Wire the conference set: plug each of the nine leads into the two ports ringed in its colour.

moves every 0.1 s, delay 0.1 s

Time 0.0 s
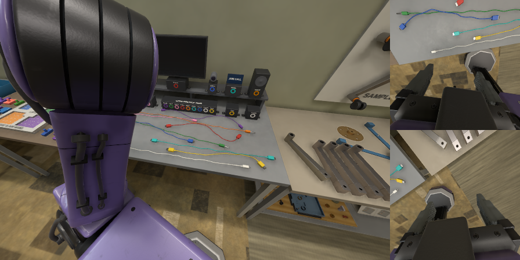C546 R641576283500600500584500447094e572512235 L434569355500600500584500446094e478509283 E532546

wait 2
R500500500 L501503500499499501500
L503507500496497501500e499500503
L506512499494494503500e497500505
L509516499491492504500e495499506
L511521499490490506500e494500508
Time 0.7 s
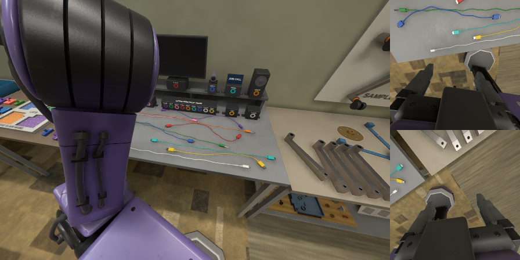C546 R641577283500600500584500447094e572512235 L435570355498600497586500449094e478509284 E532546

L514524498488488509500e493500510
L517527498488486511500e493501512
L520529498488485514500e492501514
L522529499490485516500e491501515
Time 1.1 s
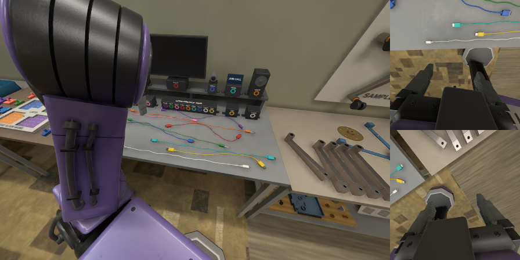C546 R641577283500600500584500447094e572512235 L440578354491598483592502461094e476509287 E532546

L524529500492486519500e490502516
L527528501496486521500e489502516
L531527502500487522500e489503516
L535524504505487522500e488503516
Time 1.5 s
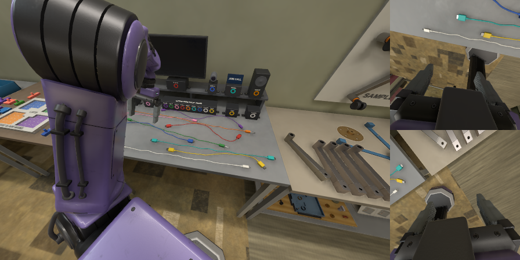C546 R641577283500600500584500447094e572512235 L448588354474592470595519476094e473510292 E532546

L539520505510489521500e487503516
L543517507515489519500e487503515
L547513508520490515500e487503514
L550509509524490511500e487503514
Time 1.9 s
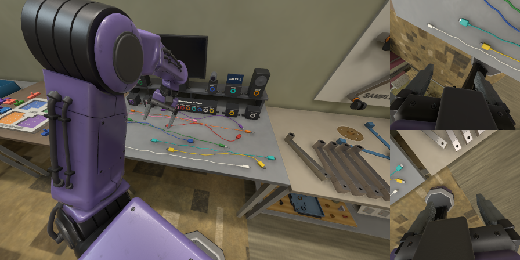C546 R641576283500600500584500447094e572512235 L460596356455585473589544492094e469511298 E532546

L554505509527491507500e485503512
L557501506529491501500e484502511
L560497503529490496500e483501509
L561492499529490491500e483500507
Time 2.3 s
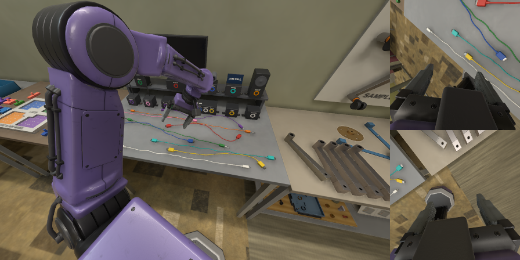C546 R641576283500600500584500447094e572512235 L478598359448585493583553516094e465512302 E532546

L559488497528490487500e484500505
L556484496525491485500e484500504
L550481495522491484500e485500503
L544480495519492484500e487500503
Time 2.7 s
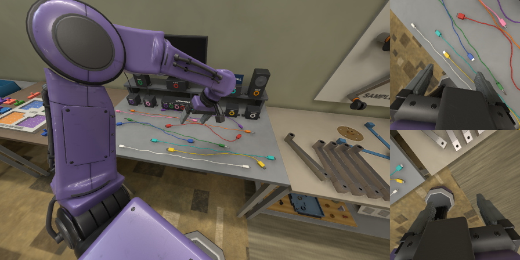C546 R641577283500600500584500447094e572512235 L499595358458589517585533540094e460512304 E532546

L537482494516493484500e488500502
L530484494512495486500e490500502
L523487494508496489500e492500501
L514491496505498493500e495501501
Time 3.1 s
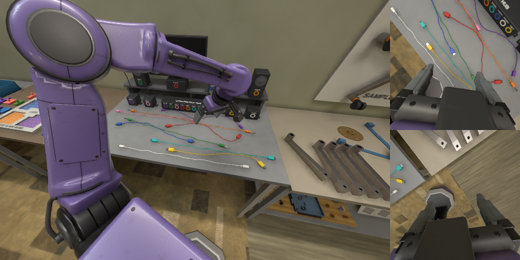C546 R641577283500600500584500447094e572512235 L512588356472591532585508552094e456512305 E532546

L507496498e498501501
hold
hold
L500500500
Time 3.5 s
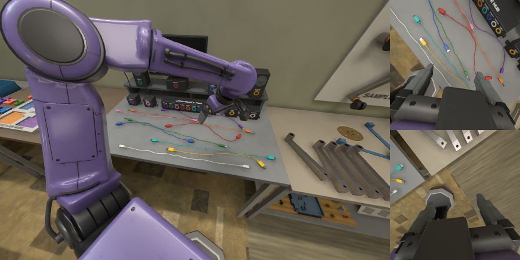C546 R641576283500600500584500447094e572512235 L516586355477591536584500554094e454512305 E532546

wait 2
R500501499500501500500
R500503496498504500500e502499497
R500507491497509500500e504498494
R500511486495515499500e507497490
R500515482493520498500e509496486
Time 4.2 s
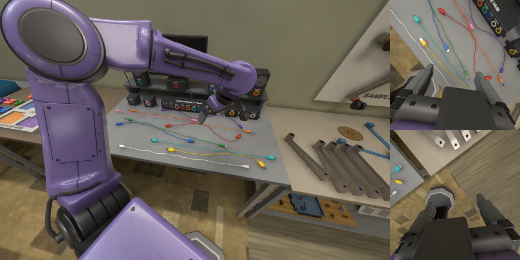C546 R641577282500600498582499443094e573512235 L516586355477591535584500554094e454512305 E532546

R500517479491525496500e512496483
R500518478491528494500e514495480
R499518479492529492500e515496477
R499517482493529489500e516496474
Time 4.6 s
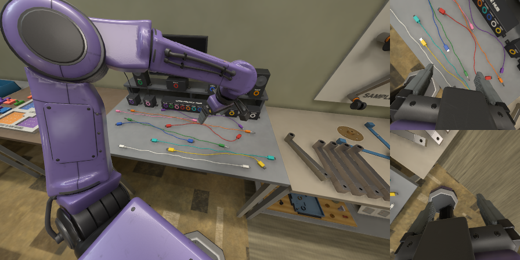C546 R641583276502599489564490424094e576511229 L516586355477591535584500554094e454512305 E532546

R499515486495529485500e516497472
R499512492499528483500e516498471
R499508498503526481500e515499471
R499503504507524480500e515500472
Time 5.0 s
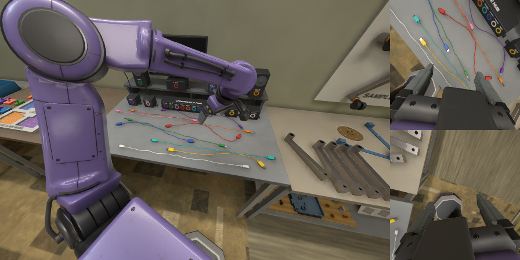C546 R640589270512597480532478408094e582509220 L516586355477591535584500554094e454512305 E532546

R499499508510521480500e514501473
R499495512512519482500e513502475
R498493514513515484500e511503478
R498492514513512487500e509503482
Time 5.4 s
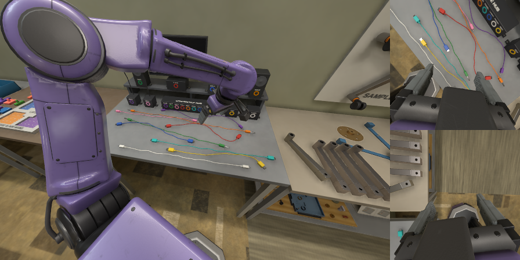C546 R640589272529594484502483401094e586510211 L516586355477591535584500554094e454512305 E532546

R498493513512509490500e507503486
R498494510509506493500e505502490
R499496505505504496500
hold
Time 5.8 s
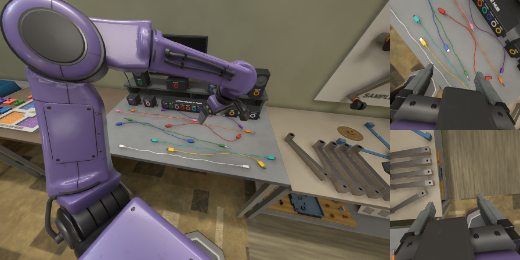C546 R639586277540591493488498401094e589511206 L516586355477591535584500554094e454512305 E532546

hold
hold
hold
R500500500 B500500504
B501500512
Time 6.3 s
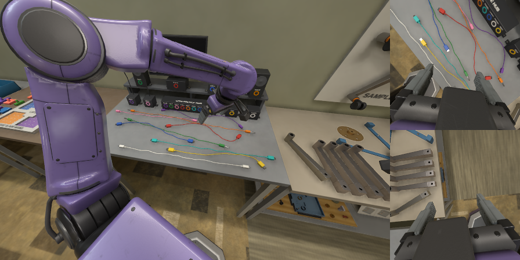C546 R639586277542591494487500401094e589511205 L516586355477591535584500554094e454512305 E532546

B501500521
R499500502 L499500501 B502500530
L498500501500499500500 B502500538
B503500546
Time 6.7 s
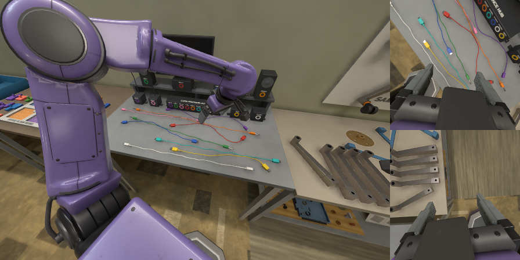C546 R639586277542591494487500401094e589511206 L516586355477591536584500554094e454512305 E532546

R500500501500499500500 B503500553
L499500500 B504500560
R499500501 B504500567
B505500572
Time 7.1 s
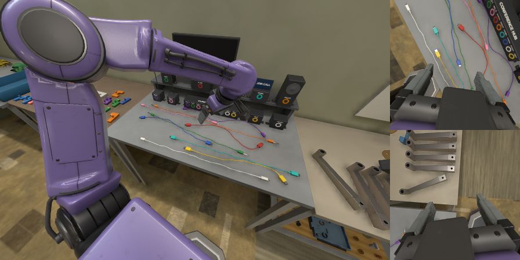C546 R639586278542591494488500401094e589511206 L516586355477591535584500554094e454512305 E532546

B505500576
B505500580
L499500500 B505500583
R500499500 B505500585
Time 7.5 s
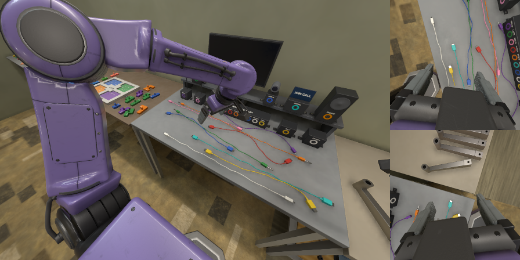C546 R639586278542591494488500401094e589511206 L516586355477591535584500554094e454512305 E532546

B505500587
B505500588
B506500587
B506500585
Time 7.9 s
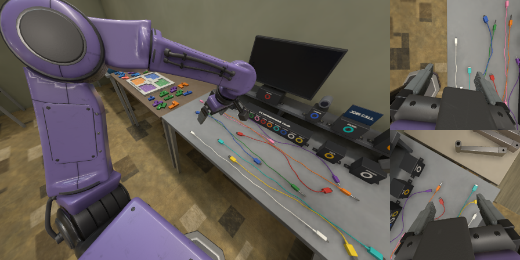C546 R639586278542591494488500401094e589511206 L516586356477591535584500554094e454512305 E532546

B505500583
B505500580
B505500575
B505500570
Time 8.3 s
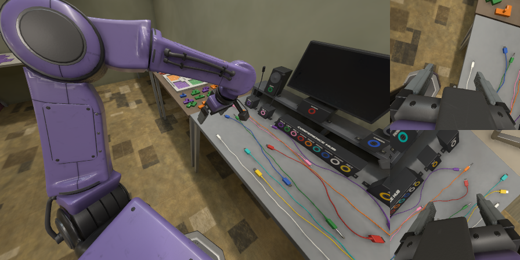C546 R639586278542591494488499401094e589511206 L516586355477591535584500554094e454512305 E532546

B504500565
R500500499 B504500558
B503500551
B503500543
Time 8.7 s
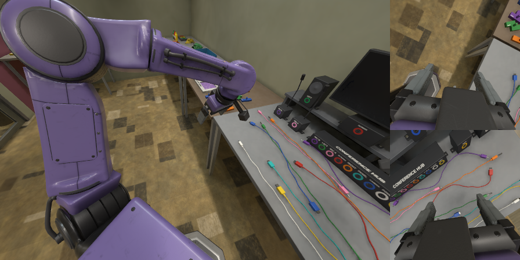C546 R639586278542591494488499401094e589511206 L516586355477591535584500554094e454512305 E532546

L501499499 B502500535
R501500499 B502500527
B501500518
R501500498 L501500499 B501500509
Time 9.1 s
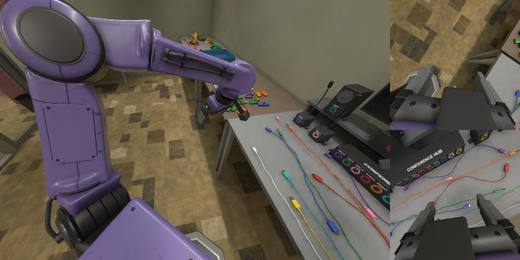C546 R639586278542591494488499401094e589511206 L516586355477591535584500554094e455512305 E532546

L502500499 B504500502
B515500500
B529500500
R503502503500501500500 B543500501
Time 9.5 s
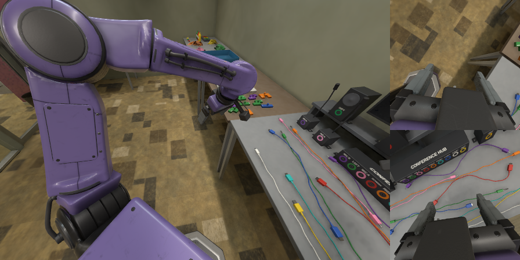C546 R640586278542591495488500401094e590511207 L517586356477591536584500554094e456512306 E532546

B553500502
R502502504 B560500502
B563500502
B562500502
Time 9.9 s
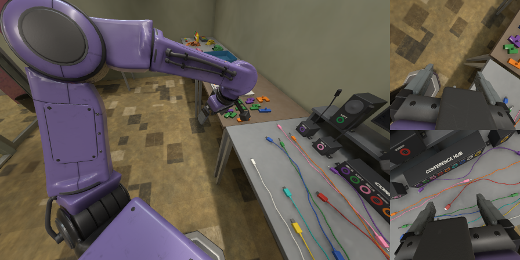C546 R639586277542591494487500401094e589510205 L516586355477591535584500554094e455512305 E532546

B556500501
L499500500 B547500501
B536500501
B522500500
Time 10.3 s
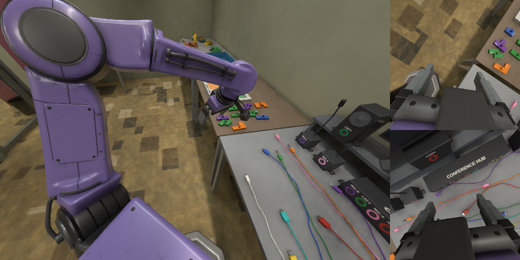C546 R639587277542591494487500401094e588510204 L516587355477591535584501554094e454512304 E532546

B508500498
B501500491
B500500480
R500500498 L501499498 B502500467
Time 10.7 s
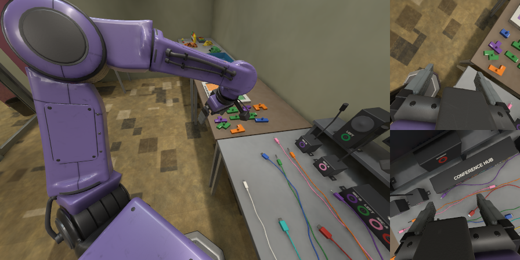C546 R639586277542591494487500401094e589510205 L516586355477591535584500554094e455512305 E532546

R503502500 L503501501500501500500 B504500457
L504501501 B505500448
B506500440
B506500432
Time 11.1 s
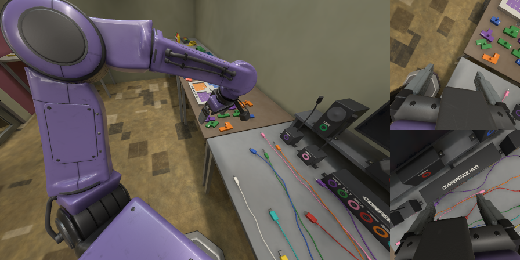C546 R639586277542591494487500401094e589510205 L516586355477591535584500554094e454512304 E532546

R500499498 B507500426
B507500422
R501500499 L501500500 B507500419
L501500500 B507500417
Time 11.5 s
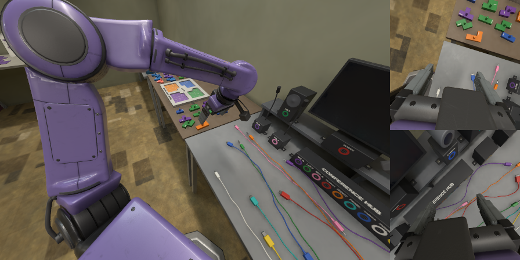C546 R640586277542591494487500401094e589511205 L517586355478591536584500554094e455512305 E532546

B508500417
B508500419
B507500422
B506500427
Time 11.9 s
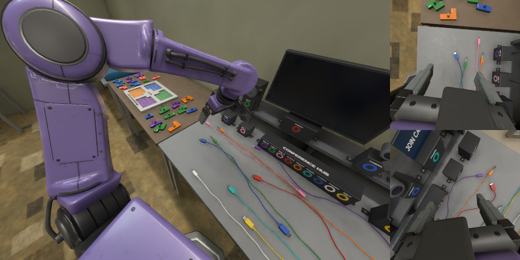C546 R640586277542591495487500401094e589510205 L517586355477591536584500554094e455512305 E532546

R499500500 B506500433
B506500441
B505500450
R499500501 L499500501 B504500460
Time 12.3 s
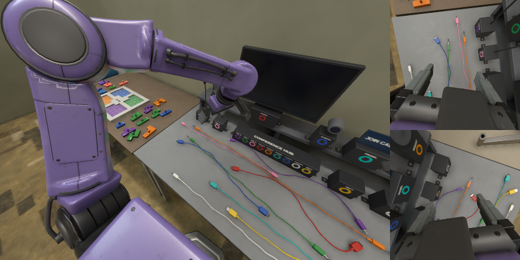C546 R639586277542591495487500401094e589510205 L517586355477591536584500554094e455512305 E532546

L498500501 B503500471
R499499501 B502500482
R499499501 L498500500
R499499502 L498500500
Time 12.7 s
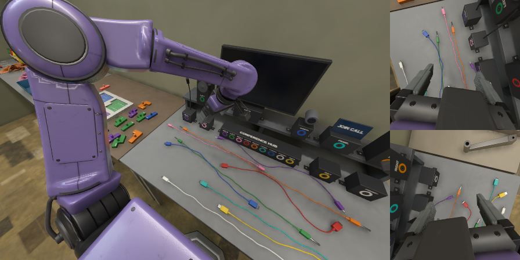C546 R639586277542591495487500401094e589510205 L516586355477591536584500554094e455512305 E532546

hold
hold
hold
hold
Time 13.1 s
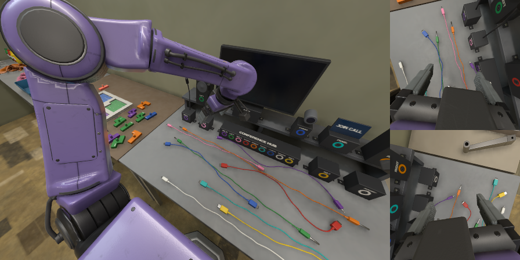C546 R639586277542591494487500401094e589510205 L516586355477591536584500554094e455512305 E532546

R500501500 L500501500
R500506500e500506500 L500506500e500506500
R500514500e500515500 L500515500e500515500
R500524500e500523500 L500524500e500523500
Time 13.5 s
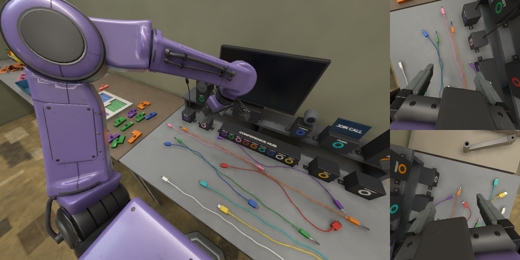C546 R639586278542591495487500401094e589510206 L516586356478591536584500554094e455512305 E532546

R500529500e500527500 L500529500e500527500
R500530500e500527501 L500530500e500527500
R500526500e500526500 L500526500e500526500
R500518500e499521499 L499517500e499521499
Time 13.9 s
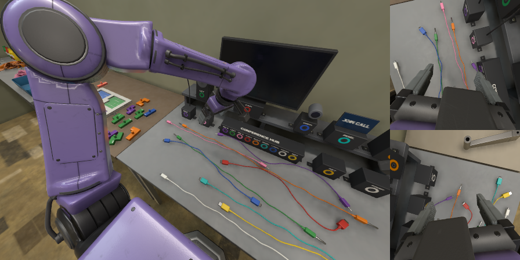C546 R639587278542591494487500401094e589511206 L516587355477591536584500554094e455512305 E532546

Re500513499 L500508500
hold
hold
hold
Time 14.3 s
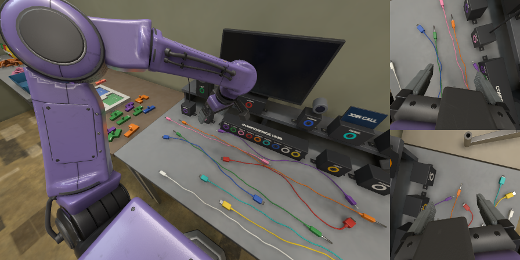C546 R639586278542591494487500401094e589510205 L516586355477591536584500554094e455512305 E532546

hold
E492500
E468500
E435501
E406501
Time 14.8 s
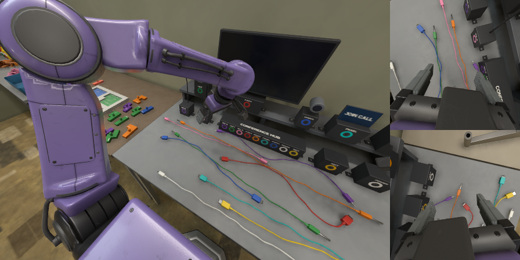C546 R638586282542591496490500400094e590510208 L512586356476591535583500556094e452512303 E530546

E394501
E402501
E430501
hold
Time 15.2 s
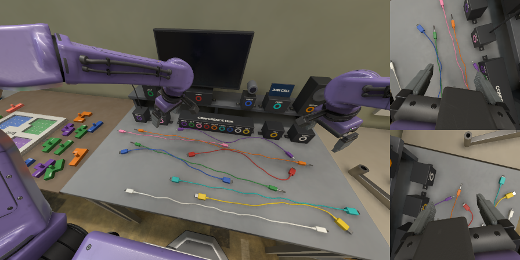C546 R607586331540591512529500404094e591510245 L463586351465591523554500584094e428512279 E508546

hold
hold
hold
hold
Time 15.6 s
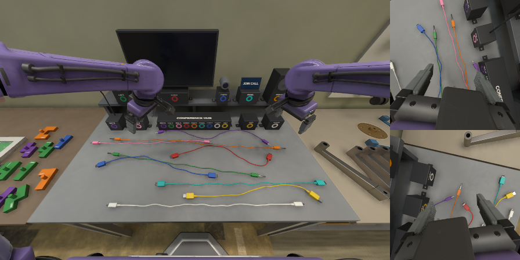C546 R593586345538591518542500409094e589510257 L447586345462591518543500590094e422512269 E500546

hold
R499502498500504500497 L501502499500499500497
R499505498500509499500 L503505500500497500487
R498512499501517498490 L505512504500494500500
R497519501501524497479 L507519509500491500489
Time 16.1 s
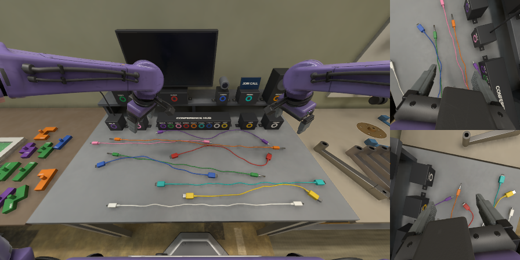C546 R593587345539591516538500408091e587510258 L447587345462591518542500591081e423512269 E500546

R496524504501530497500e466504533 L507525514500489500500
R497527507500533496490e466510539 L507528518500488500490
R497528509500533496500e468516542 L507528520500488500500
R497529510500533496489e470520543 L506528521500488500489
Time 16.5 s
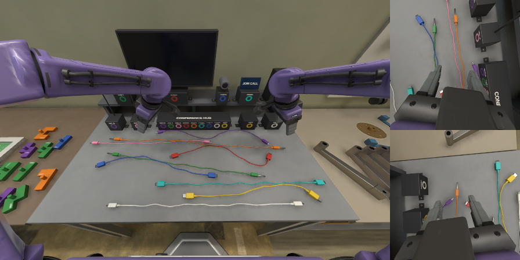C546 R592594346546589503507500400060e577511268 L450594349460591513531500595060e429514276 E500546

R497528510500534496500e473525543 L505528521500488500500
R496527511500534497490e478530542 L505527521500488500490
R497527511499534497500e479535541 L505528521501488500500
R496527512498533497490e477540540 L504527521501488500490
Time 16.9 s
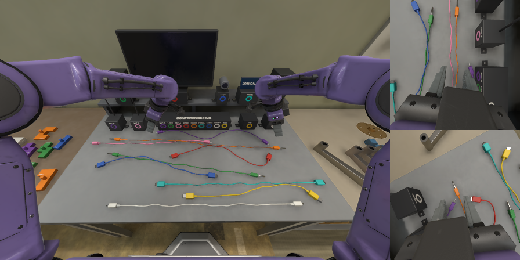C546 R591603349547587484467500405039e567519283 L452604356458591506516501599039e436521285 E500546

R497526512498533497500e476544538 L504527521501488500500
R496524513498531497496e480546534 L503524520500489500496
R496519511499524498500e487539526 L502520516500491500500
R496513508499517498500e493530518 L502514511500494500500
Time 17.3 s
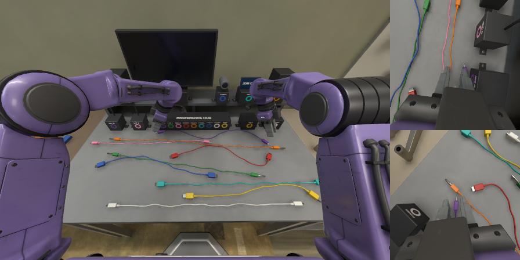C546 R590612353540585464433500425025e559533296 L453613363457591500502500600025e442530293 E500546

R498507503 L501507505
hold
hold
L500500500
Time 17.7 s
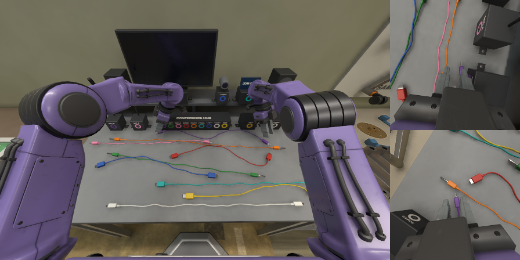C546 R589616355535583458423500436025e558541300 L453616366457590498496501600025e444535296 E500546

hold
L500501501
L498503502502500500500
L496507503504500499500
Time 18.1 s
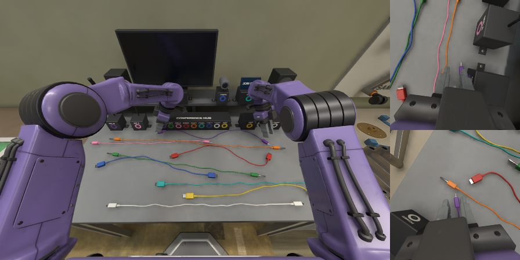C546 R589616355535584458423500436025e558541300 L453616366458591498496500600025e444535297 E500546

L493513505507500499500
L492518507508500499500
L493520506507500500500
L495518504505500500500e497504503
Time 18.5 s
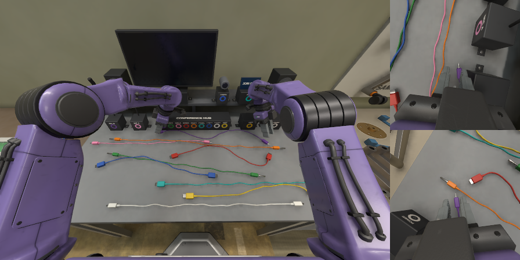C546 R589616355535584458423500436025e558541300 L452620368458591504496494600025e443534296 E500546

L498514502
L499510500
L500506496
L500504493
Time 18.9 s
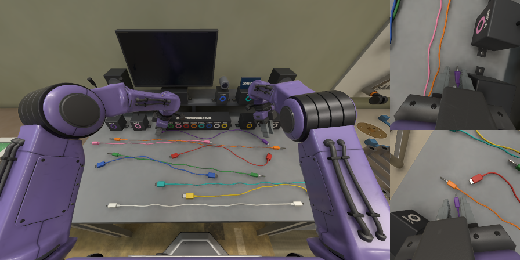C546 R589616355535584458423500436025e558541300 L450625369458590508496490599025e443536297 E500546

L499504488
L499504485
L499503484499500500500
L499502487
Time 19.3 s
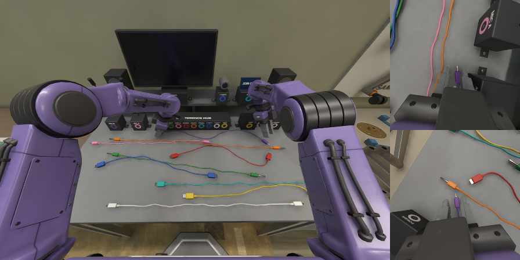C546 R589616355535584458423500436025e558541300 L450625366458590509496488599026e442533296 E500546

L500497493498500500500
L501490498496500500500
L504482504494500500500
L507476509492500500500e500508506
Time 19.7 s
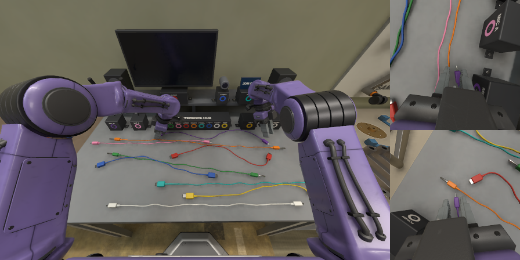C546 R589616355535584458423500436025e558541300 L450624363458590508497490599025e442531294 E500546

L507478510492500500500
L506483508494500500500
L503491505496500500500
hold
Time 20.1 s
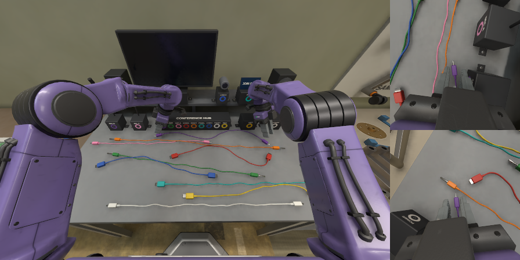C546 R589616355535584458423500436025e558541300 L453618366458591500497498600025e443534296 E500546

hold
hold
hold
R500504500500501500500 L500504499500498500503
R501509499500502501500e497506502 L499509499500497500506
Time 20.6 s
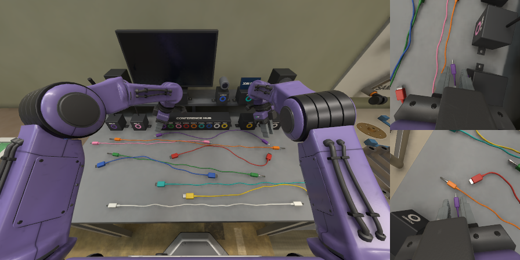C546 R589616355535584458423500436025e558541300 L453616367458591499497500600025e443535297 E500546

R501517499e497509504 L498517499500495501500
R501523498500502501500e498511505 L498523499500494501500
R500524499500502500500e500511505 L498524500500494501500
R500521499 L499521500
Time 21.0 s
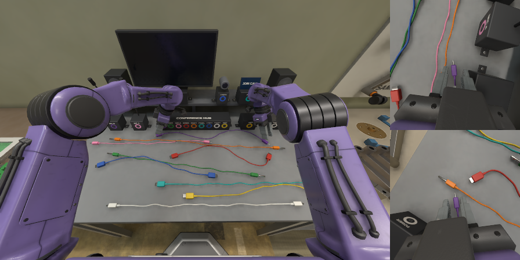C546 R589621355534584457422500438025e557543302 L453621367458591496492500600031e444537298 E500546

R500515499 L499515500
R500509499 L500510499
R500505499 L500505499
hold
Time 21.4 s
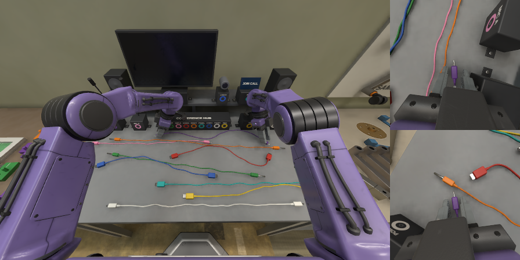C546 R589627355533584457421500439025e557546303 L452627366458590495488500599031e445541300 E500546

hold
R501501500499500500475 L500500500500500500469
hold
hold
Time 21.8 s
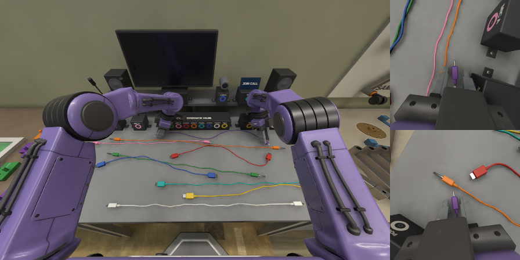C546 R589627355533585458421500439017e557546303 L452628366458590495488500599017e445541300 E500546

R500501499499500499500
hold
R500501499
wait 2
R500497499 L500497500
R498493498 L500493500500501500500
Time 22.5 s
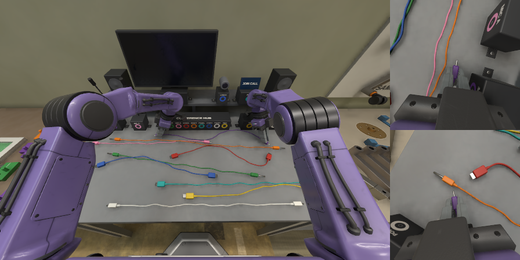C546 R589627355533585458421500439012e557546303 L452628366458590495488500599012e445541300 E500546

R489483494499497499500 L498486497500504500500
R476474490500495500500 L494481494500507499500
R458467484500491500500 L489477490500512499500
R444466480500488500500 L485476487500516500500e477471481
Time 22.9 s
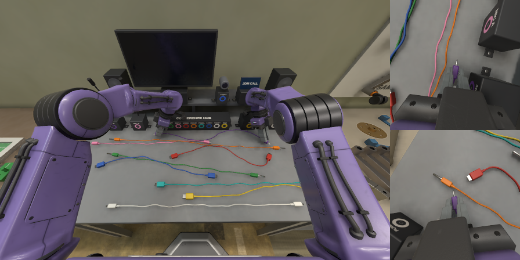C546 R586623353534584458423500437012e554542300 L451624365457590497492500600012e444537298 E500546

R433471480500483500500e461468468 L482477485500519500500
R429476481499480501500e471471469 L479479484500520500500
R426482484499476501500e486475474 L478482484500521500500
R425485486499473501500e494479479 L477483485500520500500
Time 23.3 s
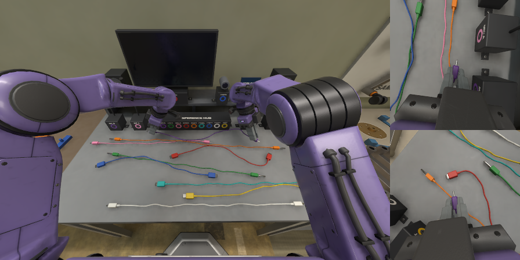C546 R566612347541584465435500424012e542530291 L446616361458591506513500599012e436527292 E500546

R425488489499470501500e497485484 L476486485500520500500
R427490491500469501500e497490489 L474487486500520500500
R430492493500468501500e498495495 L473489486500521500500
R433493495500467501500e497499498 L472489486500521500500
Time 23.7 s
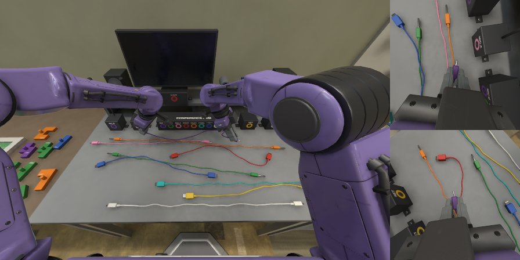C546 R540608343550584480464499407012e540524284 L438611356461591516536499593012e423521283 E500546

R437495497499466501500e498503502 L472490486500520501500
R440496499500466501500e497506505 L472491487500520501500
R442497500500467501500e496508506 L472492488500520501500
R444497501500467501500e494509506 L471493489499520500500
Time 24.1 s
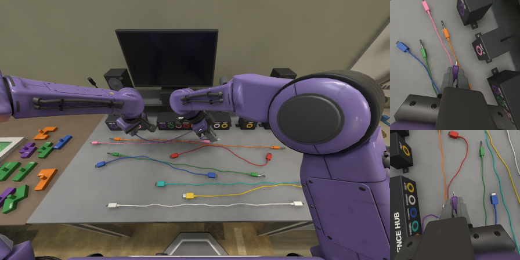C546 R518606342554584500503498400012e539525284 L428607351466590525558499581012e409519273 E500546

R447498502500466500500e494510507 L470494489499520500500
R448499503500466500500e496511508 L470495490500520500500
R450499504500466501500e496512509 L470496491500520500500
R451500504500467501500e494511507 L470496492500520500500
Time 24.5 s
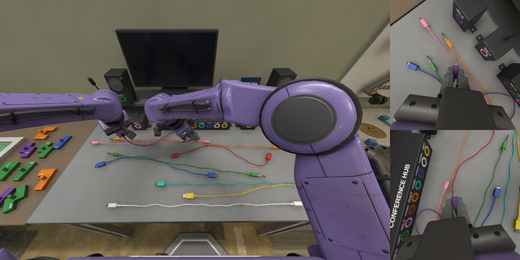C546 R500605342550584521542498409012e537528286 L418605348473591533576499565012e394523263 E500546

R453500506500466501500e494511506 L469497494500520500500
R453501507500466501500e494511506 L470497495500521501500e460543472
R454501508500466501500e495512507 L469498498500521501500e458561476
R456501510500466501500e497513509 L469499501500520501500e461572482
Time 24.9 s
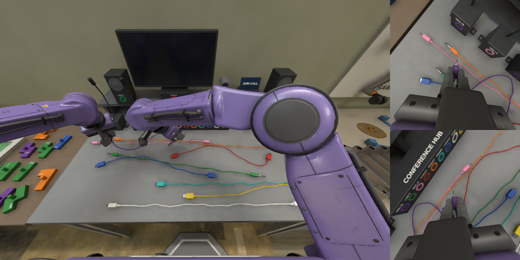C546 R483605344537585538574498432012e535532289 L408604345482591538589499545012e380534252 E500546

R458502512500466501500e499515510 L469501506500520500500e470569488
R460503514500466501500e500517512 L471502509500520500500e482554493
R463503517500467501500e501518513 L475503514500519501500e491534498
R468503519500469501500e503519513 L479502518501518501500e497516503
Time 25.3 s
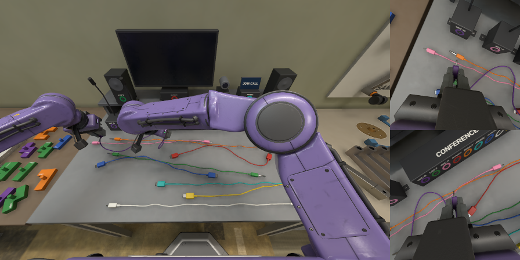C546 R468605348519585549594499466012e534537292 L397604347492591542598499522012e369557247 E500546

R476503517500475501500e503516511 L485502517501515501500e500505506
R484503513500482501500e503512508 L491501514501511500500e501500506
R492501507e502507505 L496500508e501499504
Le500500501
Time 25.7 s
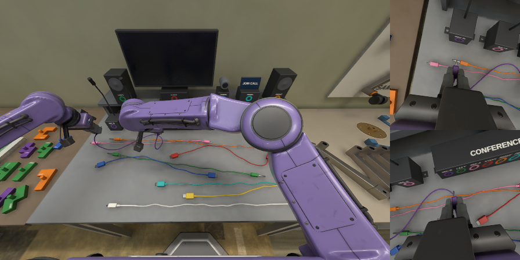C546 R458606353502585552600499497012e534543295 L391605352499590543600500503012e368561248 E500546

R500500500500499500500
hold
hold
B501500500
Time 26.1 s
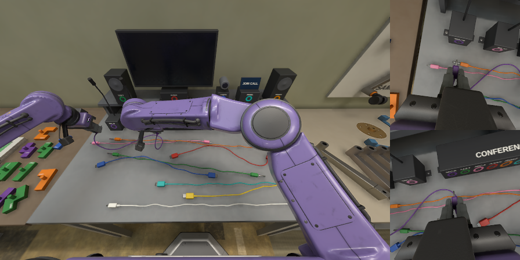C546 R457607354500585552600500501012e535544296 L391605353500590543600499501012e368561249 E500546

R500500500 B508500500
B519500500
B525500500
B520500499
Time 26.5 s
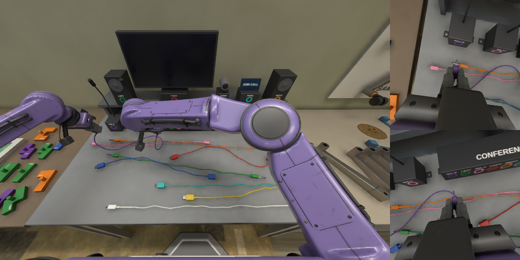C546 R457606354500585553600499501012e535544298 L391604354500590544600499501012e368561250 E500546

hold
hold
hold
R501498498501500500500
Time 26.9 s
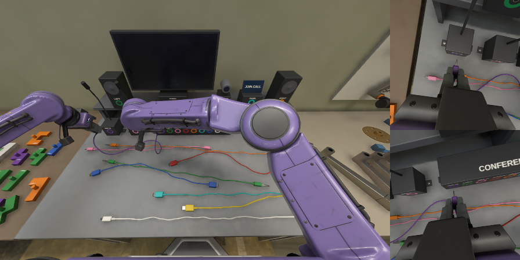C546 R458607354500586552600499501012e535544295 L391605353500590543600499501012e368561248 E500546

hold
R500502503
hold
hold
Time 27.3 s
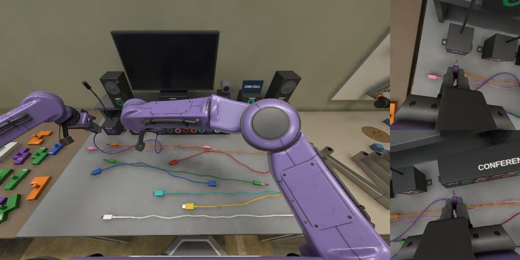C546 R458607354500585552600499501012e535544296 L391605353500590543600499501012e368561248 E500546

hold
hold
hold
R500503501 L500504501
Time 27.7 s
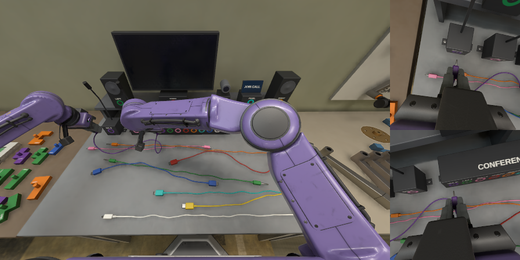C546 R457607354500585552600499501012e535544296 L391605353500590543600499501012e368561249 E500546

R500507501 L500508501
R500514504 L501517504e500504504
R500521507 L501525506e500505505
R500526509 L501531508e501503508
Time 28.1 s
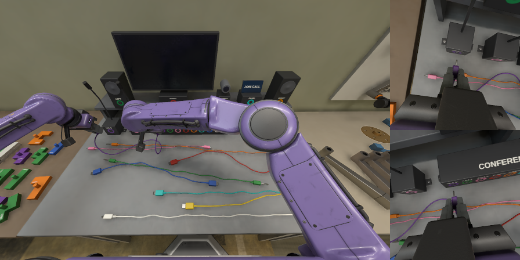C546 R457609355500585553600499501012e534545297 L391607354500590543600499501012e368561249 E500546

R500527509501500501500 L501532508e502500509
R500523508 L501526507
R501517508 L501520507500500501500
R501509508 L500511507
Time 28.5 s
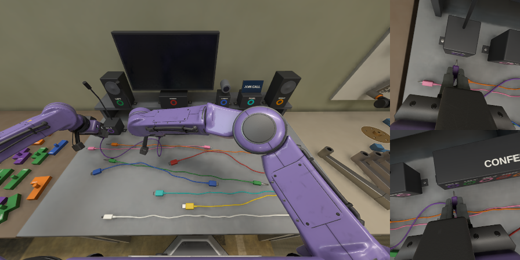C546 R457617357500585553600500501012e533549298 L391618356500590543600499501012e369561252 E500546

R500504508 L500506508
R500501508 L500501508
R500501508 L501500508
R501500509501500500500 L500500508
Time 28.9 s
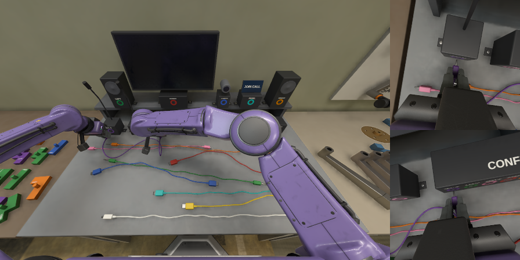C546 R457620360500585553600500501012e532552298 L391621359499590543600500501012e370559255 E500546

R501500509 L500500509
R501501509 L500501507
R501501509 L500501508501500500500
hold
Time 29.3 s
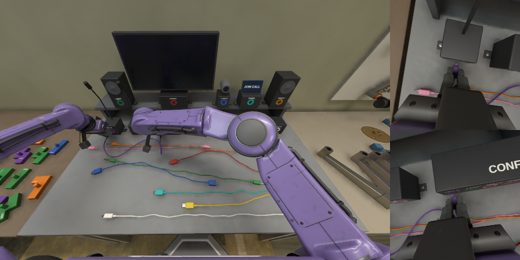C546 R457620363500585553600500501012e531553300 L391621362499591542600500501012e371557259 E500546

hold
hold
R501502509 L500501508
R501502511502501500500 L500502509
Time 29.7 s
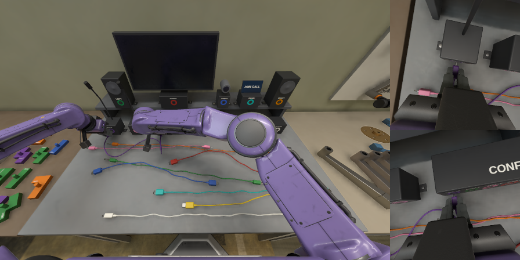C546 R457620363500585553600500501012e531554300 L391621362499590543600500501012e371557259 E500546

R502503516503501500500 L500502513502500500500
R503504521 L500504517503500500500
R504504526504501500500 L501504521
R505505529 L501505524504500500500
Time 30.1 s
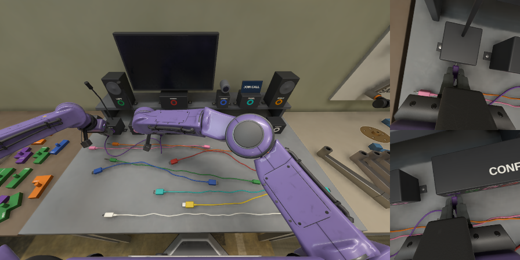C546 R457620365500584553600500500012e530555301 L391621364499590543600500501012e372556262 E500546

hold
R504504525e502504502 L501504519503500499500
R503503515502501500500e504500502 L500503511501500499500
R502501507501500500500 L500501505500500499500
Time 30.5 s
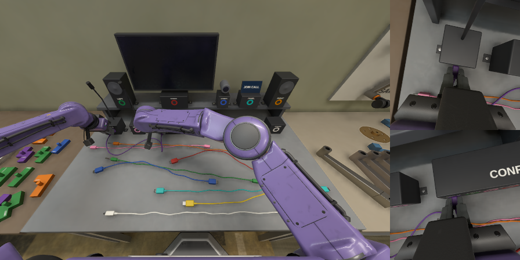C546 R457620368500584554600500500012e530556302 L391621367499590544600500501012e373555265 E500546

R501501503500500500500 L500500502500501500500
R501500501 L501500501
R501500501 L500500501
L501500501501500500500
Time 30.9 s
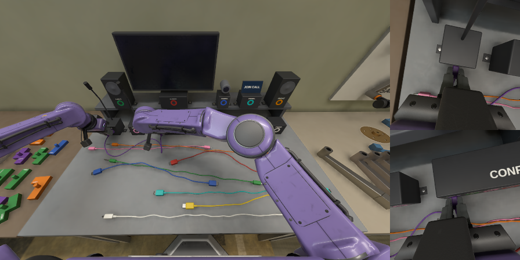C546 R457620365499585553600500501012e531555300 L391621363500591542600500501012e373556260 E500546

hold
R501500502500500500500 L501500501
L500500501
R500500501
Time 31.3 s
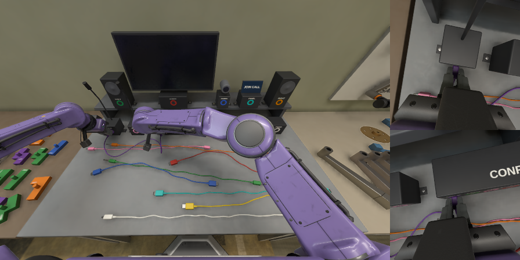C546 R457620364499585553600500501012e531554299 L391621363499590543600500501012e372556259 E500546

hold
R500501502 L500500501
R500501502501500500510 L500500502500500500510
R501500502501500500507 L500500502500500500508
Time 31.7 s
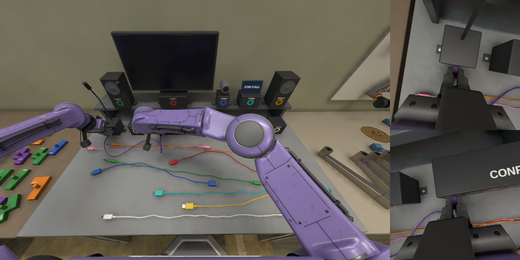C546 R457620364499585553600500501012e531555299 L391621363500590543600500501012e372556259 E500546

R501499501500500500504 L500499501500500500513
R502494496 L501494498500499500500
R504488489499501500500 L502488494500497500500
R513479479499503500500 L504480487500492500500
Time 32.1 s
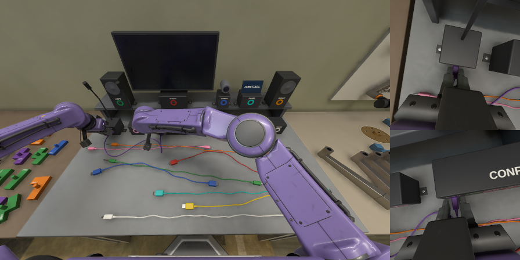C546 R458620364499585553600500501025e531554298 L391621362500591542600500501012e372556258 E500546

R526473469498505500500e528467498 L508474479501485500506
R543472464497507500500e542460497 L513477474500477500500
R557477464496508500503e552459494 L518482474500471500500
R568482469495509500500e558461491 L522485476499467500500
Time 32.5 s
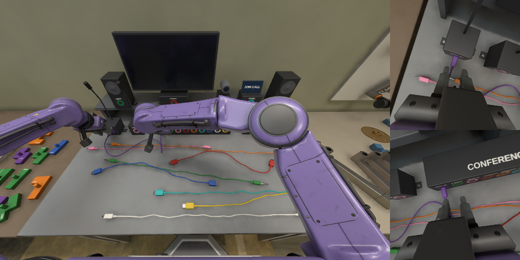C546 R467611355502586552600500495025e539544299 L394613357492590542598499520027e371555255 E500546

R573485473495510500500e561467489 L526487476499466501500
R577488477494511500500e563474487 L531486477499465500500
R579491482494511500500e564481485 L535488478499465500500
R581495486494511500500e565488483 L539490481500465500500
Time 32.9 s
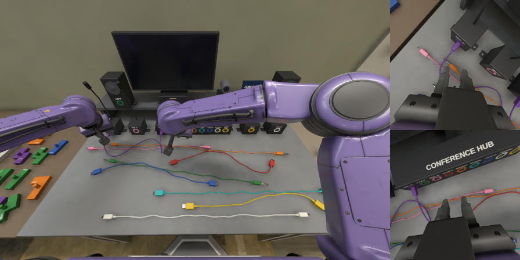C546 R491606345507588547599501484028e560531295 L403608348476590535583500556027e375546256 E500546

R581498490495510500500e565493481 L542492484500465500503
R581500492495510501500e564499478 L547494486500465500500
R581502494495510501500e563505476 L551494488500465499500
R581504496495511501500e561511474 L556497491500466499500
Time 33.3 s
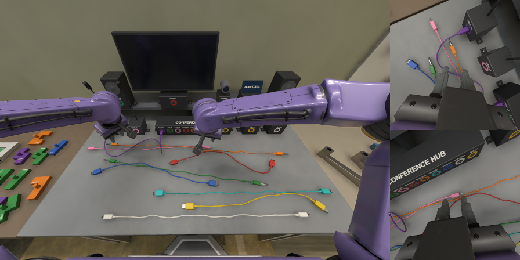C546 R518605342511591541596501473028e582528288 L417605343464590523553500585030e389529264 E500546

R581506498495511501503e559516472 L560499493500466499500
R580508499495511501500e556520471 L566503496499466500500
R580510500495510501500e552524469 L571506499499467500500e588487529
R580513501495510501500e548528469 L577511503500469499500e601493523
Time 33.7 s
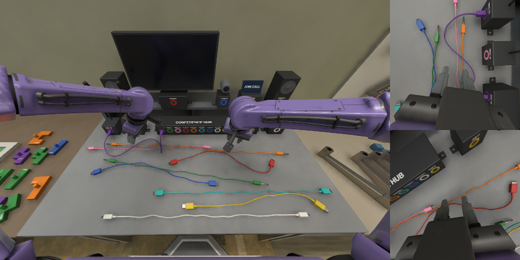C546 R545607341513593534592501461031e603533279 L438605340458590506515500599030e413519275 E500546

R579516503496510501500e543531469 L578515506500472499500e607503515
R577519503496510501500e538533471 L577520509501477499500e599516513
R571521503496510501500e531533474 L571523511501482499500
R556519502496508501500 L556522510501488499500
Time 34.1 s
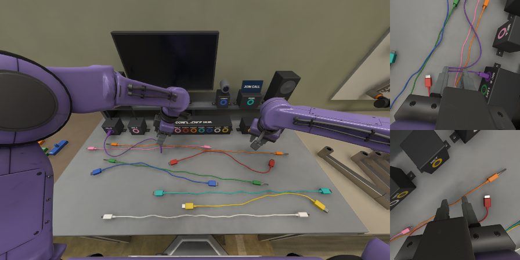C546 R571612342515595528587501451031e618543268 L464610342458590492483500599030e447519282 E500546

R539514502497506500500 L538517508500492499500
R521508501 L519510505
R509503500
hold
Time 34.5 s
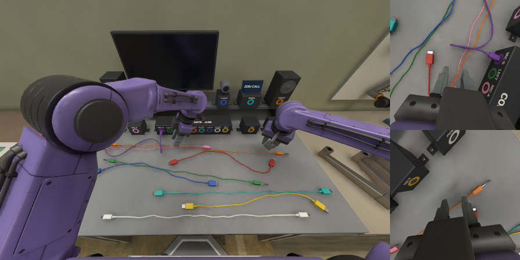C546 R584616343516596524584500446031e624550263 L477616345459591488474501596030e461527287 E500546

hold
hold
B499500500
B490500500
B476500500
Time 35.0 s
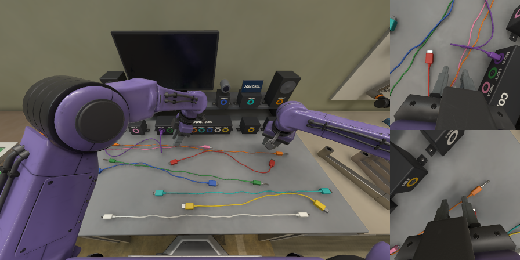C546 R584617343516596524584499446031e625550263 L477616345459591489474501597030e461528287 E500546

B462500500
L500496495 B457500500
B463500500
B478500500
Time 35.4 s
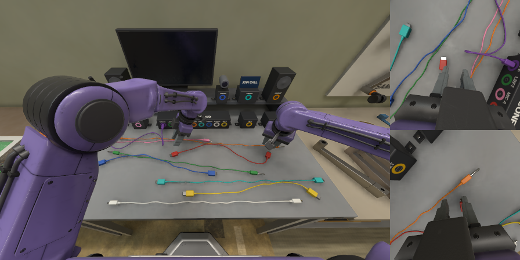C546 R584616343516596524584499446031e625550263 L477616345460591489474500597030e461528287 E500546

hold
hold
hold
hold
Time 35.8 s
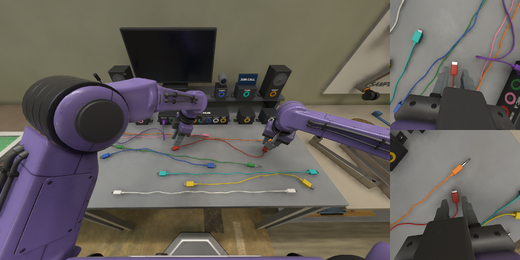C546 R584617342516596524584499446031e625550262 L477616345460591489474501597030e461528286 E500546

hold
hold
hold
hold
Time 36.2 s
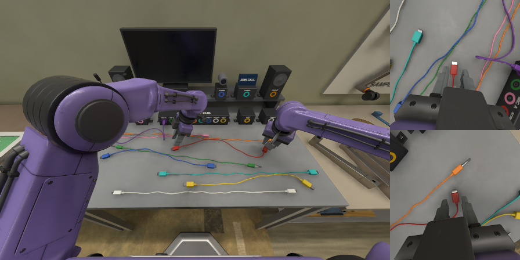C546 R584616343516596524584499446031e625550263 L477616345460591489474500597030e461528287 E500546

hold
R500499499
hold
hold
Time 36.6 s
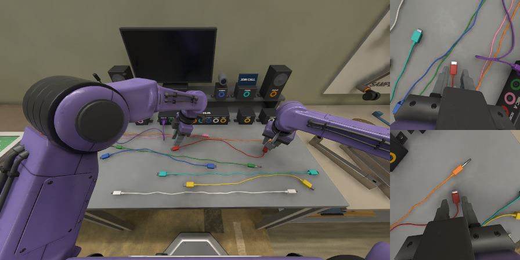C546 R584616343516596524584499446031e625550263 L477616345460591489474500597030e461528287 E500546

R500504500 L500503500500500500503
R500509500 L500507500
R500517499 L499513499
R500523500 L499518499
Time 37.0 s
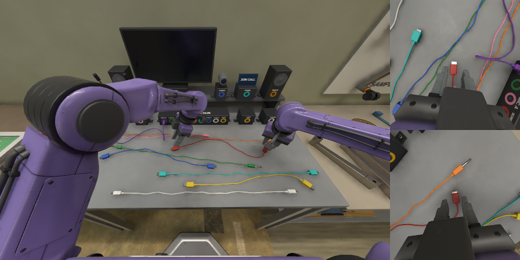C546 R584618343516596524584499446031e625551263 L477617345460591489474500597033e461528287 E500546

R500524500 L499521499
R500521500 L499520499
R500515499 L499516500
R500510499501499500500 L500513500
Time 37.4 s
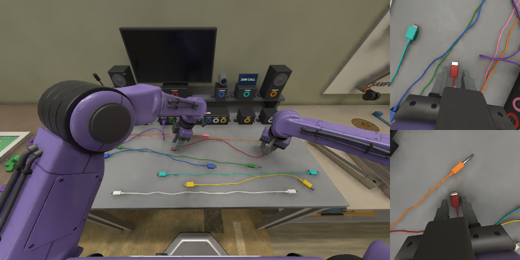C546 R585625343516596524584499446031e625552264 L477623345459591488474501597033e462530289 E500546

L500509500
R500502500 L500506500
L500503500
hold
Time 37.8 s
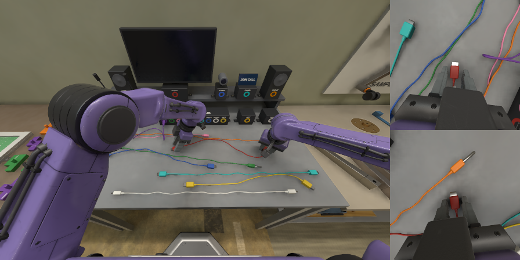C546 R585628342516595525584500446031e625553264 L477627345460591489474500597033e463532290 E500546

hold
R500500500500500500469 L500500500500500500467
hold
hold
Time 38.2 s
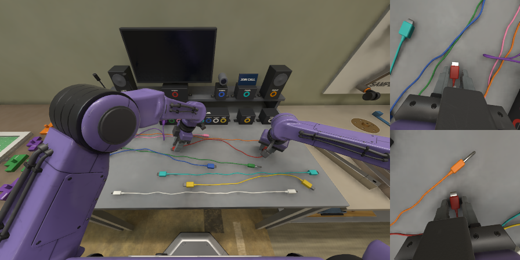C546 R585628343516595525584500446031e625553265 L477627345460591489474500597019e463532290 E500546

hold
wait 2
R499496500 L500497500
R497491500 L499492500500502500500
R490481502500498500500 L498483501500507500500e494490494
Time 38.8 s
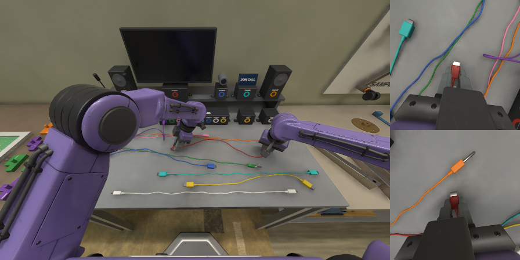C546 R585627342516595525584500446018e625553264 L477627345459591489474500597018e463532290 E500546

R480472504500496500500 L495475503500513500500e490484491
R465465507500493500500e485480514 L491467505500522500500e485478487
R451463510500491500500e477474522 L487463507500528500500e480474484
R441467511500490500500e469472528 L484462509500533500500e474473482
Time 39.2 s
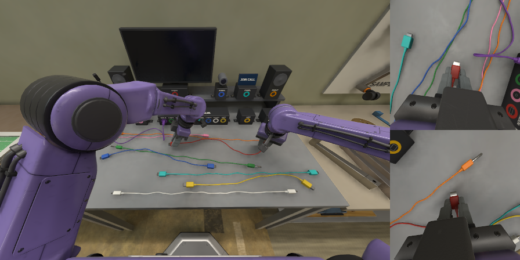C546 R577618344515595526587500451018e622549266 L475618346458591496491500600018e460528287 E500546

R435471512500489500500e464472530 L482463510500534500500e469474482
R432477513500489501500e460476531 L480464511500535500500e463477483
R431481514500488501500e457480532 L478466511500535500500e459480484
R430484515500489501500e455485531 L477467513500535500500e454484485
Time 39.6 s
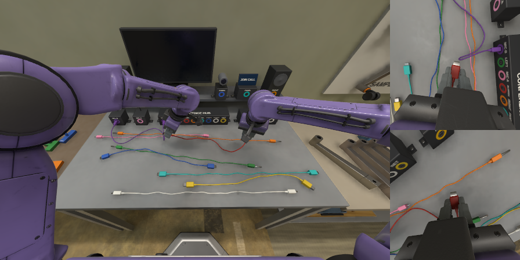C546 R555608348512596527593499462018e611539276 L469606349460591513531500595018e450519281 E500546

R429486515500489501500e452489531 L475469514500534500500e451488486
R429489517500489501500e450493530 L474471516500534500500e448494488
R430491518501489500500e449497528 L473473517500534500500e446499491
R430492520501488500500e447502527 L474476520500535500500e446506493
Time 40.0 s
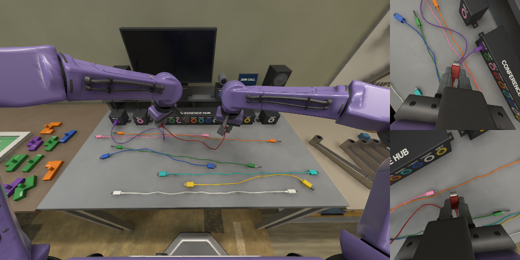C546 R531604354508596528597499474018e594534287 L460595354469591528567500574018e434514276 E500546

R431494522501489501500e445507525 L475478523500535500500e447512497
R432496526500489501500e443512524 L476482527500535500500e451519502
R434497530501489501500e441518522 L478485531500535500500e455523506
R439499535501489501500e441524520 L482491534501534500500e463527511
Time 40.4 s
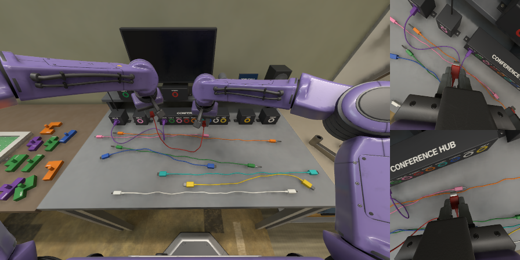C546 R508602361504596528599499487018e575536296 L452588362483591538591500541018e416517275 E500546

R447501538501489501500e442528516 L486495534501532500500e471528514
R461503534501492500500e452527510 L491498528501526500500
R475502527501494500500 L495499520501518500500
R489501516 L498499511501510501500
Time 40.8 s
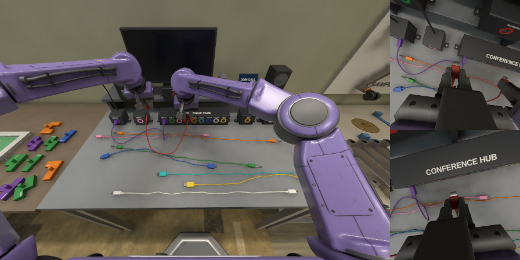C546 R490602372501596528600499499018e556544302 L448586373498591542600499507018e405526279 E500546

R497500508
hold
hold
hold
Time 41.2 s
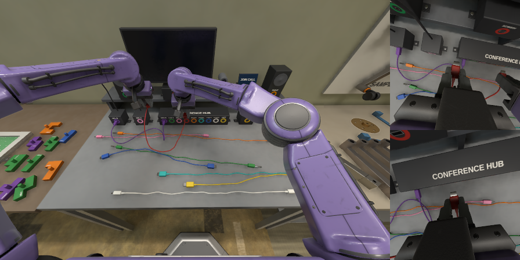C546 R488602376500596529600500501018e550548303 L447586375499591542600500501018e404528280 E500546

hold
hold
hold
hold
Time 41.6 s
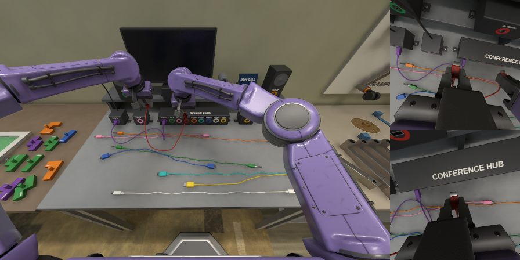C546 R488602376500596529600499501018e550548303 L447586375499591542600500501018e404528280 E500546

hold
hold
R500504500
R500510501
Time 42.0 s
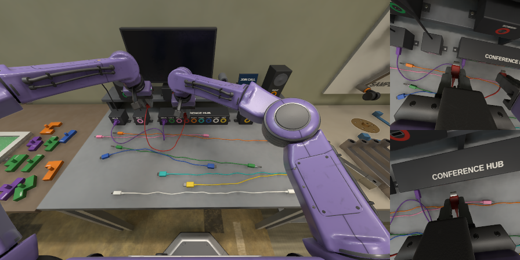C546 R488602376500596529600499501018e550548303 L447586375499591542600500501018e404528280 E500546

R500520502
R501529503
R500535504501500501500
R500536505e501517506
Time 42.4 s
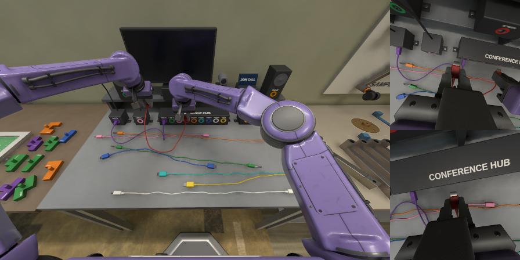C546 R488609376500596529600499501018e550550304 L447586375499591542600500501018e404528280 E500546

R501531506e500516505
R500523506e497515504
R500513507e495511503
R500506508
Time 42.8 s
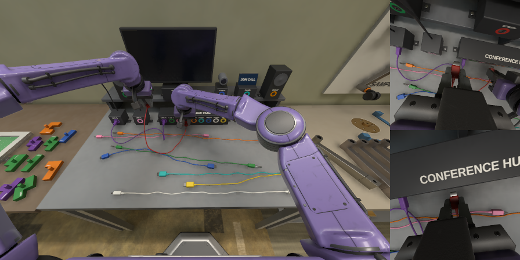C546 R488619378500595530600500501018e550555305 L447586375499591542600500501018e404528280 E500546

R500502509
R501501510501500500500
R501501512502500500500
R502500516504501500500
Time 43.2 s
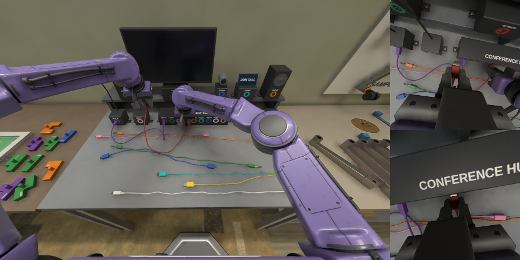C546 R488621381499596530600500501018e547558306 L447586375499591542600500501018e404528281 E500546

R504501521505501500500
R504501525506502500500
R504501525
R504501522505501500500
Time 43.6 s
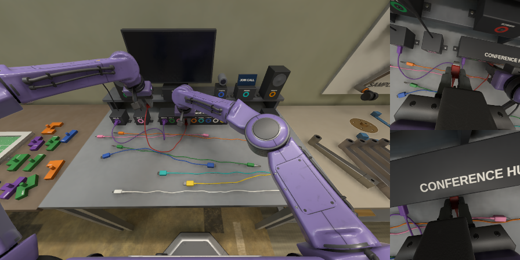C546 R488621385500595530600500500018e544561308 L447585376499590543600500501018e404528283 E500546

R503500513503500500500
R502499507502500500500
R501499503501500500500
R500499501501500500500
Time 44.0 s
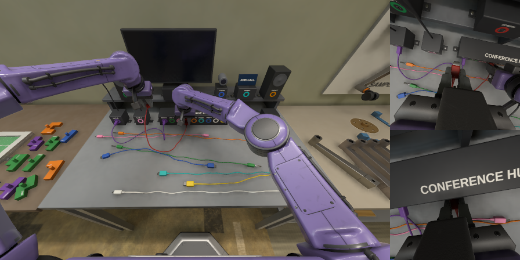C546 R488621384500596530600500501018e544561306 L447585375499590543600500501018e404528281 E500546

R500499501
hold
hold
hold
hold
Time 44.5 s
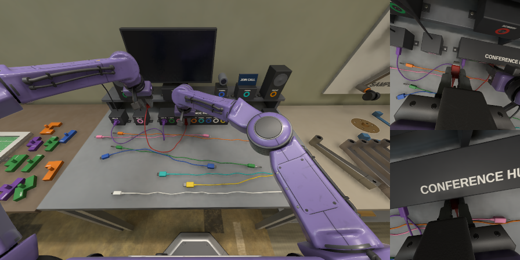C546 R488621383500595530600500501018e545559305 L447586375499591542600500501018e404528281 E500546

R500499502501500500510
R500499502501500500505
R500498501500500500503
R501493497
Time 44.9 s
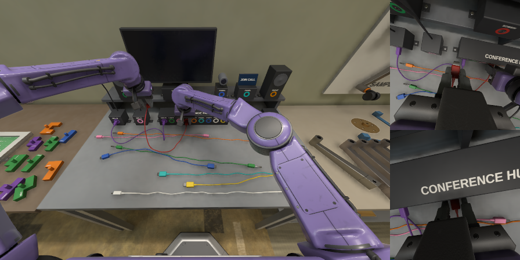C546 R488621383500595530600500501023e545559305 L447586375499591542600500501018e404528280 E500546

R501487492500501500500 L501500500
R505479482500505500500e518479498 L506498503
R511473470500510500500 L513495507
R525471459500517500500 L525490514
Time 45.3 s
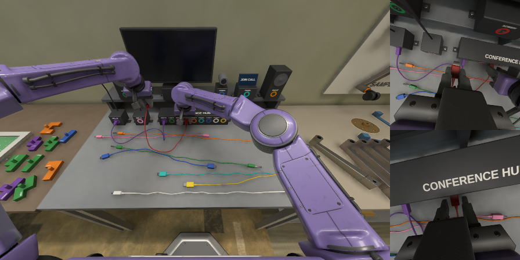C546 R489617381500595530600500499031e548556305 L447586375499591542600500501018e404528281 E500546

R538472451499522500500 L536486520
R553476452499526500500e550453479 L545483525500500499500
R563480457499527500500e551460476 L548482528
R569486466499527500500e550469475 L545483531
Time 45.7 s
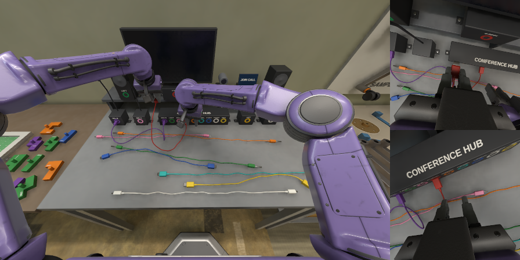C546 R499608366507595530597500477031e562540300 L458582381499591542600500501018e415528287 E500546

R569490475499526500500e545476475 L539486533
R557494483499521500500e535484480 L528490529
R542496490499515500500e524491486 L517494523
R523499495499509500500 L508497513
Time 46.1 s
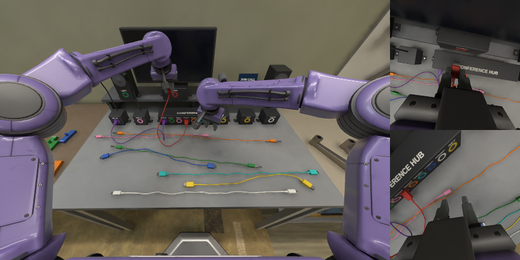C546 R521604357514595527587501450031e577531292 L471577392500591541600500501018e431533295 E500546

L502498506
hold
hold
hold
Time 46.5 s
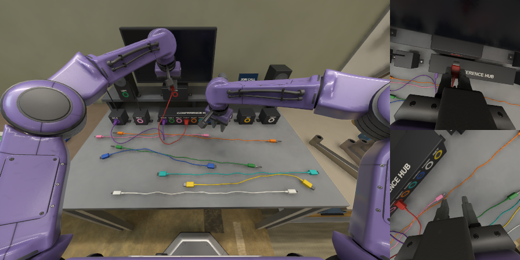C546 R527603355516595525582501443031e581530290 L474576395500591542600499501018e436536297 E500546

L499504501
L499509502
L499519503
L499526504500501500500
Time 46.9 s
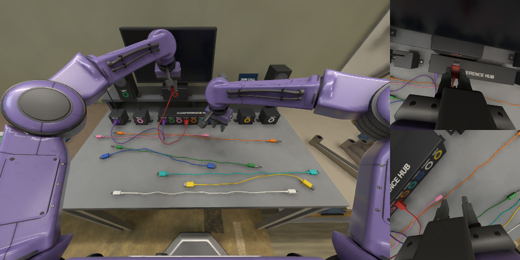C546 R527603355516595525582501443031e581530290 L473577395500591542600499501018e436536298 E500546

L499531505
L499531506
L500524507
L500515507
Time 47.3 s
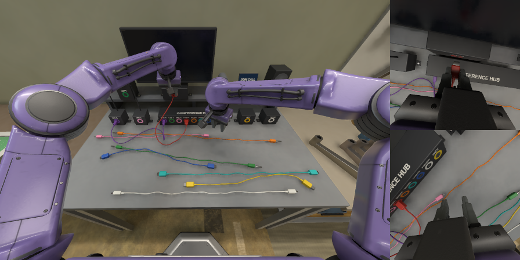C546 R527603355516595525582501443031e581530290 L473586397500591542600499500018e435538299 E500546

L501508507
L500503507
L500501508
L499501509
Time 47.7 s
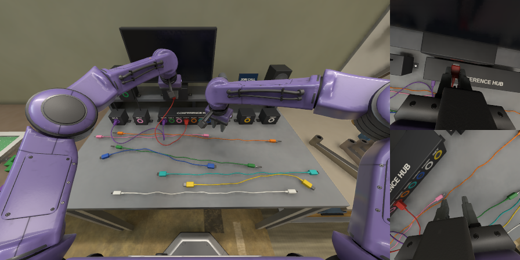C546 R527603355516595525582501443031e581530290 L473591400500591542600499500018e436542301 E500546

L499502512502499501500
L498503516
L497504519504499501500
L496505522505499500500
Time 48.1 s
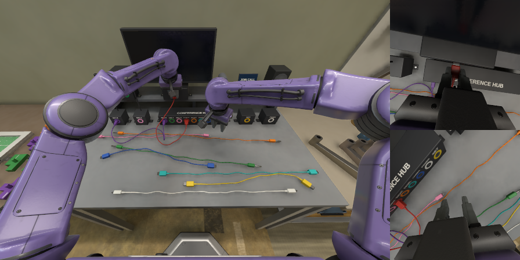C546 R527603356516595525582501443031e581530291 L473591402500591542600500500018e440545304 E500546

hold
R500503506 L496505518504499500500
L497503511502499500500
L499501506501500500500
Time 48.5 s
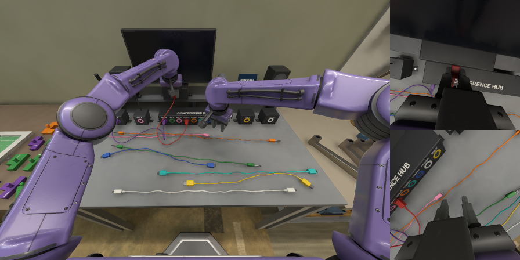C546 R527603356516595526582501443031e581530292 L473591405500591542600500501018e442547306 E500546

L499501503500500500500
L500500501
hold
hold
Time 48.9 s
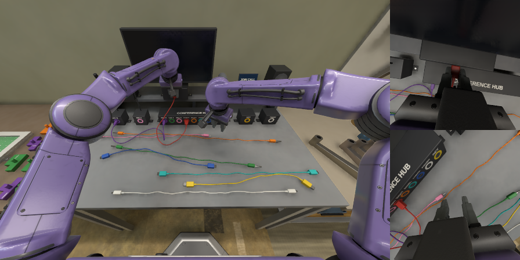C546 R527603356516595525582501443031e581530290 L473591403500591542600500501018e441545303 E500546

hold
R506499500500502499500
R514498499501506499500 L500500502500501500510
R529497497502512498500 L500500502500501500506
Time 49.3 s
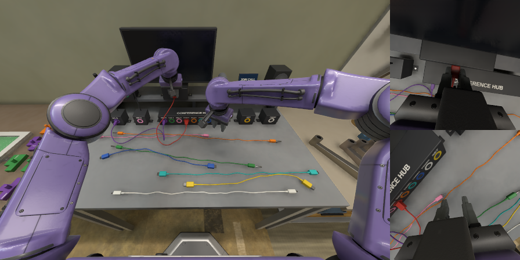C546 R528603355517595525582500442031e581529290 L473591403500591542600500501018e440545303 E500546

R542497497502517498497e517492487 L499498501500501500511
R552497497503520497500e520494486 L500493495e491495498
R556498498503522497500e520495486 L498487487500502500500
R557501500503523496500e516496487 L493485473499506500500
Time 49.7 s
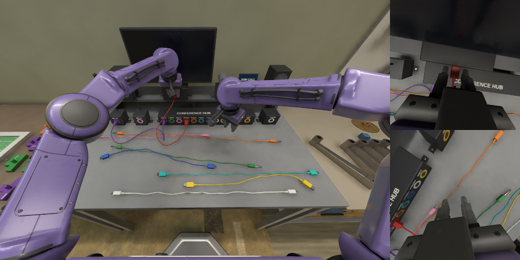C546 R542602354524594524569501428028e586527286 L473590402500591542600500500031e440545302 E500546

R557503501502524496500e513498490 L485487459497511500495
R557505502502524496500e512500492 L472495447496517500500
R557507502502524496500e510501494 L461505440494521500497
R557509502502523495500e509502497 L450517443494524501500
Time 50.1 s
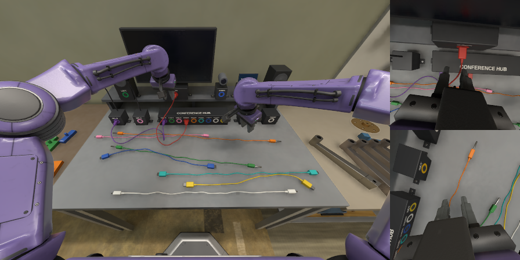C546 R562603355534592518546501411028e591526282 L467586389505592539599500486023e425536296 E500546

R556511503501523495497e507504499 L444527451493525502497
R555514503501523495497e505506503 L441539465493526502500
R554517503501523495500e504508505 L442548479493525503497
R551520502501523495500e502509508 L449557495493525503500
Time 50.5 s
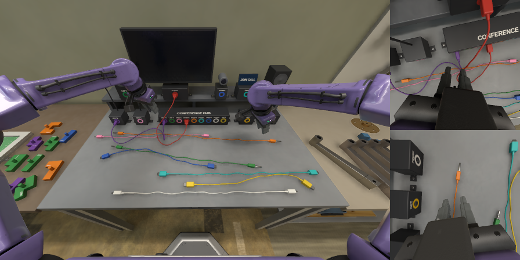C546 R581607356542590509520500402025e594528282 L449595373514594530591500458017e400537286 E500546

R546522502501522495500e501511510 L459558507494523503500
R536520501500517496500 L473550513496519503500
R525515501500512497500 L484536513498513502500
R514508500 L493520509499507501500
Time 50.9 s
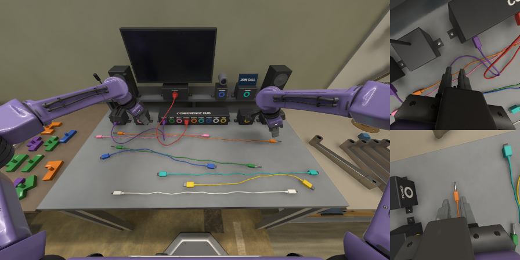C546 R596614356548588498496500400025e595531284 L436614375517596520577500436017e393549286 E500546

R506503499
hold
hold
hold
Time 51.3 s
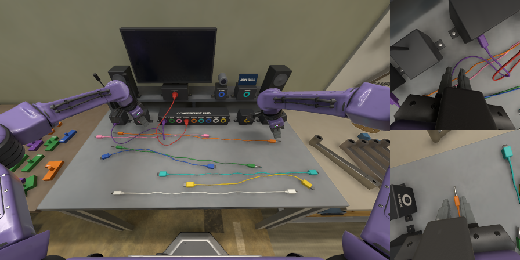C546 R598616356549587497493500400025e595532286 L434617376518597519574499433017e394552289 E500546

R500504500 L500504500500502500500
R500509499 L500509499500505500500
R500517498 L500517499500508500500
R500522498500499500500 L500523499501510501500
R500524499e502510506 L501524500501509501500
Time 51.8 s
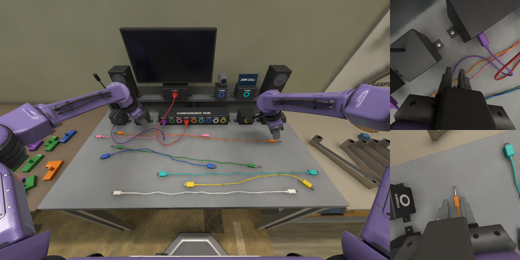C546 R598618356549587497493500400025e594533286 L434620376518597518571500430017e394553289 E500546

R501521500 L501521499500506500500
R500515500 L501515500
R500510500 L500510500
hold
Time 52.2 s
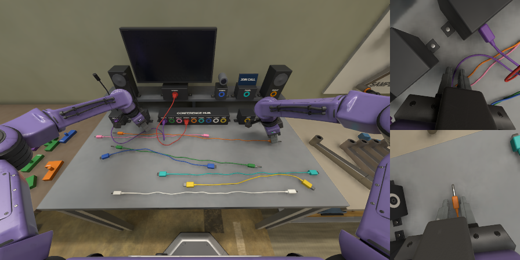C546 R598626356549587497494500400025e595536288 L435627376520597517565500424017e394556290 E500546

hold
hold
R500500499500500500475 L500500499500500500483
hold
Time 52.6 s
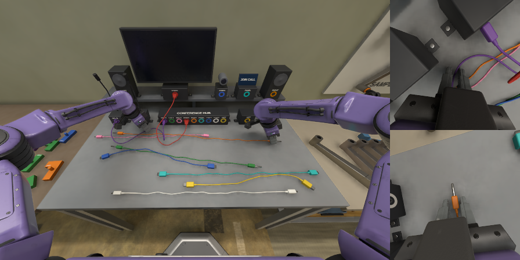C546 R598627356549587497494500400025e595536289 L435629376520597517565500424017e394557291 E500546

hold
hold
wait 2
L500496500
L500492500
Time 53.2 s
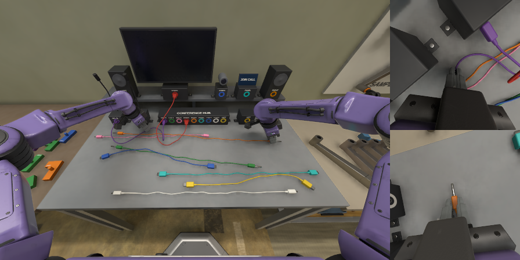C546 R598627356549587497494500400012e595536288 L435629376520597517565500424003e394557291 E500546

L499484499
L498477497
L495469494e493490490
L493463490e491489488
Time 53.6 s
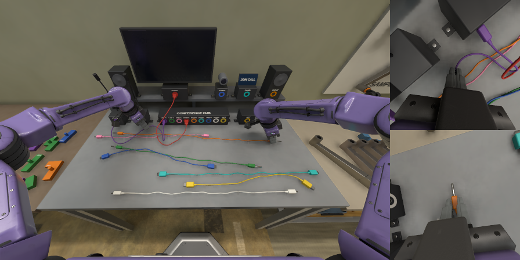C546 R598627356549587497494500400012e595536288 L434623376520597517565500424003e393555290 E500546

L491459488
L490458487
L490459487
L490462488
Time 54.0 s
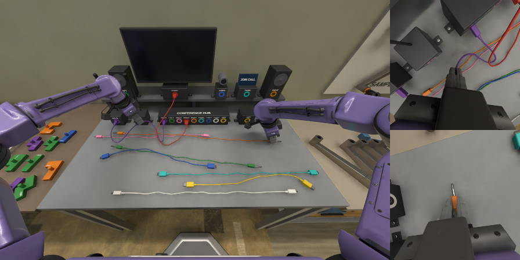C546 R598627356549587497494500400012e595536289 L431609372520597517565500424003e390551285 E500546

L492470490
L494479493
L497488496
hold
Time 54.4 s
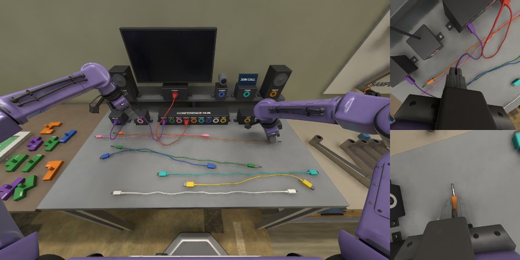C546 R598627356549587497494500400012e595536289 L428599369520597517565500424003e388547281 E500546

hold
hold
R504497500
R510494500
R524489500
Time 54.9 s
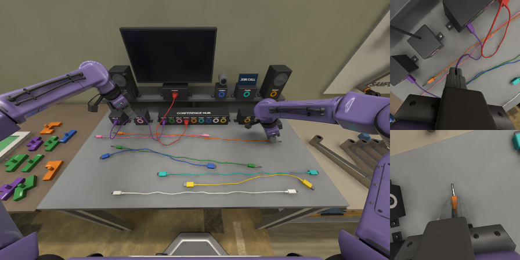C546 R599627356549587497494500400012e595536288 L428599368520597517565500424003e388546280 E500546

R539484499499500498500e518500487
R553480498499500497500e523501483
R561478496499500496500e525502481
R565476495500500495500e523501480
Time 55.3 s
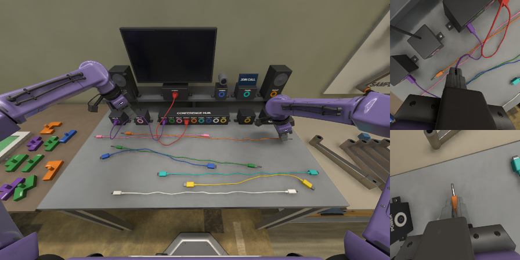C546 R612621355550586497494500400012e600536285 L428599368520597517565500424003e388546280 E500546

R566475494500500493500e520501481
R565472494500500492500e518501482
R564471493499500492500e515501484
R564469492499500491500e514501485
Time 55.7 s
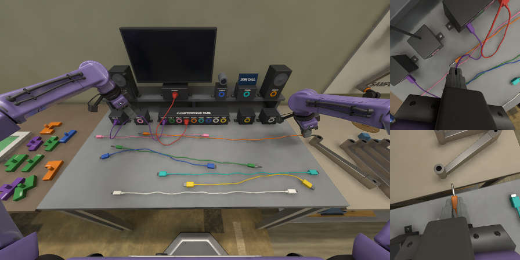C546 R634612354556583497494500400012e607537278 L428598368520597517565500424003e388546280 E500546

R563468492499500490500e512501486
R563466491500500489500e510501488
R562465491500500488500e509502489
R561464491499500487500e507502491
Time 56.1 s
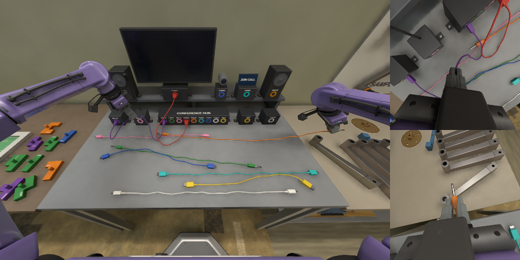C546 R656602351565576496494500400012e612537273 L428599368520597517565500424003e388546280 E500546

R561463491499500486500e506502494
R559463491499500486500e505502496
R555464492499500486500e504504497
R543470493500500488500
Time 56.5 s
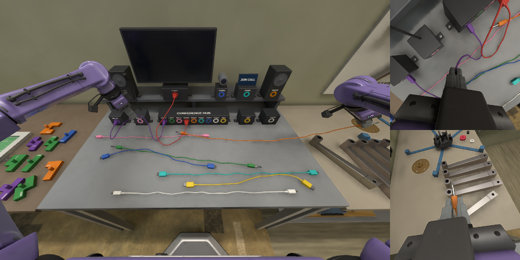C546 R677589348576565495494500400012e614538270 L428599368520597517565500424003e388546280 E500546

R531478495500500491500
R516487498
R507494500
hold
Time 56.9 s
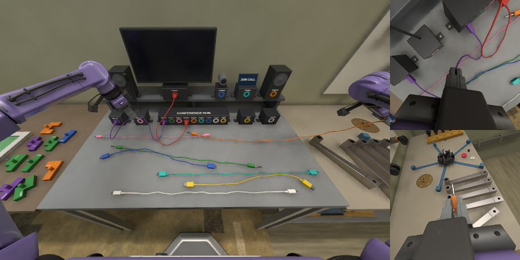C546 R687582346581558495494500400012e615539270 L428599368520597517565500424003e388546280 E500546

hold
hold
L502506502
L503513504
L507526508e503511510
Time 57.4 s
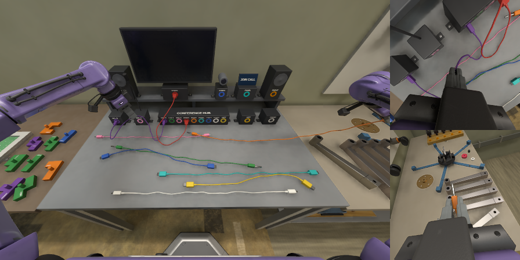C546 R687582346582558495494500400012e615539270 L428599368520597517565500424003e388546281 E500546

L510537512
L512546515
L512549516501500500500
L511546513
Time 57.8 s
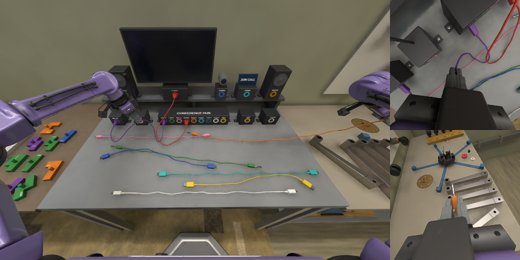C546 R687582346582558495494500400012e615539270 L431610372520597516565499424003e390550285 E500546

L508541510501500500510
L505531506501500500506
L502522503500500500514
hold
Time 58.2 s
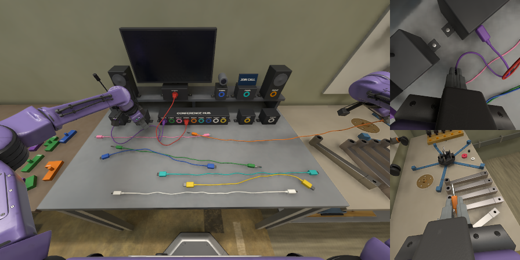C546 R687582346582558495494500400012e615539270 L434625376520597517565500424003e394555290 E500546

L500501499500500500515
L500489497e496498496
L501479493501498500500e493494492
L503472488501493499500
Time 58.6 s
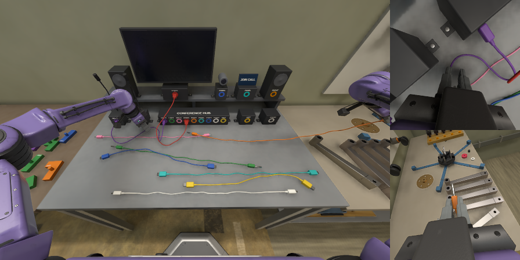C546 R687582346582558495494500400012e615539270 L435626376519597517565500424018e394556290 E500546

L507469482501487499500
L512469477501479499500
L519471474501472499500
L524475473502468499503
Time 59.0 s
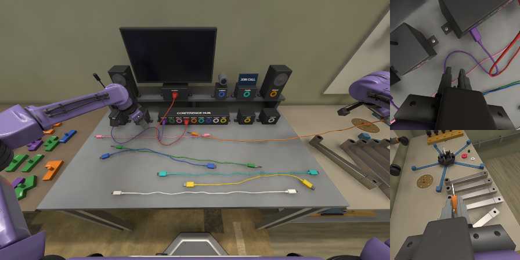C546 R687582346582558495494500400012e615539270 L437616371518596521574500433018e390550285 E500546

L529478475502466498500e506470487
L533481478502466498500e515469493
L536484481502466499500e524468498
L539488484502466499500
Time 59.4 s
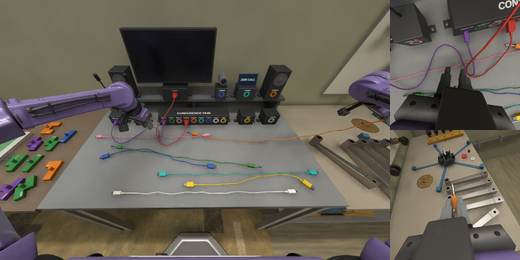C546 R687582346582558495494500400012e615539270 L446608362510595529594500466021e392540280 E500546

L541490487502466499500
L542494490502466500500
L543496493503466500500e558471509
L544499496503466500500
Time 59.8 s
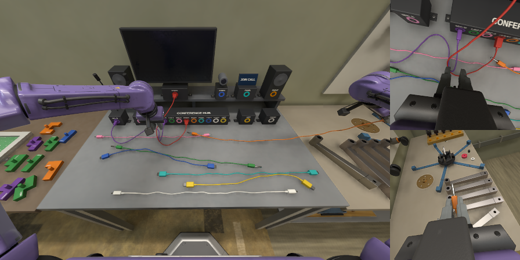C546 R687582346582558495494500400012e615539270 L459604357498594533600500505021e405528281 E500546

L544501499503466500503
L543503502503466501500
L543506504502466501500e570501511
L542509507502467501500e568511513
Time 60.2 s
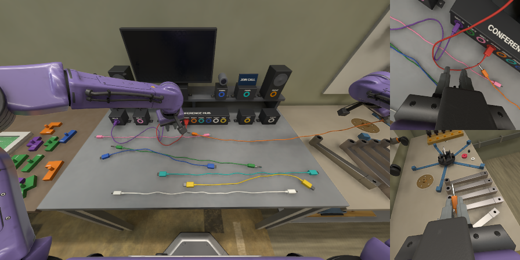C546 R687582346582558495494500400012e615539270 L474605357484593532590500544024e428521284 E500546

L541511510502467501500e565520514
L539514513503467502500e564529515
L536515515503468502500e557537516
L525512511502478501500e531533517
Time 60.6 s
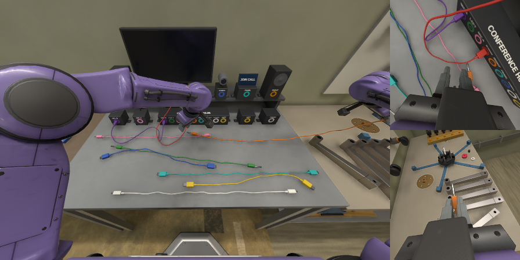C546 R687582346582558495494500400012e615539270 L488608360470592525565501576024e451526289 E500546

Le503524517
Le483517517
Le476516517
L501501502501497500500e484522518
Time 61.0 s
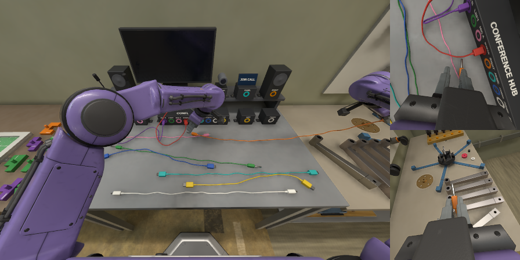C546 R687582346582558495494500400012e615539270 L494611362464591520549500587024e457536295 E500546

L510508510501487501500e511532514
L516514516501480502500e536543510
L517515516500480502500
L513511511501485501500
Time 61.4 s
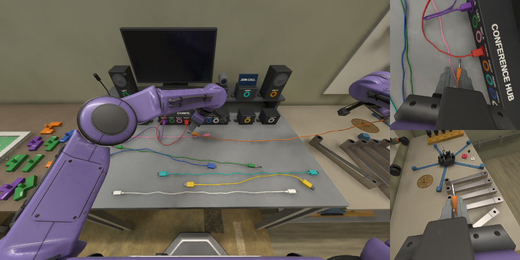C546 R687582346582557495494500400012e615539270 L497613365462591516539500592024e459546300 E500546

L507506505501492500500
L502502502
hold
L500500500500500500500
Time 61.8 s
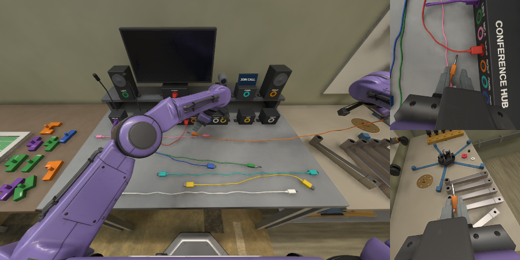C546 R687582346582558495494500400012e615539270 L500616368459591511526500597024e467555300 E500546

hold
L500500500
hold
L499501500
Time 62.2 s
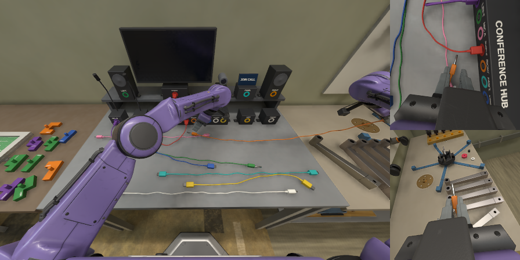C546 R687582346582558495494500400012e615539270 L500616368459591511526500597024e467555300 E500546

L499504500499502498500
L499510499499505496500
L499516499498507493500
L499521498498508492500
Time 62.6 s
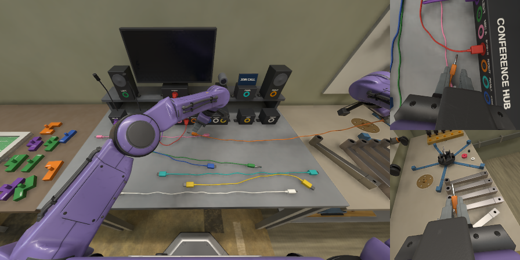C546 R687582346582558495494500400012e615539270 L500618368462592512529500596024e465555300 E500546

L499521498498507494500
L500519499
L500513500
L500508500
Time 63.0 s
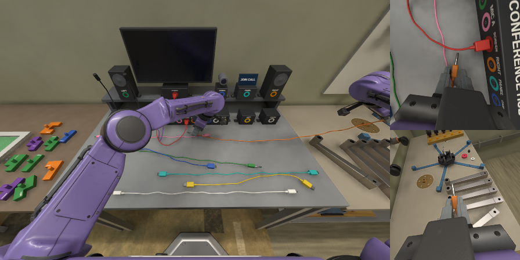C546 R687582346582558495494500400012e615539270 L500625368468594512536500593024e461553302 E500546

hold
hold
hold
L500500500500500500476
hold
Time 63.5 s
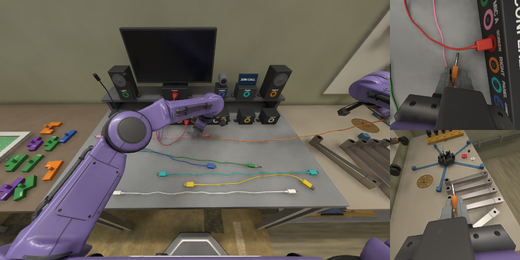C546 R687582346582558495494500400012e615539270 L500626368469594512536500593024e461554302 E500546

hold
hold
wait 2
R493499503500496501500 L500497500
R485498507500492502500 L500493499500502500500
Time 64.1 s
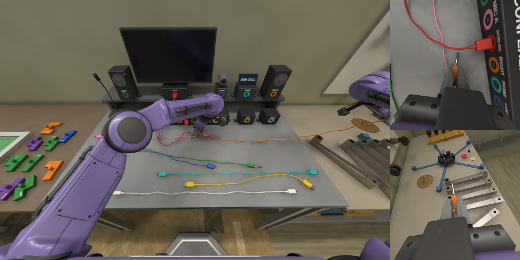C546 R687582346582558495494500400012e615539270 L500626368468594512536500593012e461554302 E500546

R471495513500484504500 L499486497500506500500
R458493518499477506500e508492474 L499481494501512500500e486481499
R448491523499471508500e511494471 L499477492501518501500e481477497
R442491525498469509500e511499474 L500475490501522501500e478475496
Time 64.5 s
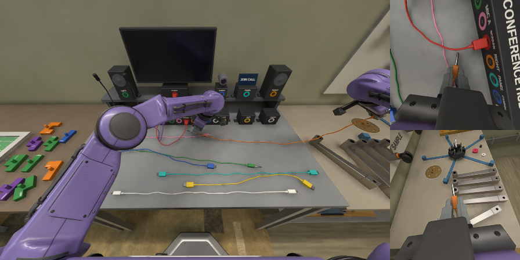C546 R677581351578561510514499401012e616536265 L500622366469594515544500590012e459551302 E500546

R441491526497468509500e510501479 L499475489501524502500e477474494
R440491526496467509500e508503484 L499476489501525502500e476476493
R439491526495467508500e506504490 L499476488501525502500e475478493
R438491526495467508500e504504497 L499476488501525501500
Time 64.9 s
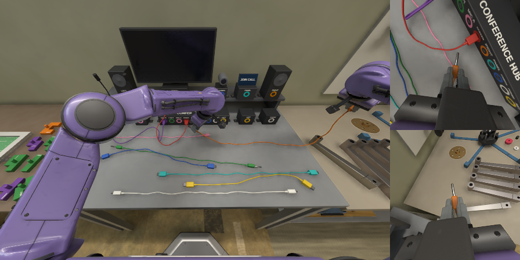C546 R657578360563570535549499413012e620536257 L500614363473593525567500574012e451542300 E500546

R439492527494467507500e501503503 L498476488501525501500
R439492528494467507500e498502509 L498477490501525501500
R440493529493467506500e494501516 L497478495502525501500
R441493531493467506500e491500522 L496481502502525501500
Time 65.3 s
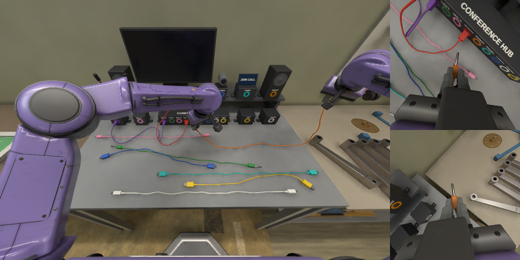C546 R636575369540577550578499438012e620537257 L499605359481592533586500551012e442536298 E500546

R443495533492467505500e486499529 L496486512502525501500
R445496535492467504500e482500535 L497493520502525501500
R450498538492468503500e477503542 L499499525502524501500
R456500539492470502500 L500501526502523500500
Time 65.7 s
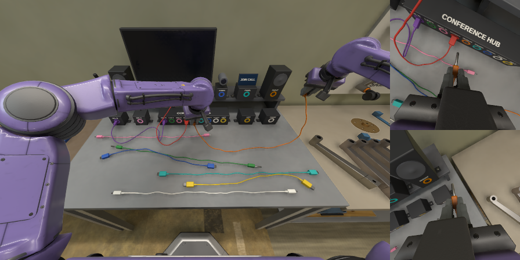C546 R617573380516583553596499472012e616536266 L498601363491591540597500523012e433536298 E500546

R467502534494476502500 L500501521501518500500
R478503525496483501500 L501501515501513500500
R489501513498490501500 L500501508501507500500
R495500505
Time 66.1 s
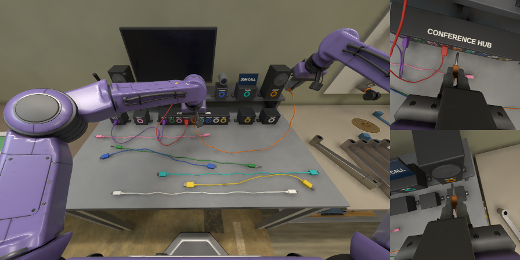C546 R607573390501587549600500499012e607538280 L498601370499591542600500503012e430541300 E500546

hold
hold
hold
R500503501 L500504500
R501508501 L500509500
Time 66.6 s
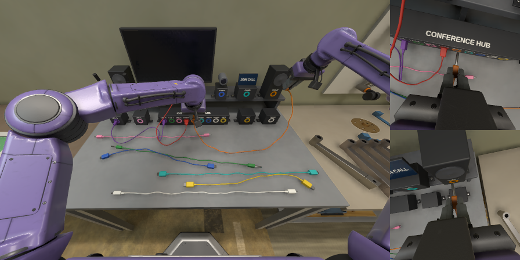C546 R606573391499588548600500501012e606539282 L498602371500590543600500501012e429542300 E500546

R501517502 L501519501
R501525503 L501527503
R500531504 L500533504e501515507
R500533505500501500500 L500535504e501518508
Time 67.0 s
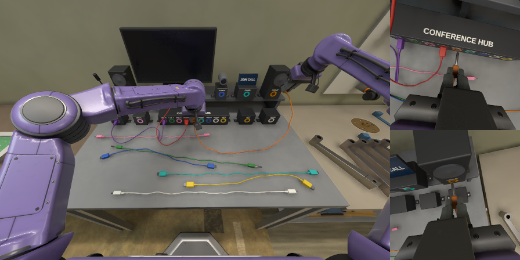C546 R606578392500588548600500501012e606540282 L499607371500590543600500501012e430544301 E500546

R500530505 L500531504
R500523505 L500526505
R500515506 L499516506
R500507507 L500509507
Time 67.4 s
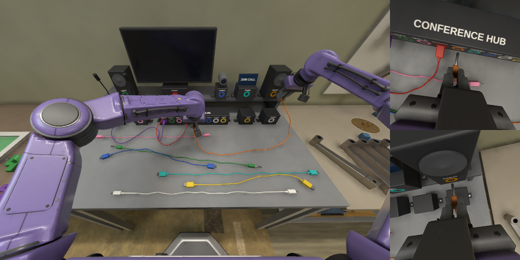C546 R606588394500588548600500500012e607543283 L499618372500591542600500501012e431549304 E500546

R499503508 L500503508
R499501509501500499500 L500501508
R499501509 L499500509
R500501509 L499500509
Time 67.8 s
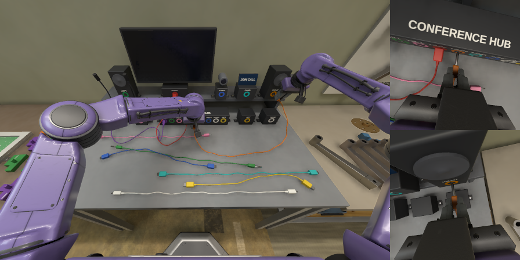C546 R606590396500588548600500500012e605545286 L499620375500591543600500501012e432551304 E500546

R500501508 L499500508501500500500
R501501506 L499501506
hold
hold
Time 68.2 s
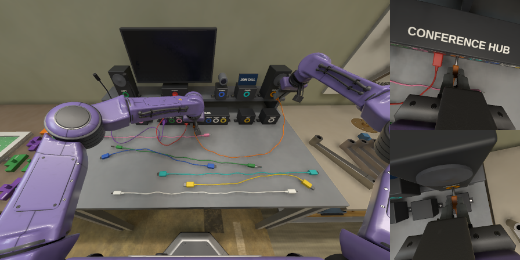C546 R606591399500587549600499501012e603546288 L499620378500590543600500501012e433552305 E500546

hold
R501501504 L500501505
R501501506 L499501507
R501502511 L499501511
R500502515501501500500 L499502515
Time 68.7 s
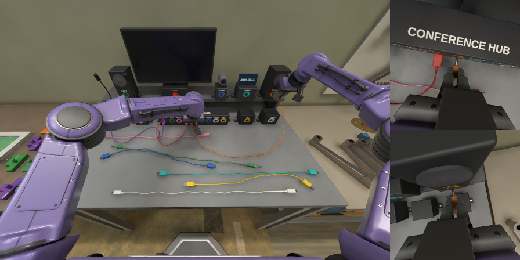C546 R606591400500587549600499501012e603546290 L499620379500590543600500501012e434552306 E500546

R500503520502501500500 L499502520502499500500
R500505524 L498503524503499500500e506510503
R500506525503500500500 L497504526504499500500
R500508530504501500500 L497505532505499500500
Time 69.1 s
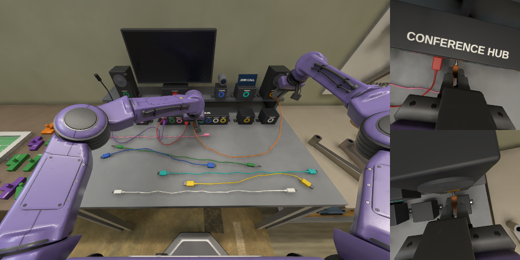C546 R606591403500588548600499501012e598549296 L499620382500591542600500501012e436554308 E500546

R500510532505501500500 L496506534506499500500
R499511534 L496507533
R499510528 L496507526
R499508520 L497505520504499500500
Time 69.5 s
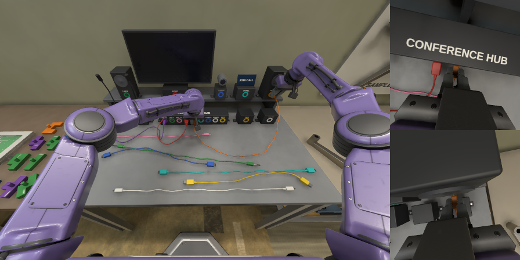C545 R606591408500588548600499501012e592554303 L498620387500590543600500501012e438557311 E500546

R500505512502500500500 L498504513502499500500
R500502505501500501500 L499502506501500500500
R500500502 L499501503
R500500501 L499501501500500500500
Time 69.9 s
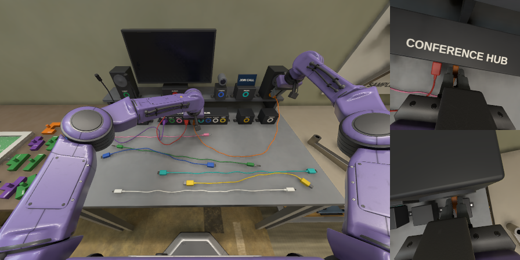C546 R606591406501588548600499501012e595551299 L498620385500591542600499501012e437556309 E500546

R500500501501500500500 L500500501
hold
R500500501
L500501501
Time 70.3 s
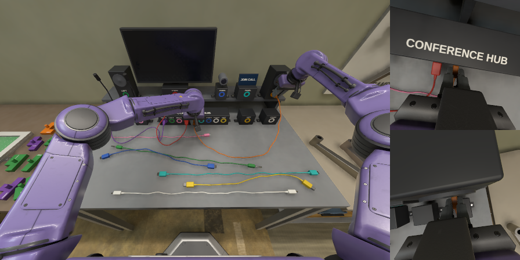C546 R606590404500587548600499500012e598549294 L499620383500591542600499501012e436554306 E500546

hold
hold
R501500501 L500500501
R501500501500500500510 L500500502501501500510
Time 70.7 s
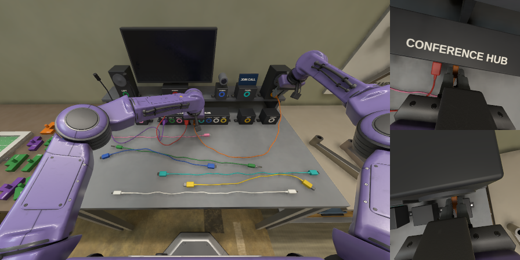C546 R606590404500587549600499500012e598548293 L499620382500591542600499501012e436554306 E500546

R501499501500500500507 L500500501501501500508
R501498500500500500508 L500498500501500500508
R498494496 L499493495500499500500e496496499
R496488489e511491489 L496486490500498500500e493491498
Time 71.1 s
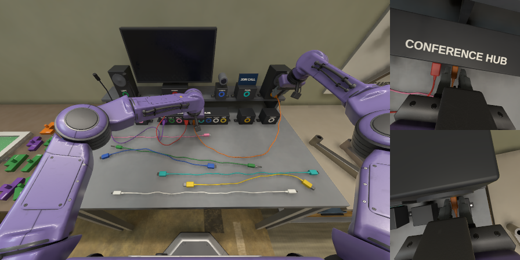C546 R606590404500587549600499500026e598549294 L499620383500590543600499500022e436554306 E500546

R491485475500502500500e522482475 L489479481500492500500e487481494
R484485461500504500500e531476462 L481475472500485500500e483473489
R473491447499507500500 L469474464501477501500e479466484
R462498438499509500500 L459476460502471501500
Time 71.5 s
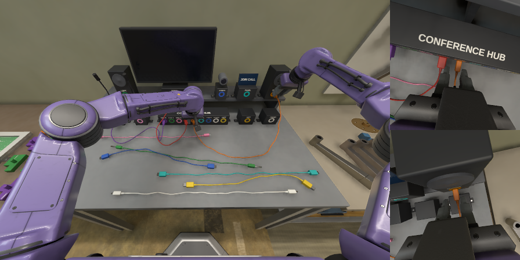C546 R604587397501587549600499498025e604544286 L496614377497590543600499508025e432549303 E500546

R452505436499512500500 L449480460502467501500
R447510438499515500500 L443484463501466501503e477466475
R443514442499518501500e493471474 L439488466501465501500e477471475
R441517446498521501500e481469484 L437491469501465501500e478476475
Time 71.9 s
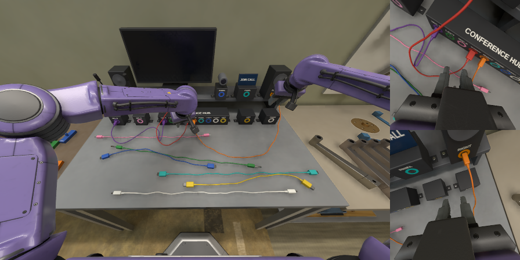C546 R589587377508587548599499486025e611534271 L480607365481589542591499542028e424536296 E500546

R439519449498523501500e467465494 L435494472501465502500e480478476
R437520451498526501503e454462501 L434496473501465502500e481482477
R437521454498528501500e441462506 L433499475500465502500e482485479
R437523456498530501500e432466509 L433501476500465502500e483488480
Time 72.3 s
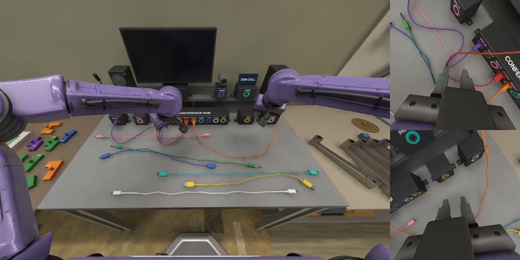C546 R569593359519588544592500461029e602522267 L459604355465588532567499574028e416528288 E500546

R438524458498532501500e425473511 L433503478500465503500e484491482
R439525459498533501500e423481511 L433505479500465503500e485493484
R441525461498534501500e424489510 L434507479500465503500e491492485
R444525462499534502503e428497509 L434509479500465503503e502486485
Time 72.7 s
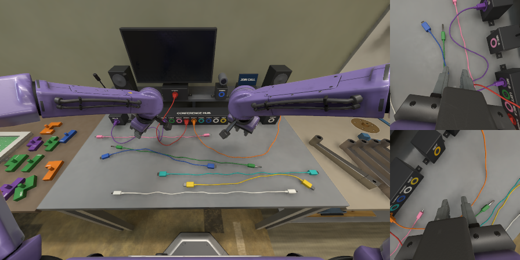C546 R548600345532589533572500430028e578512270 L437605347453587516532500595028e410525281 E500546

R447525464499534502500e434503507 L435512479500465503500e514483488
R451525465499534502500e440507505 L437514479500465503500e522483492
R455524466500533502500e447510504 L441516480499466503500e527487499
R460523468500531502500e455511503 L445518481499468503500e528493506
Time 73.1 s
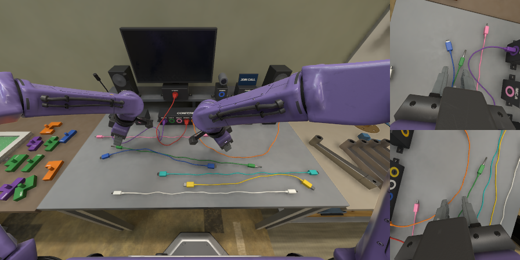C546 R530609332541589517539500408031e554512272 L415609340448585496492500600031e412520277 E500546

R468518474500525502500e468510502 L457516484500474502500e525497509
R478513482500518502500 L470512488500482501500e519500508
R489507490500510501500 L485506494500490501500e512500505
hold
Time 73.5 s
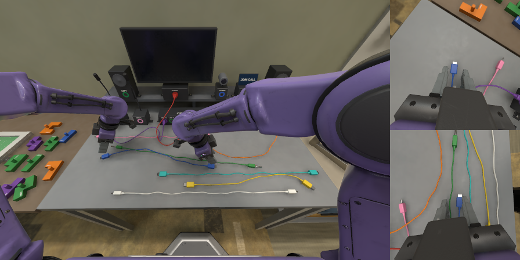C546 R518616323543590504508500400031e541515273 L399615334451584478460500592031e421518279 E500546

hold
L500500500
R500500500
R500501500 L500501500
R500504499 L500504500
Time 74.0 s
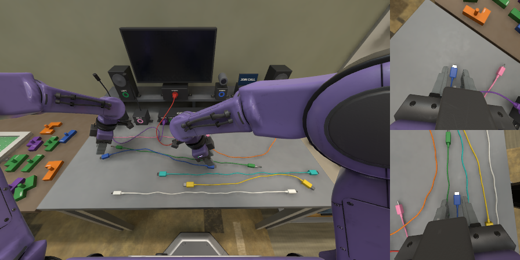C546 R517616322543590502504500400031e540516273 L397616333451584476457500590031e422519280 E500546

R501509499499500500504 L500509500500501500500e507501504
R501516498 L500516500e513503508
R501522499499499501500 L500522500500502500500e517505512
R501523499e497508511 L500523500e516507512
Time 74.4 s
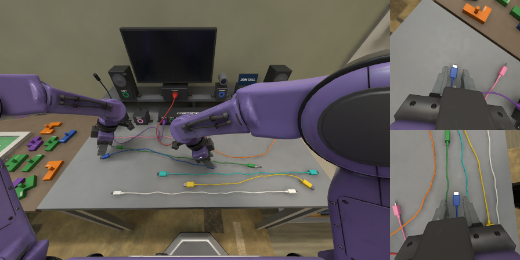C546 R517619321543590502504500400035e539517274 L397618333451584477458500591031e424519281 E500546

R500520499e500508512 L500521500e514507511
R500514499e503507511 L500515500e511505508
R499509499e505506509 L500510500501500500500e510504505
R500505500e504503506
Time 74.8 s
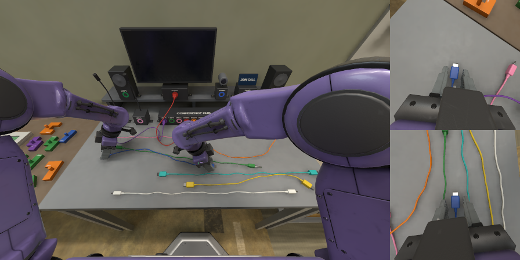C546 R517626321542591501505499400035e539519278 L397626333451584477459500591031e429522285 E500546

Re502502503
hold
R500500500500500500465 L500500500500500500469
hold
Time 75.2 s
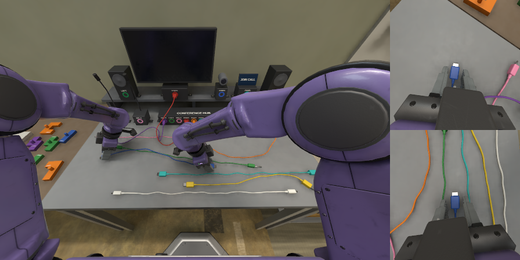C546 R517627321542591501505499400035e540520279 L397627333450584478459500591031e430522286 E500546

hold
hold
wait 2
R496499500 L501497500
R493497500 L503492500500502500500
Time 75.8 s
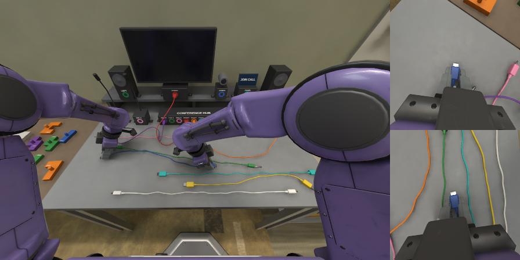C546 R517627321542591501505499400018e540520279 L397627334450584478459500591018e430522286 E500546

R490492501500499500500 L511482503500507500500
R491486503500497500500 L522473506500513500500
R498478511500491500500 L540468510500521500500e515481479
R507472520500485500500 L554467513500527500500e517481477
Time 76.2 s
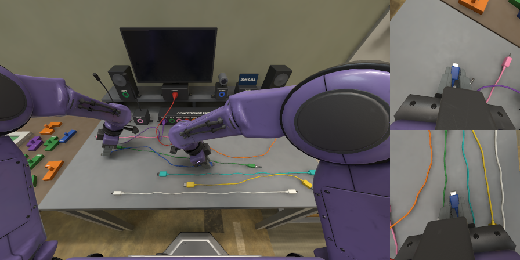C546 R514624322542591502507499400018e539520279 L402620335449584483468500595018e432519283 E500546

R516468528500479500500 L566472516500532500500e519484479
R523467532500475500500 L571477518500534500500e520488482
R528467533500473500500 L574483518500534500500e520492487
R531468533501472500500e548491498 L576486519500534500500e518495491
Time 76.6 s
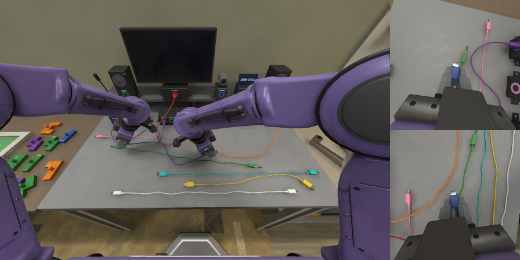C546 R519614331540591512531499405018e546517278 L423611340445584503504500600018e438513275 E500546

R533469531501472500500e552494497 L577489519500534500500e516498496
R534471530500472500500 L578491520500534500500e515501500
R536471530500472500500 L578493520500534499500e514504503
R536473529500472500500 L578495521500534499500e514506507
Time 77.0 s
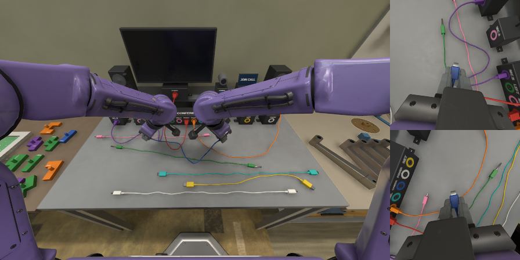C546 R530603342533591525561500421018e564514277 L449607347450583524543500590018e445512273 E500546

R537474530500472500500 L578496522500535499500e513509510
R536475530500472500500 L578497522500535499500e513512514
R536477531500471500500 L578498524500535499500e513515518
R536478532500471500500 L578500526500534499500e513519522
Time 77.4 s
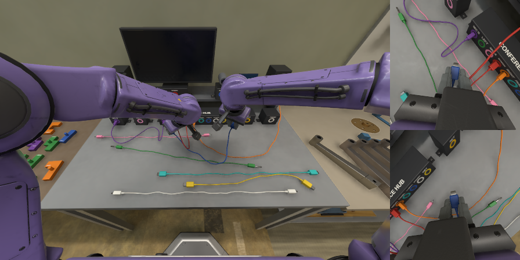C546 R542594352523591534584500445018e583517276 L476606354464584541575500566019e450515276 E500546

R535481535501471500500 L577501529500534499500e513523526
R533484537501472500500 L576503531500534499500e513528528
R529488540500473500500 L571503536501534499500e512534530
R525492540500474500500 L563505538501532499500e511538531
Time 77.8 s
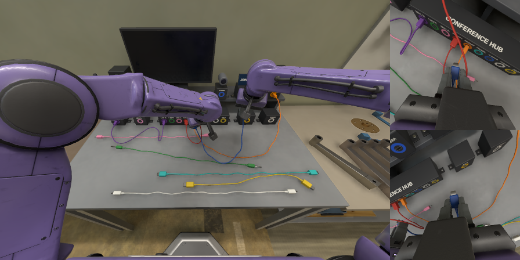C546 R554588364510591540597500476018e598526276 L502606364483584551595501531019e454522284 E500546

R517496534500479500500 L548504535501526499500e508535526
R511498525501485499500 L532504527501518499500e505527519
R505499513501492499500 L516502516501510499500
hold
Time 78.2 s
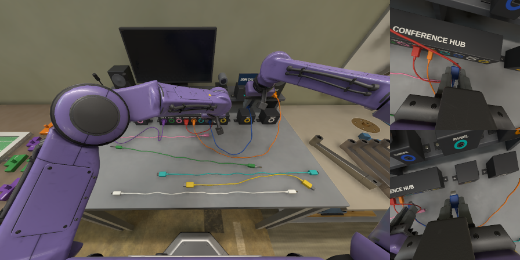C546 R560586375500591541600500499018e603533279 L519607374498584554600500503019e458534293 E500546

hold
L499500500500500500500
hold
hold
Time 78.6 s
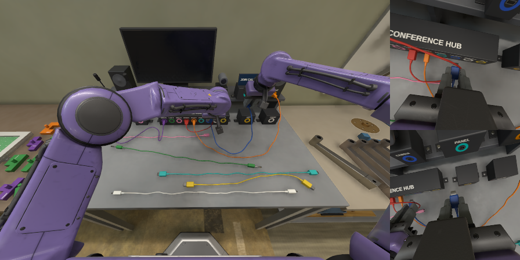C546 R561586375500591541600500501018e603534280 L519608375500584555600500501019e458536294 E500546

L499498498
L498496494
L495492487
L494490481
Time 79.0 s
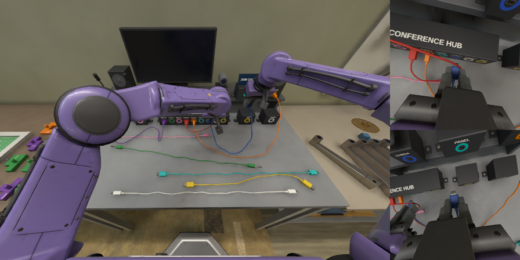C546 R560586375500591541600500501018e603534280 L519607374500584555600500501019e458535294 E500546

L493489475
L495490470
L496492468
L498494468e493482485
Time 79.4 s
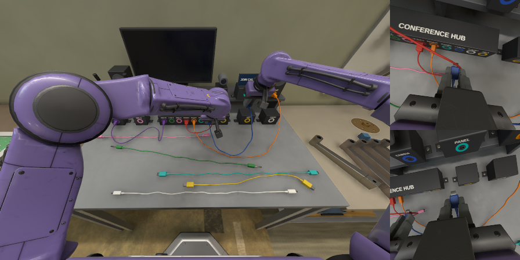C546 R560586375500591541600500501018e603534280 L517603366500584555600499501019e455528289 E500546

L499496474
L499498481
L499499489
L500500495
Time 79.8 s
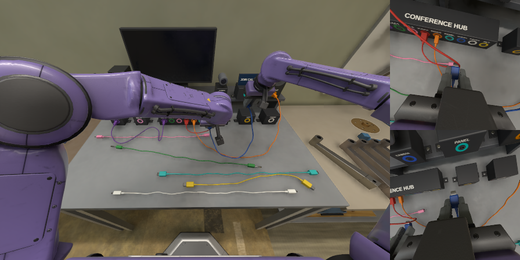C546 R560586375500591541600500501018e603534280 L516602357500584555600500501019e453522285 E500546

hold
hold
hold
L498499499497498500500
L497498498494495500500
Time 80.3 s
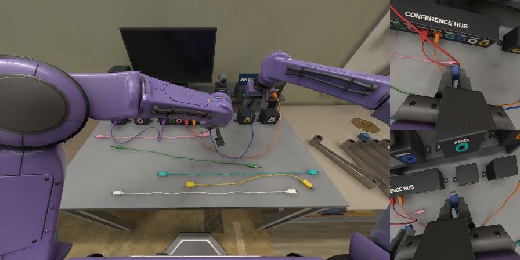C546 R560586375500591541600500501018e603534280 L516602357500584554600500501019e453522284 E500546

L494496497488489499500
L492495495483484498500
L490493493479480497500
L489493488477478496500
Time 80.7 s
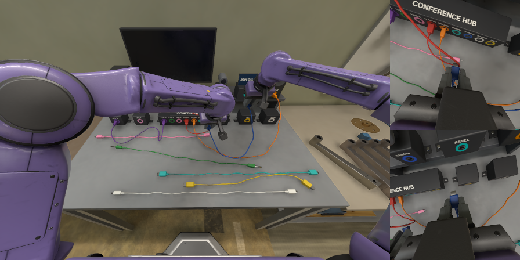C546 R560586375500591541600500501018e603534280 L514601356495591541599499514019e453524286 E500546

L489492481478477494500
L489492476480478493500e489502505
L490493477484482494500e486499503
L492495482489487495500e488499502
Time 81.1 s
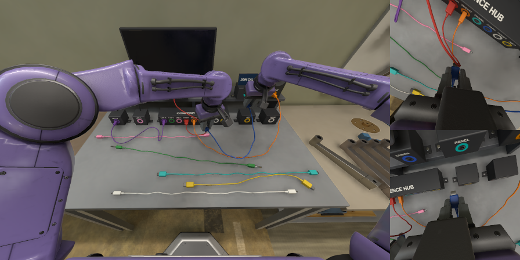C546 R560586375500591541600500501018e603534280 L511598349494599516592499540019e451526288 E500546

L496497489
L498499495497497499500
L500499498
hold
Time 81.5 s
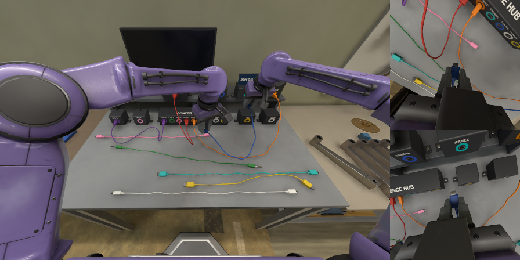C546 R560586375500591541600500501018e603534280 L509597346496600508588500547019e448525289 E500546

hold
hold
hold
hold
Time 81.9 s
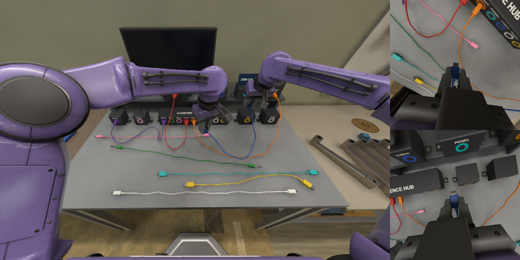C546 R560586375500591541600500501018e603534280 L509597346496600507588500548019e448525289 E500546

hold
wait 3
L501501503503503501500
L504503508506506503500
L508506517512512505500
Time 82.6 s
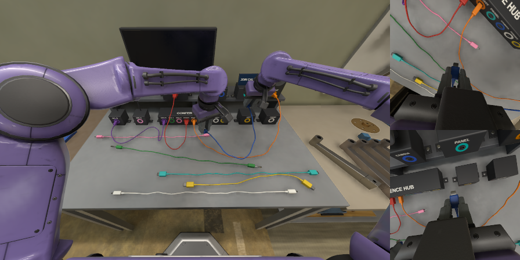C546 R560586375500591541600500501018e603534280 L509597346496600508588500547019e448525289 E500546

L512509525517517507500
L515513534521522507500
L517515541523524506500e514510505
L517517550524524504500e512515510
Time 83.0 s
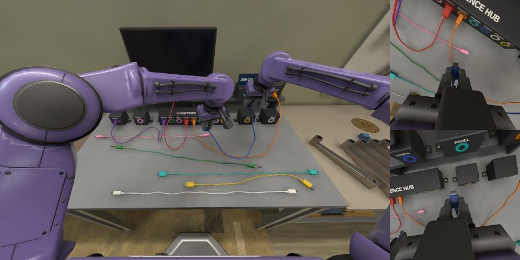C546 R560586375500591541600500501018e603534280 L513600353492596526595500531019e453527289 E500546

L516518555522522503500e511520513
L512516549517516501500e509520513
L508512538512511501500
L504506522
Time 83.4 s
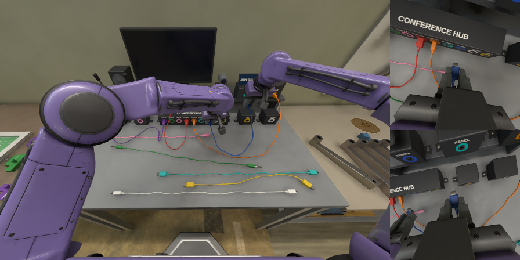C546 R560586375500591541600500501018e603534280 L518606370497587550600500506019e458533292 E500546

hold
L500500503
hold
hold
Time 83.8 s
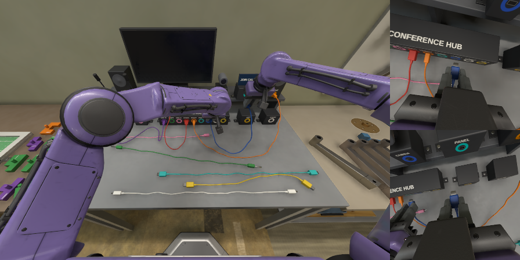C546 R560586375500591541600500501018e603534280 L519608376499584555600500501019e459536294 E500546

hold
hold
hold
hold
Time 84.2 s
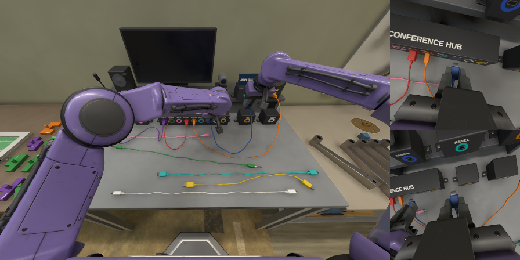C546 R560586375500591541600500501018e603534280 L519608376499584555600500501019e459536294 E500546

L500504501
L500509502
L500518503500501499500
L500524505
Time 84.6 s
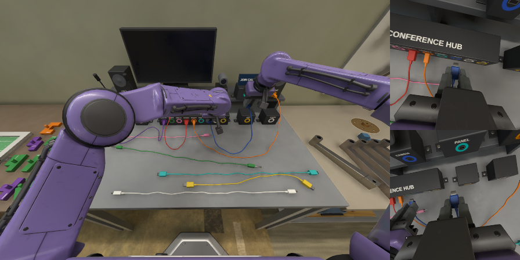C546 R560586375500591541600500501018e603534280 L519609376499584555600500501019e459536294 E500546

L499527506
L500524507
L500516507
L500509507
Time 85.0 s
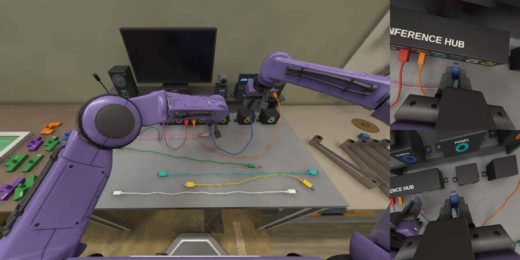C546 R560586375500591541600500501018e603534280 L519617378500584555600499500019e461540296 E500546

L500503507
L499501508
L499500509
L498500511501499500500
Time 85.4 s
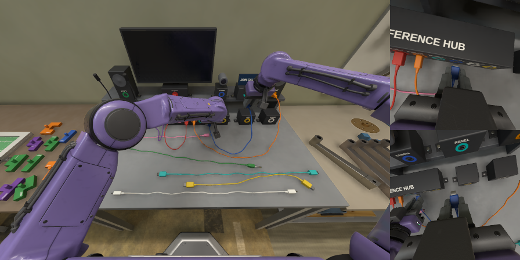C546 R560586375500591541600500501018e603534280 L519620381500584555600499500019e461543298 E500546

L498500514503499500500e501510504
L497501519505499500500
L496501523506499500500
L495501524506499500500
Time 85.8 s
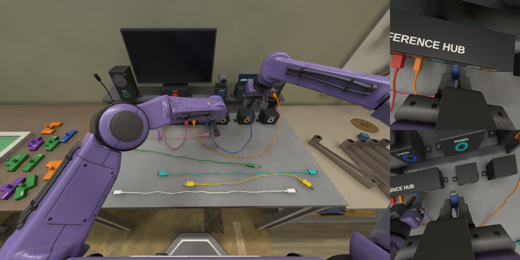C546 R560586376500591542600500501018e603534282 L519620383500584555600500501019e462546300 E500546

hold
R500504506 L496501517504499500500
L498500509502499500500
L499499503500500500500
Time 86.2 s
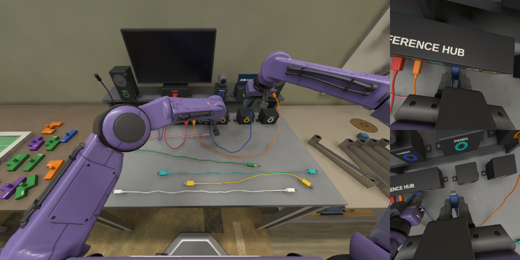C546 R560585376500591542600500501018e603534282 L519620385500583555600500501018e462548301 E500546

L500499499
L500499497500501500500
hold
hold
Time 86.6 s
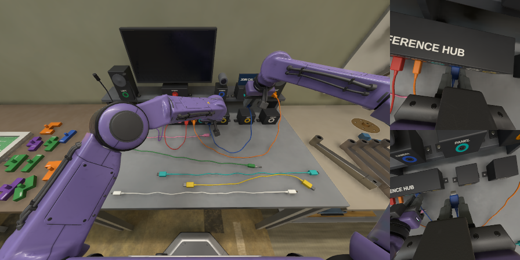C546 R560586375500591541600500501018e603534280 L519620383500584555600499501018e462545298 E500546

hold
L500499499
L500499500500499500510
L500499501500499500503
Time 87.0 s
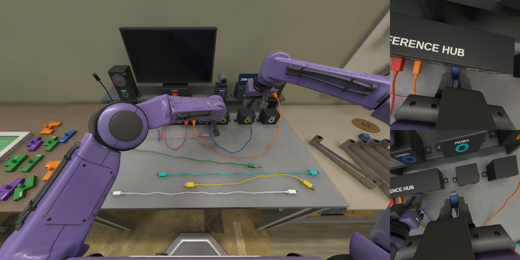C546 R560586375500591541600500501018e603534280 L519620383500583555600500500024e461545298 E500546

L500499502500500500503
L500496498
R499500501 L499490492499499500500
R494497503 L495481480499496500500
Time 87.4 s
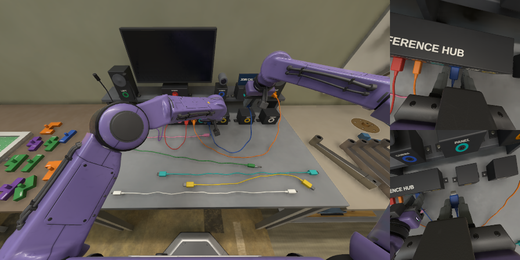C546 R560586375500591541600500501018e603534280 L519619383500584555600500500031e462546298 E500546

R488494506 L489474469500491500500e492465483
R476489513 L477471458500484500500e490455475
R466485519501500500500 L463472452500478500500e488451468
R459481524 L447475454499474500500e484452465
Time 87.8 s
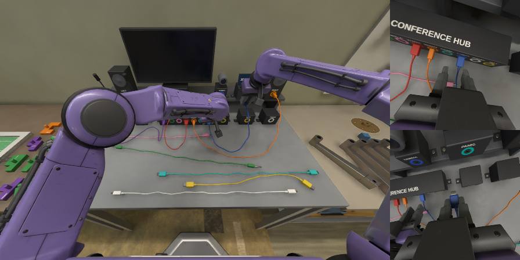C546 R555584379500591541600500501018e599533283 L515611373494584555599499512031e459535294 E500546

R456480526 L435479460499472500500e480458465
R459481530 L428484469499472500500e478466470
R464484532 L429488477499473500500e478474475
R474490528 L441493485499478501500e483483483
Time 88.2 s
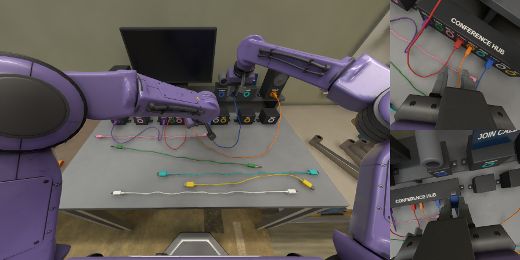C546 R542577388500591541600500501018e585532291 L494604360478584550591498542031e453520282 E500546

R484494522 L457496491499484501500
R493497513 L476499495
L489499498
hold
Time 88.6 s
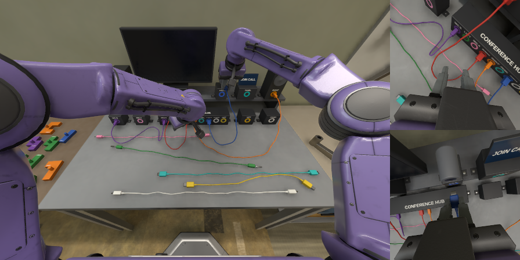C546 R536575395500591542600500501018e573536297 L480602356470584545582499557031e449515277 E500546

hold
L500500500
R500501500
R500504501
R500509501
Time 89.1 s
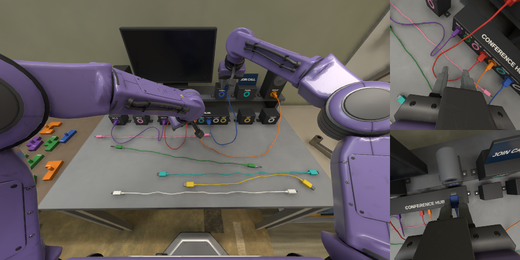C546 R536575395500591542600500501018e573536297 L479602356469584545582500557031e448515277 E500546

R500519503
R500527505
R500533506
R500533507
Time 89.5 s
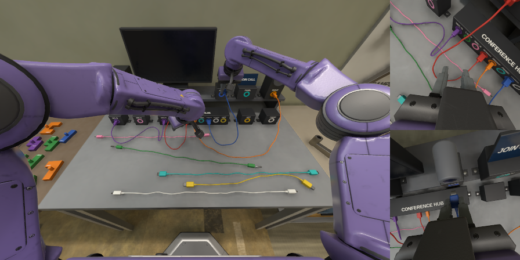C546 R536582396500591542600500501018e573538298 L480602357469584545582500557031e448515277 E500546

R500525507
R500516507
R500507508
R500503508
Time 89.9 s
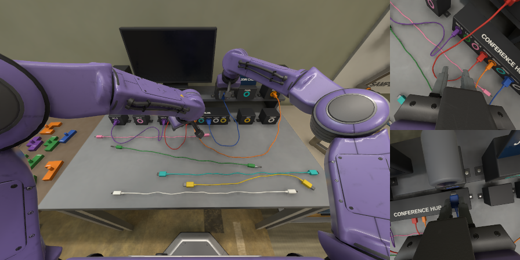C546 R536590399500591542600500501018e573541300 L479602356469584545582500557031e448515277 E500546

R500501509
R500501509501500500500
R500500508
R500501508
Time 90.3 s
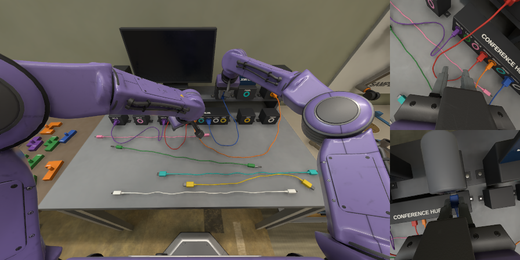C546 R536591401500591542600500501018e570543302 L479602357469584545582500557031e448515277 E500546

hold
hold
hold
hold
R501501508
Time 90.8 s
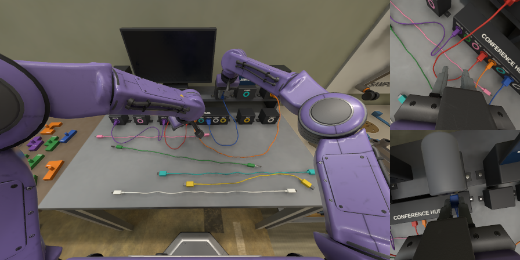C546 R536591402500591541600500501018e569545303 L479602357469584545582499557031e448515278 E500546

R501502511503501500500
R502503515504501501500
R503504519505501501500
R503505519
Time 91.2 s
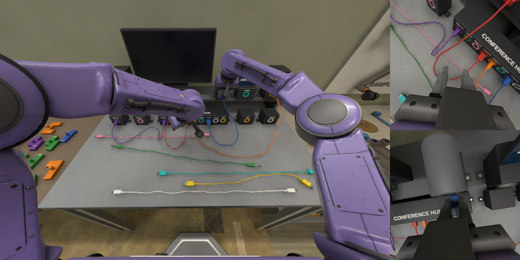C546 R536591403500591542600500501018e568545304 L479602357469584545582499557031e448515279 E500546

R503504517504501500500
R502503510502501500500
R501501504501500500500
R500500500500500500500
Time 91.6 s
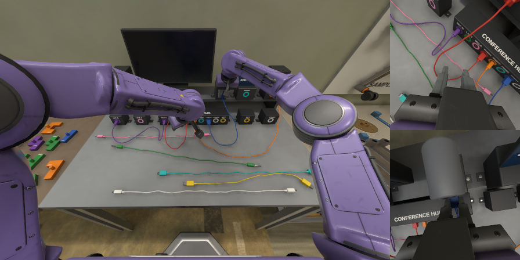C546 R536591404499591542600500501018e567546305 L480602357469584545582499557031e448515278 E500546

R500500498e508496498
hold
hold
hold
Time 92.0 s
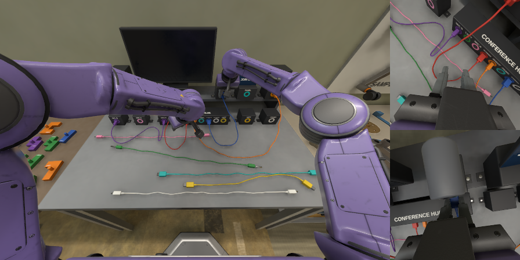C546 R536591402500591542600500501018e569544302 L479602356469584545582500557031e448515277 E500546

hold
L493499499500498500500
R500500500500500500510 L485498498500496500500
R500499501500500500506 L469497496500492499500
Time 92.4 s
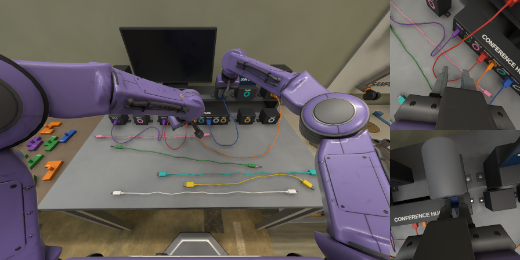C546 R536591402499590543600500501019e569545302 L478602356469584544581500558031e448515277 E500546

R500498501500500500503 L457496496499489499500e481493493
R500493497 L446497496499486499500e477493494
R499489492499501500500 L442498498499485500497e476495496
R498485481499507500500 L440500499499484500500e477497496
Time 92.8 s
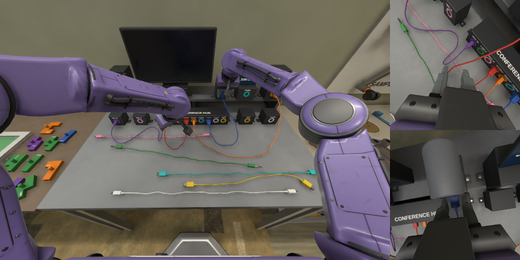C546 R536590402499590543600500501032e569545302 L464601355464585539573499568031e443513274 E500546

R497486470500514500500 L440501500499484500500e479499498
R495492458500522500500 L440502501499484499500e479500499
R493499451500528500497 L440502501499484499500e480501501
R491506447499532500500 L440504502499484499500e480503502
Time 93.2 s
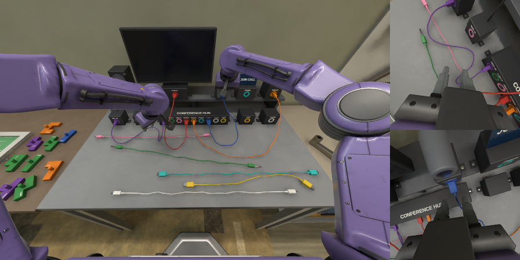C546 R535586392507590542599501483029e572537297 L443602356458586531559499581028e435512274 E500546

R488512447499534500500 L440505503499484500500e480505504
R486517448499534500500 L441506504500484500500e481507506
R483521450499534500500 L441507505500484500500
R480524453499535500500 L441508506500485499500
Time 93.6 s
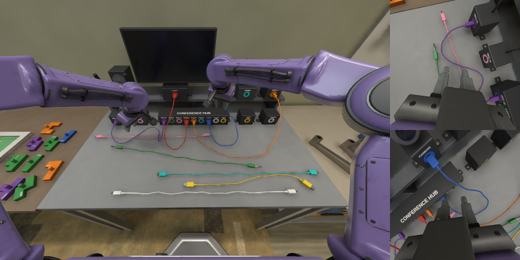C546 R530590374522591537585501447029e570525289 L423604357454586522543500590028e428514275 E500546

R477528456499535499497e459492492 L442509506499485499500e481512510
R475533462499535499500e456501498 L442511506499485499500e480515512
R475537469500534499500e456509503 L443512507500484499497e481517514
R476540483500533500500 L444514508500484499500e482519515
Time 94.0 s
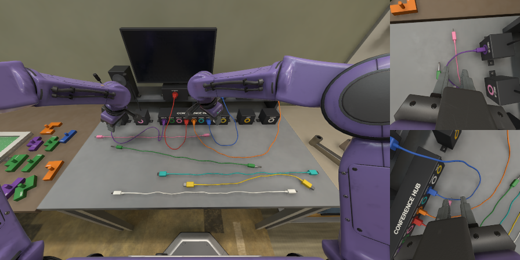C546 R523600360535591524557500418026e557522286 L403607359452587512526500597028e421518278 E500546

R478541496500532500500 L445515509500484500500e482522517
R483535512500527501500 L447517509500485500500
R489528523500520500500 L451519510500486500500
R495517526500511500500 L462517508500489499500
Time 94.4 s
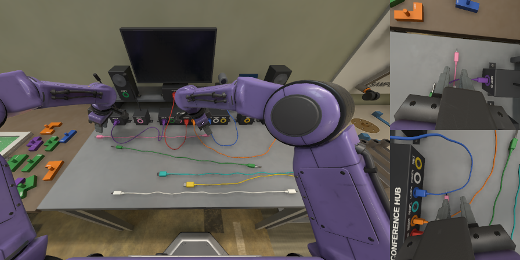C546 R516613359541590510524500403026e542530291 L384612362452588503507500600025e415525284 E500546

R498509521500505500500 L474512506500492500500
R500503512 L486506503
hold
hold
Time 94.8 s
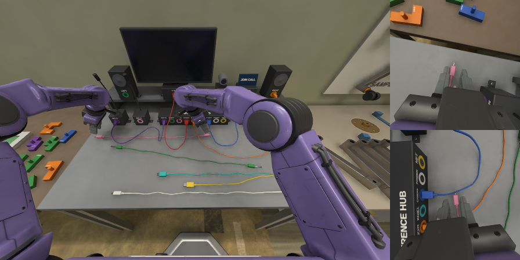C546 R515616366542591507517500401026e538541296 L375617364452588498498501600025e412532289 E500546

hold
hold
R500504500500501500500 L501503500
R500509500500502500500 L501508499501501500500
R500517500500503500500 L501516498501502500500
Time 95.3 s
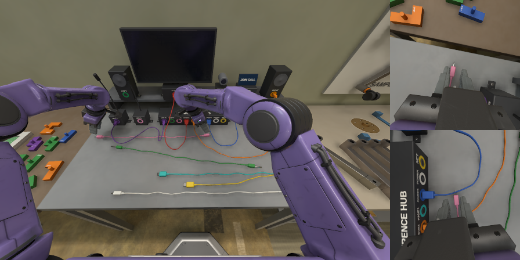C546 R515616366542591507517500401026e538541296 L375617364452588499498500600025e412532289 E500546

R501522500500504500500 L501521498
R501523500 L500522498500502500500
R501521500 L500520499e498508505
R500515500 L500514499e497507503
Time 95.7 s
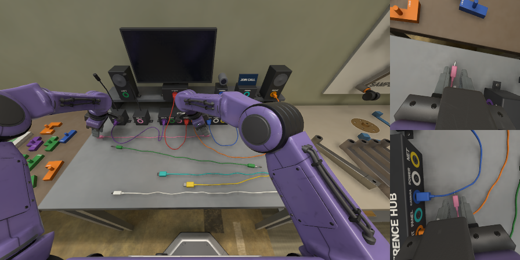C546 R515623366542590505513500401026e536545298 L376623363452588500500499600025e412534290 E500546

R500510500 L500509500e498505502
Le499503501
hold
L501500500
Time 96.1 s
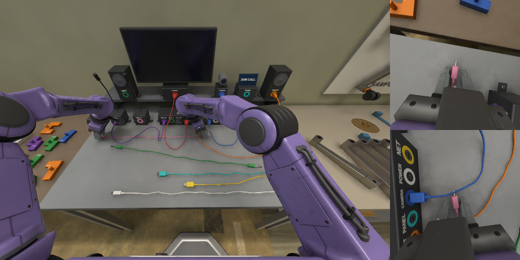C546 R515627366542590505513500401026e536547298 L375627363452588501500500600025e412535291 E500546

R500500500500500500474 L501500500500500500475
hold
hold
hold
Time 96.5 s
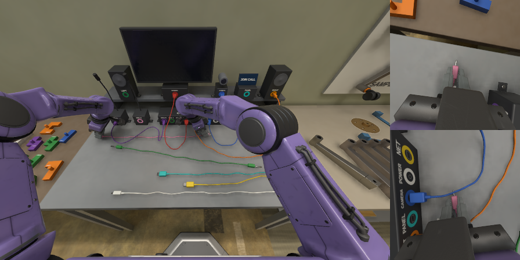C546 R515627366542590506513500401013e536547298 L376627363452588501500500600013e411535291 E500546

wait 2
L500499494
L501498487
L502497475
L504496464e498475478
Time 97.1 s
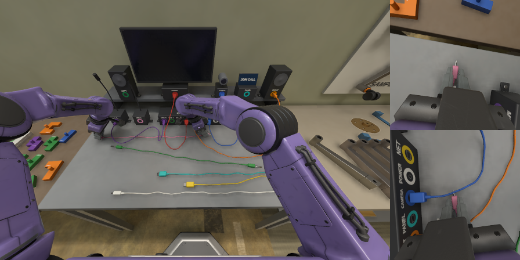C546 R515627366542590505513500401012e536547298 L376626361452588501501500600013e411534290 E500546

R499500499 L506495454e499470473
R498499499 L507495448e500469469
R494497499 L509493448499502500500e502469466
R491494499 L511490451499506500500e502471463
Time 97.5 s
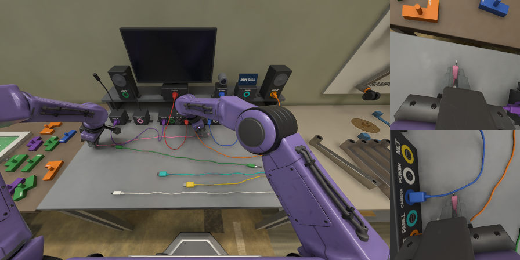C546 R515627366542590505513500401012e536547298 L378625346452588501501499600013e411525282 E500546

R490487498500498500500 L516483462499514500500e501472459
R491481496500495501500 L522477473500521500500e499474457
R494477494500487500500 L530473488500527500500e497479459
R495476493500479500500e512470489 L536472499500529500500e495485463
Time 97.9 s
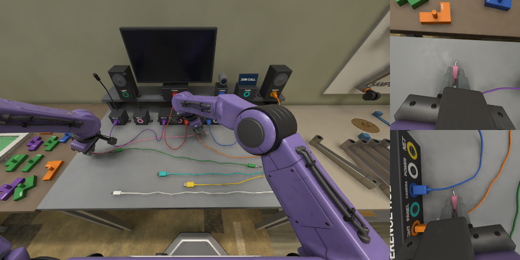C546 R511623365542591507516500401012e535546297 L383619333453588509518499598013e412515268 E500546

R495477493500472500500e516467487 L539474510499531500500e493492472
R493477493500468500500e520468487 L540477517499531500500e490498479
R491478493500467500500 L540480524500531500500e487502487
R488478492500466500500 L540483527500531500500e485506494
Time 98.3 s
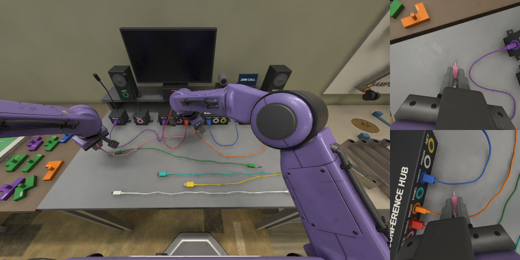C546 R509615363538590520547500412012e539535293 L396611337459588525552500585013e410511258 E500546

R483478493500466500500 L538485531501531500500e483509501
R479478494499466500500 L537487534500531500500e481512507
R473480497499466500500 L535490538500531500500
R468482500499466500500 L532493540500531500500
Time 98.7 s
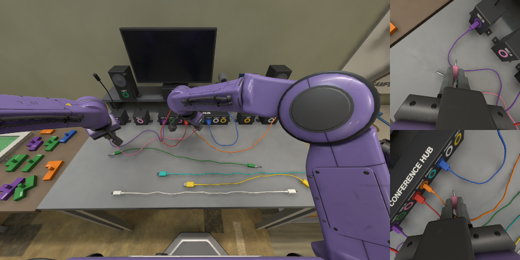C546 R503607360527591533578500438012e546528290 L410605347470588538579500561013e404514257 E500546

R462485506500466501500 L528496543501531499500
R458489513500466501500 L525499544501531499500
R455495524500467501500e494525518 L521501544501531499500e479531526
R455500533500470500500e487536522 L517503543500529500500e482533527
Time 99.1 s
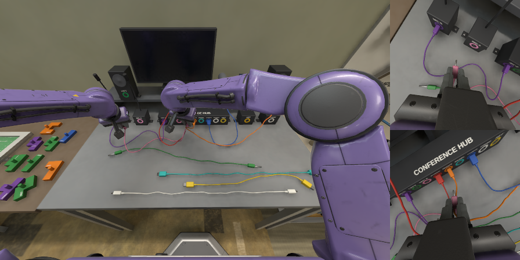C546 R491602363511591540596500473012e548528291 L419604362486588546596500528013e399520264 E500546

R464504534501477500500 L512504535500523500500
R474505529501485500500 L507504525500516500500
R487503517501492501500 L503502513501509499500
R494501507
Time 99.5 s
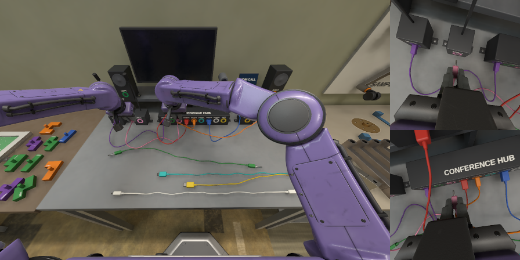C546 R479603373501591542600499499012e543539296 L424605372498588548600500503013e394529272 E500546

hold
hold
L500501500
hold
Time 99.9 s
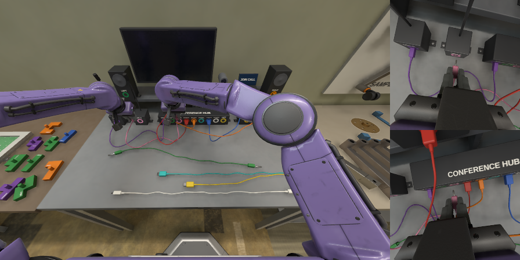C546 R478603375499591542600500501012e542541298 L424605373500587549600500500013e393531273 E500546

hold
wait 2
R500497499502496500500
R500494498504492500500
R501488497507484501500
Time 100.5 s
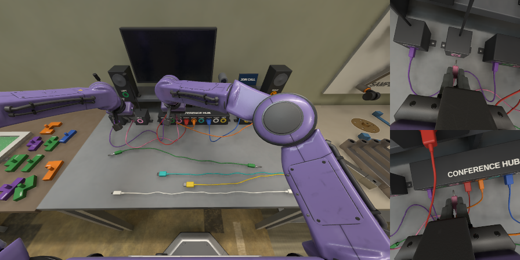C546 R478603374499590543600500502012e542541298 L424605373500587549600500501013e393531273 E500546

R501484494510478502500
R500479493512472503500e542482497
R498475492513469504500e547487498
R497471493514469506500e548494500
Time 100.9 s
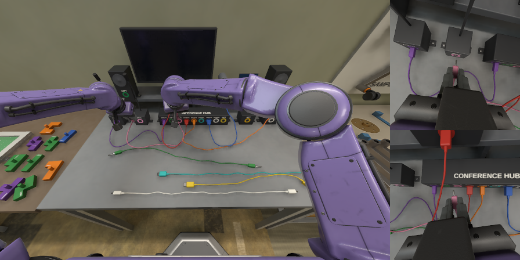C546 R478599373487585550597500524012e551535296 L424605373500587549600500501013e393531273 E500546

R496469494513471507500
R497473496510477506500
R497480497507484504500
R498489498504491502500
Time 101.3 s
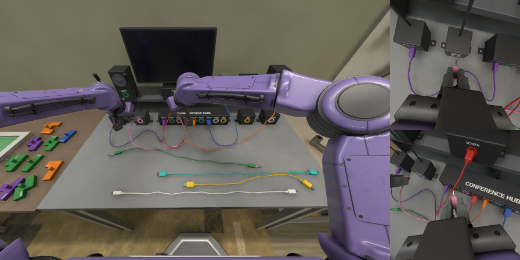C546 R477589371463576554583500556012e567534296 L424605373500587549600500501013e393531273 E500546

hold
hold
hold
hold
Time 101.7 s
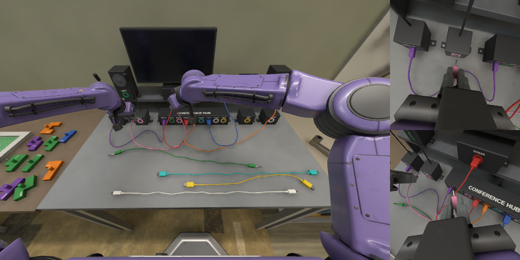C546 R476586370458573554578500562012e570534296 L424605373500587549600500501013e393531273 E500546

R501503501498504499500
R502506501497508498500
R503512502494516496500
R504517502491523495500e469494497
R505521504488528494500e460499499
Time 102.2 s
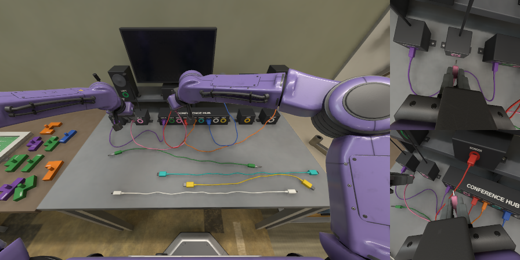C546 R477588371463576554583500556012e566533296 L424605373500587549600500501013e393531273 E500546

R505525505487531494500e457506501
R503528507486531495500
R501529508487529497500
R498524507489523498500
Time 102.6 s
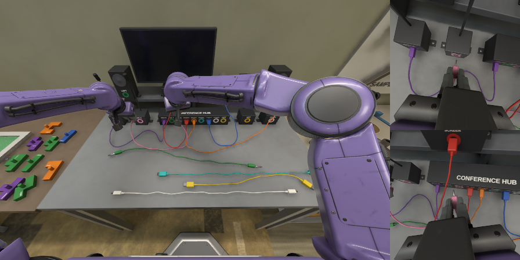C546 R479596372487585551597500524012e552534296 L424605373500587549600500501013e393531273 E500546

R498518505492516499500
R499510502496509500500
hold
hold
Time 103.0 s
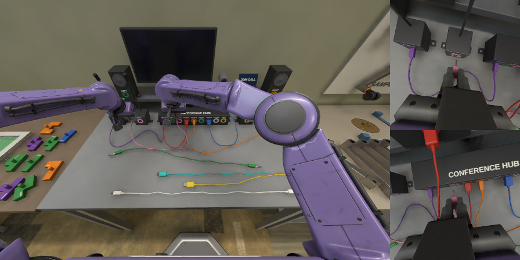C546 R478603374499591542600500502012e542541297 L424605373500587549600500501013e393531273 E500546

hold
hold
R500504501 L500504501
R500510501 L500509501
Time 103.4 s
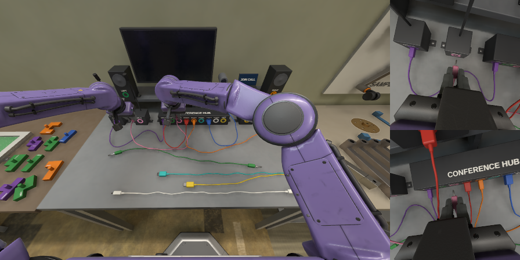C546 R478604374499590543600500501012e542541298 L424605373500587549600500501013e393531273 E500546

R500520502 L500518503
R500529504 L500525504
R500534505500500499500 L500530505
R500534505e496518507 L500530506
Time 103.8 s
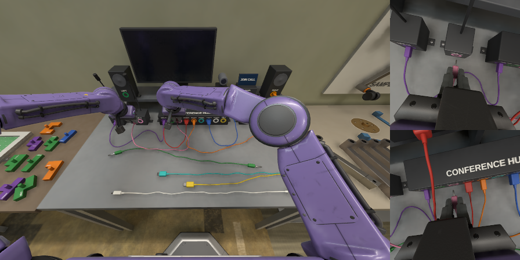C546 R478611375499591542600500501012e541543299 L423612375500588548600500501013e394532275 E500546

R500527506 L500523506
R500518506 L500515507
R500509507 L500507507e502507508
R500503508 L500503508e502507508
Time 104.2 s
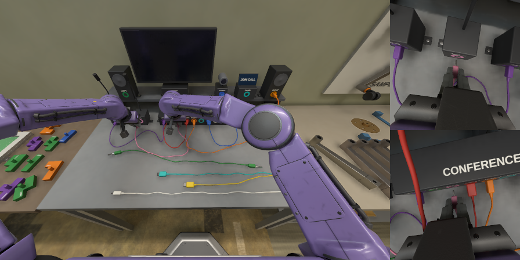C546 R478619377500591542600499501012e539549300 L423619377500587548600500501013e396535279 E500546

R500501509 L500501509e502506507
R501501511 L500501510e503505508
R501502513501500500500 L500501512e504506509
R502502516502501500500 L499502515501499501500e506506510
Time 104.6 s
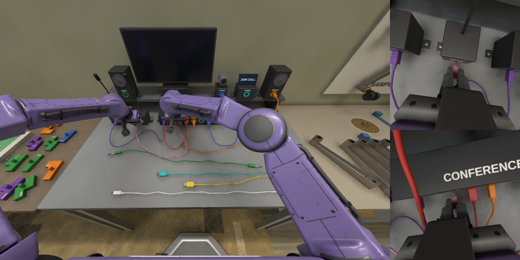C546 R478620381500591542600500501012e538552302 L423620380500588548600500500013e396537282 E500546

R503503522503501500500 L499503520503499501500
R503505526504501500500 L498505524504499500500
R504505528505501500500 L498505525504499500500
R504506530 L498506527504499500500
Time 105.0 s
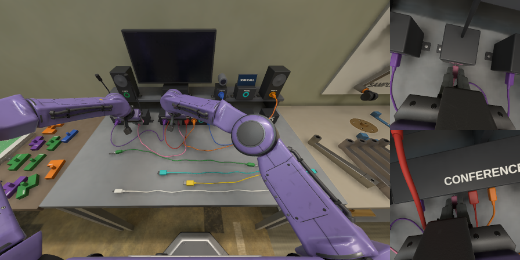C546 R478620385500591542600500501012e535557305 L423620385500588548600500501013e397539288 E500546

R504505527 L498506524
R504504519503501500500 L499505519503500500500
R503503511502501500500 L499503510502500500500
R502501504501500500500 L499501503500500500500
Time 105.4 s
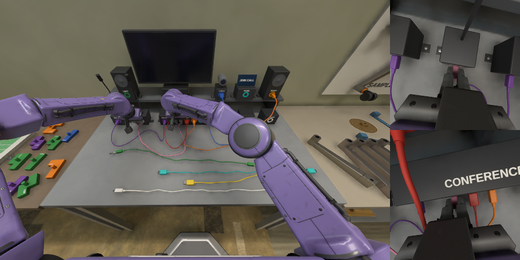C546 R478620386500590543600499501012e534559305 L424620386500587548600500501013e399540289 E500546

R501500500 L500500500
R501499498500500500500 L500500498500500500500
R500499498 L500500498
hold
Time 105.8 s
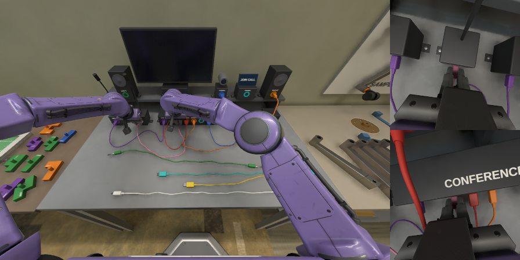C546 R478620382500590543600500501012e537554301 L424620382499588548600500501013e398537283 E500546

R501499499
R500499499500500500500 L500499499
hold
L500499498
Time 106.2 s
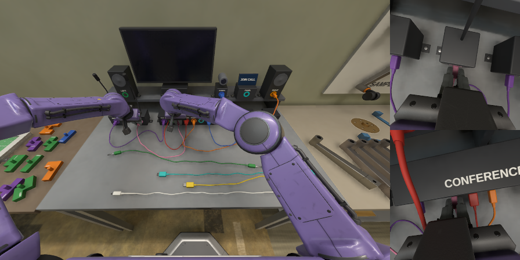C546 R478620382500590543600500501012e537554301 L423620382499587549600500501013e398537283 E500546

hold
R500499499 L500500499
R500500500500500500510 L500500500500500500510
R500499501500500500506 L500499501500500500507
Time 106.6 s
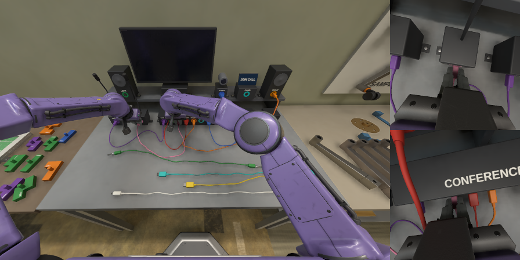C546 R478620382500590543600500501012e536554301 L423620382500587549600500501013e397537283 E500546

R501498501500500500513 L500498501500500500511
R501493498 L501493497499499500500
R503487492500502500500 L501488492499498500500
R508479481501507500500e513473495 L500482485499492500500e500485488
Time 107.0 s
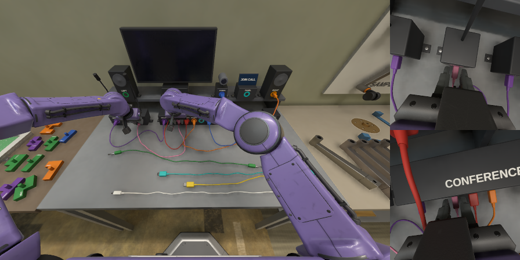C546 R478619382500590543600500501025e537554301 L424619382499588548600500501025e398537283 E500546

R516474471501513500500e517461490 L498480480500485500500e505479485
R527473462502520500500e519450482 L496480476500477500500
R537475457503526499500e517446475 L495483474500471500500
R547479456504530499500e516448471 L493484473500467501500
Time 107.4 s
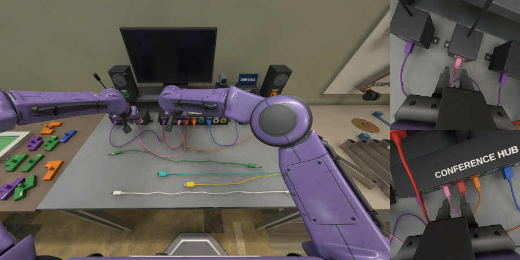C546 R484611373507590544599500485025e542542298 L423613375491588547598500520025e399531279 E500546

R553483457503532498500 L492486472500465501500
R558487459503533498500 L492487471500465500500
R560491461503533498500e510465468 L492487470500465500500
R561494463503532497500e510471470 L491488470500465500500
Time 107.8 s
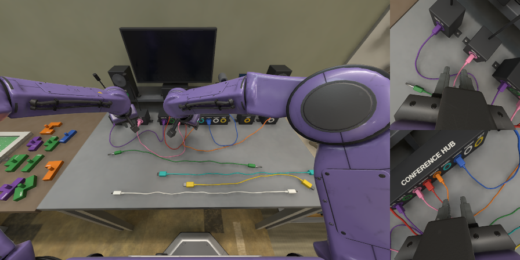C546 R501605359524587542587500451025e547525288 L420608366473587540582500557025e410520275 E500546

R563497465502532497500e509476473 L490490469499465500500
R564500467502532497500e507480475 L489494469499465500500
R564503467502533497500e506483478 L488497469499466500500
R564506467502533496500e504486481 L487503470500466501500
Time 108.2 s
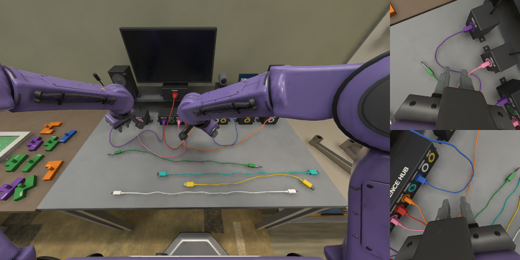C546 R522604347540585534563501423025e550516278 L417604355459588526553500585025e420513272 E500546

R563508467501533496500e503489484 L487508472500466501500
R562511466501532495500e501492487 L488514474500465500500
R560514465501532496500e500495490 L489518476499465500500
R556518464500531495500e499497494 L491521479500466500500
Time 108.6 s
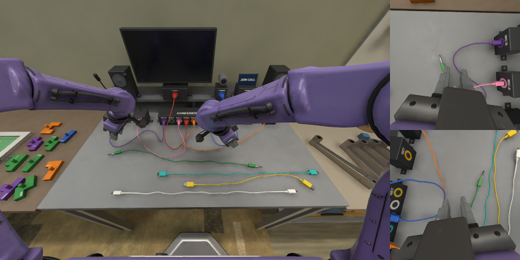C546 R543607336554583517530500405025e552512272 L412608346452587507515500599025e428512272 E500546

R550520464500530496500e498500498 L493522482500469500500
R538518470500524497500e498501501 L495518486500475500500
R526513478500517498500e498501502 L497513491500482500500
R514507488500509498500e498501502 L499507494
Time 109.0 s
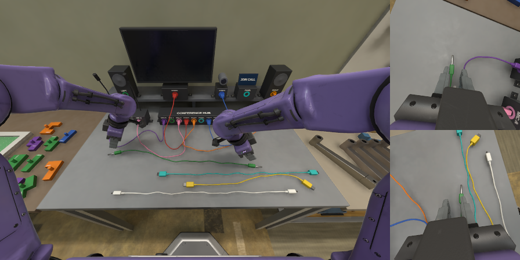C546 R559614324559580499499500400025e551511270 L410614340453587490480500598025e433515277 E500546

R506503494 L500503497500496500500
hold
hold
hold
R500503500500501500500 L500504500
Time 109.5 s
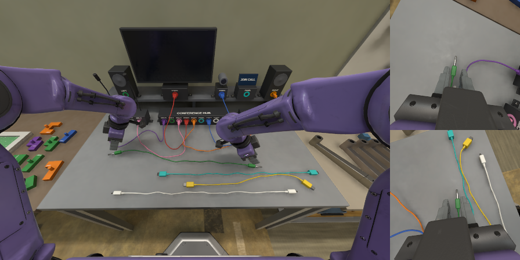C546 R562615322561579496493500400025e551511270 L410616339453587488474500597025e434516279 E500546

R500507499500503500500 L499509500500499500500
R500514499500505500500 L499518500
R501519499499506501500 L499523501
R501521499500505501500 L499524500499499500500
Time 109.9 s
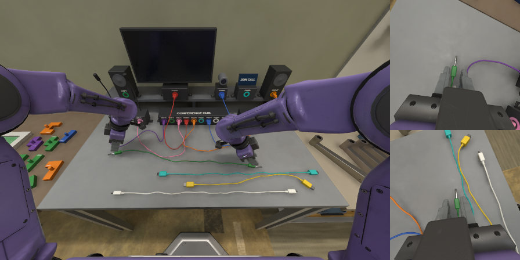C546 R562618322560579494489500401025e550512272 L410619339453587487473500596025e435517281 E500546

R500520499500504501500 L499521500e498510511
R500516498 L500515499
R500513499 L500510499
R500509499e500505507 L500505500
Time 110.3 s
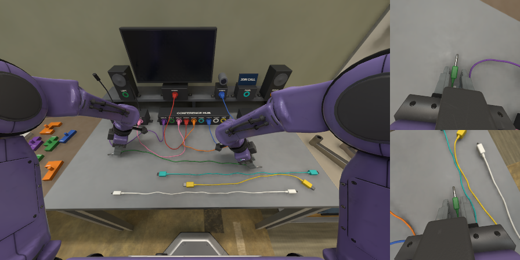C546 R562624321559580491485500401025e548515276 L409626338453587486472501596025e435520285 E500546

R500507500
R500504500500500500500
hold
hold
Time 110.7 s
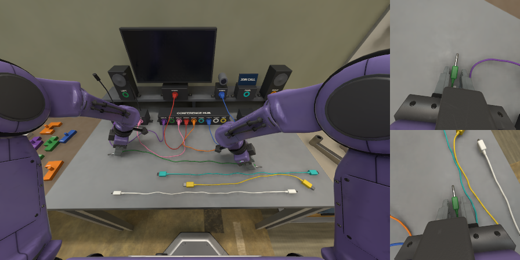C546 R562627321559580491485500401025e548516278 L409627339453587486472501596025e435521285 E500546

R500500500500500500475 L500500499500500500475
hold
hold
hold
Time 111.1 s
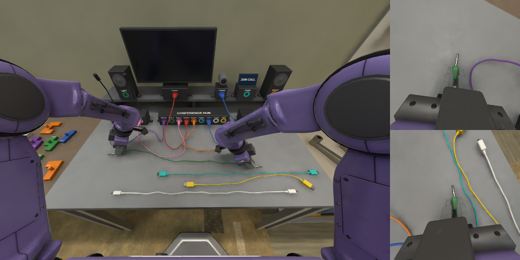C546 R562627321559580491485500401012e548517278 L409627339453587486472501596013e435521285 E500546

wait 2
R500497500 L500497500
R499492501500499500500 L500492501500501500500
R494483504500495500500 L500484502500506500500
R488475508500490500500 L499476504500512500500
R478469514500484500500e503489484 L498469508500520500500
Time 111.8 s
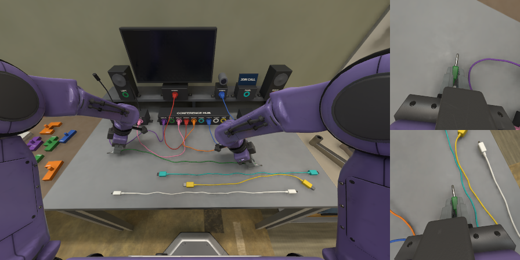C546 R561623322560580492488500401012e548516276 L409624339453587488476501597013e435520284 E500546

R469467520500479500500e502491486 L498464512500526500500
R461470526500475500500e500494491 L498463515500530500500e479483472
R457474530500473500500e497497495 L498463518500532500500
R454480531500473500500e495501500 L498464519500533500500
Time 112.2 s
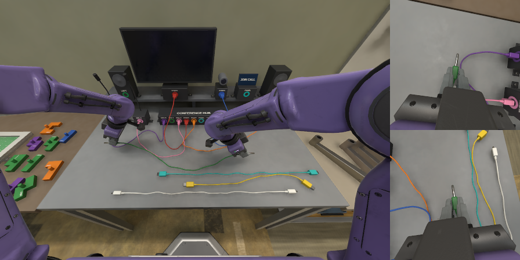C546 R550613329560580507513499401012e548512272 L409612343451587502506501600013e431514276 E500546

R452483531500473500500e495504504 L498465521500533500500
R450487531500473500500e494506507 L498465522500533500500
R449489531500473501500e494507510 L498466523500532500500
R448492531501473501500e493509512 L498466524500532500500
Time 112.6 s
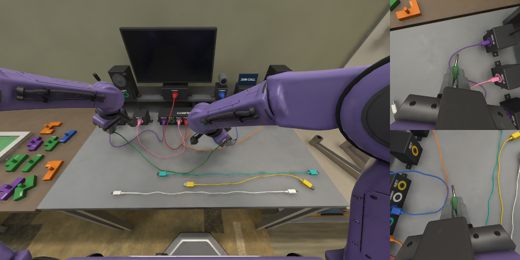C546 R534607340555580525543499410012e547513273 L408600350456588520544501590013e420511267 E500546

R448494531501473501500e494511513 L498467525501532500500
R447495531501472500500e493513515 L498468526501533500500
R447496530500472500500 L499469527500533500500
R446497529500472501500 L500469528500533500500
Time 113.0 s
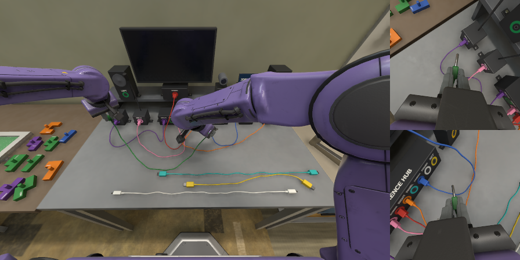C546 R516604350544580541569499428012e544517277 L407589359467588536574500567013e408514262 E500546

R445499529500473501500 L500471529500533500500
R445500528500473501500e493519519 L499473530500533500500
R444501526500472501500e493522520 L499476531501532500500
R444502525501472501500e493523520 L498480534501530500500
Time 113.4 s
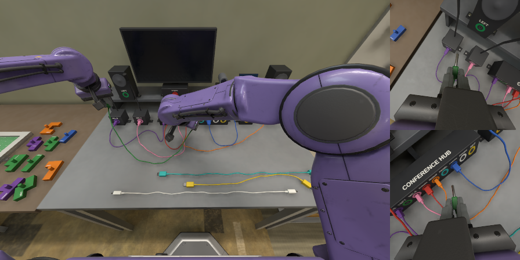C546 R497604360528580552588499453012e541523283 L407579369483588545594501534013e398520262 E500546

R443503523501472501500e491525519 L499486537501527500500
R444504521501473501500e489527519 L500491541500521500500
R447504519500475501500 L500496542500513500500
R458504514500480500500 L501499536
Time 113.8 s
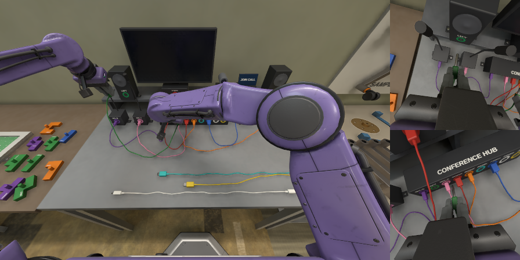C546 R478605368510580559599500484012e538531290 L407574381498588548600500504013e394528271 E500546

R470503510500485501500 L501500526501502500500
R483501505 L501499514
R492500501
hold
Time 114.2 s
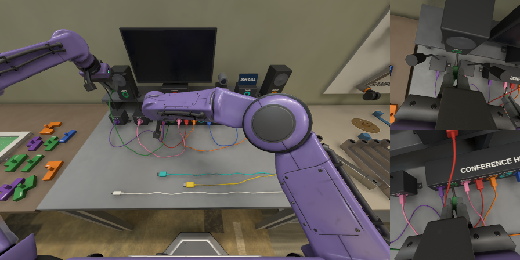C546 R468606371500580559600500500012e535538293 L407574390500588548600500501013e399532280 E500546

hold
hold
R501504501 L501504500
R501509501 L501510500
R501517502e501511507 L500520501
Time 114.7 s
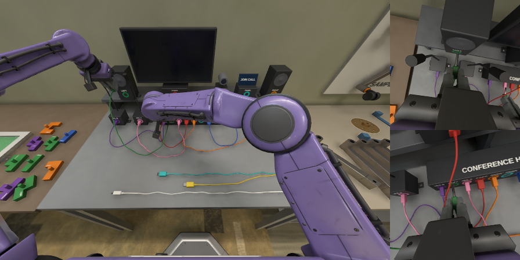C546 R468606371499580560600500500012e535538293 L407574390500588548600500501013e399532280 E500546

R500524503501499499500e502516510 L500529503
R500529504e501519511 L500534504500501500500
R500529505e500520511 L501535505
R500523505e501518509 L501527505
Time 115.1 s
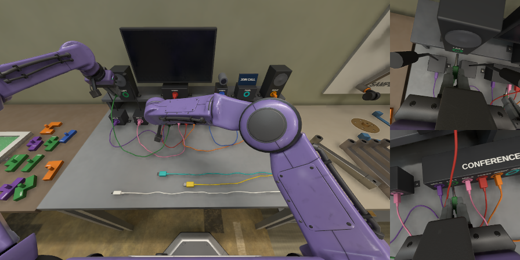C546 R468613372500580560600500501012e535542296 L407582391500588548600500501013e398534281 E500546

R500516506e501516508 L501519506501500500500
R501508508e501513506 L501509508
R501503510 L500504510
R501501512 L500501512
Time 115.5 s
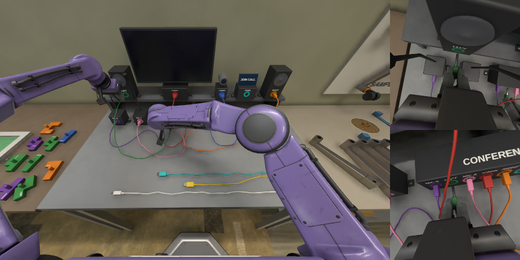C546 R468619374500580560600499501012e535548299 L407590393500587549600500500013e398536283 E500546

R500500514 L500500514
R500501516501500500500 L500500516
R501501518501501500500 L500501517
R502502519502501500500 L500502518
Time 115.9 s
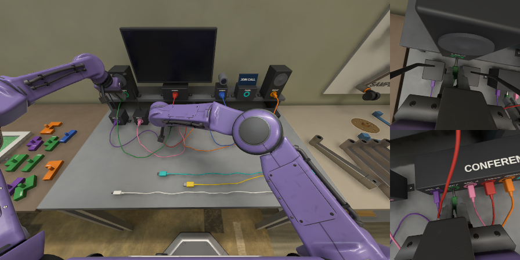C546 R468620379500580560600500501012e534552300 L407591398500587549600500500013e401539287 E500546

R503503524503501500500 L500504522503499500500
R503504528504501500500 L500506526
R504505530505501500500 L500508527504499500500
R506506534 L500510531
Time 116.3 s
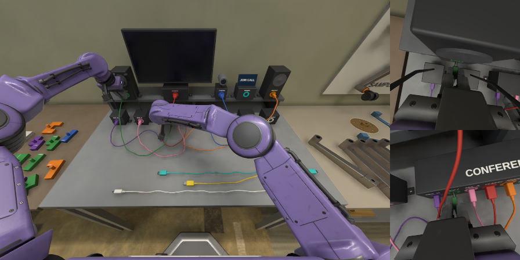C546 R468620383500580560600499501012e532556303 L407591403500588548600500500013e405542295 E500546

R506506536506501500500 L501511532505499500500
R506506529 L501509525
R505504520503501500500 L501508517503500500500
R504503512502501500500 L501505510502500499500
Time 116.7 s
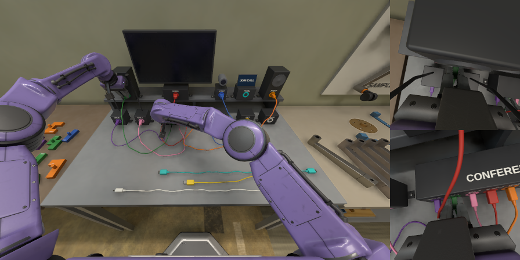C545 R468620387500579561600500500012e530560304 L407591407499587549600500500013e408546300 E500546

R502501505500500500500e507491501 L501502503501500499500
R502500501 L501500500
R502500499500500499500 L501500498500500500500e490495492
R501500499 L501499498
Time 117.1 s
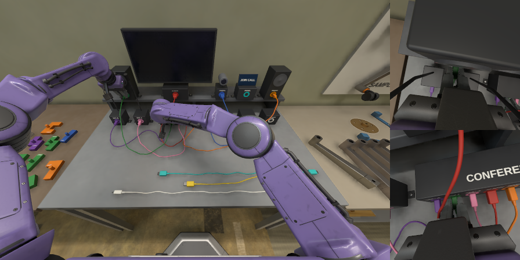C546 R468620384499580560600500501012e533556301 L407591403499587549600500501013e406542293 E500546

hold
L501499498
R502500499
R501500499500500500500
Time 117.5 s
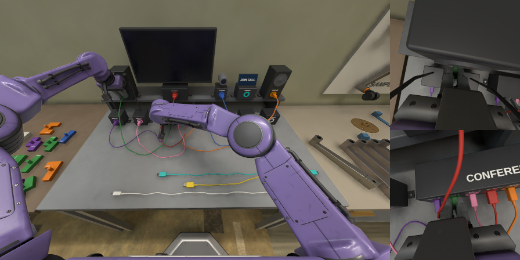C546 R468620382500580560600500501012e533555300 L407591402499587549600500501013e404541291 E500546

hold
hold
R501500500 L501500498
R501500501500500500510 L500500499500500500510
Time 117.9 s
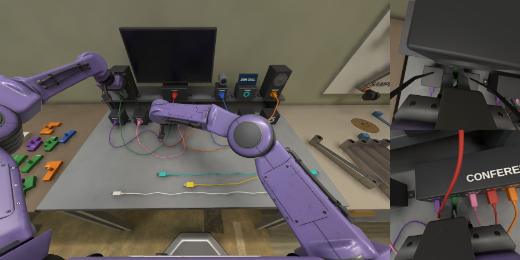C546 R467620382500580561600500501012e533555300 L407591402499587549600500501013e404541290 E500546

R501500501500500500507 L501500500500500500507
R501499501500500500503 L500498501500500500503
R502494496 L502494498
R504489490499502500500 L501489492
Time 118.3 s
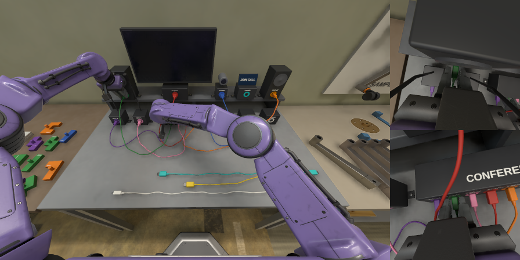C546 R468620383500580561600500501026e532556300 L407591402499587549600500501026e404542291 E500546

R513481480499508500500 L501484480
R525476471498514500500 L501483468
R541475466498523500500e520457488 L504486458500497500500
R554477463497529500500e524457486 L509491451499493500500
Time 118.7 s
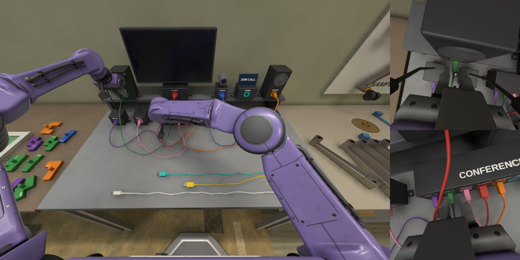C546 R471615378504580560600500494026e535548298 L407587397499587549600500501026e401537286 E500546

R564481465496533501500 L518497448499487500500
R570483468496534501500 L527500449498482499500
R573487472496535502500e527468484 L535503451498479499500e514467471
R575490474496536502503e528473485 L540506454498478499500e525467478
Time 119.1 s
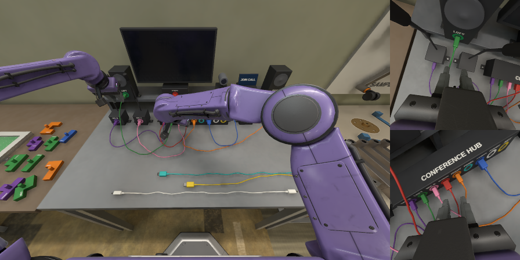C546 R491608366522582552592500460026e544533294 L412584380494587549599500513026e397527272 E500546

R575493476496536502500e529477487 L543509458498477500500e535468485
R576494478496536502500e528480487 L545512463498477500503e544469491
R575496480497535503500e529483487 L548514467498476500500e551473497
R576498481497535503500e530486488 L551515469498477499500e555478500
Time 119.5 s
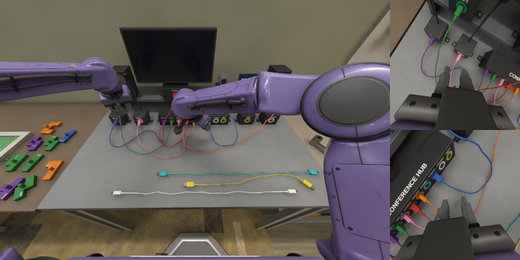C546 R516605358538585536568501427029e554524289 L426587366482588544592500538029e407516266 E500546

R575500482497535503500e530488488 L552516472498477499500e557484503
R575501483498535503500e530491489 L553517474499477499500e558489505
R574502484499535503500e530493490 L553519476499477499500e558495507
R574503485499536504500e531496491 L553520478499477499500e558500508
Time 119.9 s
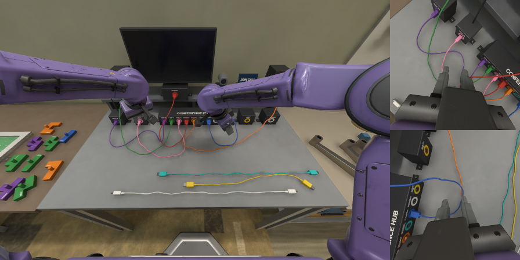C546 R541604352545588517534501406029e564520284 L444592356472589536578500562029e426509266 E500546

R573505486499535504500e526496491 L554520480499477499500e556505509
R572506486499535504500e517495490 L555521481499477499500e555509510
R571508487500535503500e507494491 L555522481499477499500e547514514
R570509487501535503503e501496494 L554524482499478498503e536518519
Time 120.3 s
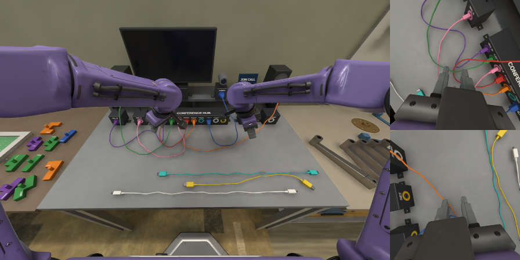C546 R565606347544590497494500400029e573518281 L462599349463589526558500581029e446510269 E500546

R569511488502534503500e498499499 L553525482499478498500e528521523
R565512488502532503500e499502503 L550525483499479498500e524523523
R546509492501523502500e499503504 L535518488500485499500e509519523
R525505495e499502503 L518509493e490514522
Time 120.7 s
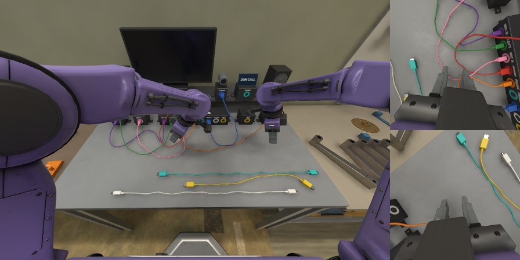C546 R589610343536592482454500411032e574517280 L480607342459590515535500594032e458517276 E500546

L505502498e475510523
R508502498501505500500 L506504497500496499500e482512520
R526508494501514501500e504505506 L519512492500490499500e505516516
R541514492502521502500e509509508 L531518488500486499500e523517509
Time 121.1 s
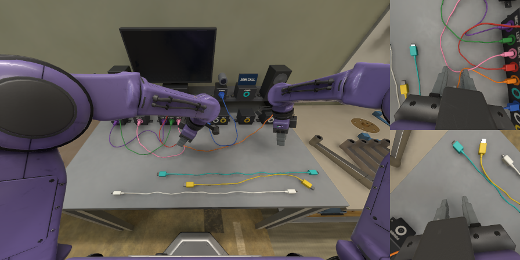C546 R596611341532592479444500417032e574518281 L485610341459590512528500596032e454521283 E500546

R542514492501520502500 L533518487500487500500e527515505
R529510494501514501500 L523513490500491500500
R513504496501507500500
L501502498500498499500
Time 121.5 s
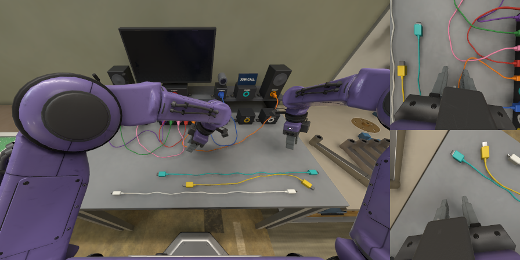C546 R608616339525593474428500431032e576521283 L494615337457590506514500599032e460526286 E500546

hold
hold
hold
hold
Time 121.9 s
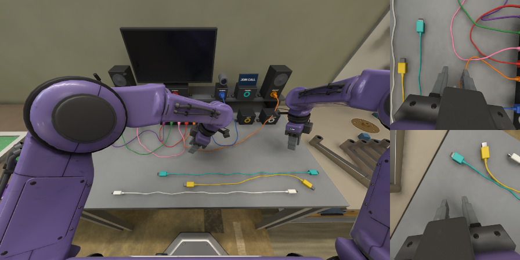C546 R610616338525593474426501433032e578521283 L496616336458591505512500599032e462527286 E500546

R499499500
hold
R499499500
hold
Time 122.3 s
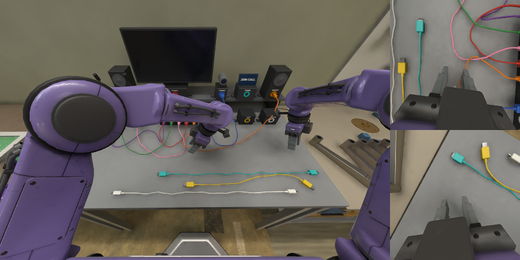C546 R609616338525593474426501433032e578521283 L496616336458591505512500599032e462527286 E500546

hold
hold
B497500500
B486500500
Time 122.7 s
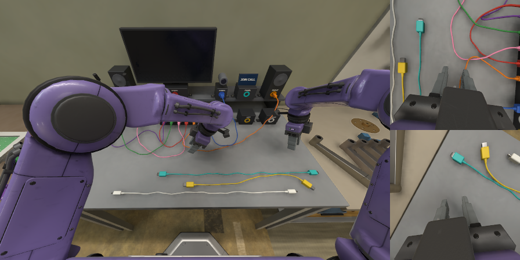C546 R609616338525593474426501433032e578521283 L496616336458591505512500599032e461527286 E500546

B470500500
B456500500
B447500500
B444500500
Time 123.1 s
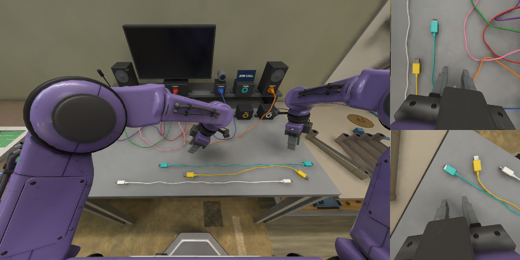C546 R609616338525593474426500433032e578521285 L496616336458591505512500599032e461527288 E500546

B447500500
B457500500
B472500500
B488500500
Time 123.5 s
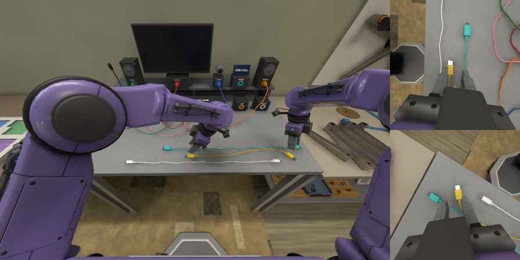C546 R609615339525593474426501433032e578521285 L496616337458591506512499599032e461527289 E500546

hold
hold
hold
hold
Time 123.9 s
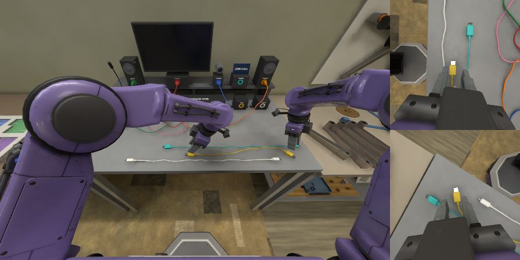C546 R609616338525593474426501433032e578521282 L496616336458591505512500599032e461527285 E500546

L500499498
R500503499 L500504499
R500507499 L500510500500500500503
R500514497500501500500 L500517498
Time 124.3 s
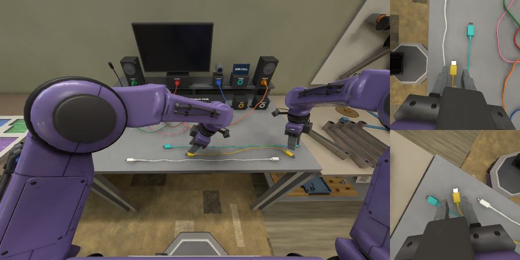C546 R609616338525593474426501433032e578521283 L496616336458591505512500599033e462527286 E500546

R501518495500502500500 L500522497
R500520495 L500522497500499500500
R500519496500502500500 L500520499
R500517498 L500515500
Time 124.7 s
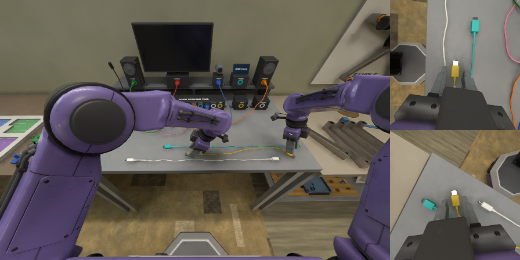C546 R609622337524593474425501434032e578523285 L496623335458591505512500599035e463529287 E500546

R500514499 L500510500e499505504
R500509500
R499506500
hold
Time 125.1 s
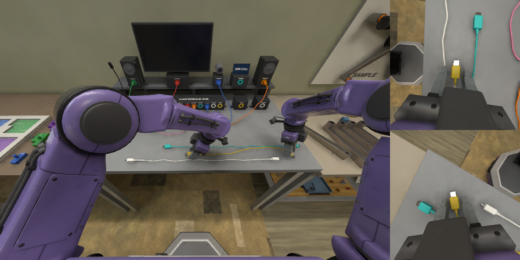C546 R610626336524593473424501435032e578524286 L496627335458591505511500599035e464531289 E500546

hold
R500500500
R500500500500500500468 L500500500500500500466
hold
hold
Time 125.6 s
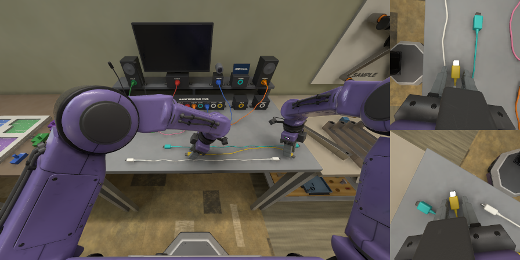C546 R609627337524593473424501435032e578525287 L496627335458591505511500599033e464531289 E500546

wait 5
R501500500
hold
hold
hold
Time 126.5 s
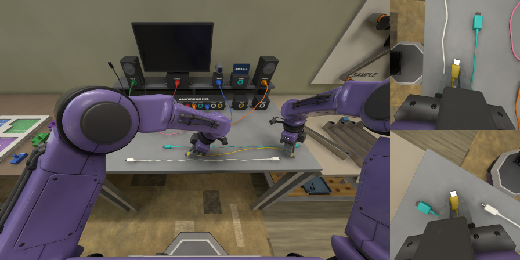C546 R610627337524593473424501435018e578525287 L496627335458591505511500599018e464531289 E500546

R500497500 L500497500
R500493500500498500500 L500493500500501500500
R499487501500493500500 L501486501500504500500
R498481501500487500500e502489488 L503481502500508500500
R496478503500478500500e503486484 L506477503500513500500
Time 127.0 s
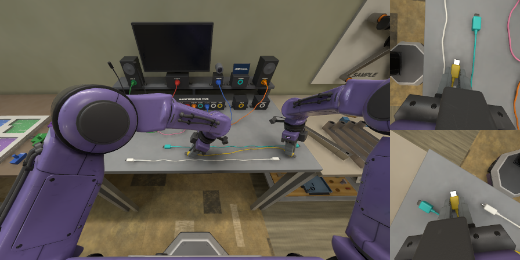C546 R610625337524593474426501433018e578524286 L496625335458591505513500599018e463530288 E500546

R495477503499472500500 L508477504500517500500
R493478505499467500500 L511477506500519500500
R491478505499466500500 L513479506500520500500e493494497
R489479506500466500500 L516480507500521500500e494496499
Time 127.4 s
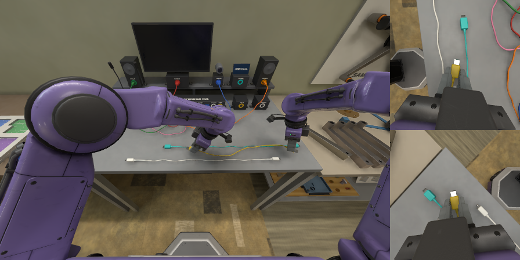C546 R608618338531593482449500414018e578519280 L498617337460591513530500595018e461527286 E500546

R487480506500466500500 L518482507500521500500e495497500
R486482507500465500500 L520483507500521500500e498499500
R484483507500465500500 L521485507500520500500e499500501
R483484508500465500500 L522487508500520500500e499502502
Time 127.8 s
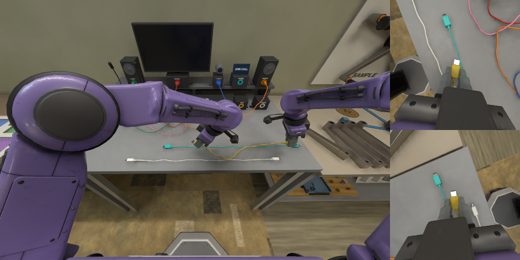C546 R604611340536593495487500401018e580514272 L504611339464591522552500585018e460526286 E500546

R481485508500466501500 L523488508501521500500e500503503
R480486509500466501500 L523490507501521500500
R479488509500466500500e522501482 L524491507500521500500
R479489509500466500500 L525492507500520500500
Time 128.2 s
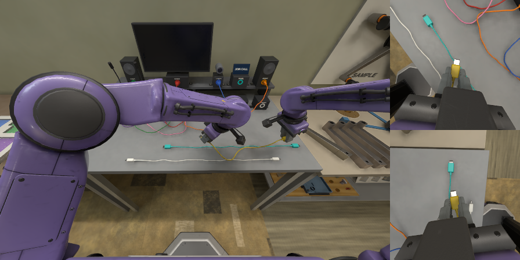C546 R598606343534593510528500404018e585512265 L512606342470590531571500570018e460527286 E500546

R478490509500465500500 L525493508500520500500
R477491509500465500500 L525493509500521500500
R476492509500465500500e525510491 L525494509500521499500
R476493510500466500500e526513495 L525495509500521499500
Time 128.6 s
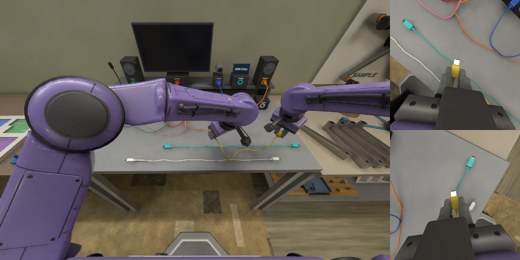C546 R590602346528593523565500424018e592513260 L520604345478590537586501551018e461529288 E500546

R476494511500466500500e527516498 L525497510500520499500
R476496512500466500500 L525498511501520500500
R477498513500465501500 L524500511501520500500
R478499514500466501500 L523501512501520500500e501516511
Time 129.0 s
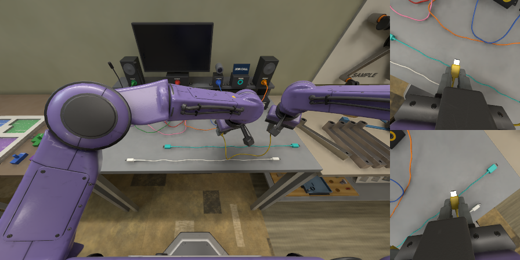C546 R582600349516593532590499456018e601518259 L529602348488591540596500528018e462532291 E500546

R480501513500468500500 L520502513500519500500e500517511
R485501512500475500500 L515502512500516500500
R490502509500482500500 L509502509500511500500
R495501505500490500500 L505501505
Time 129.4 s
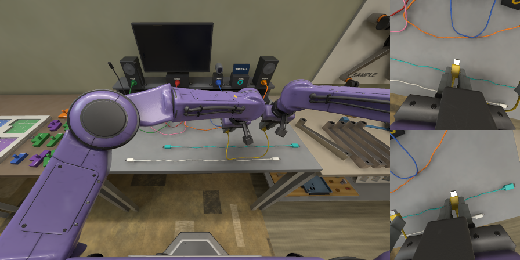C546 R575600354503593536600500492018e607524262 L536603352497590542600500506018e463538294 E500546

hold
hold
hold
L499500500
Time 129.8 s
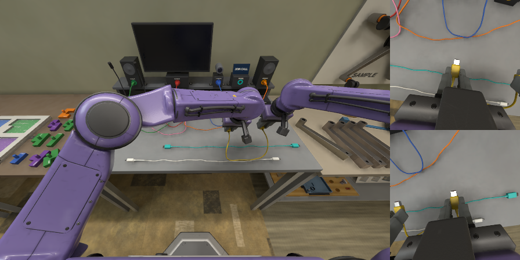C546 R574600355500593536600500501018e609526263 L537603354499590543600500501018e463539295 E500546

B501500500
B508500500
B520500500
B535500500
B547500500
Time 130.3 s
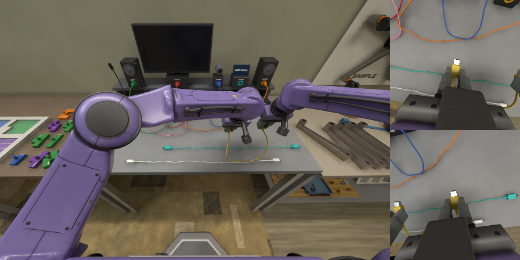C546 R574600356500593536600500501018e609526264 L537603354499590543600500501018e463539296 E500546

B557500500
B563500500
B564500500
B561500500
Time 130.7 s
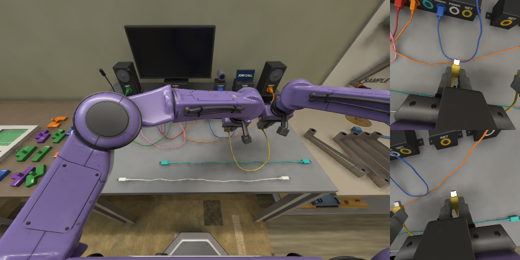C546 R574600355500593536600500500018e609526263 L537603354499590543600500501018e463539294 E500546

L500500499500501500500 B555500500
L500499498 B546500500
B533500500
B518500500
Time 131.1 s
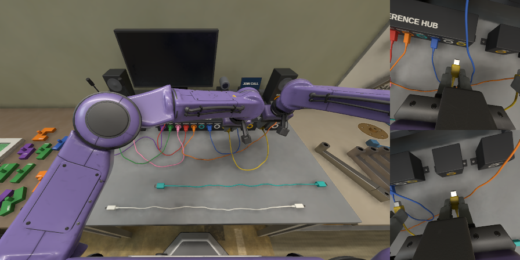C546 R574601355500594535600500500018e609526262 L537604353499591542600500501018e463539294 E500546

hold
hold
hold
hold
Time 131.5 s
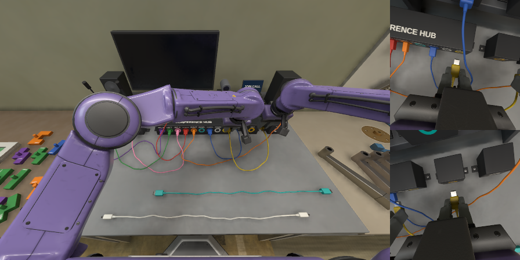C546 R574600355500593536600500501018e609526263 L537603353499590543600500501018e463539295 E500546

R500501502
hold
hold
hold
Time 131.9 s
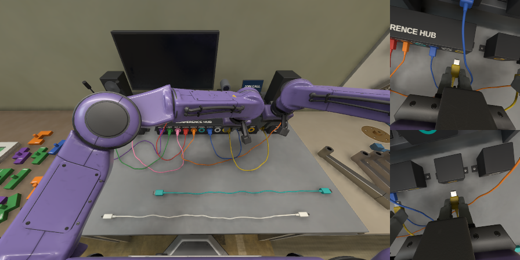C546 R574601355500593535600500500018e609526262 L537603353499590543600500501018e463539294 E500546

hold
hold
hold
R500504501 L500503501
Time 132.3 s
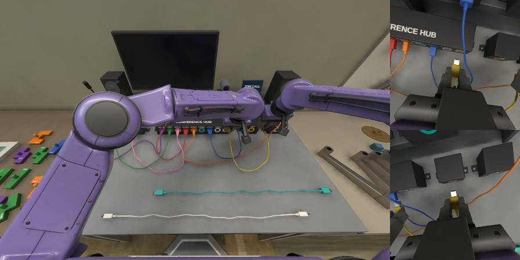C546 R574600355500593536600500500018e609526263 L537603353499590543600500501018e463539294 E500546

R499509502 L501508502
R499519504 L502516504
R499528506 L504523507
R499535507 L504528508
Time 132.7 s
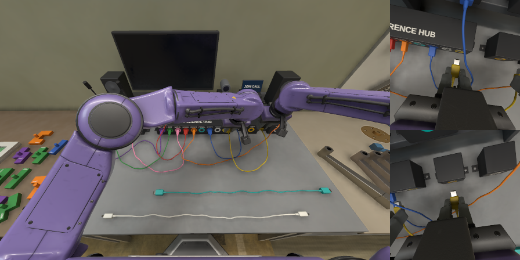C546 R574603356500593536600499500018e608526264 L538606354499590543600500501018e464540295 E500546

R499536508e498511518 L505530509
R499533508 L504529509500500499500
R499528508 L503524509
R499519508 L502516508
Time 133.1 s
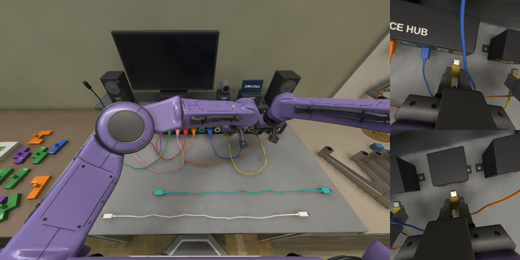C546 R574615358500594535600500500018e607529270 L539615357499590543600500501018e467546296 E500546

R499510508 L501508508
R499504509 L500503509
R499501509 L500501509
R500501509 L500501510e502510503
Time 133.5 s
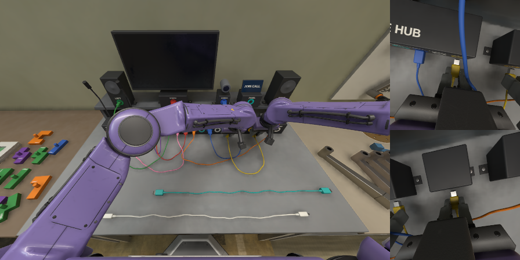C546 R574620361500593536600500500018e606531274 L540619360500591543600500501018e468549297 E500546

R500501509 L499501510
R500501508 L499501509501500500500
R500501509501500500500 L499501509
hold
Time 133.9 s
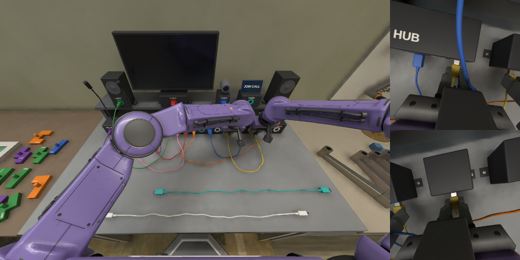C546 R573620364500594535600500501018e605532277 L540620363500591542600500500018e469552299 E500546

hold
hold
hold
L499501508
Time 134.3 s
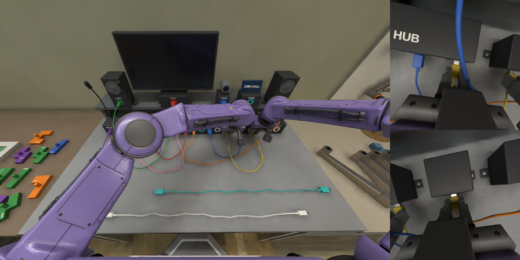C546 R573620365500594535600499501018e605532278 L540620363500591542600500501018e469552299 E500546

R500501506
R500502507 L499501510
R500502509 L499502510502499500500
R501503514502500501500 L498502514
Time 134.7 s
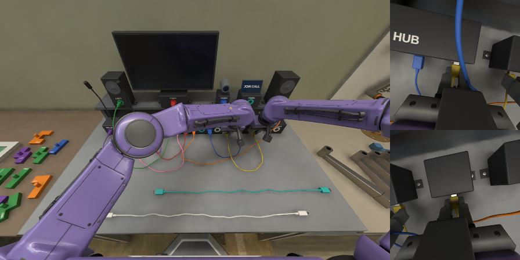C546 R573620365500594535600499501018e604532278 L540620364500591542600500500018e469553299 E500546

R501504518503500501500 L497503520503499500500
R501505523504501500500 L495504525504499500500
R501506526505501500500 L495505529505498500500
R501506528 L495506531
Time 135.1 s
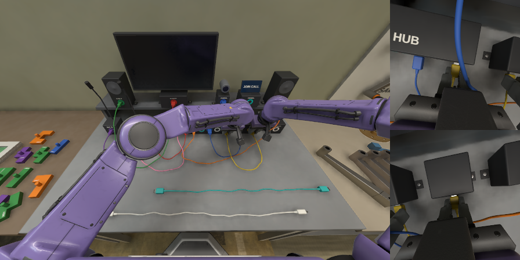C546 R573620368500593535600500501018e604533281 L540620366500591542600500501018e471555301 E500546

R501506527 L494506527
R501506521 L495505524
R500505517503500500500 L496504518503499500500
R500503510501500500500e504498495 L497503511501499500500
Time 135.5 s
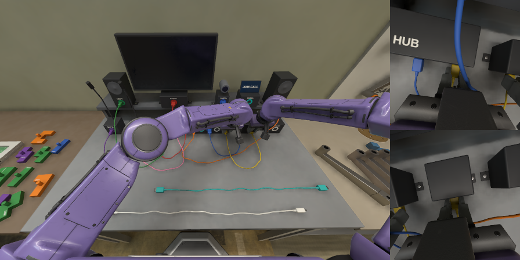C545 R573620370500593536600500501018e603534284 L539620369500590543600500501018e471556303 E500546

R500501504500500500500e506498493 L499501503500500500500
R500501501 L499501500
R499501500 L499500499499500500500
R499500500 L499500499
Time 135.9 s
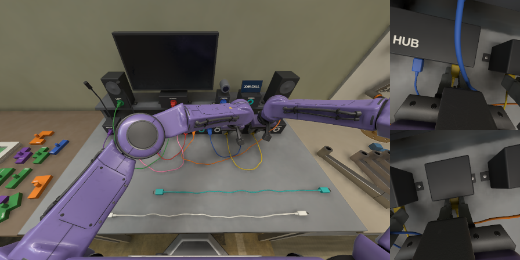C546 R573620366500594535600499501018e604533278 L539620365500590543600500501018e469553299 E500546

L499500499
R500500500 L500500499
hold
hold
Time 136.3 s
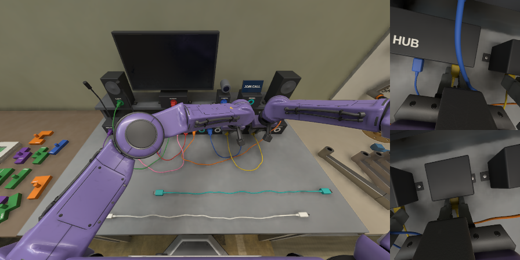C546 R574620365500593536600499501018e605532277 L540620364500590543600499501018e469552298 E500546

hold
hold
R500500500 L500500499
R500500501500500500510 L500500501500500500510
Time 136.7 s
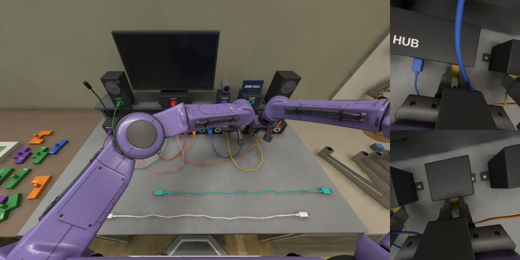C546 R574620365500593536600500501018e605532276 L540620364500590543600500501018e470552297 E500546

R500500501500500500506 L500500501500500500505
R500498501500500500513 L499498501500500500511
R499493498500501500500 L498493498e495498502
R500486493500503500500 L497486492500498500500
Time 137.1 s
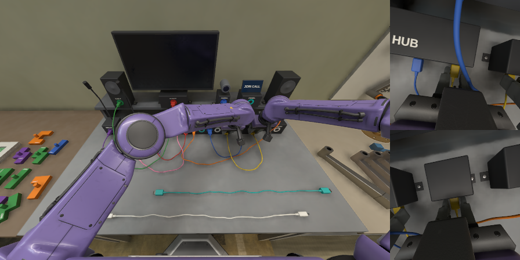C546 R574620366500593536600500501031e605533277 L540620364500590543600500501023e470553298 E500546

R502481487501509500500 L492479482500493500500
R505479482502516500500 L486474472500487500500
R509481478503524499500 L475473464500479500500
R512483476503530499500e480470480 L464475461501473501500
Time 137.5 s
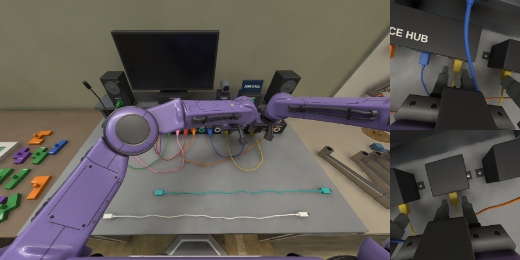C546 R574615362503593537600500492031e604528272 L538614360497590543600499507031e467546296 E500546

R515485475504533498500e475470480 L453480461501469501500
R518486474504534498500 L446484465501467501500
R522486473504535498500 L441488469500467501500e478465480
R526487473504535497500 L439492473500467501500e478470482
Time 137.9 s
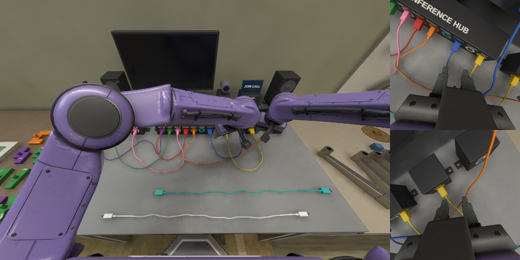C546 R579609354518591537590500457031e596518266 L524606347483590541592499539031e461531290 E500546

R530488473503535497500 L436496477500467502500e478474483
R535491474503535496500 L436501479500466502500e480477483
R540494475503535496500 L435505480500466502500e481481484
R546498474502535496500 L436509479500466502500e482484485
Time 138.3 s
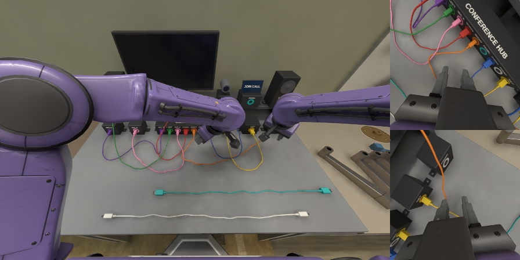C546 R589605345535589530566500425031e587510260 L503605339468589533571499571031e454522284 E500546

R552504473502534496500 L438513478500467502500e483486487
R556510472501533495500 L440516475500467502500e491486484
R557520467501531495500 L446520473500468502500e499487482
R554526465500527496500 L452521471500470502500e508488480
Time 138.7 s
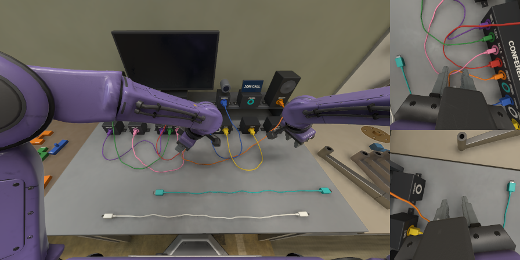C546 R606606336548586516530500405031e580508260 L482608331457588518539500592031e448516279 E500546

R542526467500519497500 L464519475500475501500e512491483
R529520475500512498500 L475514480500482501500e510494488
R515512485 L486508488500490501500
hold
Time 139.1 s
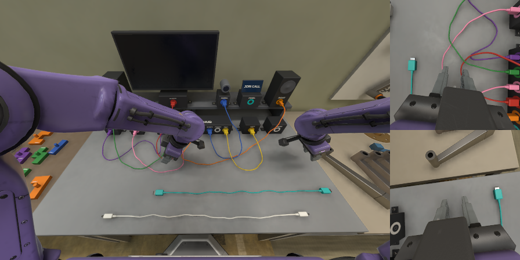C546 R621614325554584502505500400031e579510264 L469615323452588505509500600031e451513273 E500546

hold
hold
hold
B499500500
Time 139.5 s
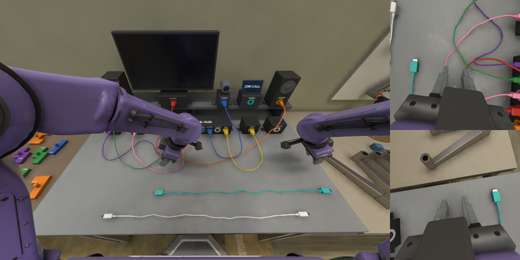C546 R623616323554584501503500400031e579510265 L467616321452587503505500600031e451513272 E500546

B491500500
B476500500
B460500500
B450500499
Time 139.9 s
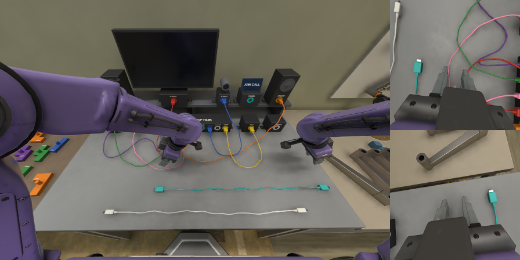C547 R623616322554584501503499400031e579510265 L467616320451587502505501600031e451512272 E500546

B448500499
B455500499
B470500500
hold
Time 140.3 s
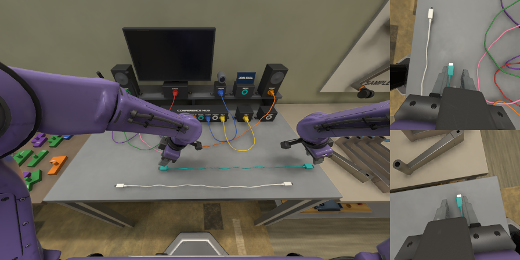C546 R623615324554584502503500400031e579510268 L467615322452587503506499600031e451513276 E500546

hold
hold
hold
hold
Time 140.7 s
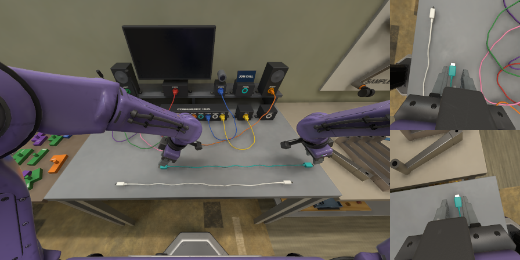C546 R623616323554584501503500400031e579510264 L467616321451587502506500600031e451513271 E500546

hold
hold
hold
R500504500 L500504501500499500500
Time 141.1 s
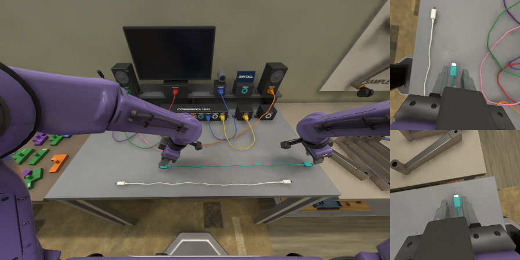C546 R623616323554584501503500400031e579510265 L467616321452587503506500600031e451513272 E500546

R500509499500501500500 L500509499500498500500
R500517498 L499517499500496500500
R501523500500502500500 L499523500500495500500
R501524500 L499524501500495500500
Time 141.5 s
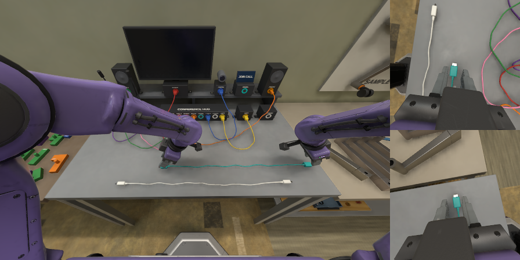C546 R623619323554584501502500400031e579511267 L467619321451587501503500600031e453514274 E500546

R500521500e499509516 L500521500e506510512
R500515499e500506511 L500515499
R499509499e501504507 L500510499
R500505499e500502504
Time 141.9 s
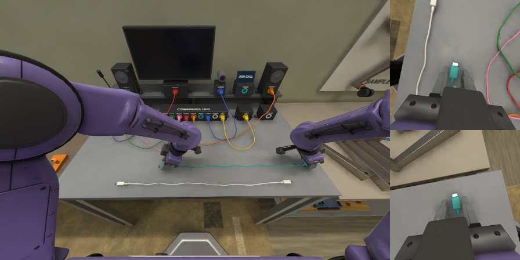C546 R623626323554584500501500400031e578514273 L467626321451587500499500600031e455517277 E500546

R500502500e500501501
Re500501500 L500501500
R500500500500500500469 L500500500500500500469
hold
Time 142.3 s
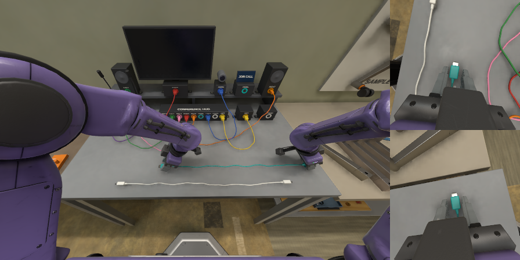C546 R623627323554584500501500400031e578514274 L467627321451587500499500600031e456518278 E500546

hold
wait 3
R499496500 L500497500
R498491502500498500500 L500493501500501500500
R495481511500494500500 L503485508500506500500
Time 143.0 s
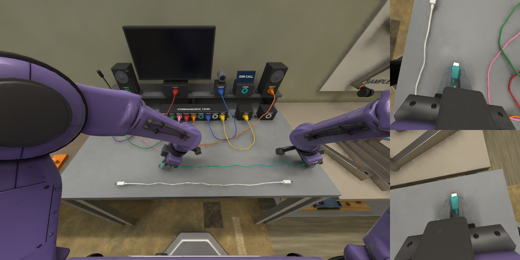C546 R623627323554584500501500400018e578514273 L467627321451587500499500600018e456518278 E500546

R490470521500487500500e506491482 L506478517500512500500
R481461536500479500500e509491478 L513473529500521500500
R473455547500472500500e513492478 L519472538500528500500
R467454555500468500500e514496482 L526474543500532500500
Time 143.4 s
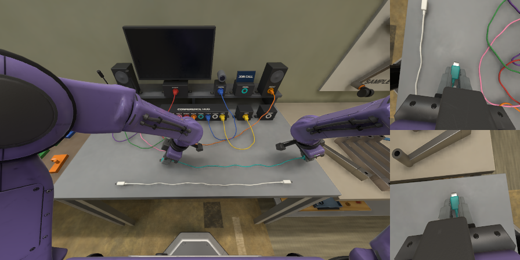C546 R620618329554584507514500401018e579511268 L469621326452587505511500599018e454516277 E500546

R463455558500467500500e516500488 L529477546500533500500
R459457559500466500500e517504495 L533480546500534499500
R457459560500466500500e518508502 L536483546501534499500
R455461560501466500500e518511508 L537486546501534499500
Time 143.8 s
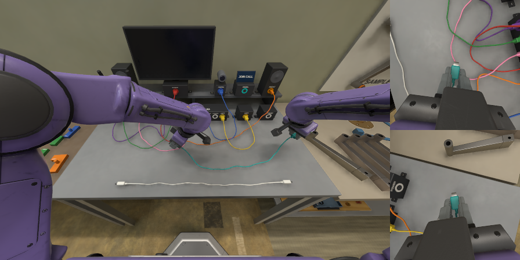C546 R608603348547584526550499413018e584511263 L478612341457588522547501588018e451518280 E500546

R454463560501466500500e517515515 L538488546501534500500
R454466561501466500500 L539490547501535500500
R454468562500466500500 L538492547501535500500
R454471563500466501500 L537495548501535499500
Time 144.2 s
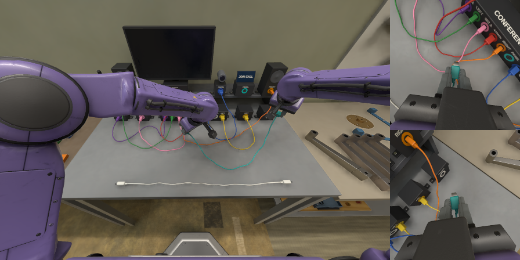C546 R592590369534584543580499439018e590515268 L491608357470588537578501562018e450524287 E500546

R454474564500466501500 L535497549500534499500e496532527
R457480566501466501500 L531500549500533499500e496536527
R462485564501468501500 L526502548500531499500e497538525
R472492553501475501500 L518503539501525499500e498531519
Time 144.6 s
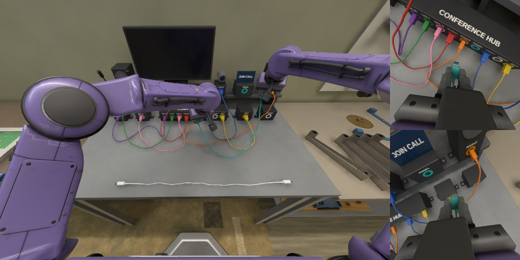C546 R577580390514584552597499475018e590525281 L503606373487588546596500527018e449534295 E500546

R481497538501482500500 L512503528501518499500
R490500521501490500500 L506501515501510500500
L503500506501505500500
L501499501
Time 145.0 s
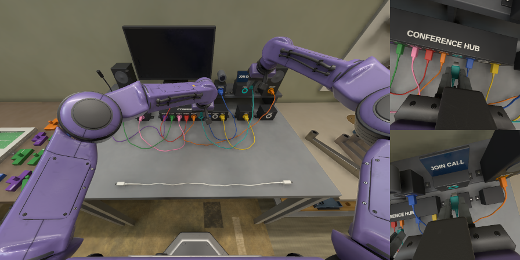C546 R569578405501584554600499500018e585535292 L508607384499588548600500503018e449543300 E500546

hold
hold
hold
hold
hold
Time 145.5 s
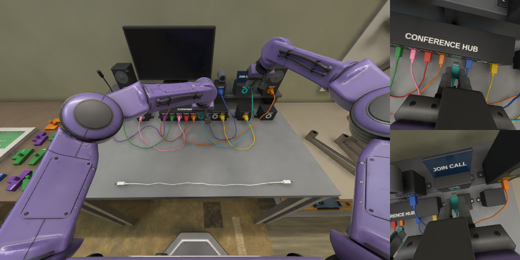C546 R569578406500584554600499501018e585536293 L508607385499587549600500501018e449543301 E500546

R500503500 L501504500
R500508501 L501509501
R500518502 L501519503
R501525504 L501526504
R501528505 L501529505
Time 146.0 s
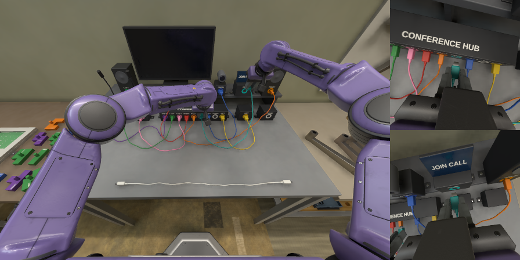C546 R569582406500584554600499501018e585537294 L509611385499588548600500501018e450544301 E500546

R501525506 L500527506
R500517506 L500519507
R500510506 L500511507
R499504507 L500504507
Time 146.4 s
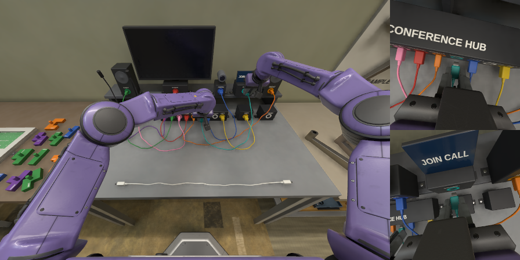C546 R569590408500584554600499501018e585540295 L509620387499588548600500501018e452549303 E500546

R499502508 L500501507
R499501509 L499501508
R500501510501500500500 L499501510501500500500
R500503512 L498502513502500499500
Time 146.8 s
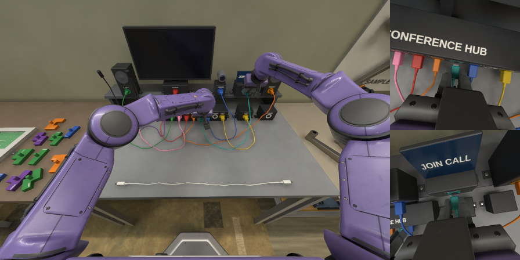C546 R569591411500584554600499501018e582542298 L509620390499588548600500501018e453552304 E500546

R501505516502500501500 L497503517503499500500
R501507521503501500500 L497505523504499500500
R501509525504501500500 L496506528505499500500
R502510527504501500500 L496506529
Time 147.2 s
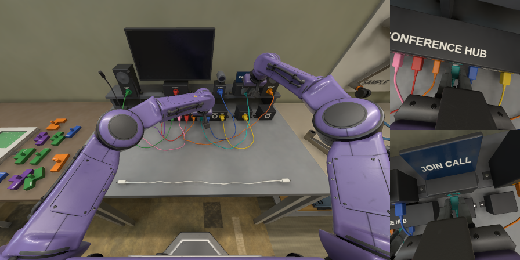C546 R569591415500584554600500501018e580547304 L509621394499587549600500502018e455556307 E500546

R502511528 L496507530505499499500
R501510524 L496506525504499500500e499507502
R500508517 L497505518503499500500e496501501
R500504509502500500500 L498503510502499500500
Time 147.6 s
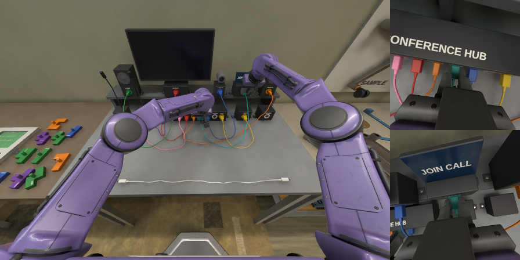C545 R569591417500584554600499501018e576551307 L509621396500587549600500501018e457559309 E500546

R500502502500500500500 L499501503501500499500
R500500499 L500500500500500500500
R500500498 L501500498500500500500
L500500498
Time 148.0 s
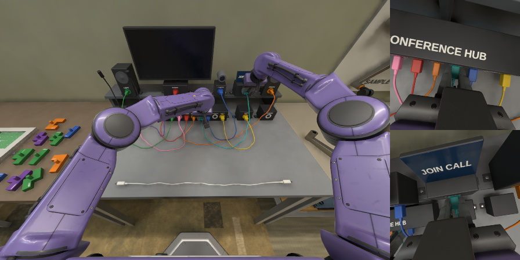C546 R569590413500584554600499501018e580545300 L508620392500587549600500501018e453554305 E500546

R499499499
hold
R500499498 L500499498
hold
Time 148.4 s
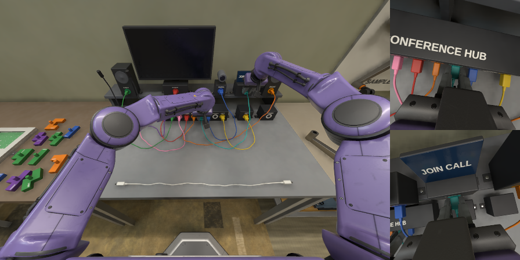C546 R569590412500584555600499501018e581544299 L509620391500587549600500501018e453553304 E500546

hold
R500500499 L500500499
R500500500500500500510 L500500500500500500510
R500500500500500500506 L500500500500500500506
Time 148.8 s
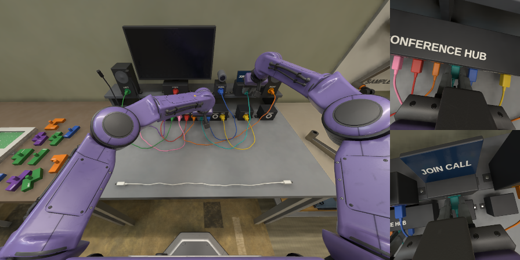C546 R569590412500584555600500501019e581544299 L509620391500587549600500501018e453553304 E500546

R499498500 L500498500500500500503
R499494496499500500507e505498497 L499493496499499500500
R500489489499502500500 L498487490499498500500
R503485477499507500500 L491479479500493500500
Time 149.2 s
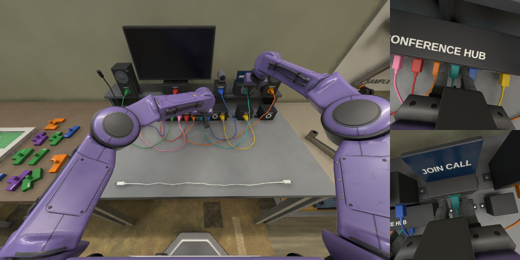C546 R569590412500584554600500501031e581544299 L509619391500587549600500501032e454553304 E500546

R504486464499514500500 L483473467501486500500
R507491451498522501500 L470471456501478500500e480450479
R509497441498528501500 L459473450501472500497e480448473
R513504437497532501497 L449478448500468500500e480451470
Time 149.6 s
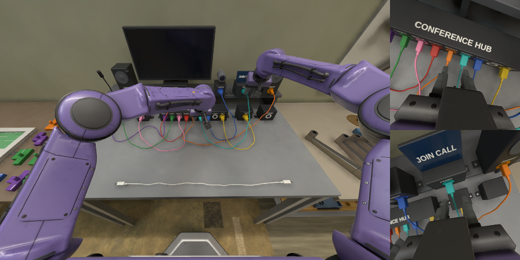C546 R571586400509585553599500484031e585534291 L502611380492587549598499518032e449541300 E500546

R515509435497534501500 L442483449500466501500e483455467
R517513436496535501500 L438488451500465501500e485460467
R517517436496535501500 L435492453500465502500e486466468
R517520438496535502500 L433496455500465502500e486471470
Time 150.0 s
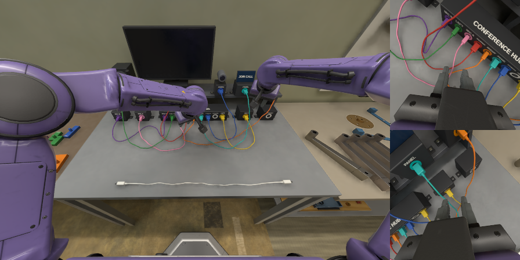C546 R576589378526586543585501447028e584520278 L483605363474586543584499554029e442525289 E500546

R518523439497535502500 L432500457500465502500e487476472
R518527440497535502500 L432504459500465501500e488480474
R519530442497534502497 L432507459500465501497e488484477
R518533443498534502500 L432511460500465502500e489488481
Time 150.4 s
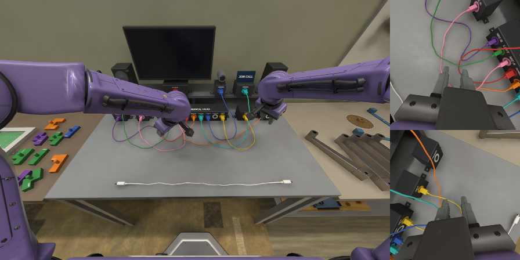C546 R582597358538588528557501418028e578512270 L461605349458586530556499583028e437516279 E500546

R517535445498534503500 L433515460499466502500e490491485
R515536448499534503500 L436520462499467502500e492494490
R513536453499531503500 L442522464499468502500e493497495
R510529463499525502500 L455521471500474502500
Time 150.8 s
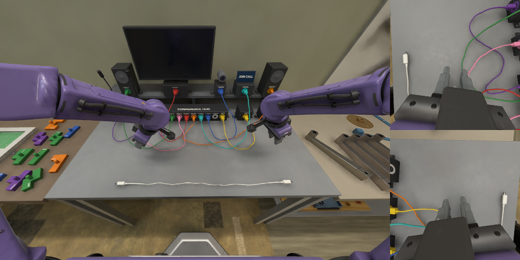C546 R587609339543590510521501402025e573509267 L439610336448585511521500598026e434512273 E500546

R507521474499518501500 L469516479500481501500
R504512485 L483510488
hold
L498501498
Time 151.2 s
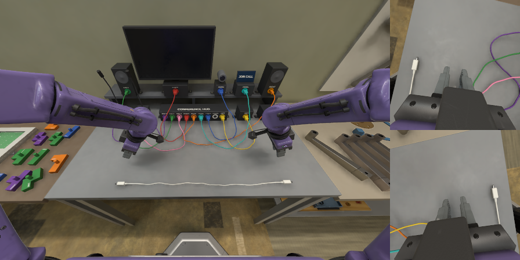C546 R590616330543590501501500400025e569509268 L428616329446584500500500600026e432512273 E500546

hold
hold
B499500500
B491500500
B476500500
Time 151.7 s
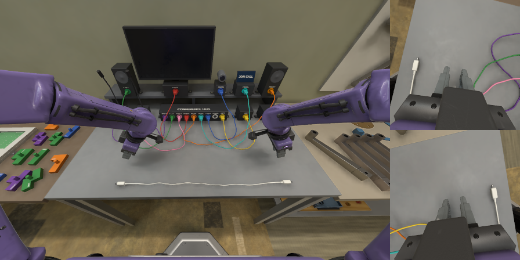C546 R590616330543590501501500400025e569509268 L428616328446584500500500600026e432512273 E500546

B460500500
B450500500
B449500500
B457500500
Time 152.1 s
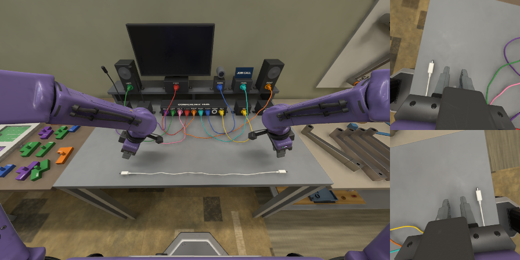C546 R590616330543590500501500400025e569509268 L428616328446584500500500600026e432512272 E500546

B472500499
hold
hold
hold
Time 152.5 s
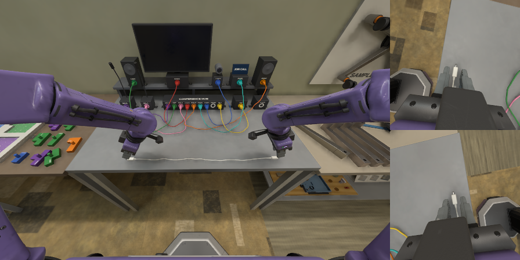C546 R590615331543590501501501400025e569510269 L428615329446584501500499600026e432512274 E500546

hold
hold
hold
hold
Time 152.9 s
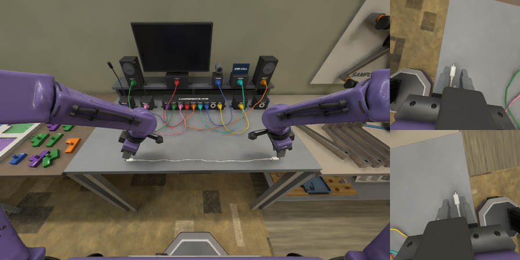C546 R590616330543590501501500400025e569509268 L428616329446584500500500600026e432512273 E500546

hold
R500503501 L500504500
R501506499 L499509499
R501513500500499500500 L498517499
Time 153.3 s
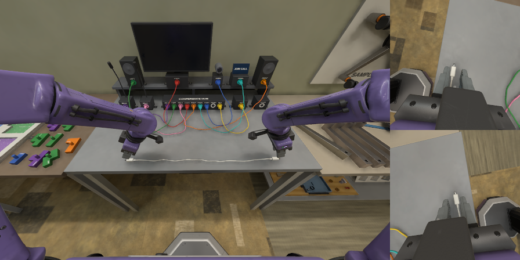C546 R590616330543590501501500400025e569509268 L428616328446584500500500600026e432512273 E500546

R502519500500498500500 L498522501
R501521501 L499524501500499501500e516508514
R501519501 L500521501e518507511
R501516500500499500500 L500515500e518505507
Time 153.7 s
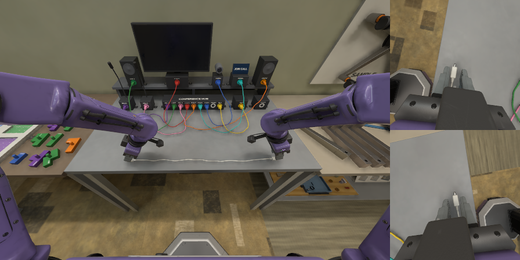C546 R590621330543590501503500400025e568511271 L427622329446584500499500600026e435514277 E500546

R501513500 L500509500500500500500e513503503
R500510499 Le508501501
R499506500 L500502500
hold
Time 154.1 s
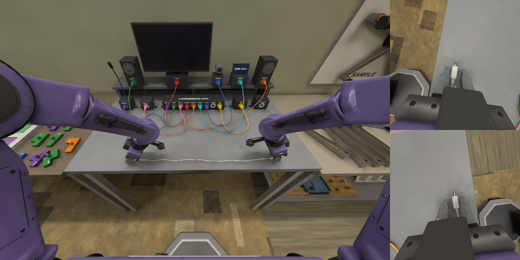C546 R590626330543590501503500400025e567513275 L427626329445584499499500600026e440515279 E500546

R500501500
hold
R500500500500500500475 L500500500500500500474
hold
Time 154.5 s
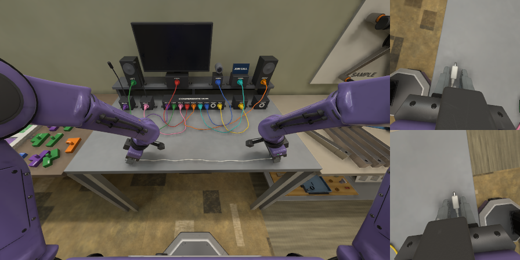C546 R590627330543590501503500400025e567513275 L427627329445584499499500600026e440516279 E500546

L500500500
hold
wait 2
R500497500 L500496500
R500493501500499500500 L502492501500502500500
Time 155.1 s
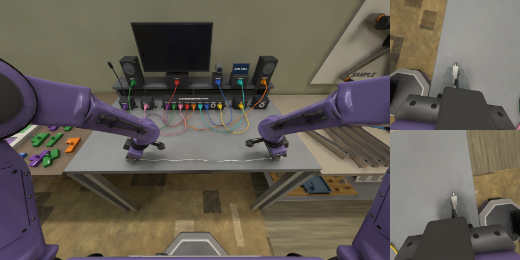C546 R590627331543590501503500400012e567513275 L427627329445584499499500600013e440516279 E500546

R501486503500494500500 L511482506500507500500
R503479507500488500500e515492485 L522474512500513500500
R505474513500479500500 L540468520500521500500
R507473518500473500500 L555468524500527500500e506494490
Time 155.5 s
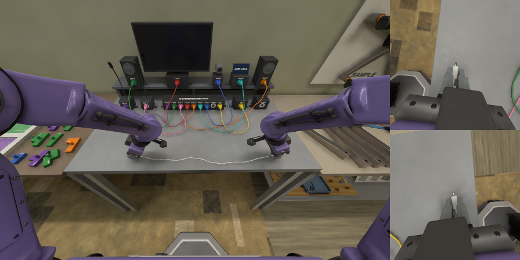C546 R591622332542590505512500401012e569512272 L432621331446584504508500600013e441514276 E500546

R509475521500469500500 L568472527500531500500e509498495
R510476523500467500500 L573477527500533500500e510501500
R512477524500467500500 L576482526500534499500e513504504
R513479525500466500500 L578486525500534499500e515506508
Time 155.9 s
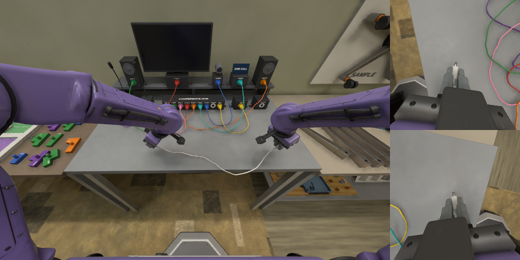C546 R594613339538591519547500412012e580510265 L454611340450584523543501590013e443512274 E500546

R515481525500467500500 L580489524500535499500e516509512
R516484526500467500500 L581491524501535499500e516512515
R517486527500467500500 L582494523501535499500e516516517
R517488527500466500500 L582495523501534499500e517519519
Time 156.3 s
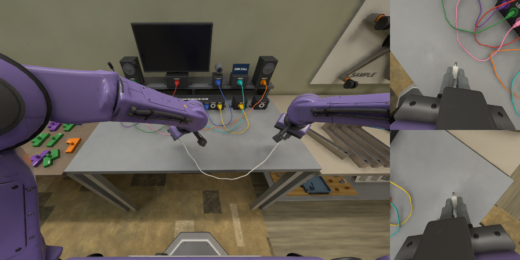C546 R598607348527591532577500436012e595514259 L481607348464584541575500566013e449515277 E500546

R516490528500466500500 L582497523500534500500e518523522
R516493527501466500500 L582498524500534500500e519527524
R515496528501467500500 L580501524500534499500e520531525
R513499526501469500500 L574503525501532499500e519533523
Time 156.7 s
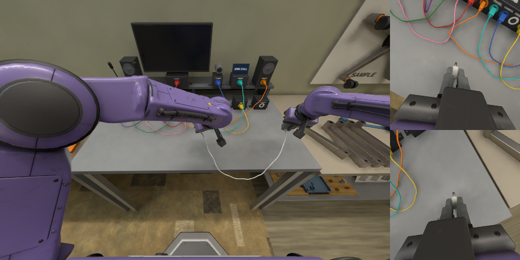C546 R604604357512591540596500472012e611526257 L509606356482584551595501531013e455523284 E500546

R510501521500476500500 L558504521501526499500
R506501515500483500500 L540503516501518499500
R503501508500490500500 L522502509500510499500
hold
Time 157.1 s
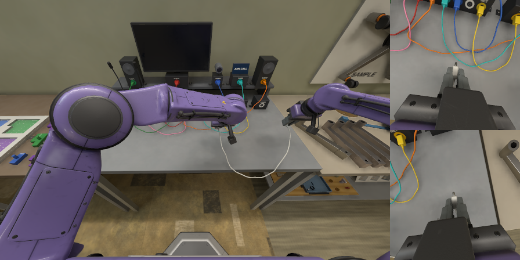C546 R607604364500591542600500499012e618536259 L528607363498584554600500503013e461532290 E500546

hold
hold
hold
B504500500
B514500500
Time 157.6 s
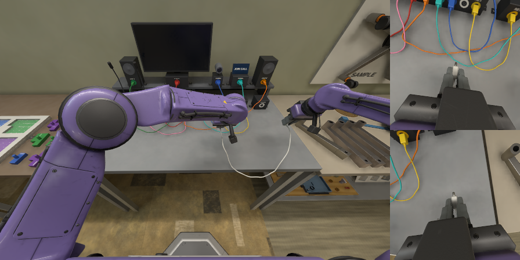C546 R608604365499591542600500501012e619537260 L530607363499584554600500501013e462534292 E500546

B529500500
B543500500
B554500500
R500502504 L500503504 B560500501
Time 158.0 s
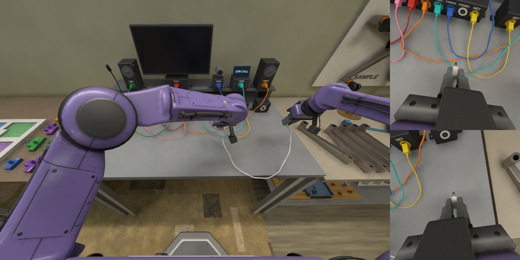C546 R608604365499591542600500501012e619537261 L530606364499584555600500501013e462534293 E500546

B561500501
B557500500
B550500500
B538500500
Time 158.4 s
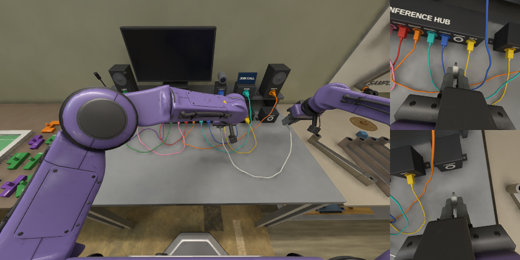C546 R608604365499591542600500501012e619537260 L530607363499584554600500501013e462534291 E500546

B524500500
hold
hold
hold
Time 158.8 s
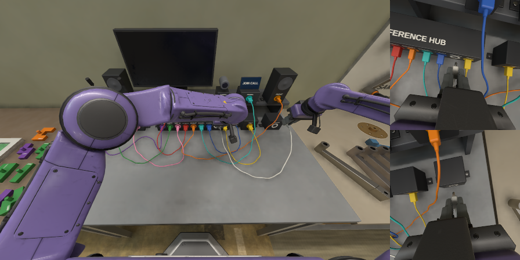C546 R608605364499591541600500501012e619537259 L530608363499584554600500501013e462534290 E500546

hold
hold
hold
hold
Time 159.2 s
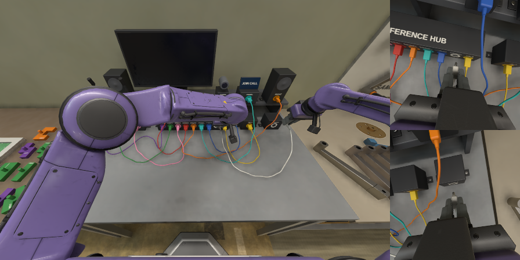C546 R608604365499591542600500501012e619537260 L530607363499584554600500501013e462534292 E500546

hold
R499503500 L499502500
R499509502 L499507502
R499518504 L499514505
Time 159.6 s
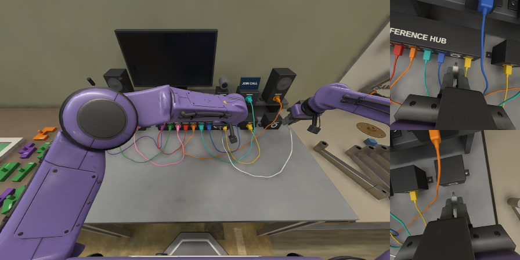C546 R608604365499591542600500501012e619537261 L530607364499584554600500501013e462534292 E500546

R499524505 L499520506
R499530506501500500500 L499523507
R499531507 L499525507501500500500
R499527507 L499521508e502514508
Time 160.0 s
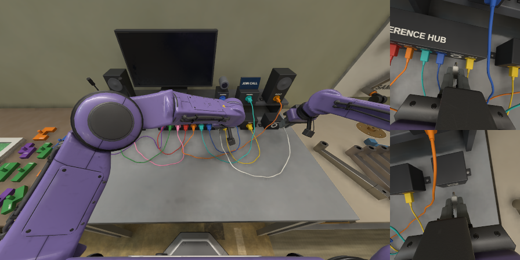C546 R607612366499591542600500501012e619539263 L529613365499584554600500501013e463537293 E500546

R499521507 L499516507e499514509
R499512507 L499509508e496513509
R499505507 L499504507e496511507
R499501508 L500501508
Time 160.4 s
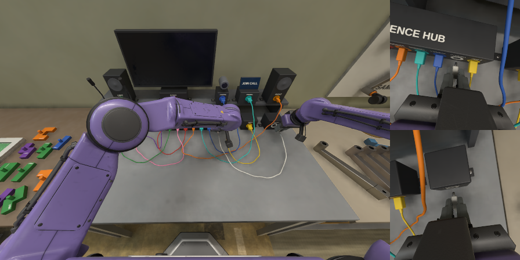C546 R607620369499591542600500501012e618541267 L529619368499584555600500501013e464542296 E500546

R499500508 L499500508
R499500509501500499500 L499501509
R500500508 L499501509
R499500508 L499501508501500500500
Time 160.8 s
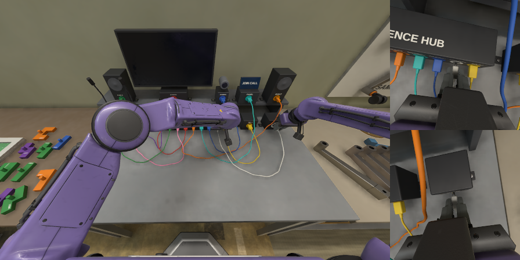C546 R607620371499591542600500501012e616541270 L529620371499584555600500501013e463544297 E500546

R500500508 L499501509
hold
hold
hold
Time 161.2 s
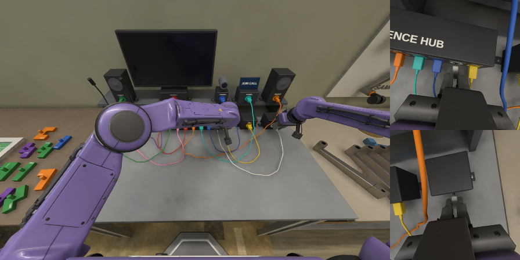C546 R607620373500591542600500501012e616541273 L529620372499584554600500501013e464546299 E500546

R500501508 L499501510
R500501510 L498501512502500500500
R499503514503500500500 L497502517503499500500
R499504518 L496503522504499500500
R499504521504501500500 L495504525505499500500
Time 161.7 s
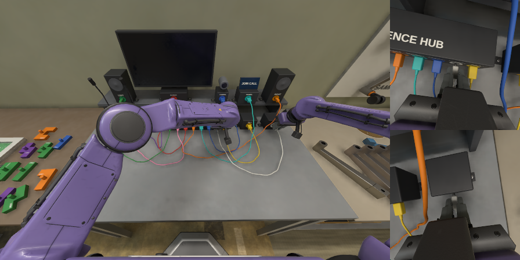C546 R607620374500591542600500501012e615542274 L529620373499584554600500501013e464546300 E500546

R498505525504501500500 L494505529506499500500
R498505525 L494505530
R498505524504500501500 L494505530505498500500
R499504519e503505500 L495504522
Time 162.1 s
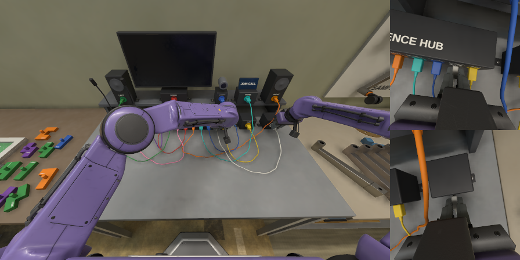C546 R606621377500590543600499501012e614542279 L529620377500583556600500501013e465548302 E500546

R499503513502500501500 L496503517503499500500
R499502507 L497501509501500500500
R499500502500500500500 L498500502500500500500e496493499
R499500499 L499499499500500500500
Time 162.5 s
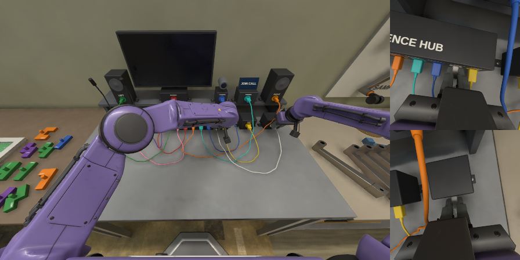C546 R606620376500590543600500501012e614542276 L529620375500583555600499501013e464547301 E500546

R500499498 L499499498500500501500
R499499498 L499499498
R499499498 L499499498
R499499498 L499499498
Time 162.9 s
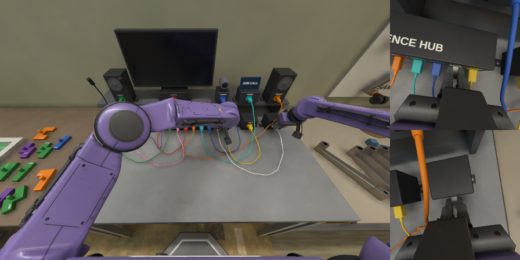C546 R607620373500590543600499501012e616541271 L529620372500584555600499501013e463545298 E500546

R500499498 L499499498500500500500
hold
hold
R500499498 L500499498
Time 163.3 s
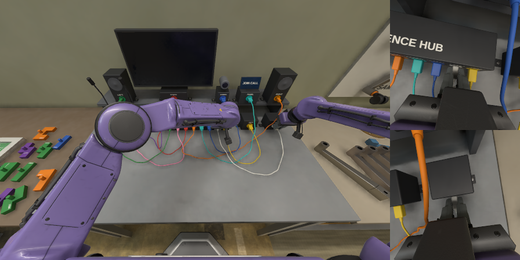C546 R607620373500590543600500501012e616541270 L529620372500583555600500501013e464545297 E500546

R500499499500500500510 L499499499500500500510
R500499500500500500507 L499499500500500500507
R500497500 L500498500500500500513
R498494498500500500506 L499494497
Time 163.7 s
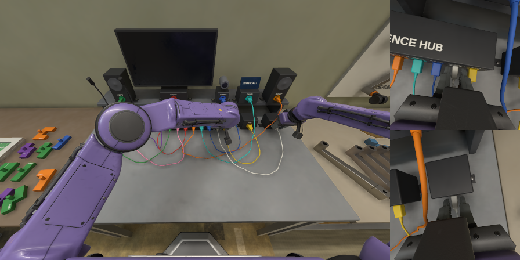C546 R607620373500590543600500501019e616541271 L529620372500583555600500501019e464545298 E500546

R498489494 L499490491
R499484486499500500500 L495482478
R500481479 L491477464e484466487
R500481473e512496472 L481474453e475456481
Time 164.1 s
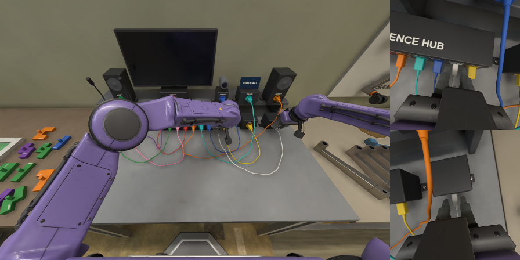C546 R607617371500590543600500501025e617540268 L529617369500584555600500501026e463542296 E500546

R500484469 L470475446e467452476
R500487467 L456476448e457452472
R500488466 L446477453e450458471
R499488468e520518466 L442479464e447467473
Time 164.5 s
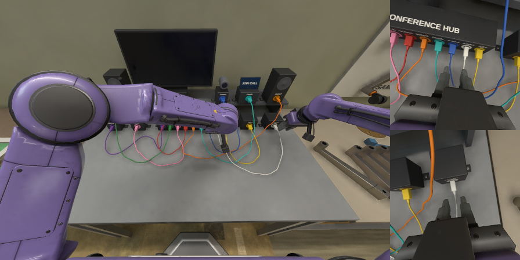C546 R607611362500590543600500501025e621539258 L520608353500583556600499501026e452526289 E500546

R495489472499499501500e531554471 L442482472e447476475
R498488473499500500500e535583475 L440484478e445482475
R503485473e527589479 L436484481e439488473
R506481472 L430483484e432494469
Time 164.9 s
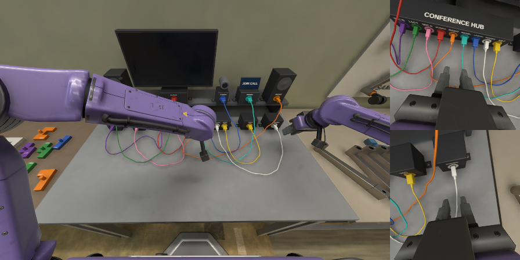C546 R606608351498591542600501502025e630553248 L501602343501583556600499500026e434516280 E500546

R504477471501501499500 L424483486e428502466
R501475473 L422484489e423515468
R501474477 L424486492e418533473
R502476482e500506495 L434489494e425542478
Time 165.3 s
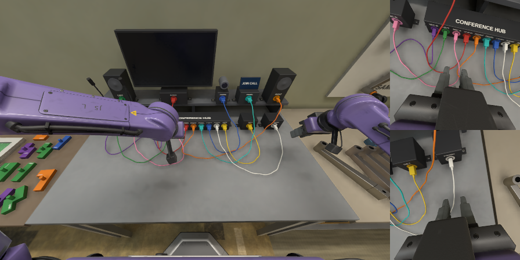C546 R607600342499590544600500502025e634576243 L476596338501583556600499500026e409516269 E500546

R501481488 L449492497e443540483
R500487493 L466495498e465529489
Le483516495
hold
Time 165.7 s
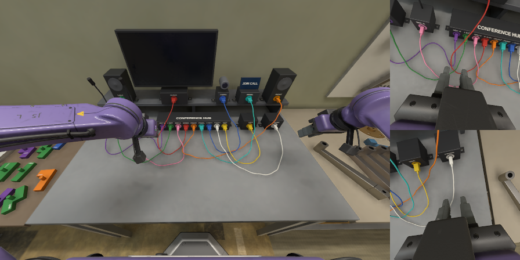C546 R607593337500590543600499501025e634578241 L458592336501583555600499500026e388529262 E500546

L499500501
hold
hold
hold
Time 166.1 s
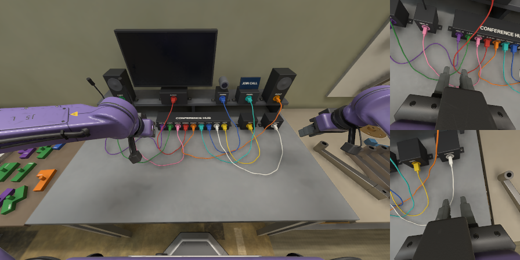C546 R607593337500590543600500501025e634577241 L456592336500583555600500501026e386531262 E500546

hold
hold
hold
hold
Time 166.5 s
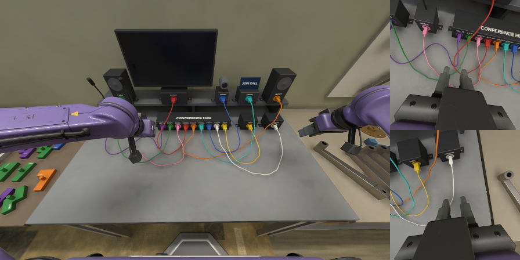C546 R607593337500590543600500501025e634577241 L456592336500583555600500501026e386531262 E500546

hold
hold
hold
hold
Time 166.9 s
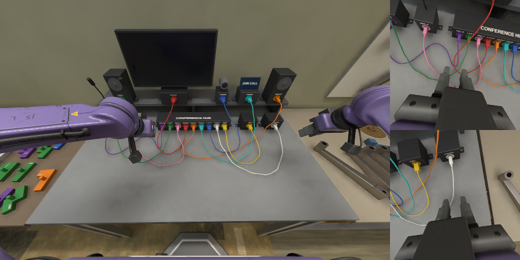C546 R607593337500590543600499501025e634577241 L456592336500583555600500501026e386531262 E500546

done
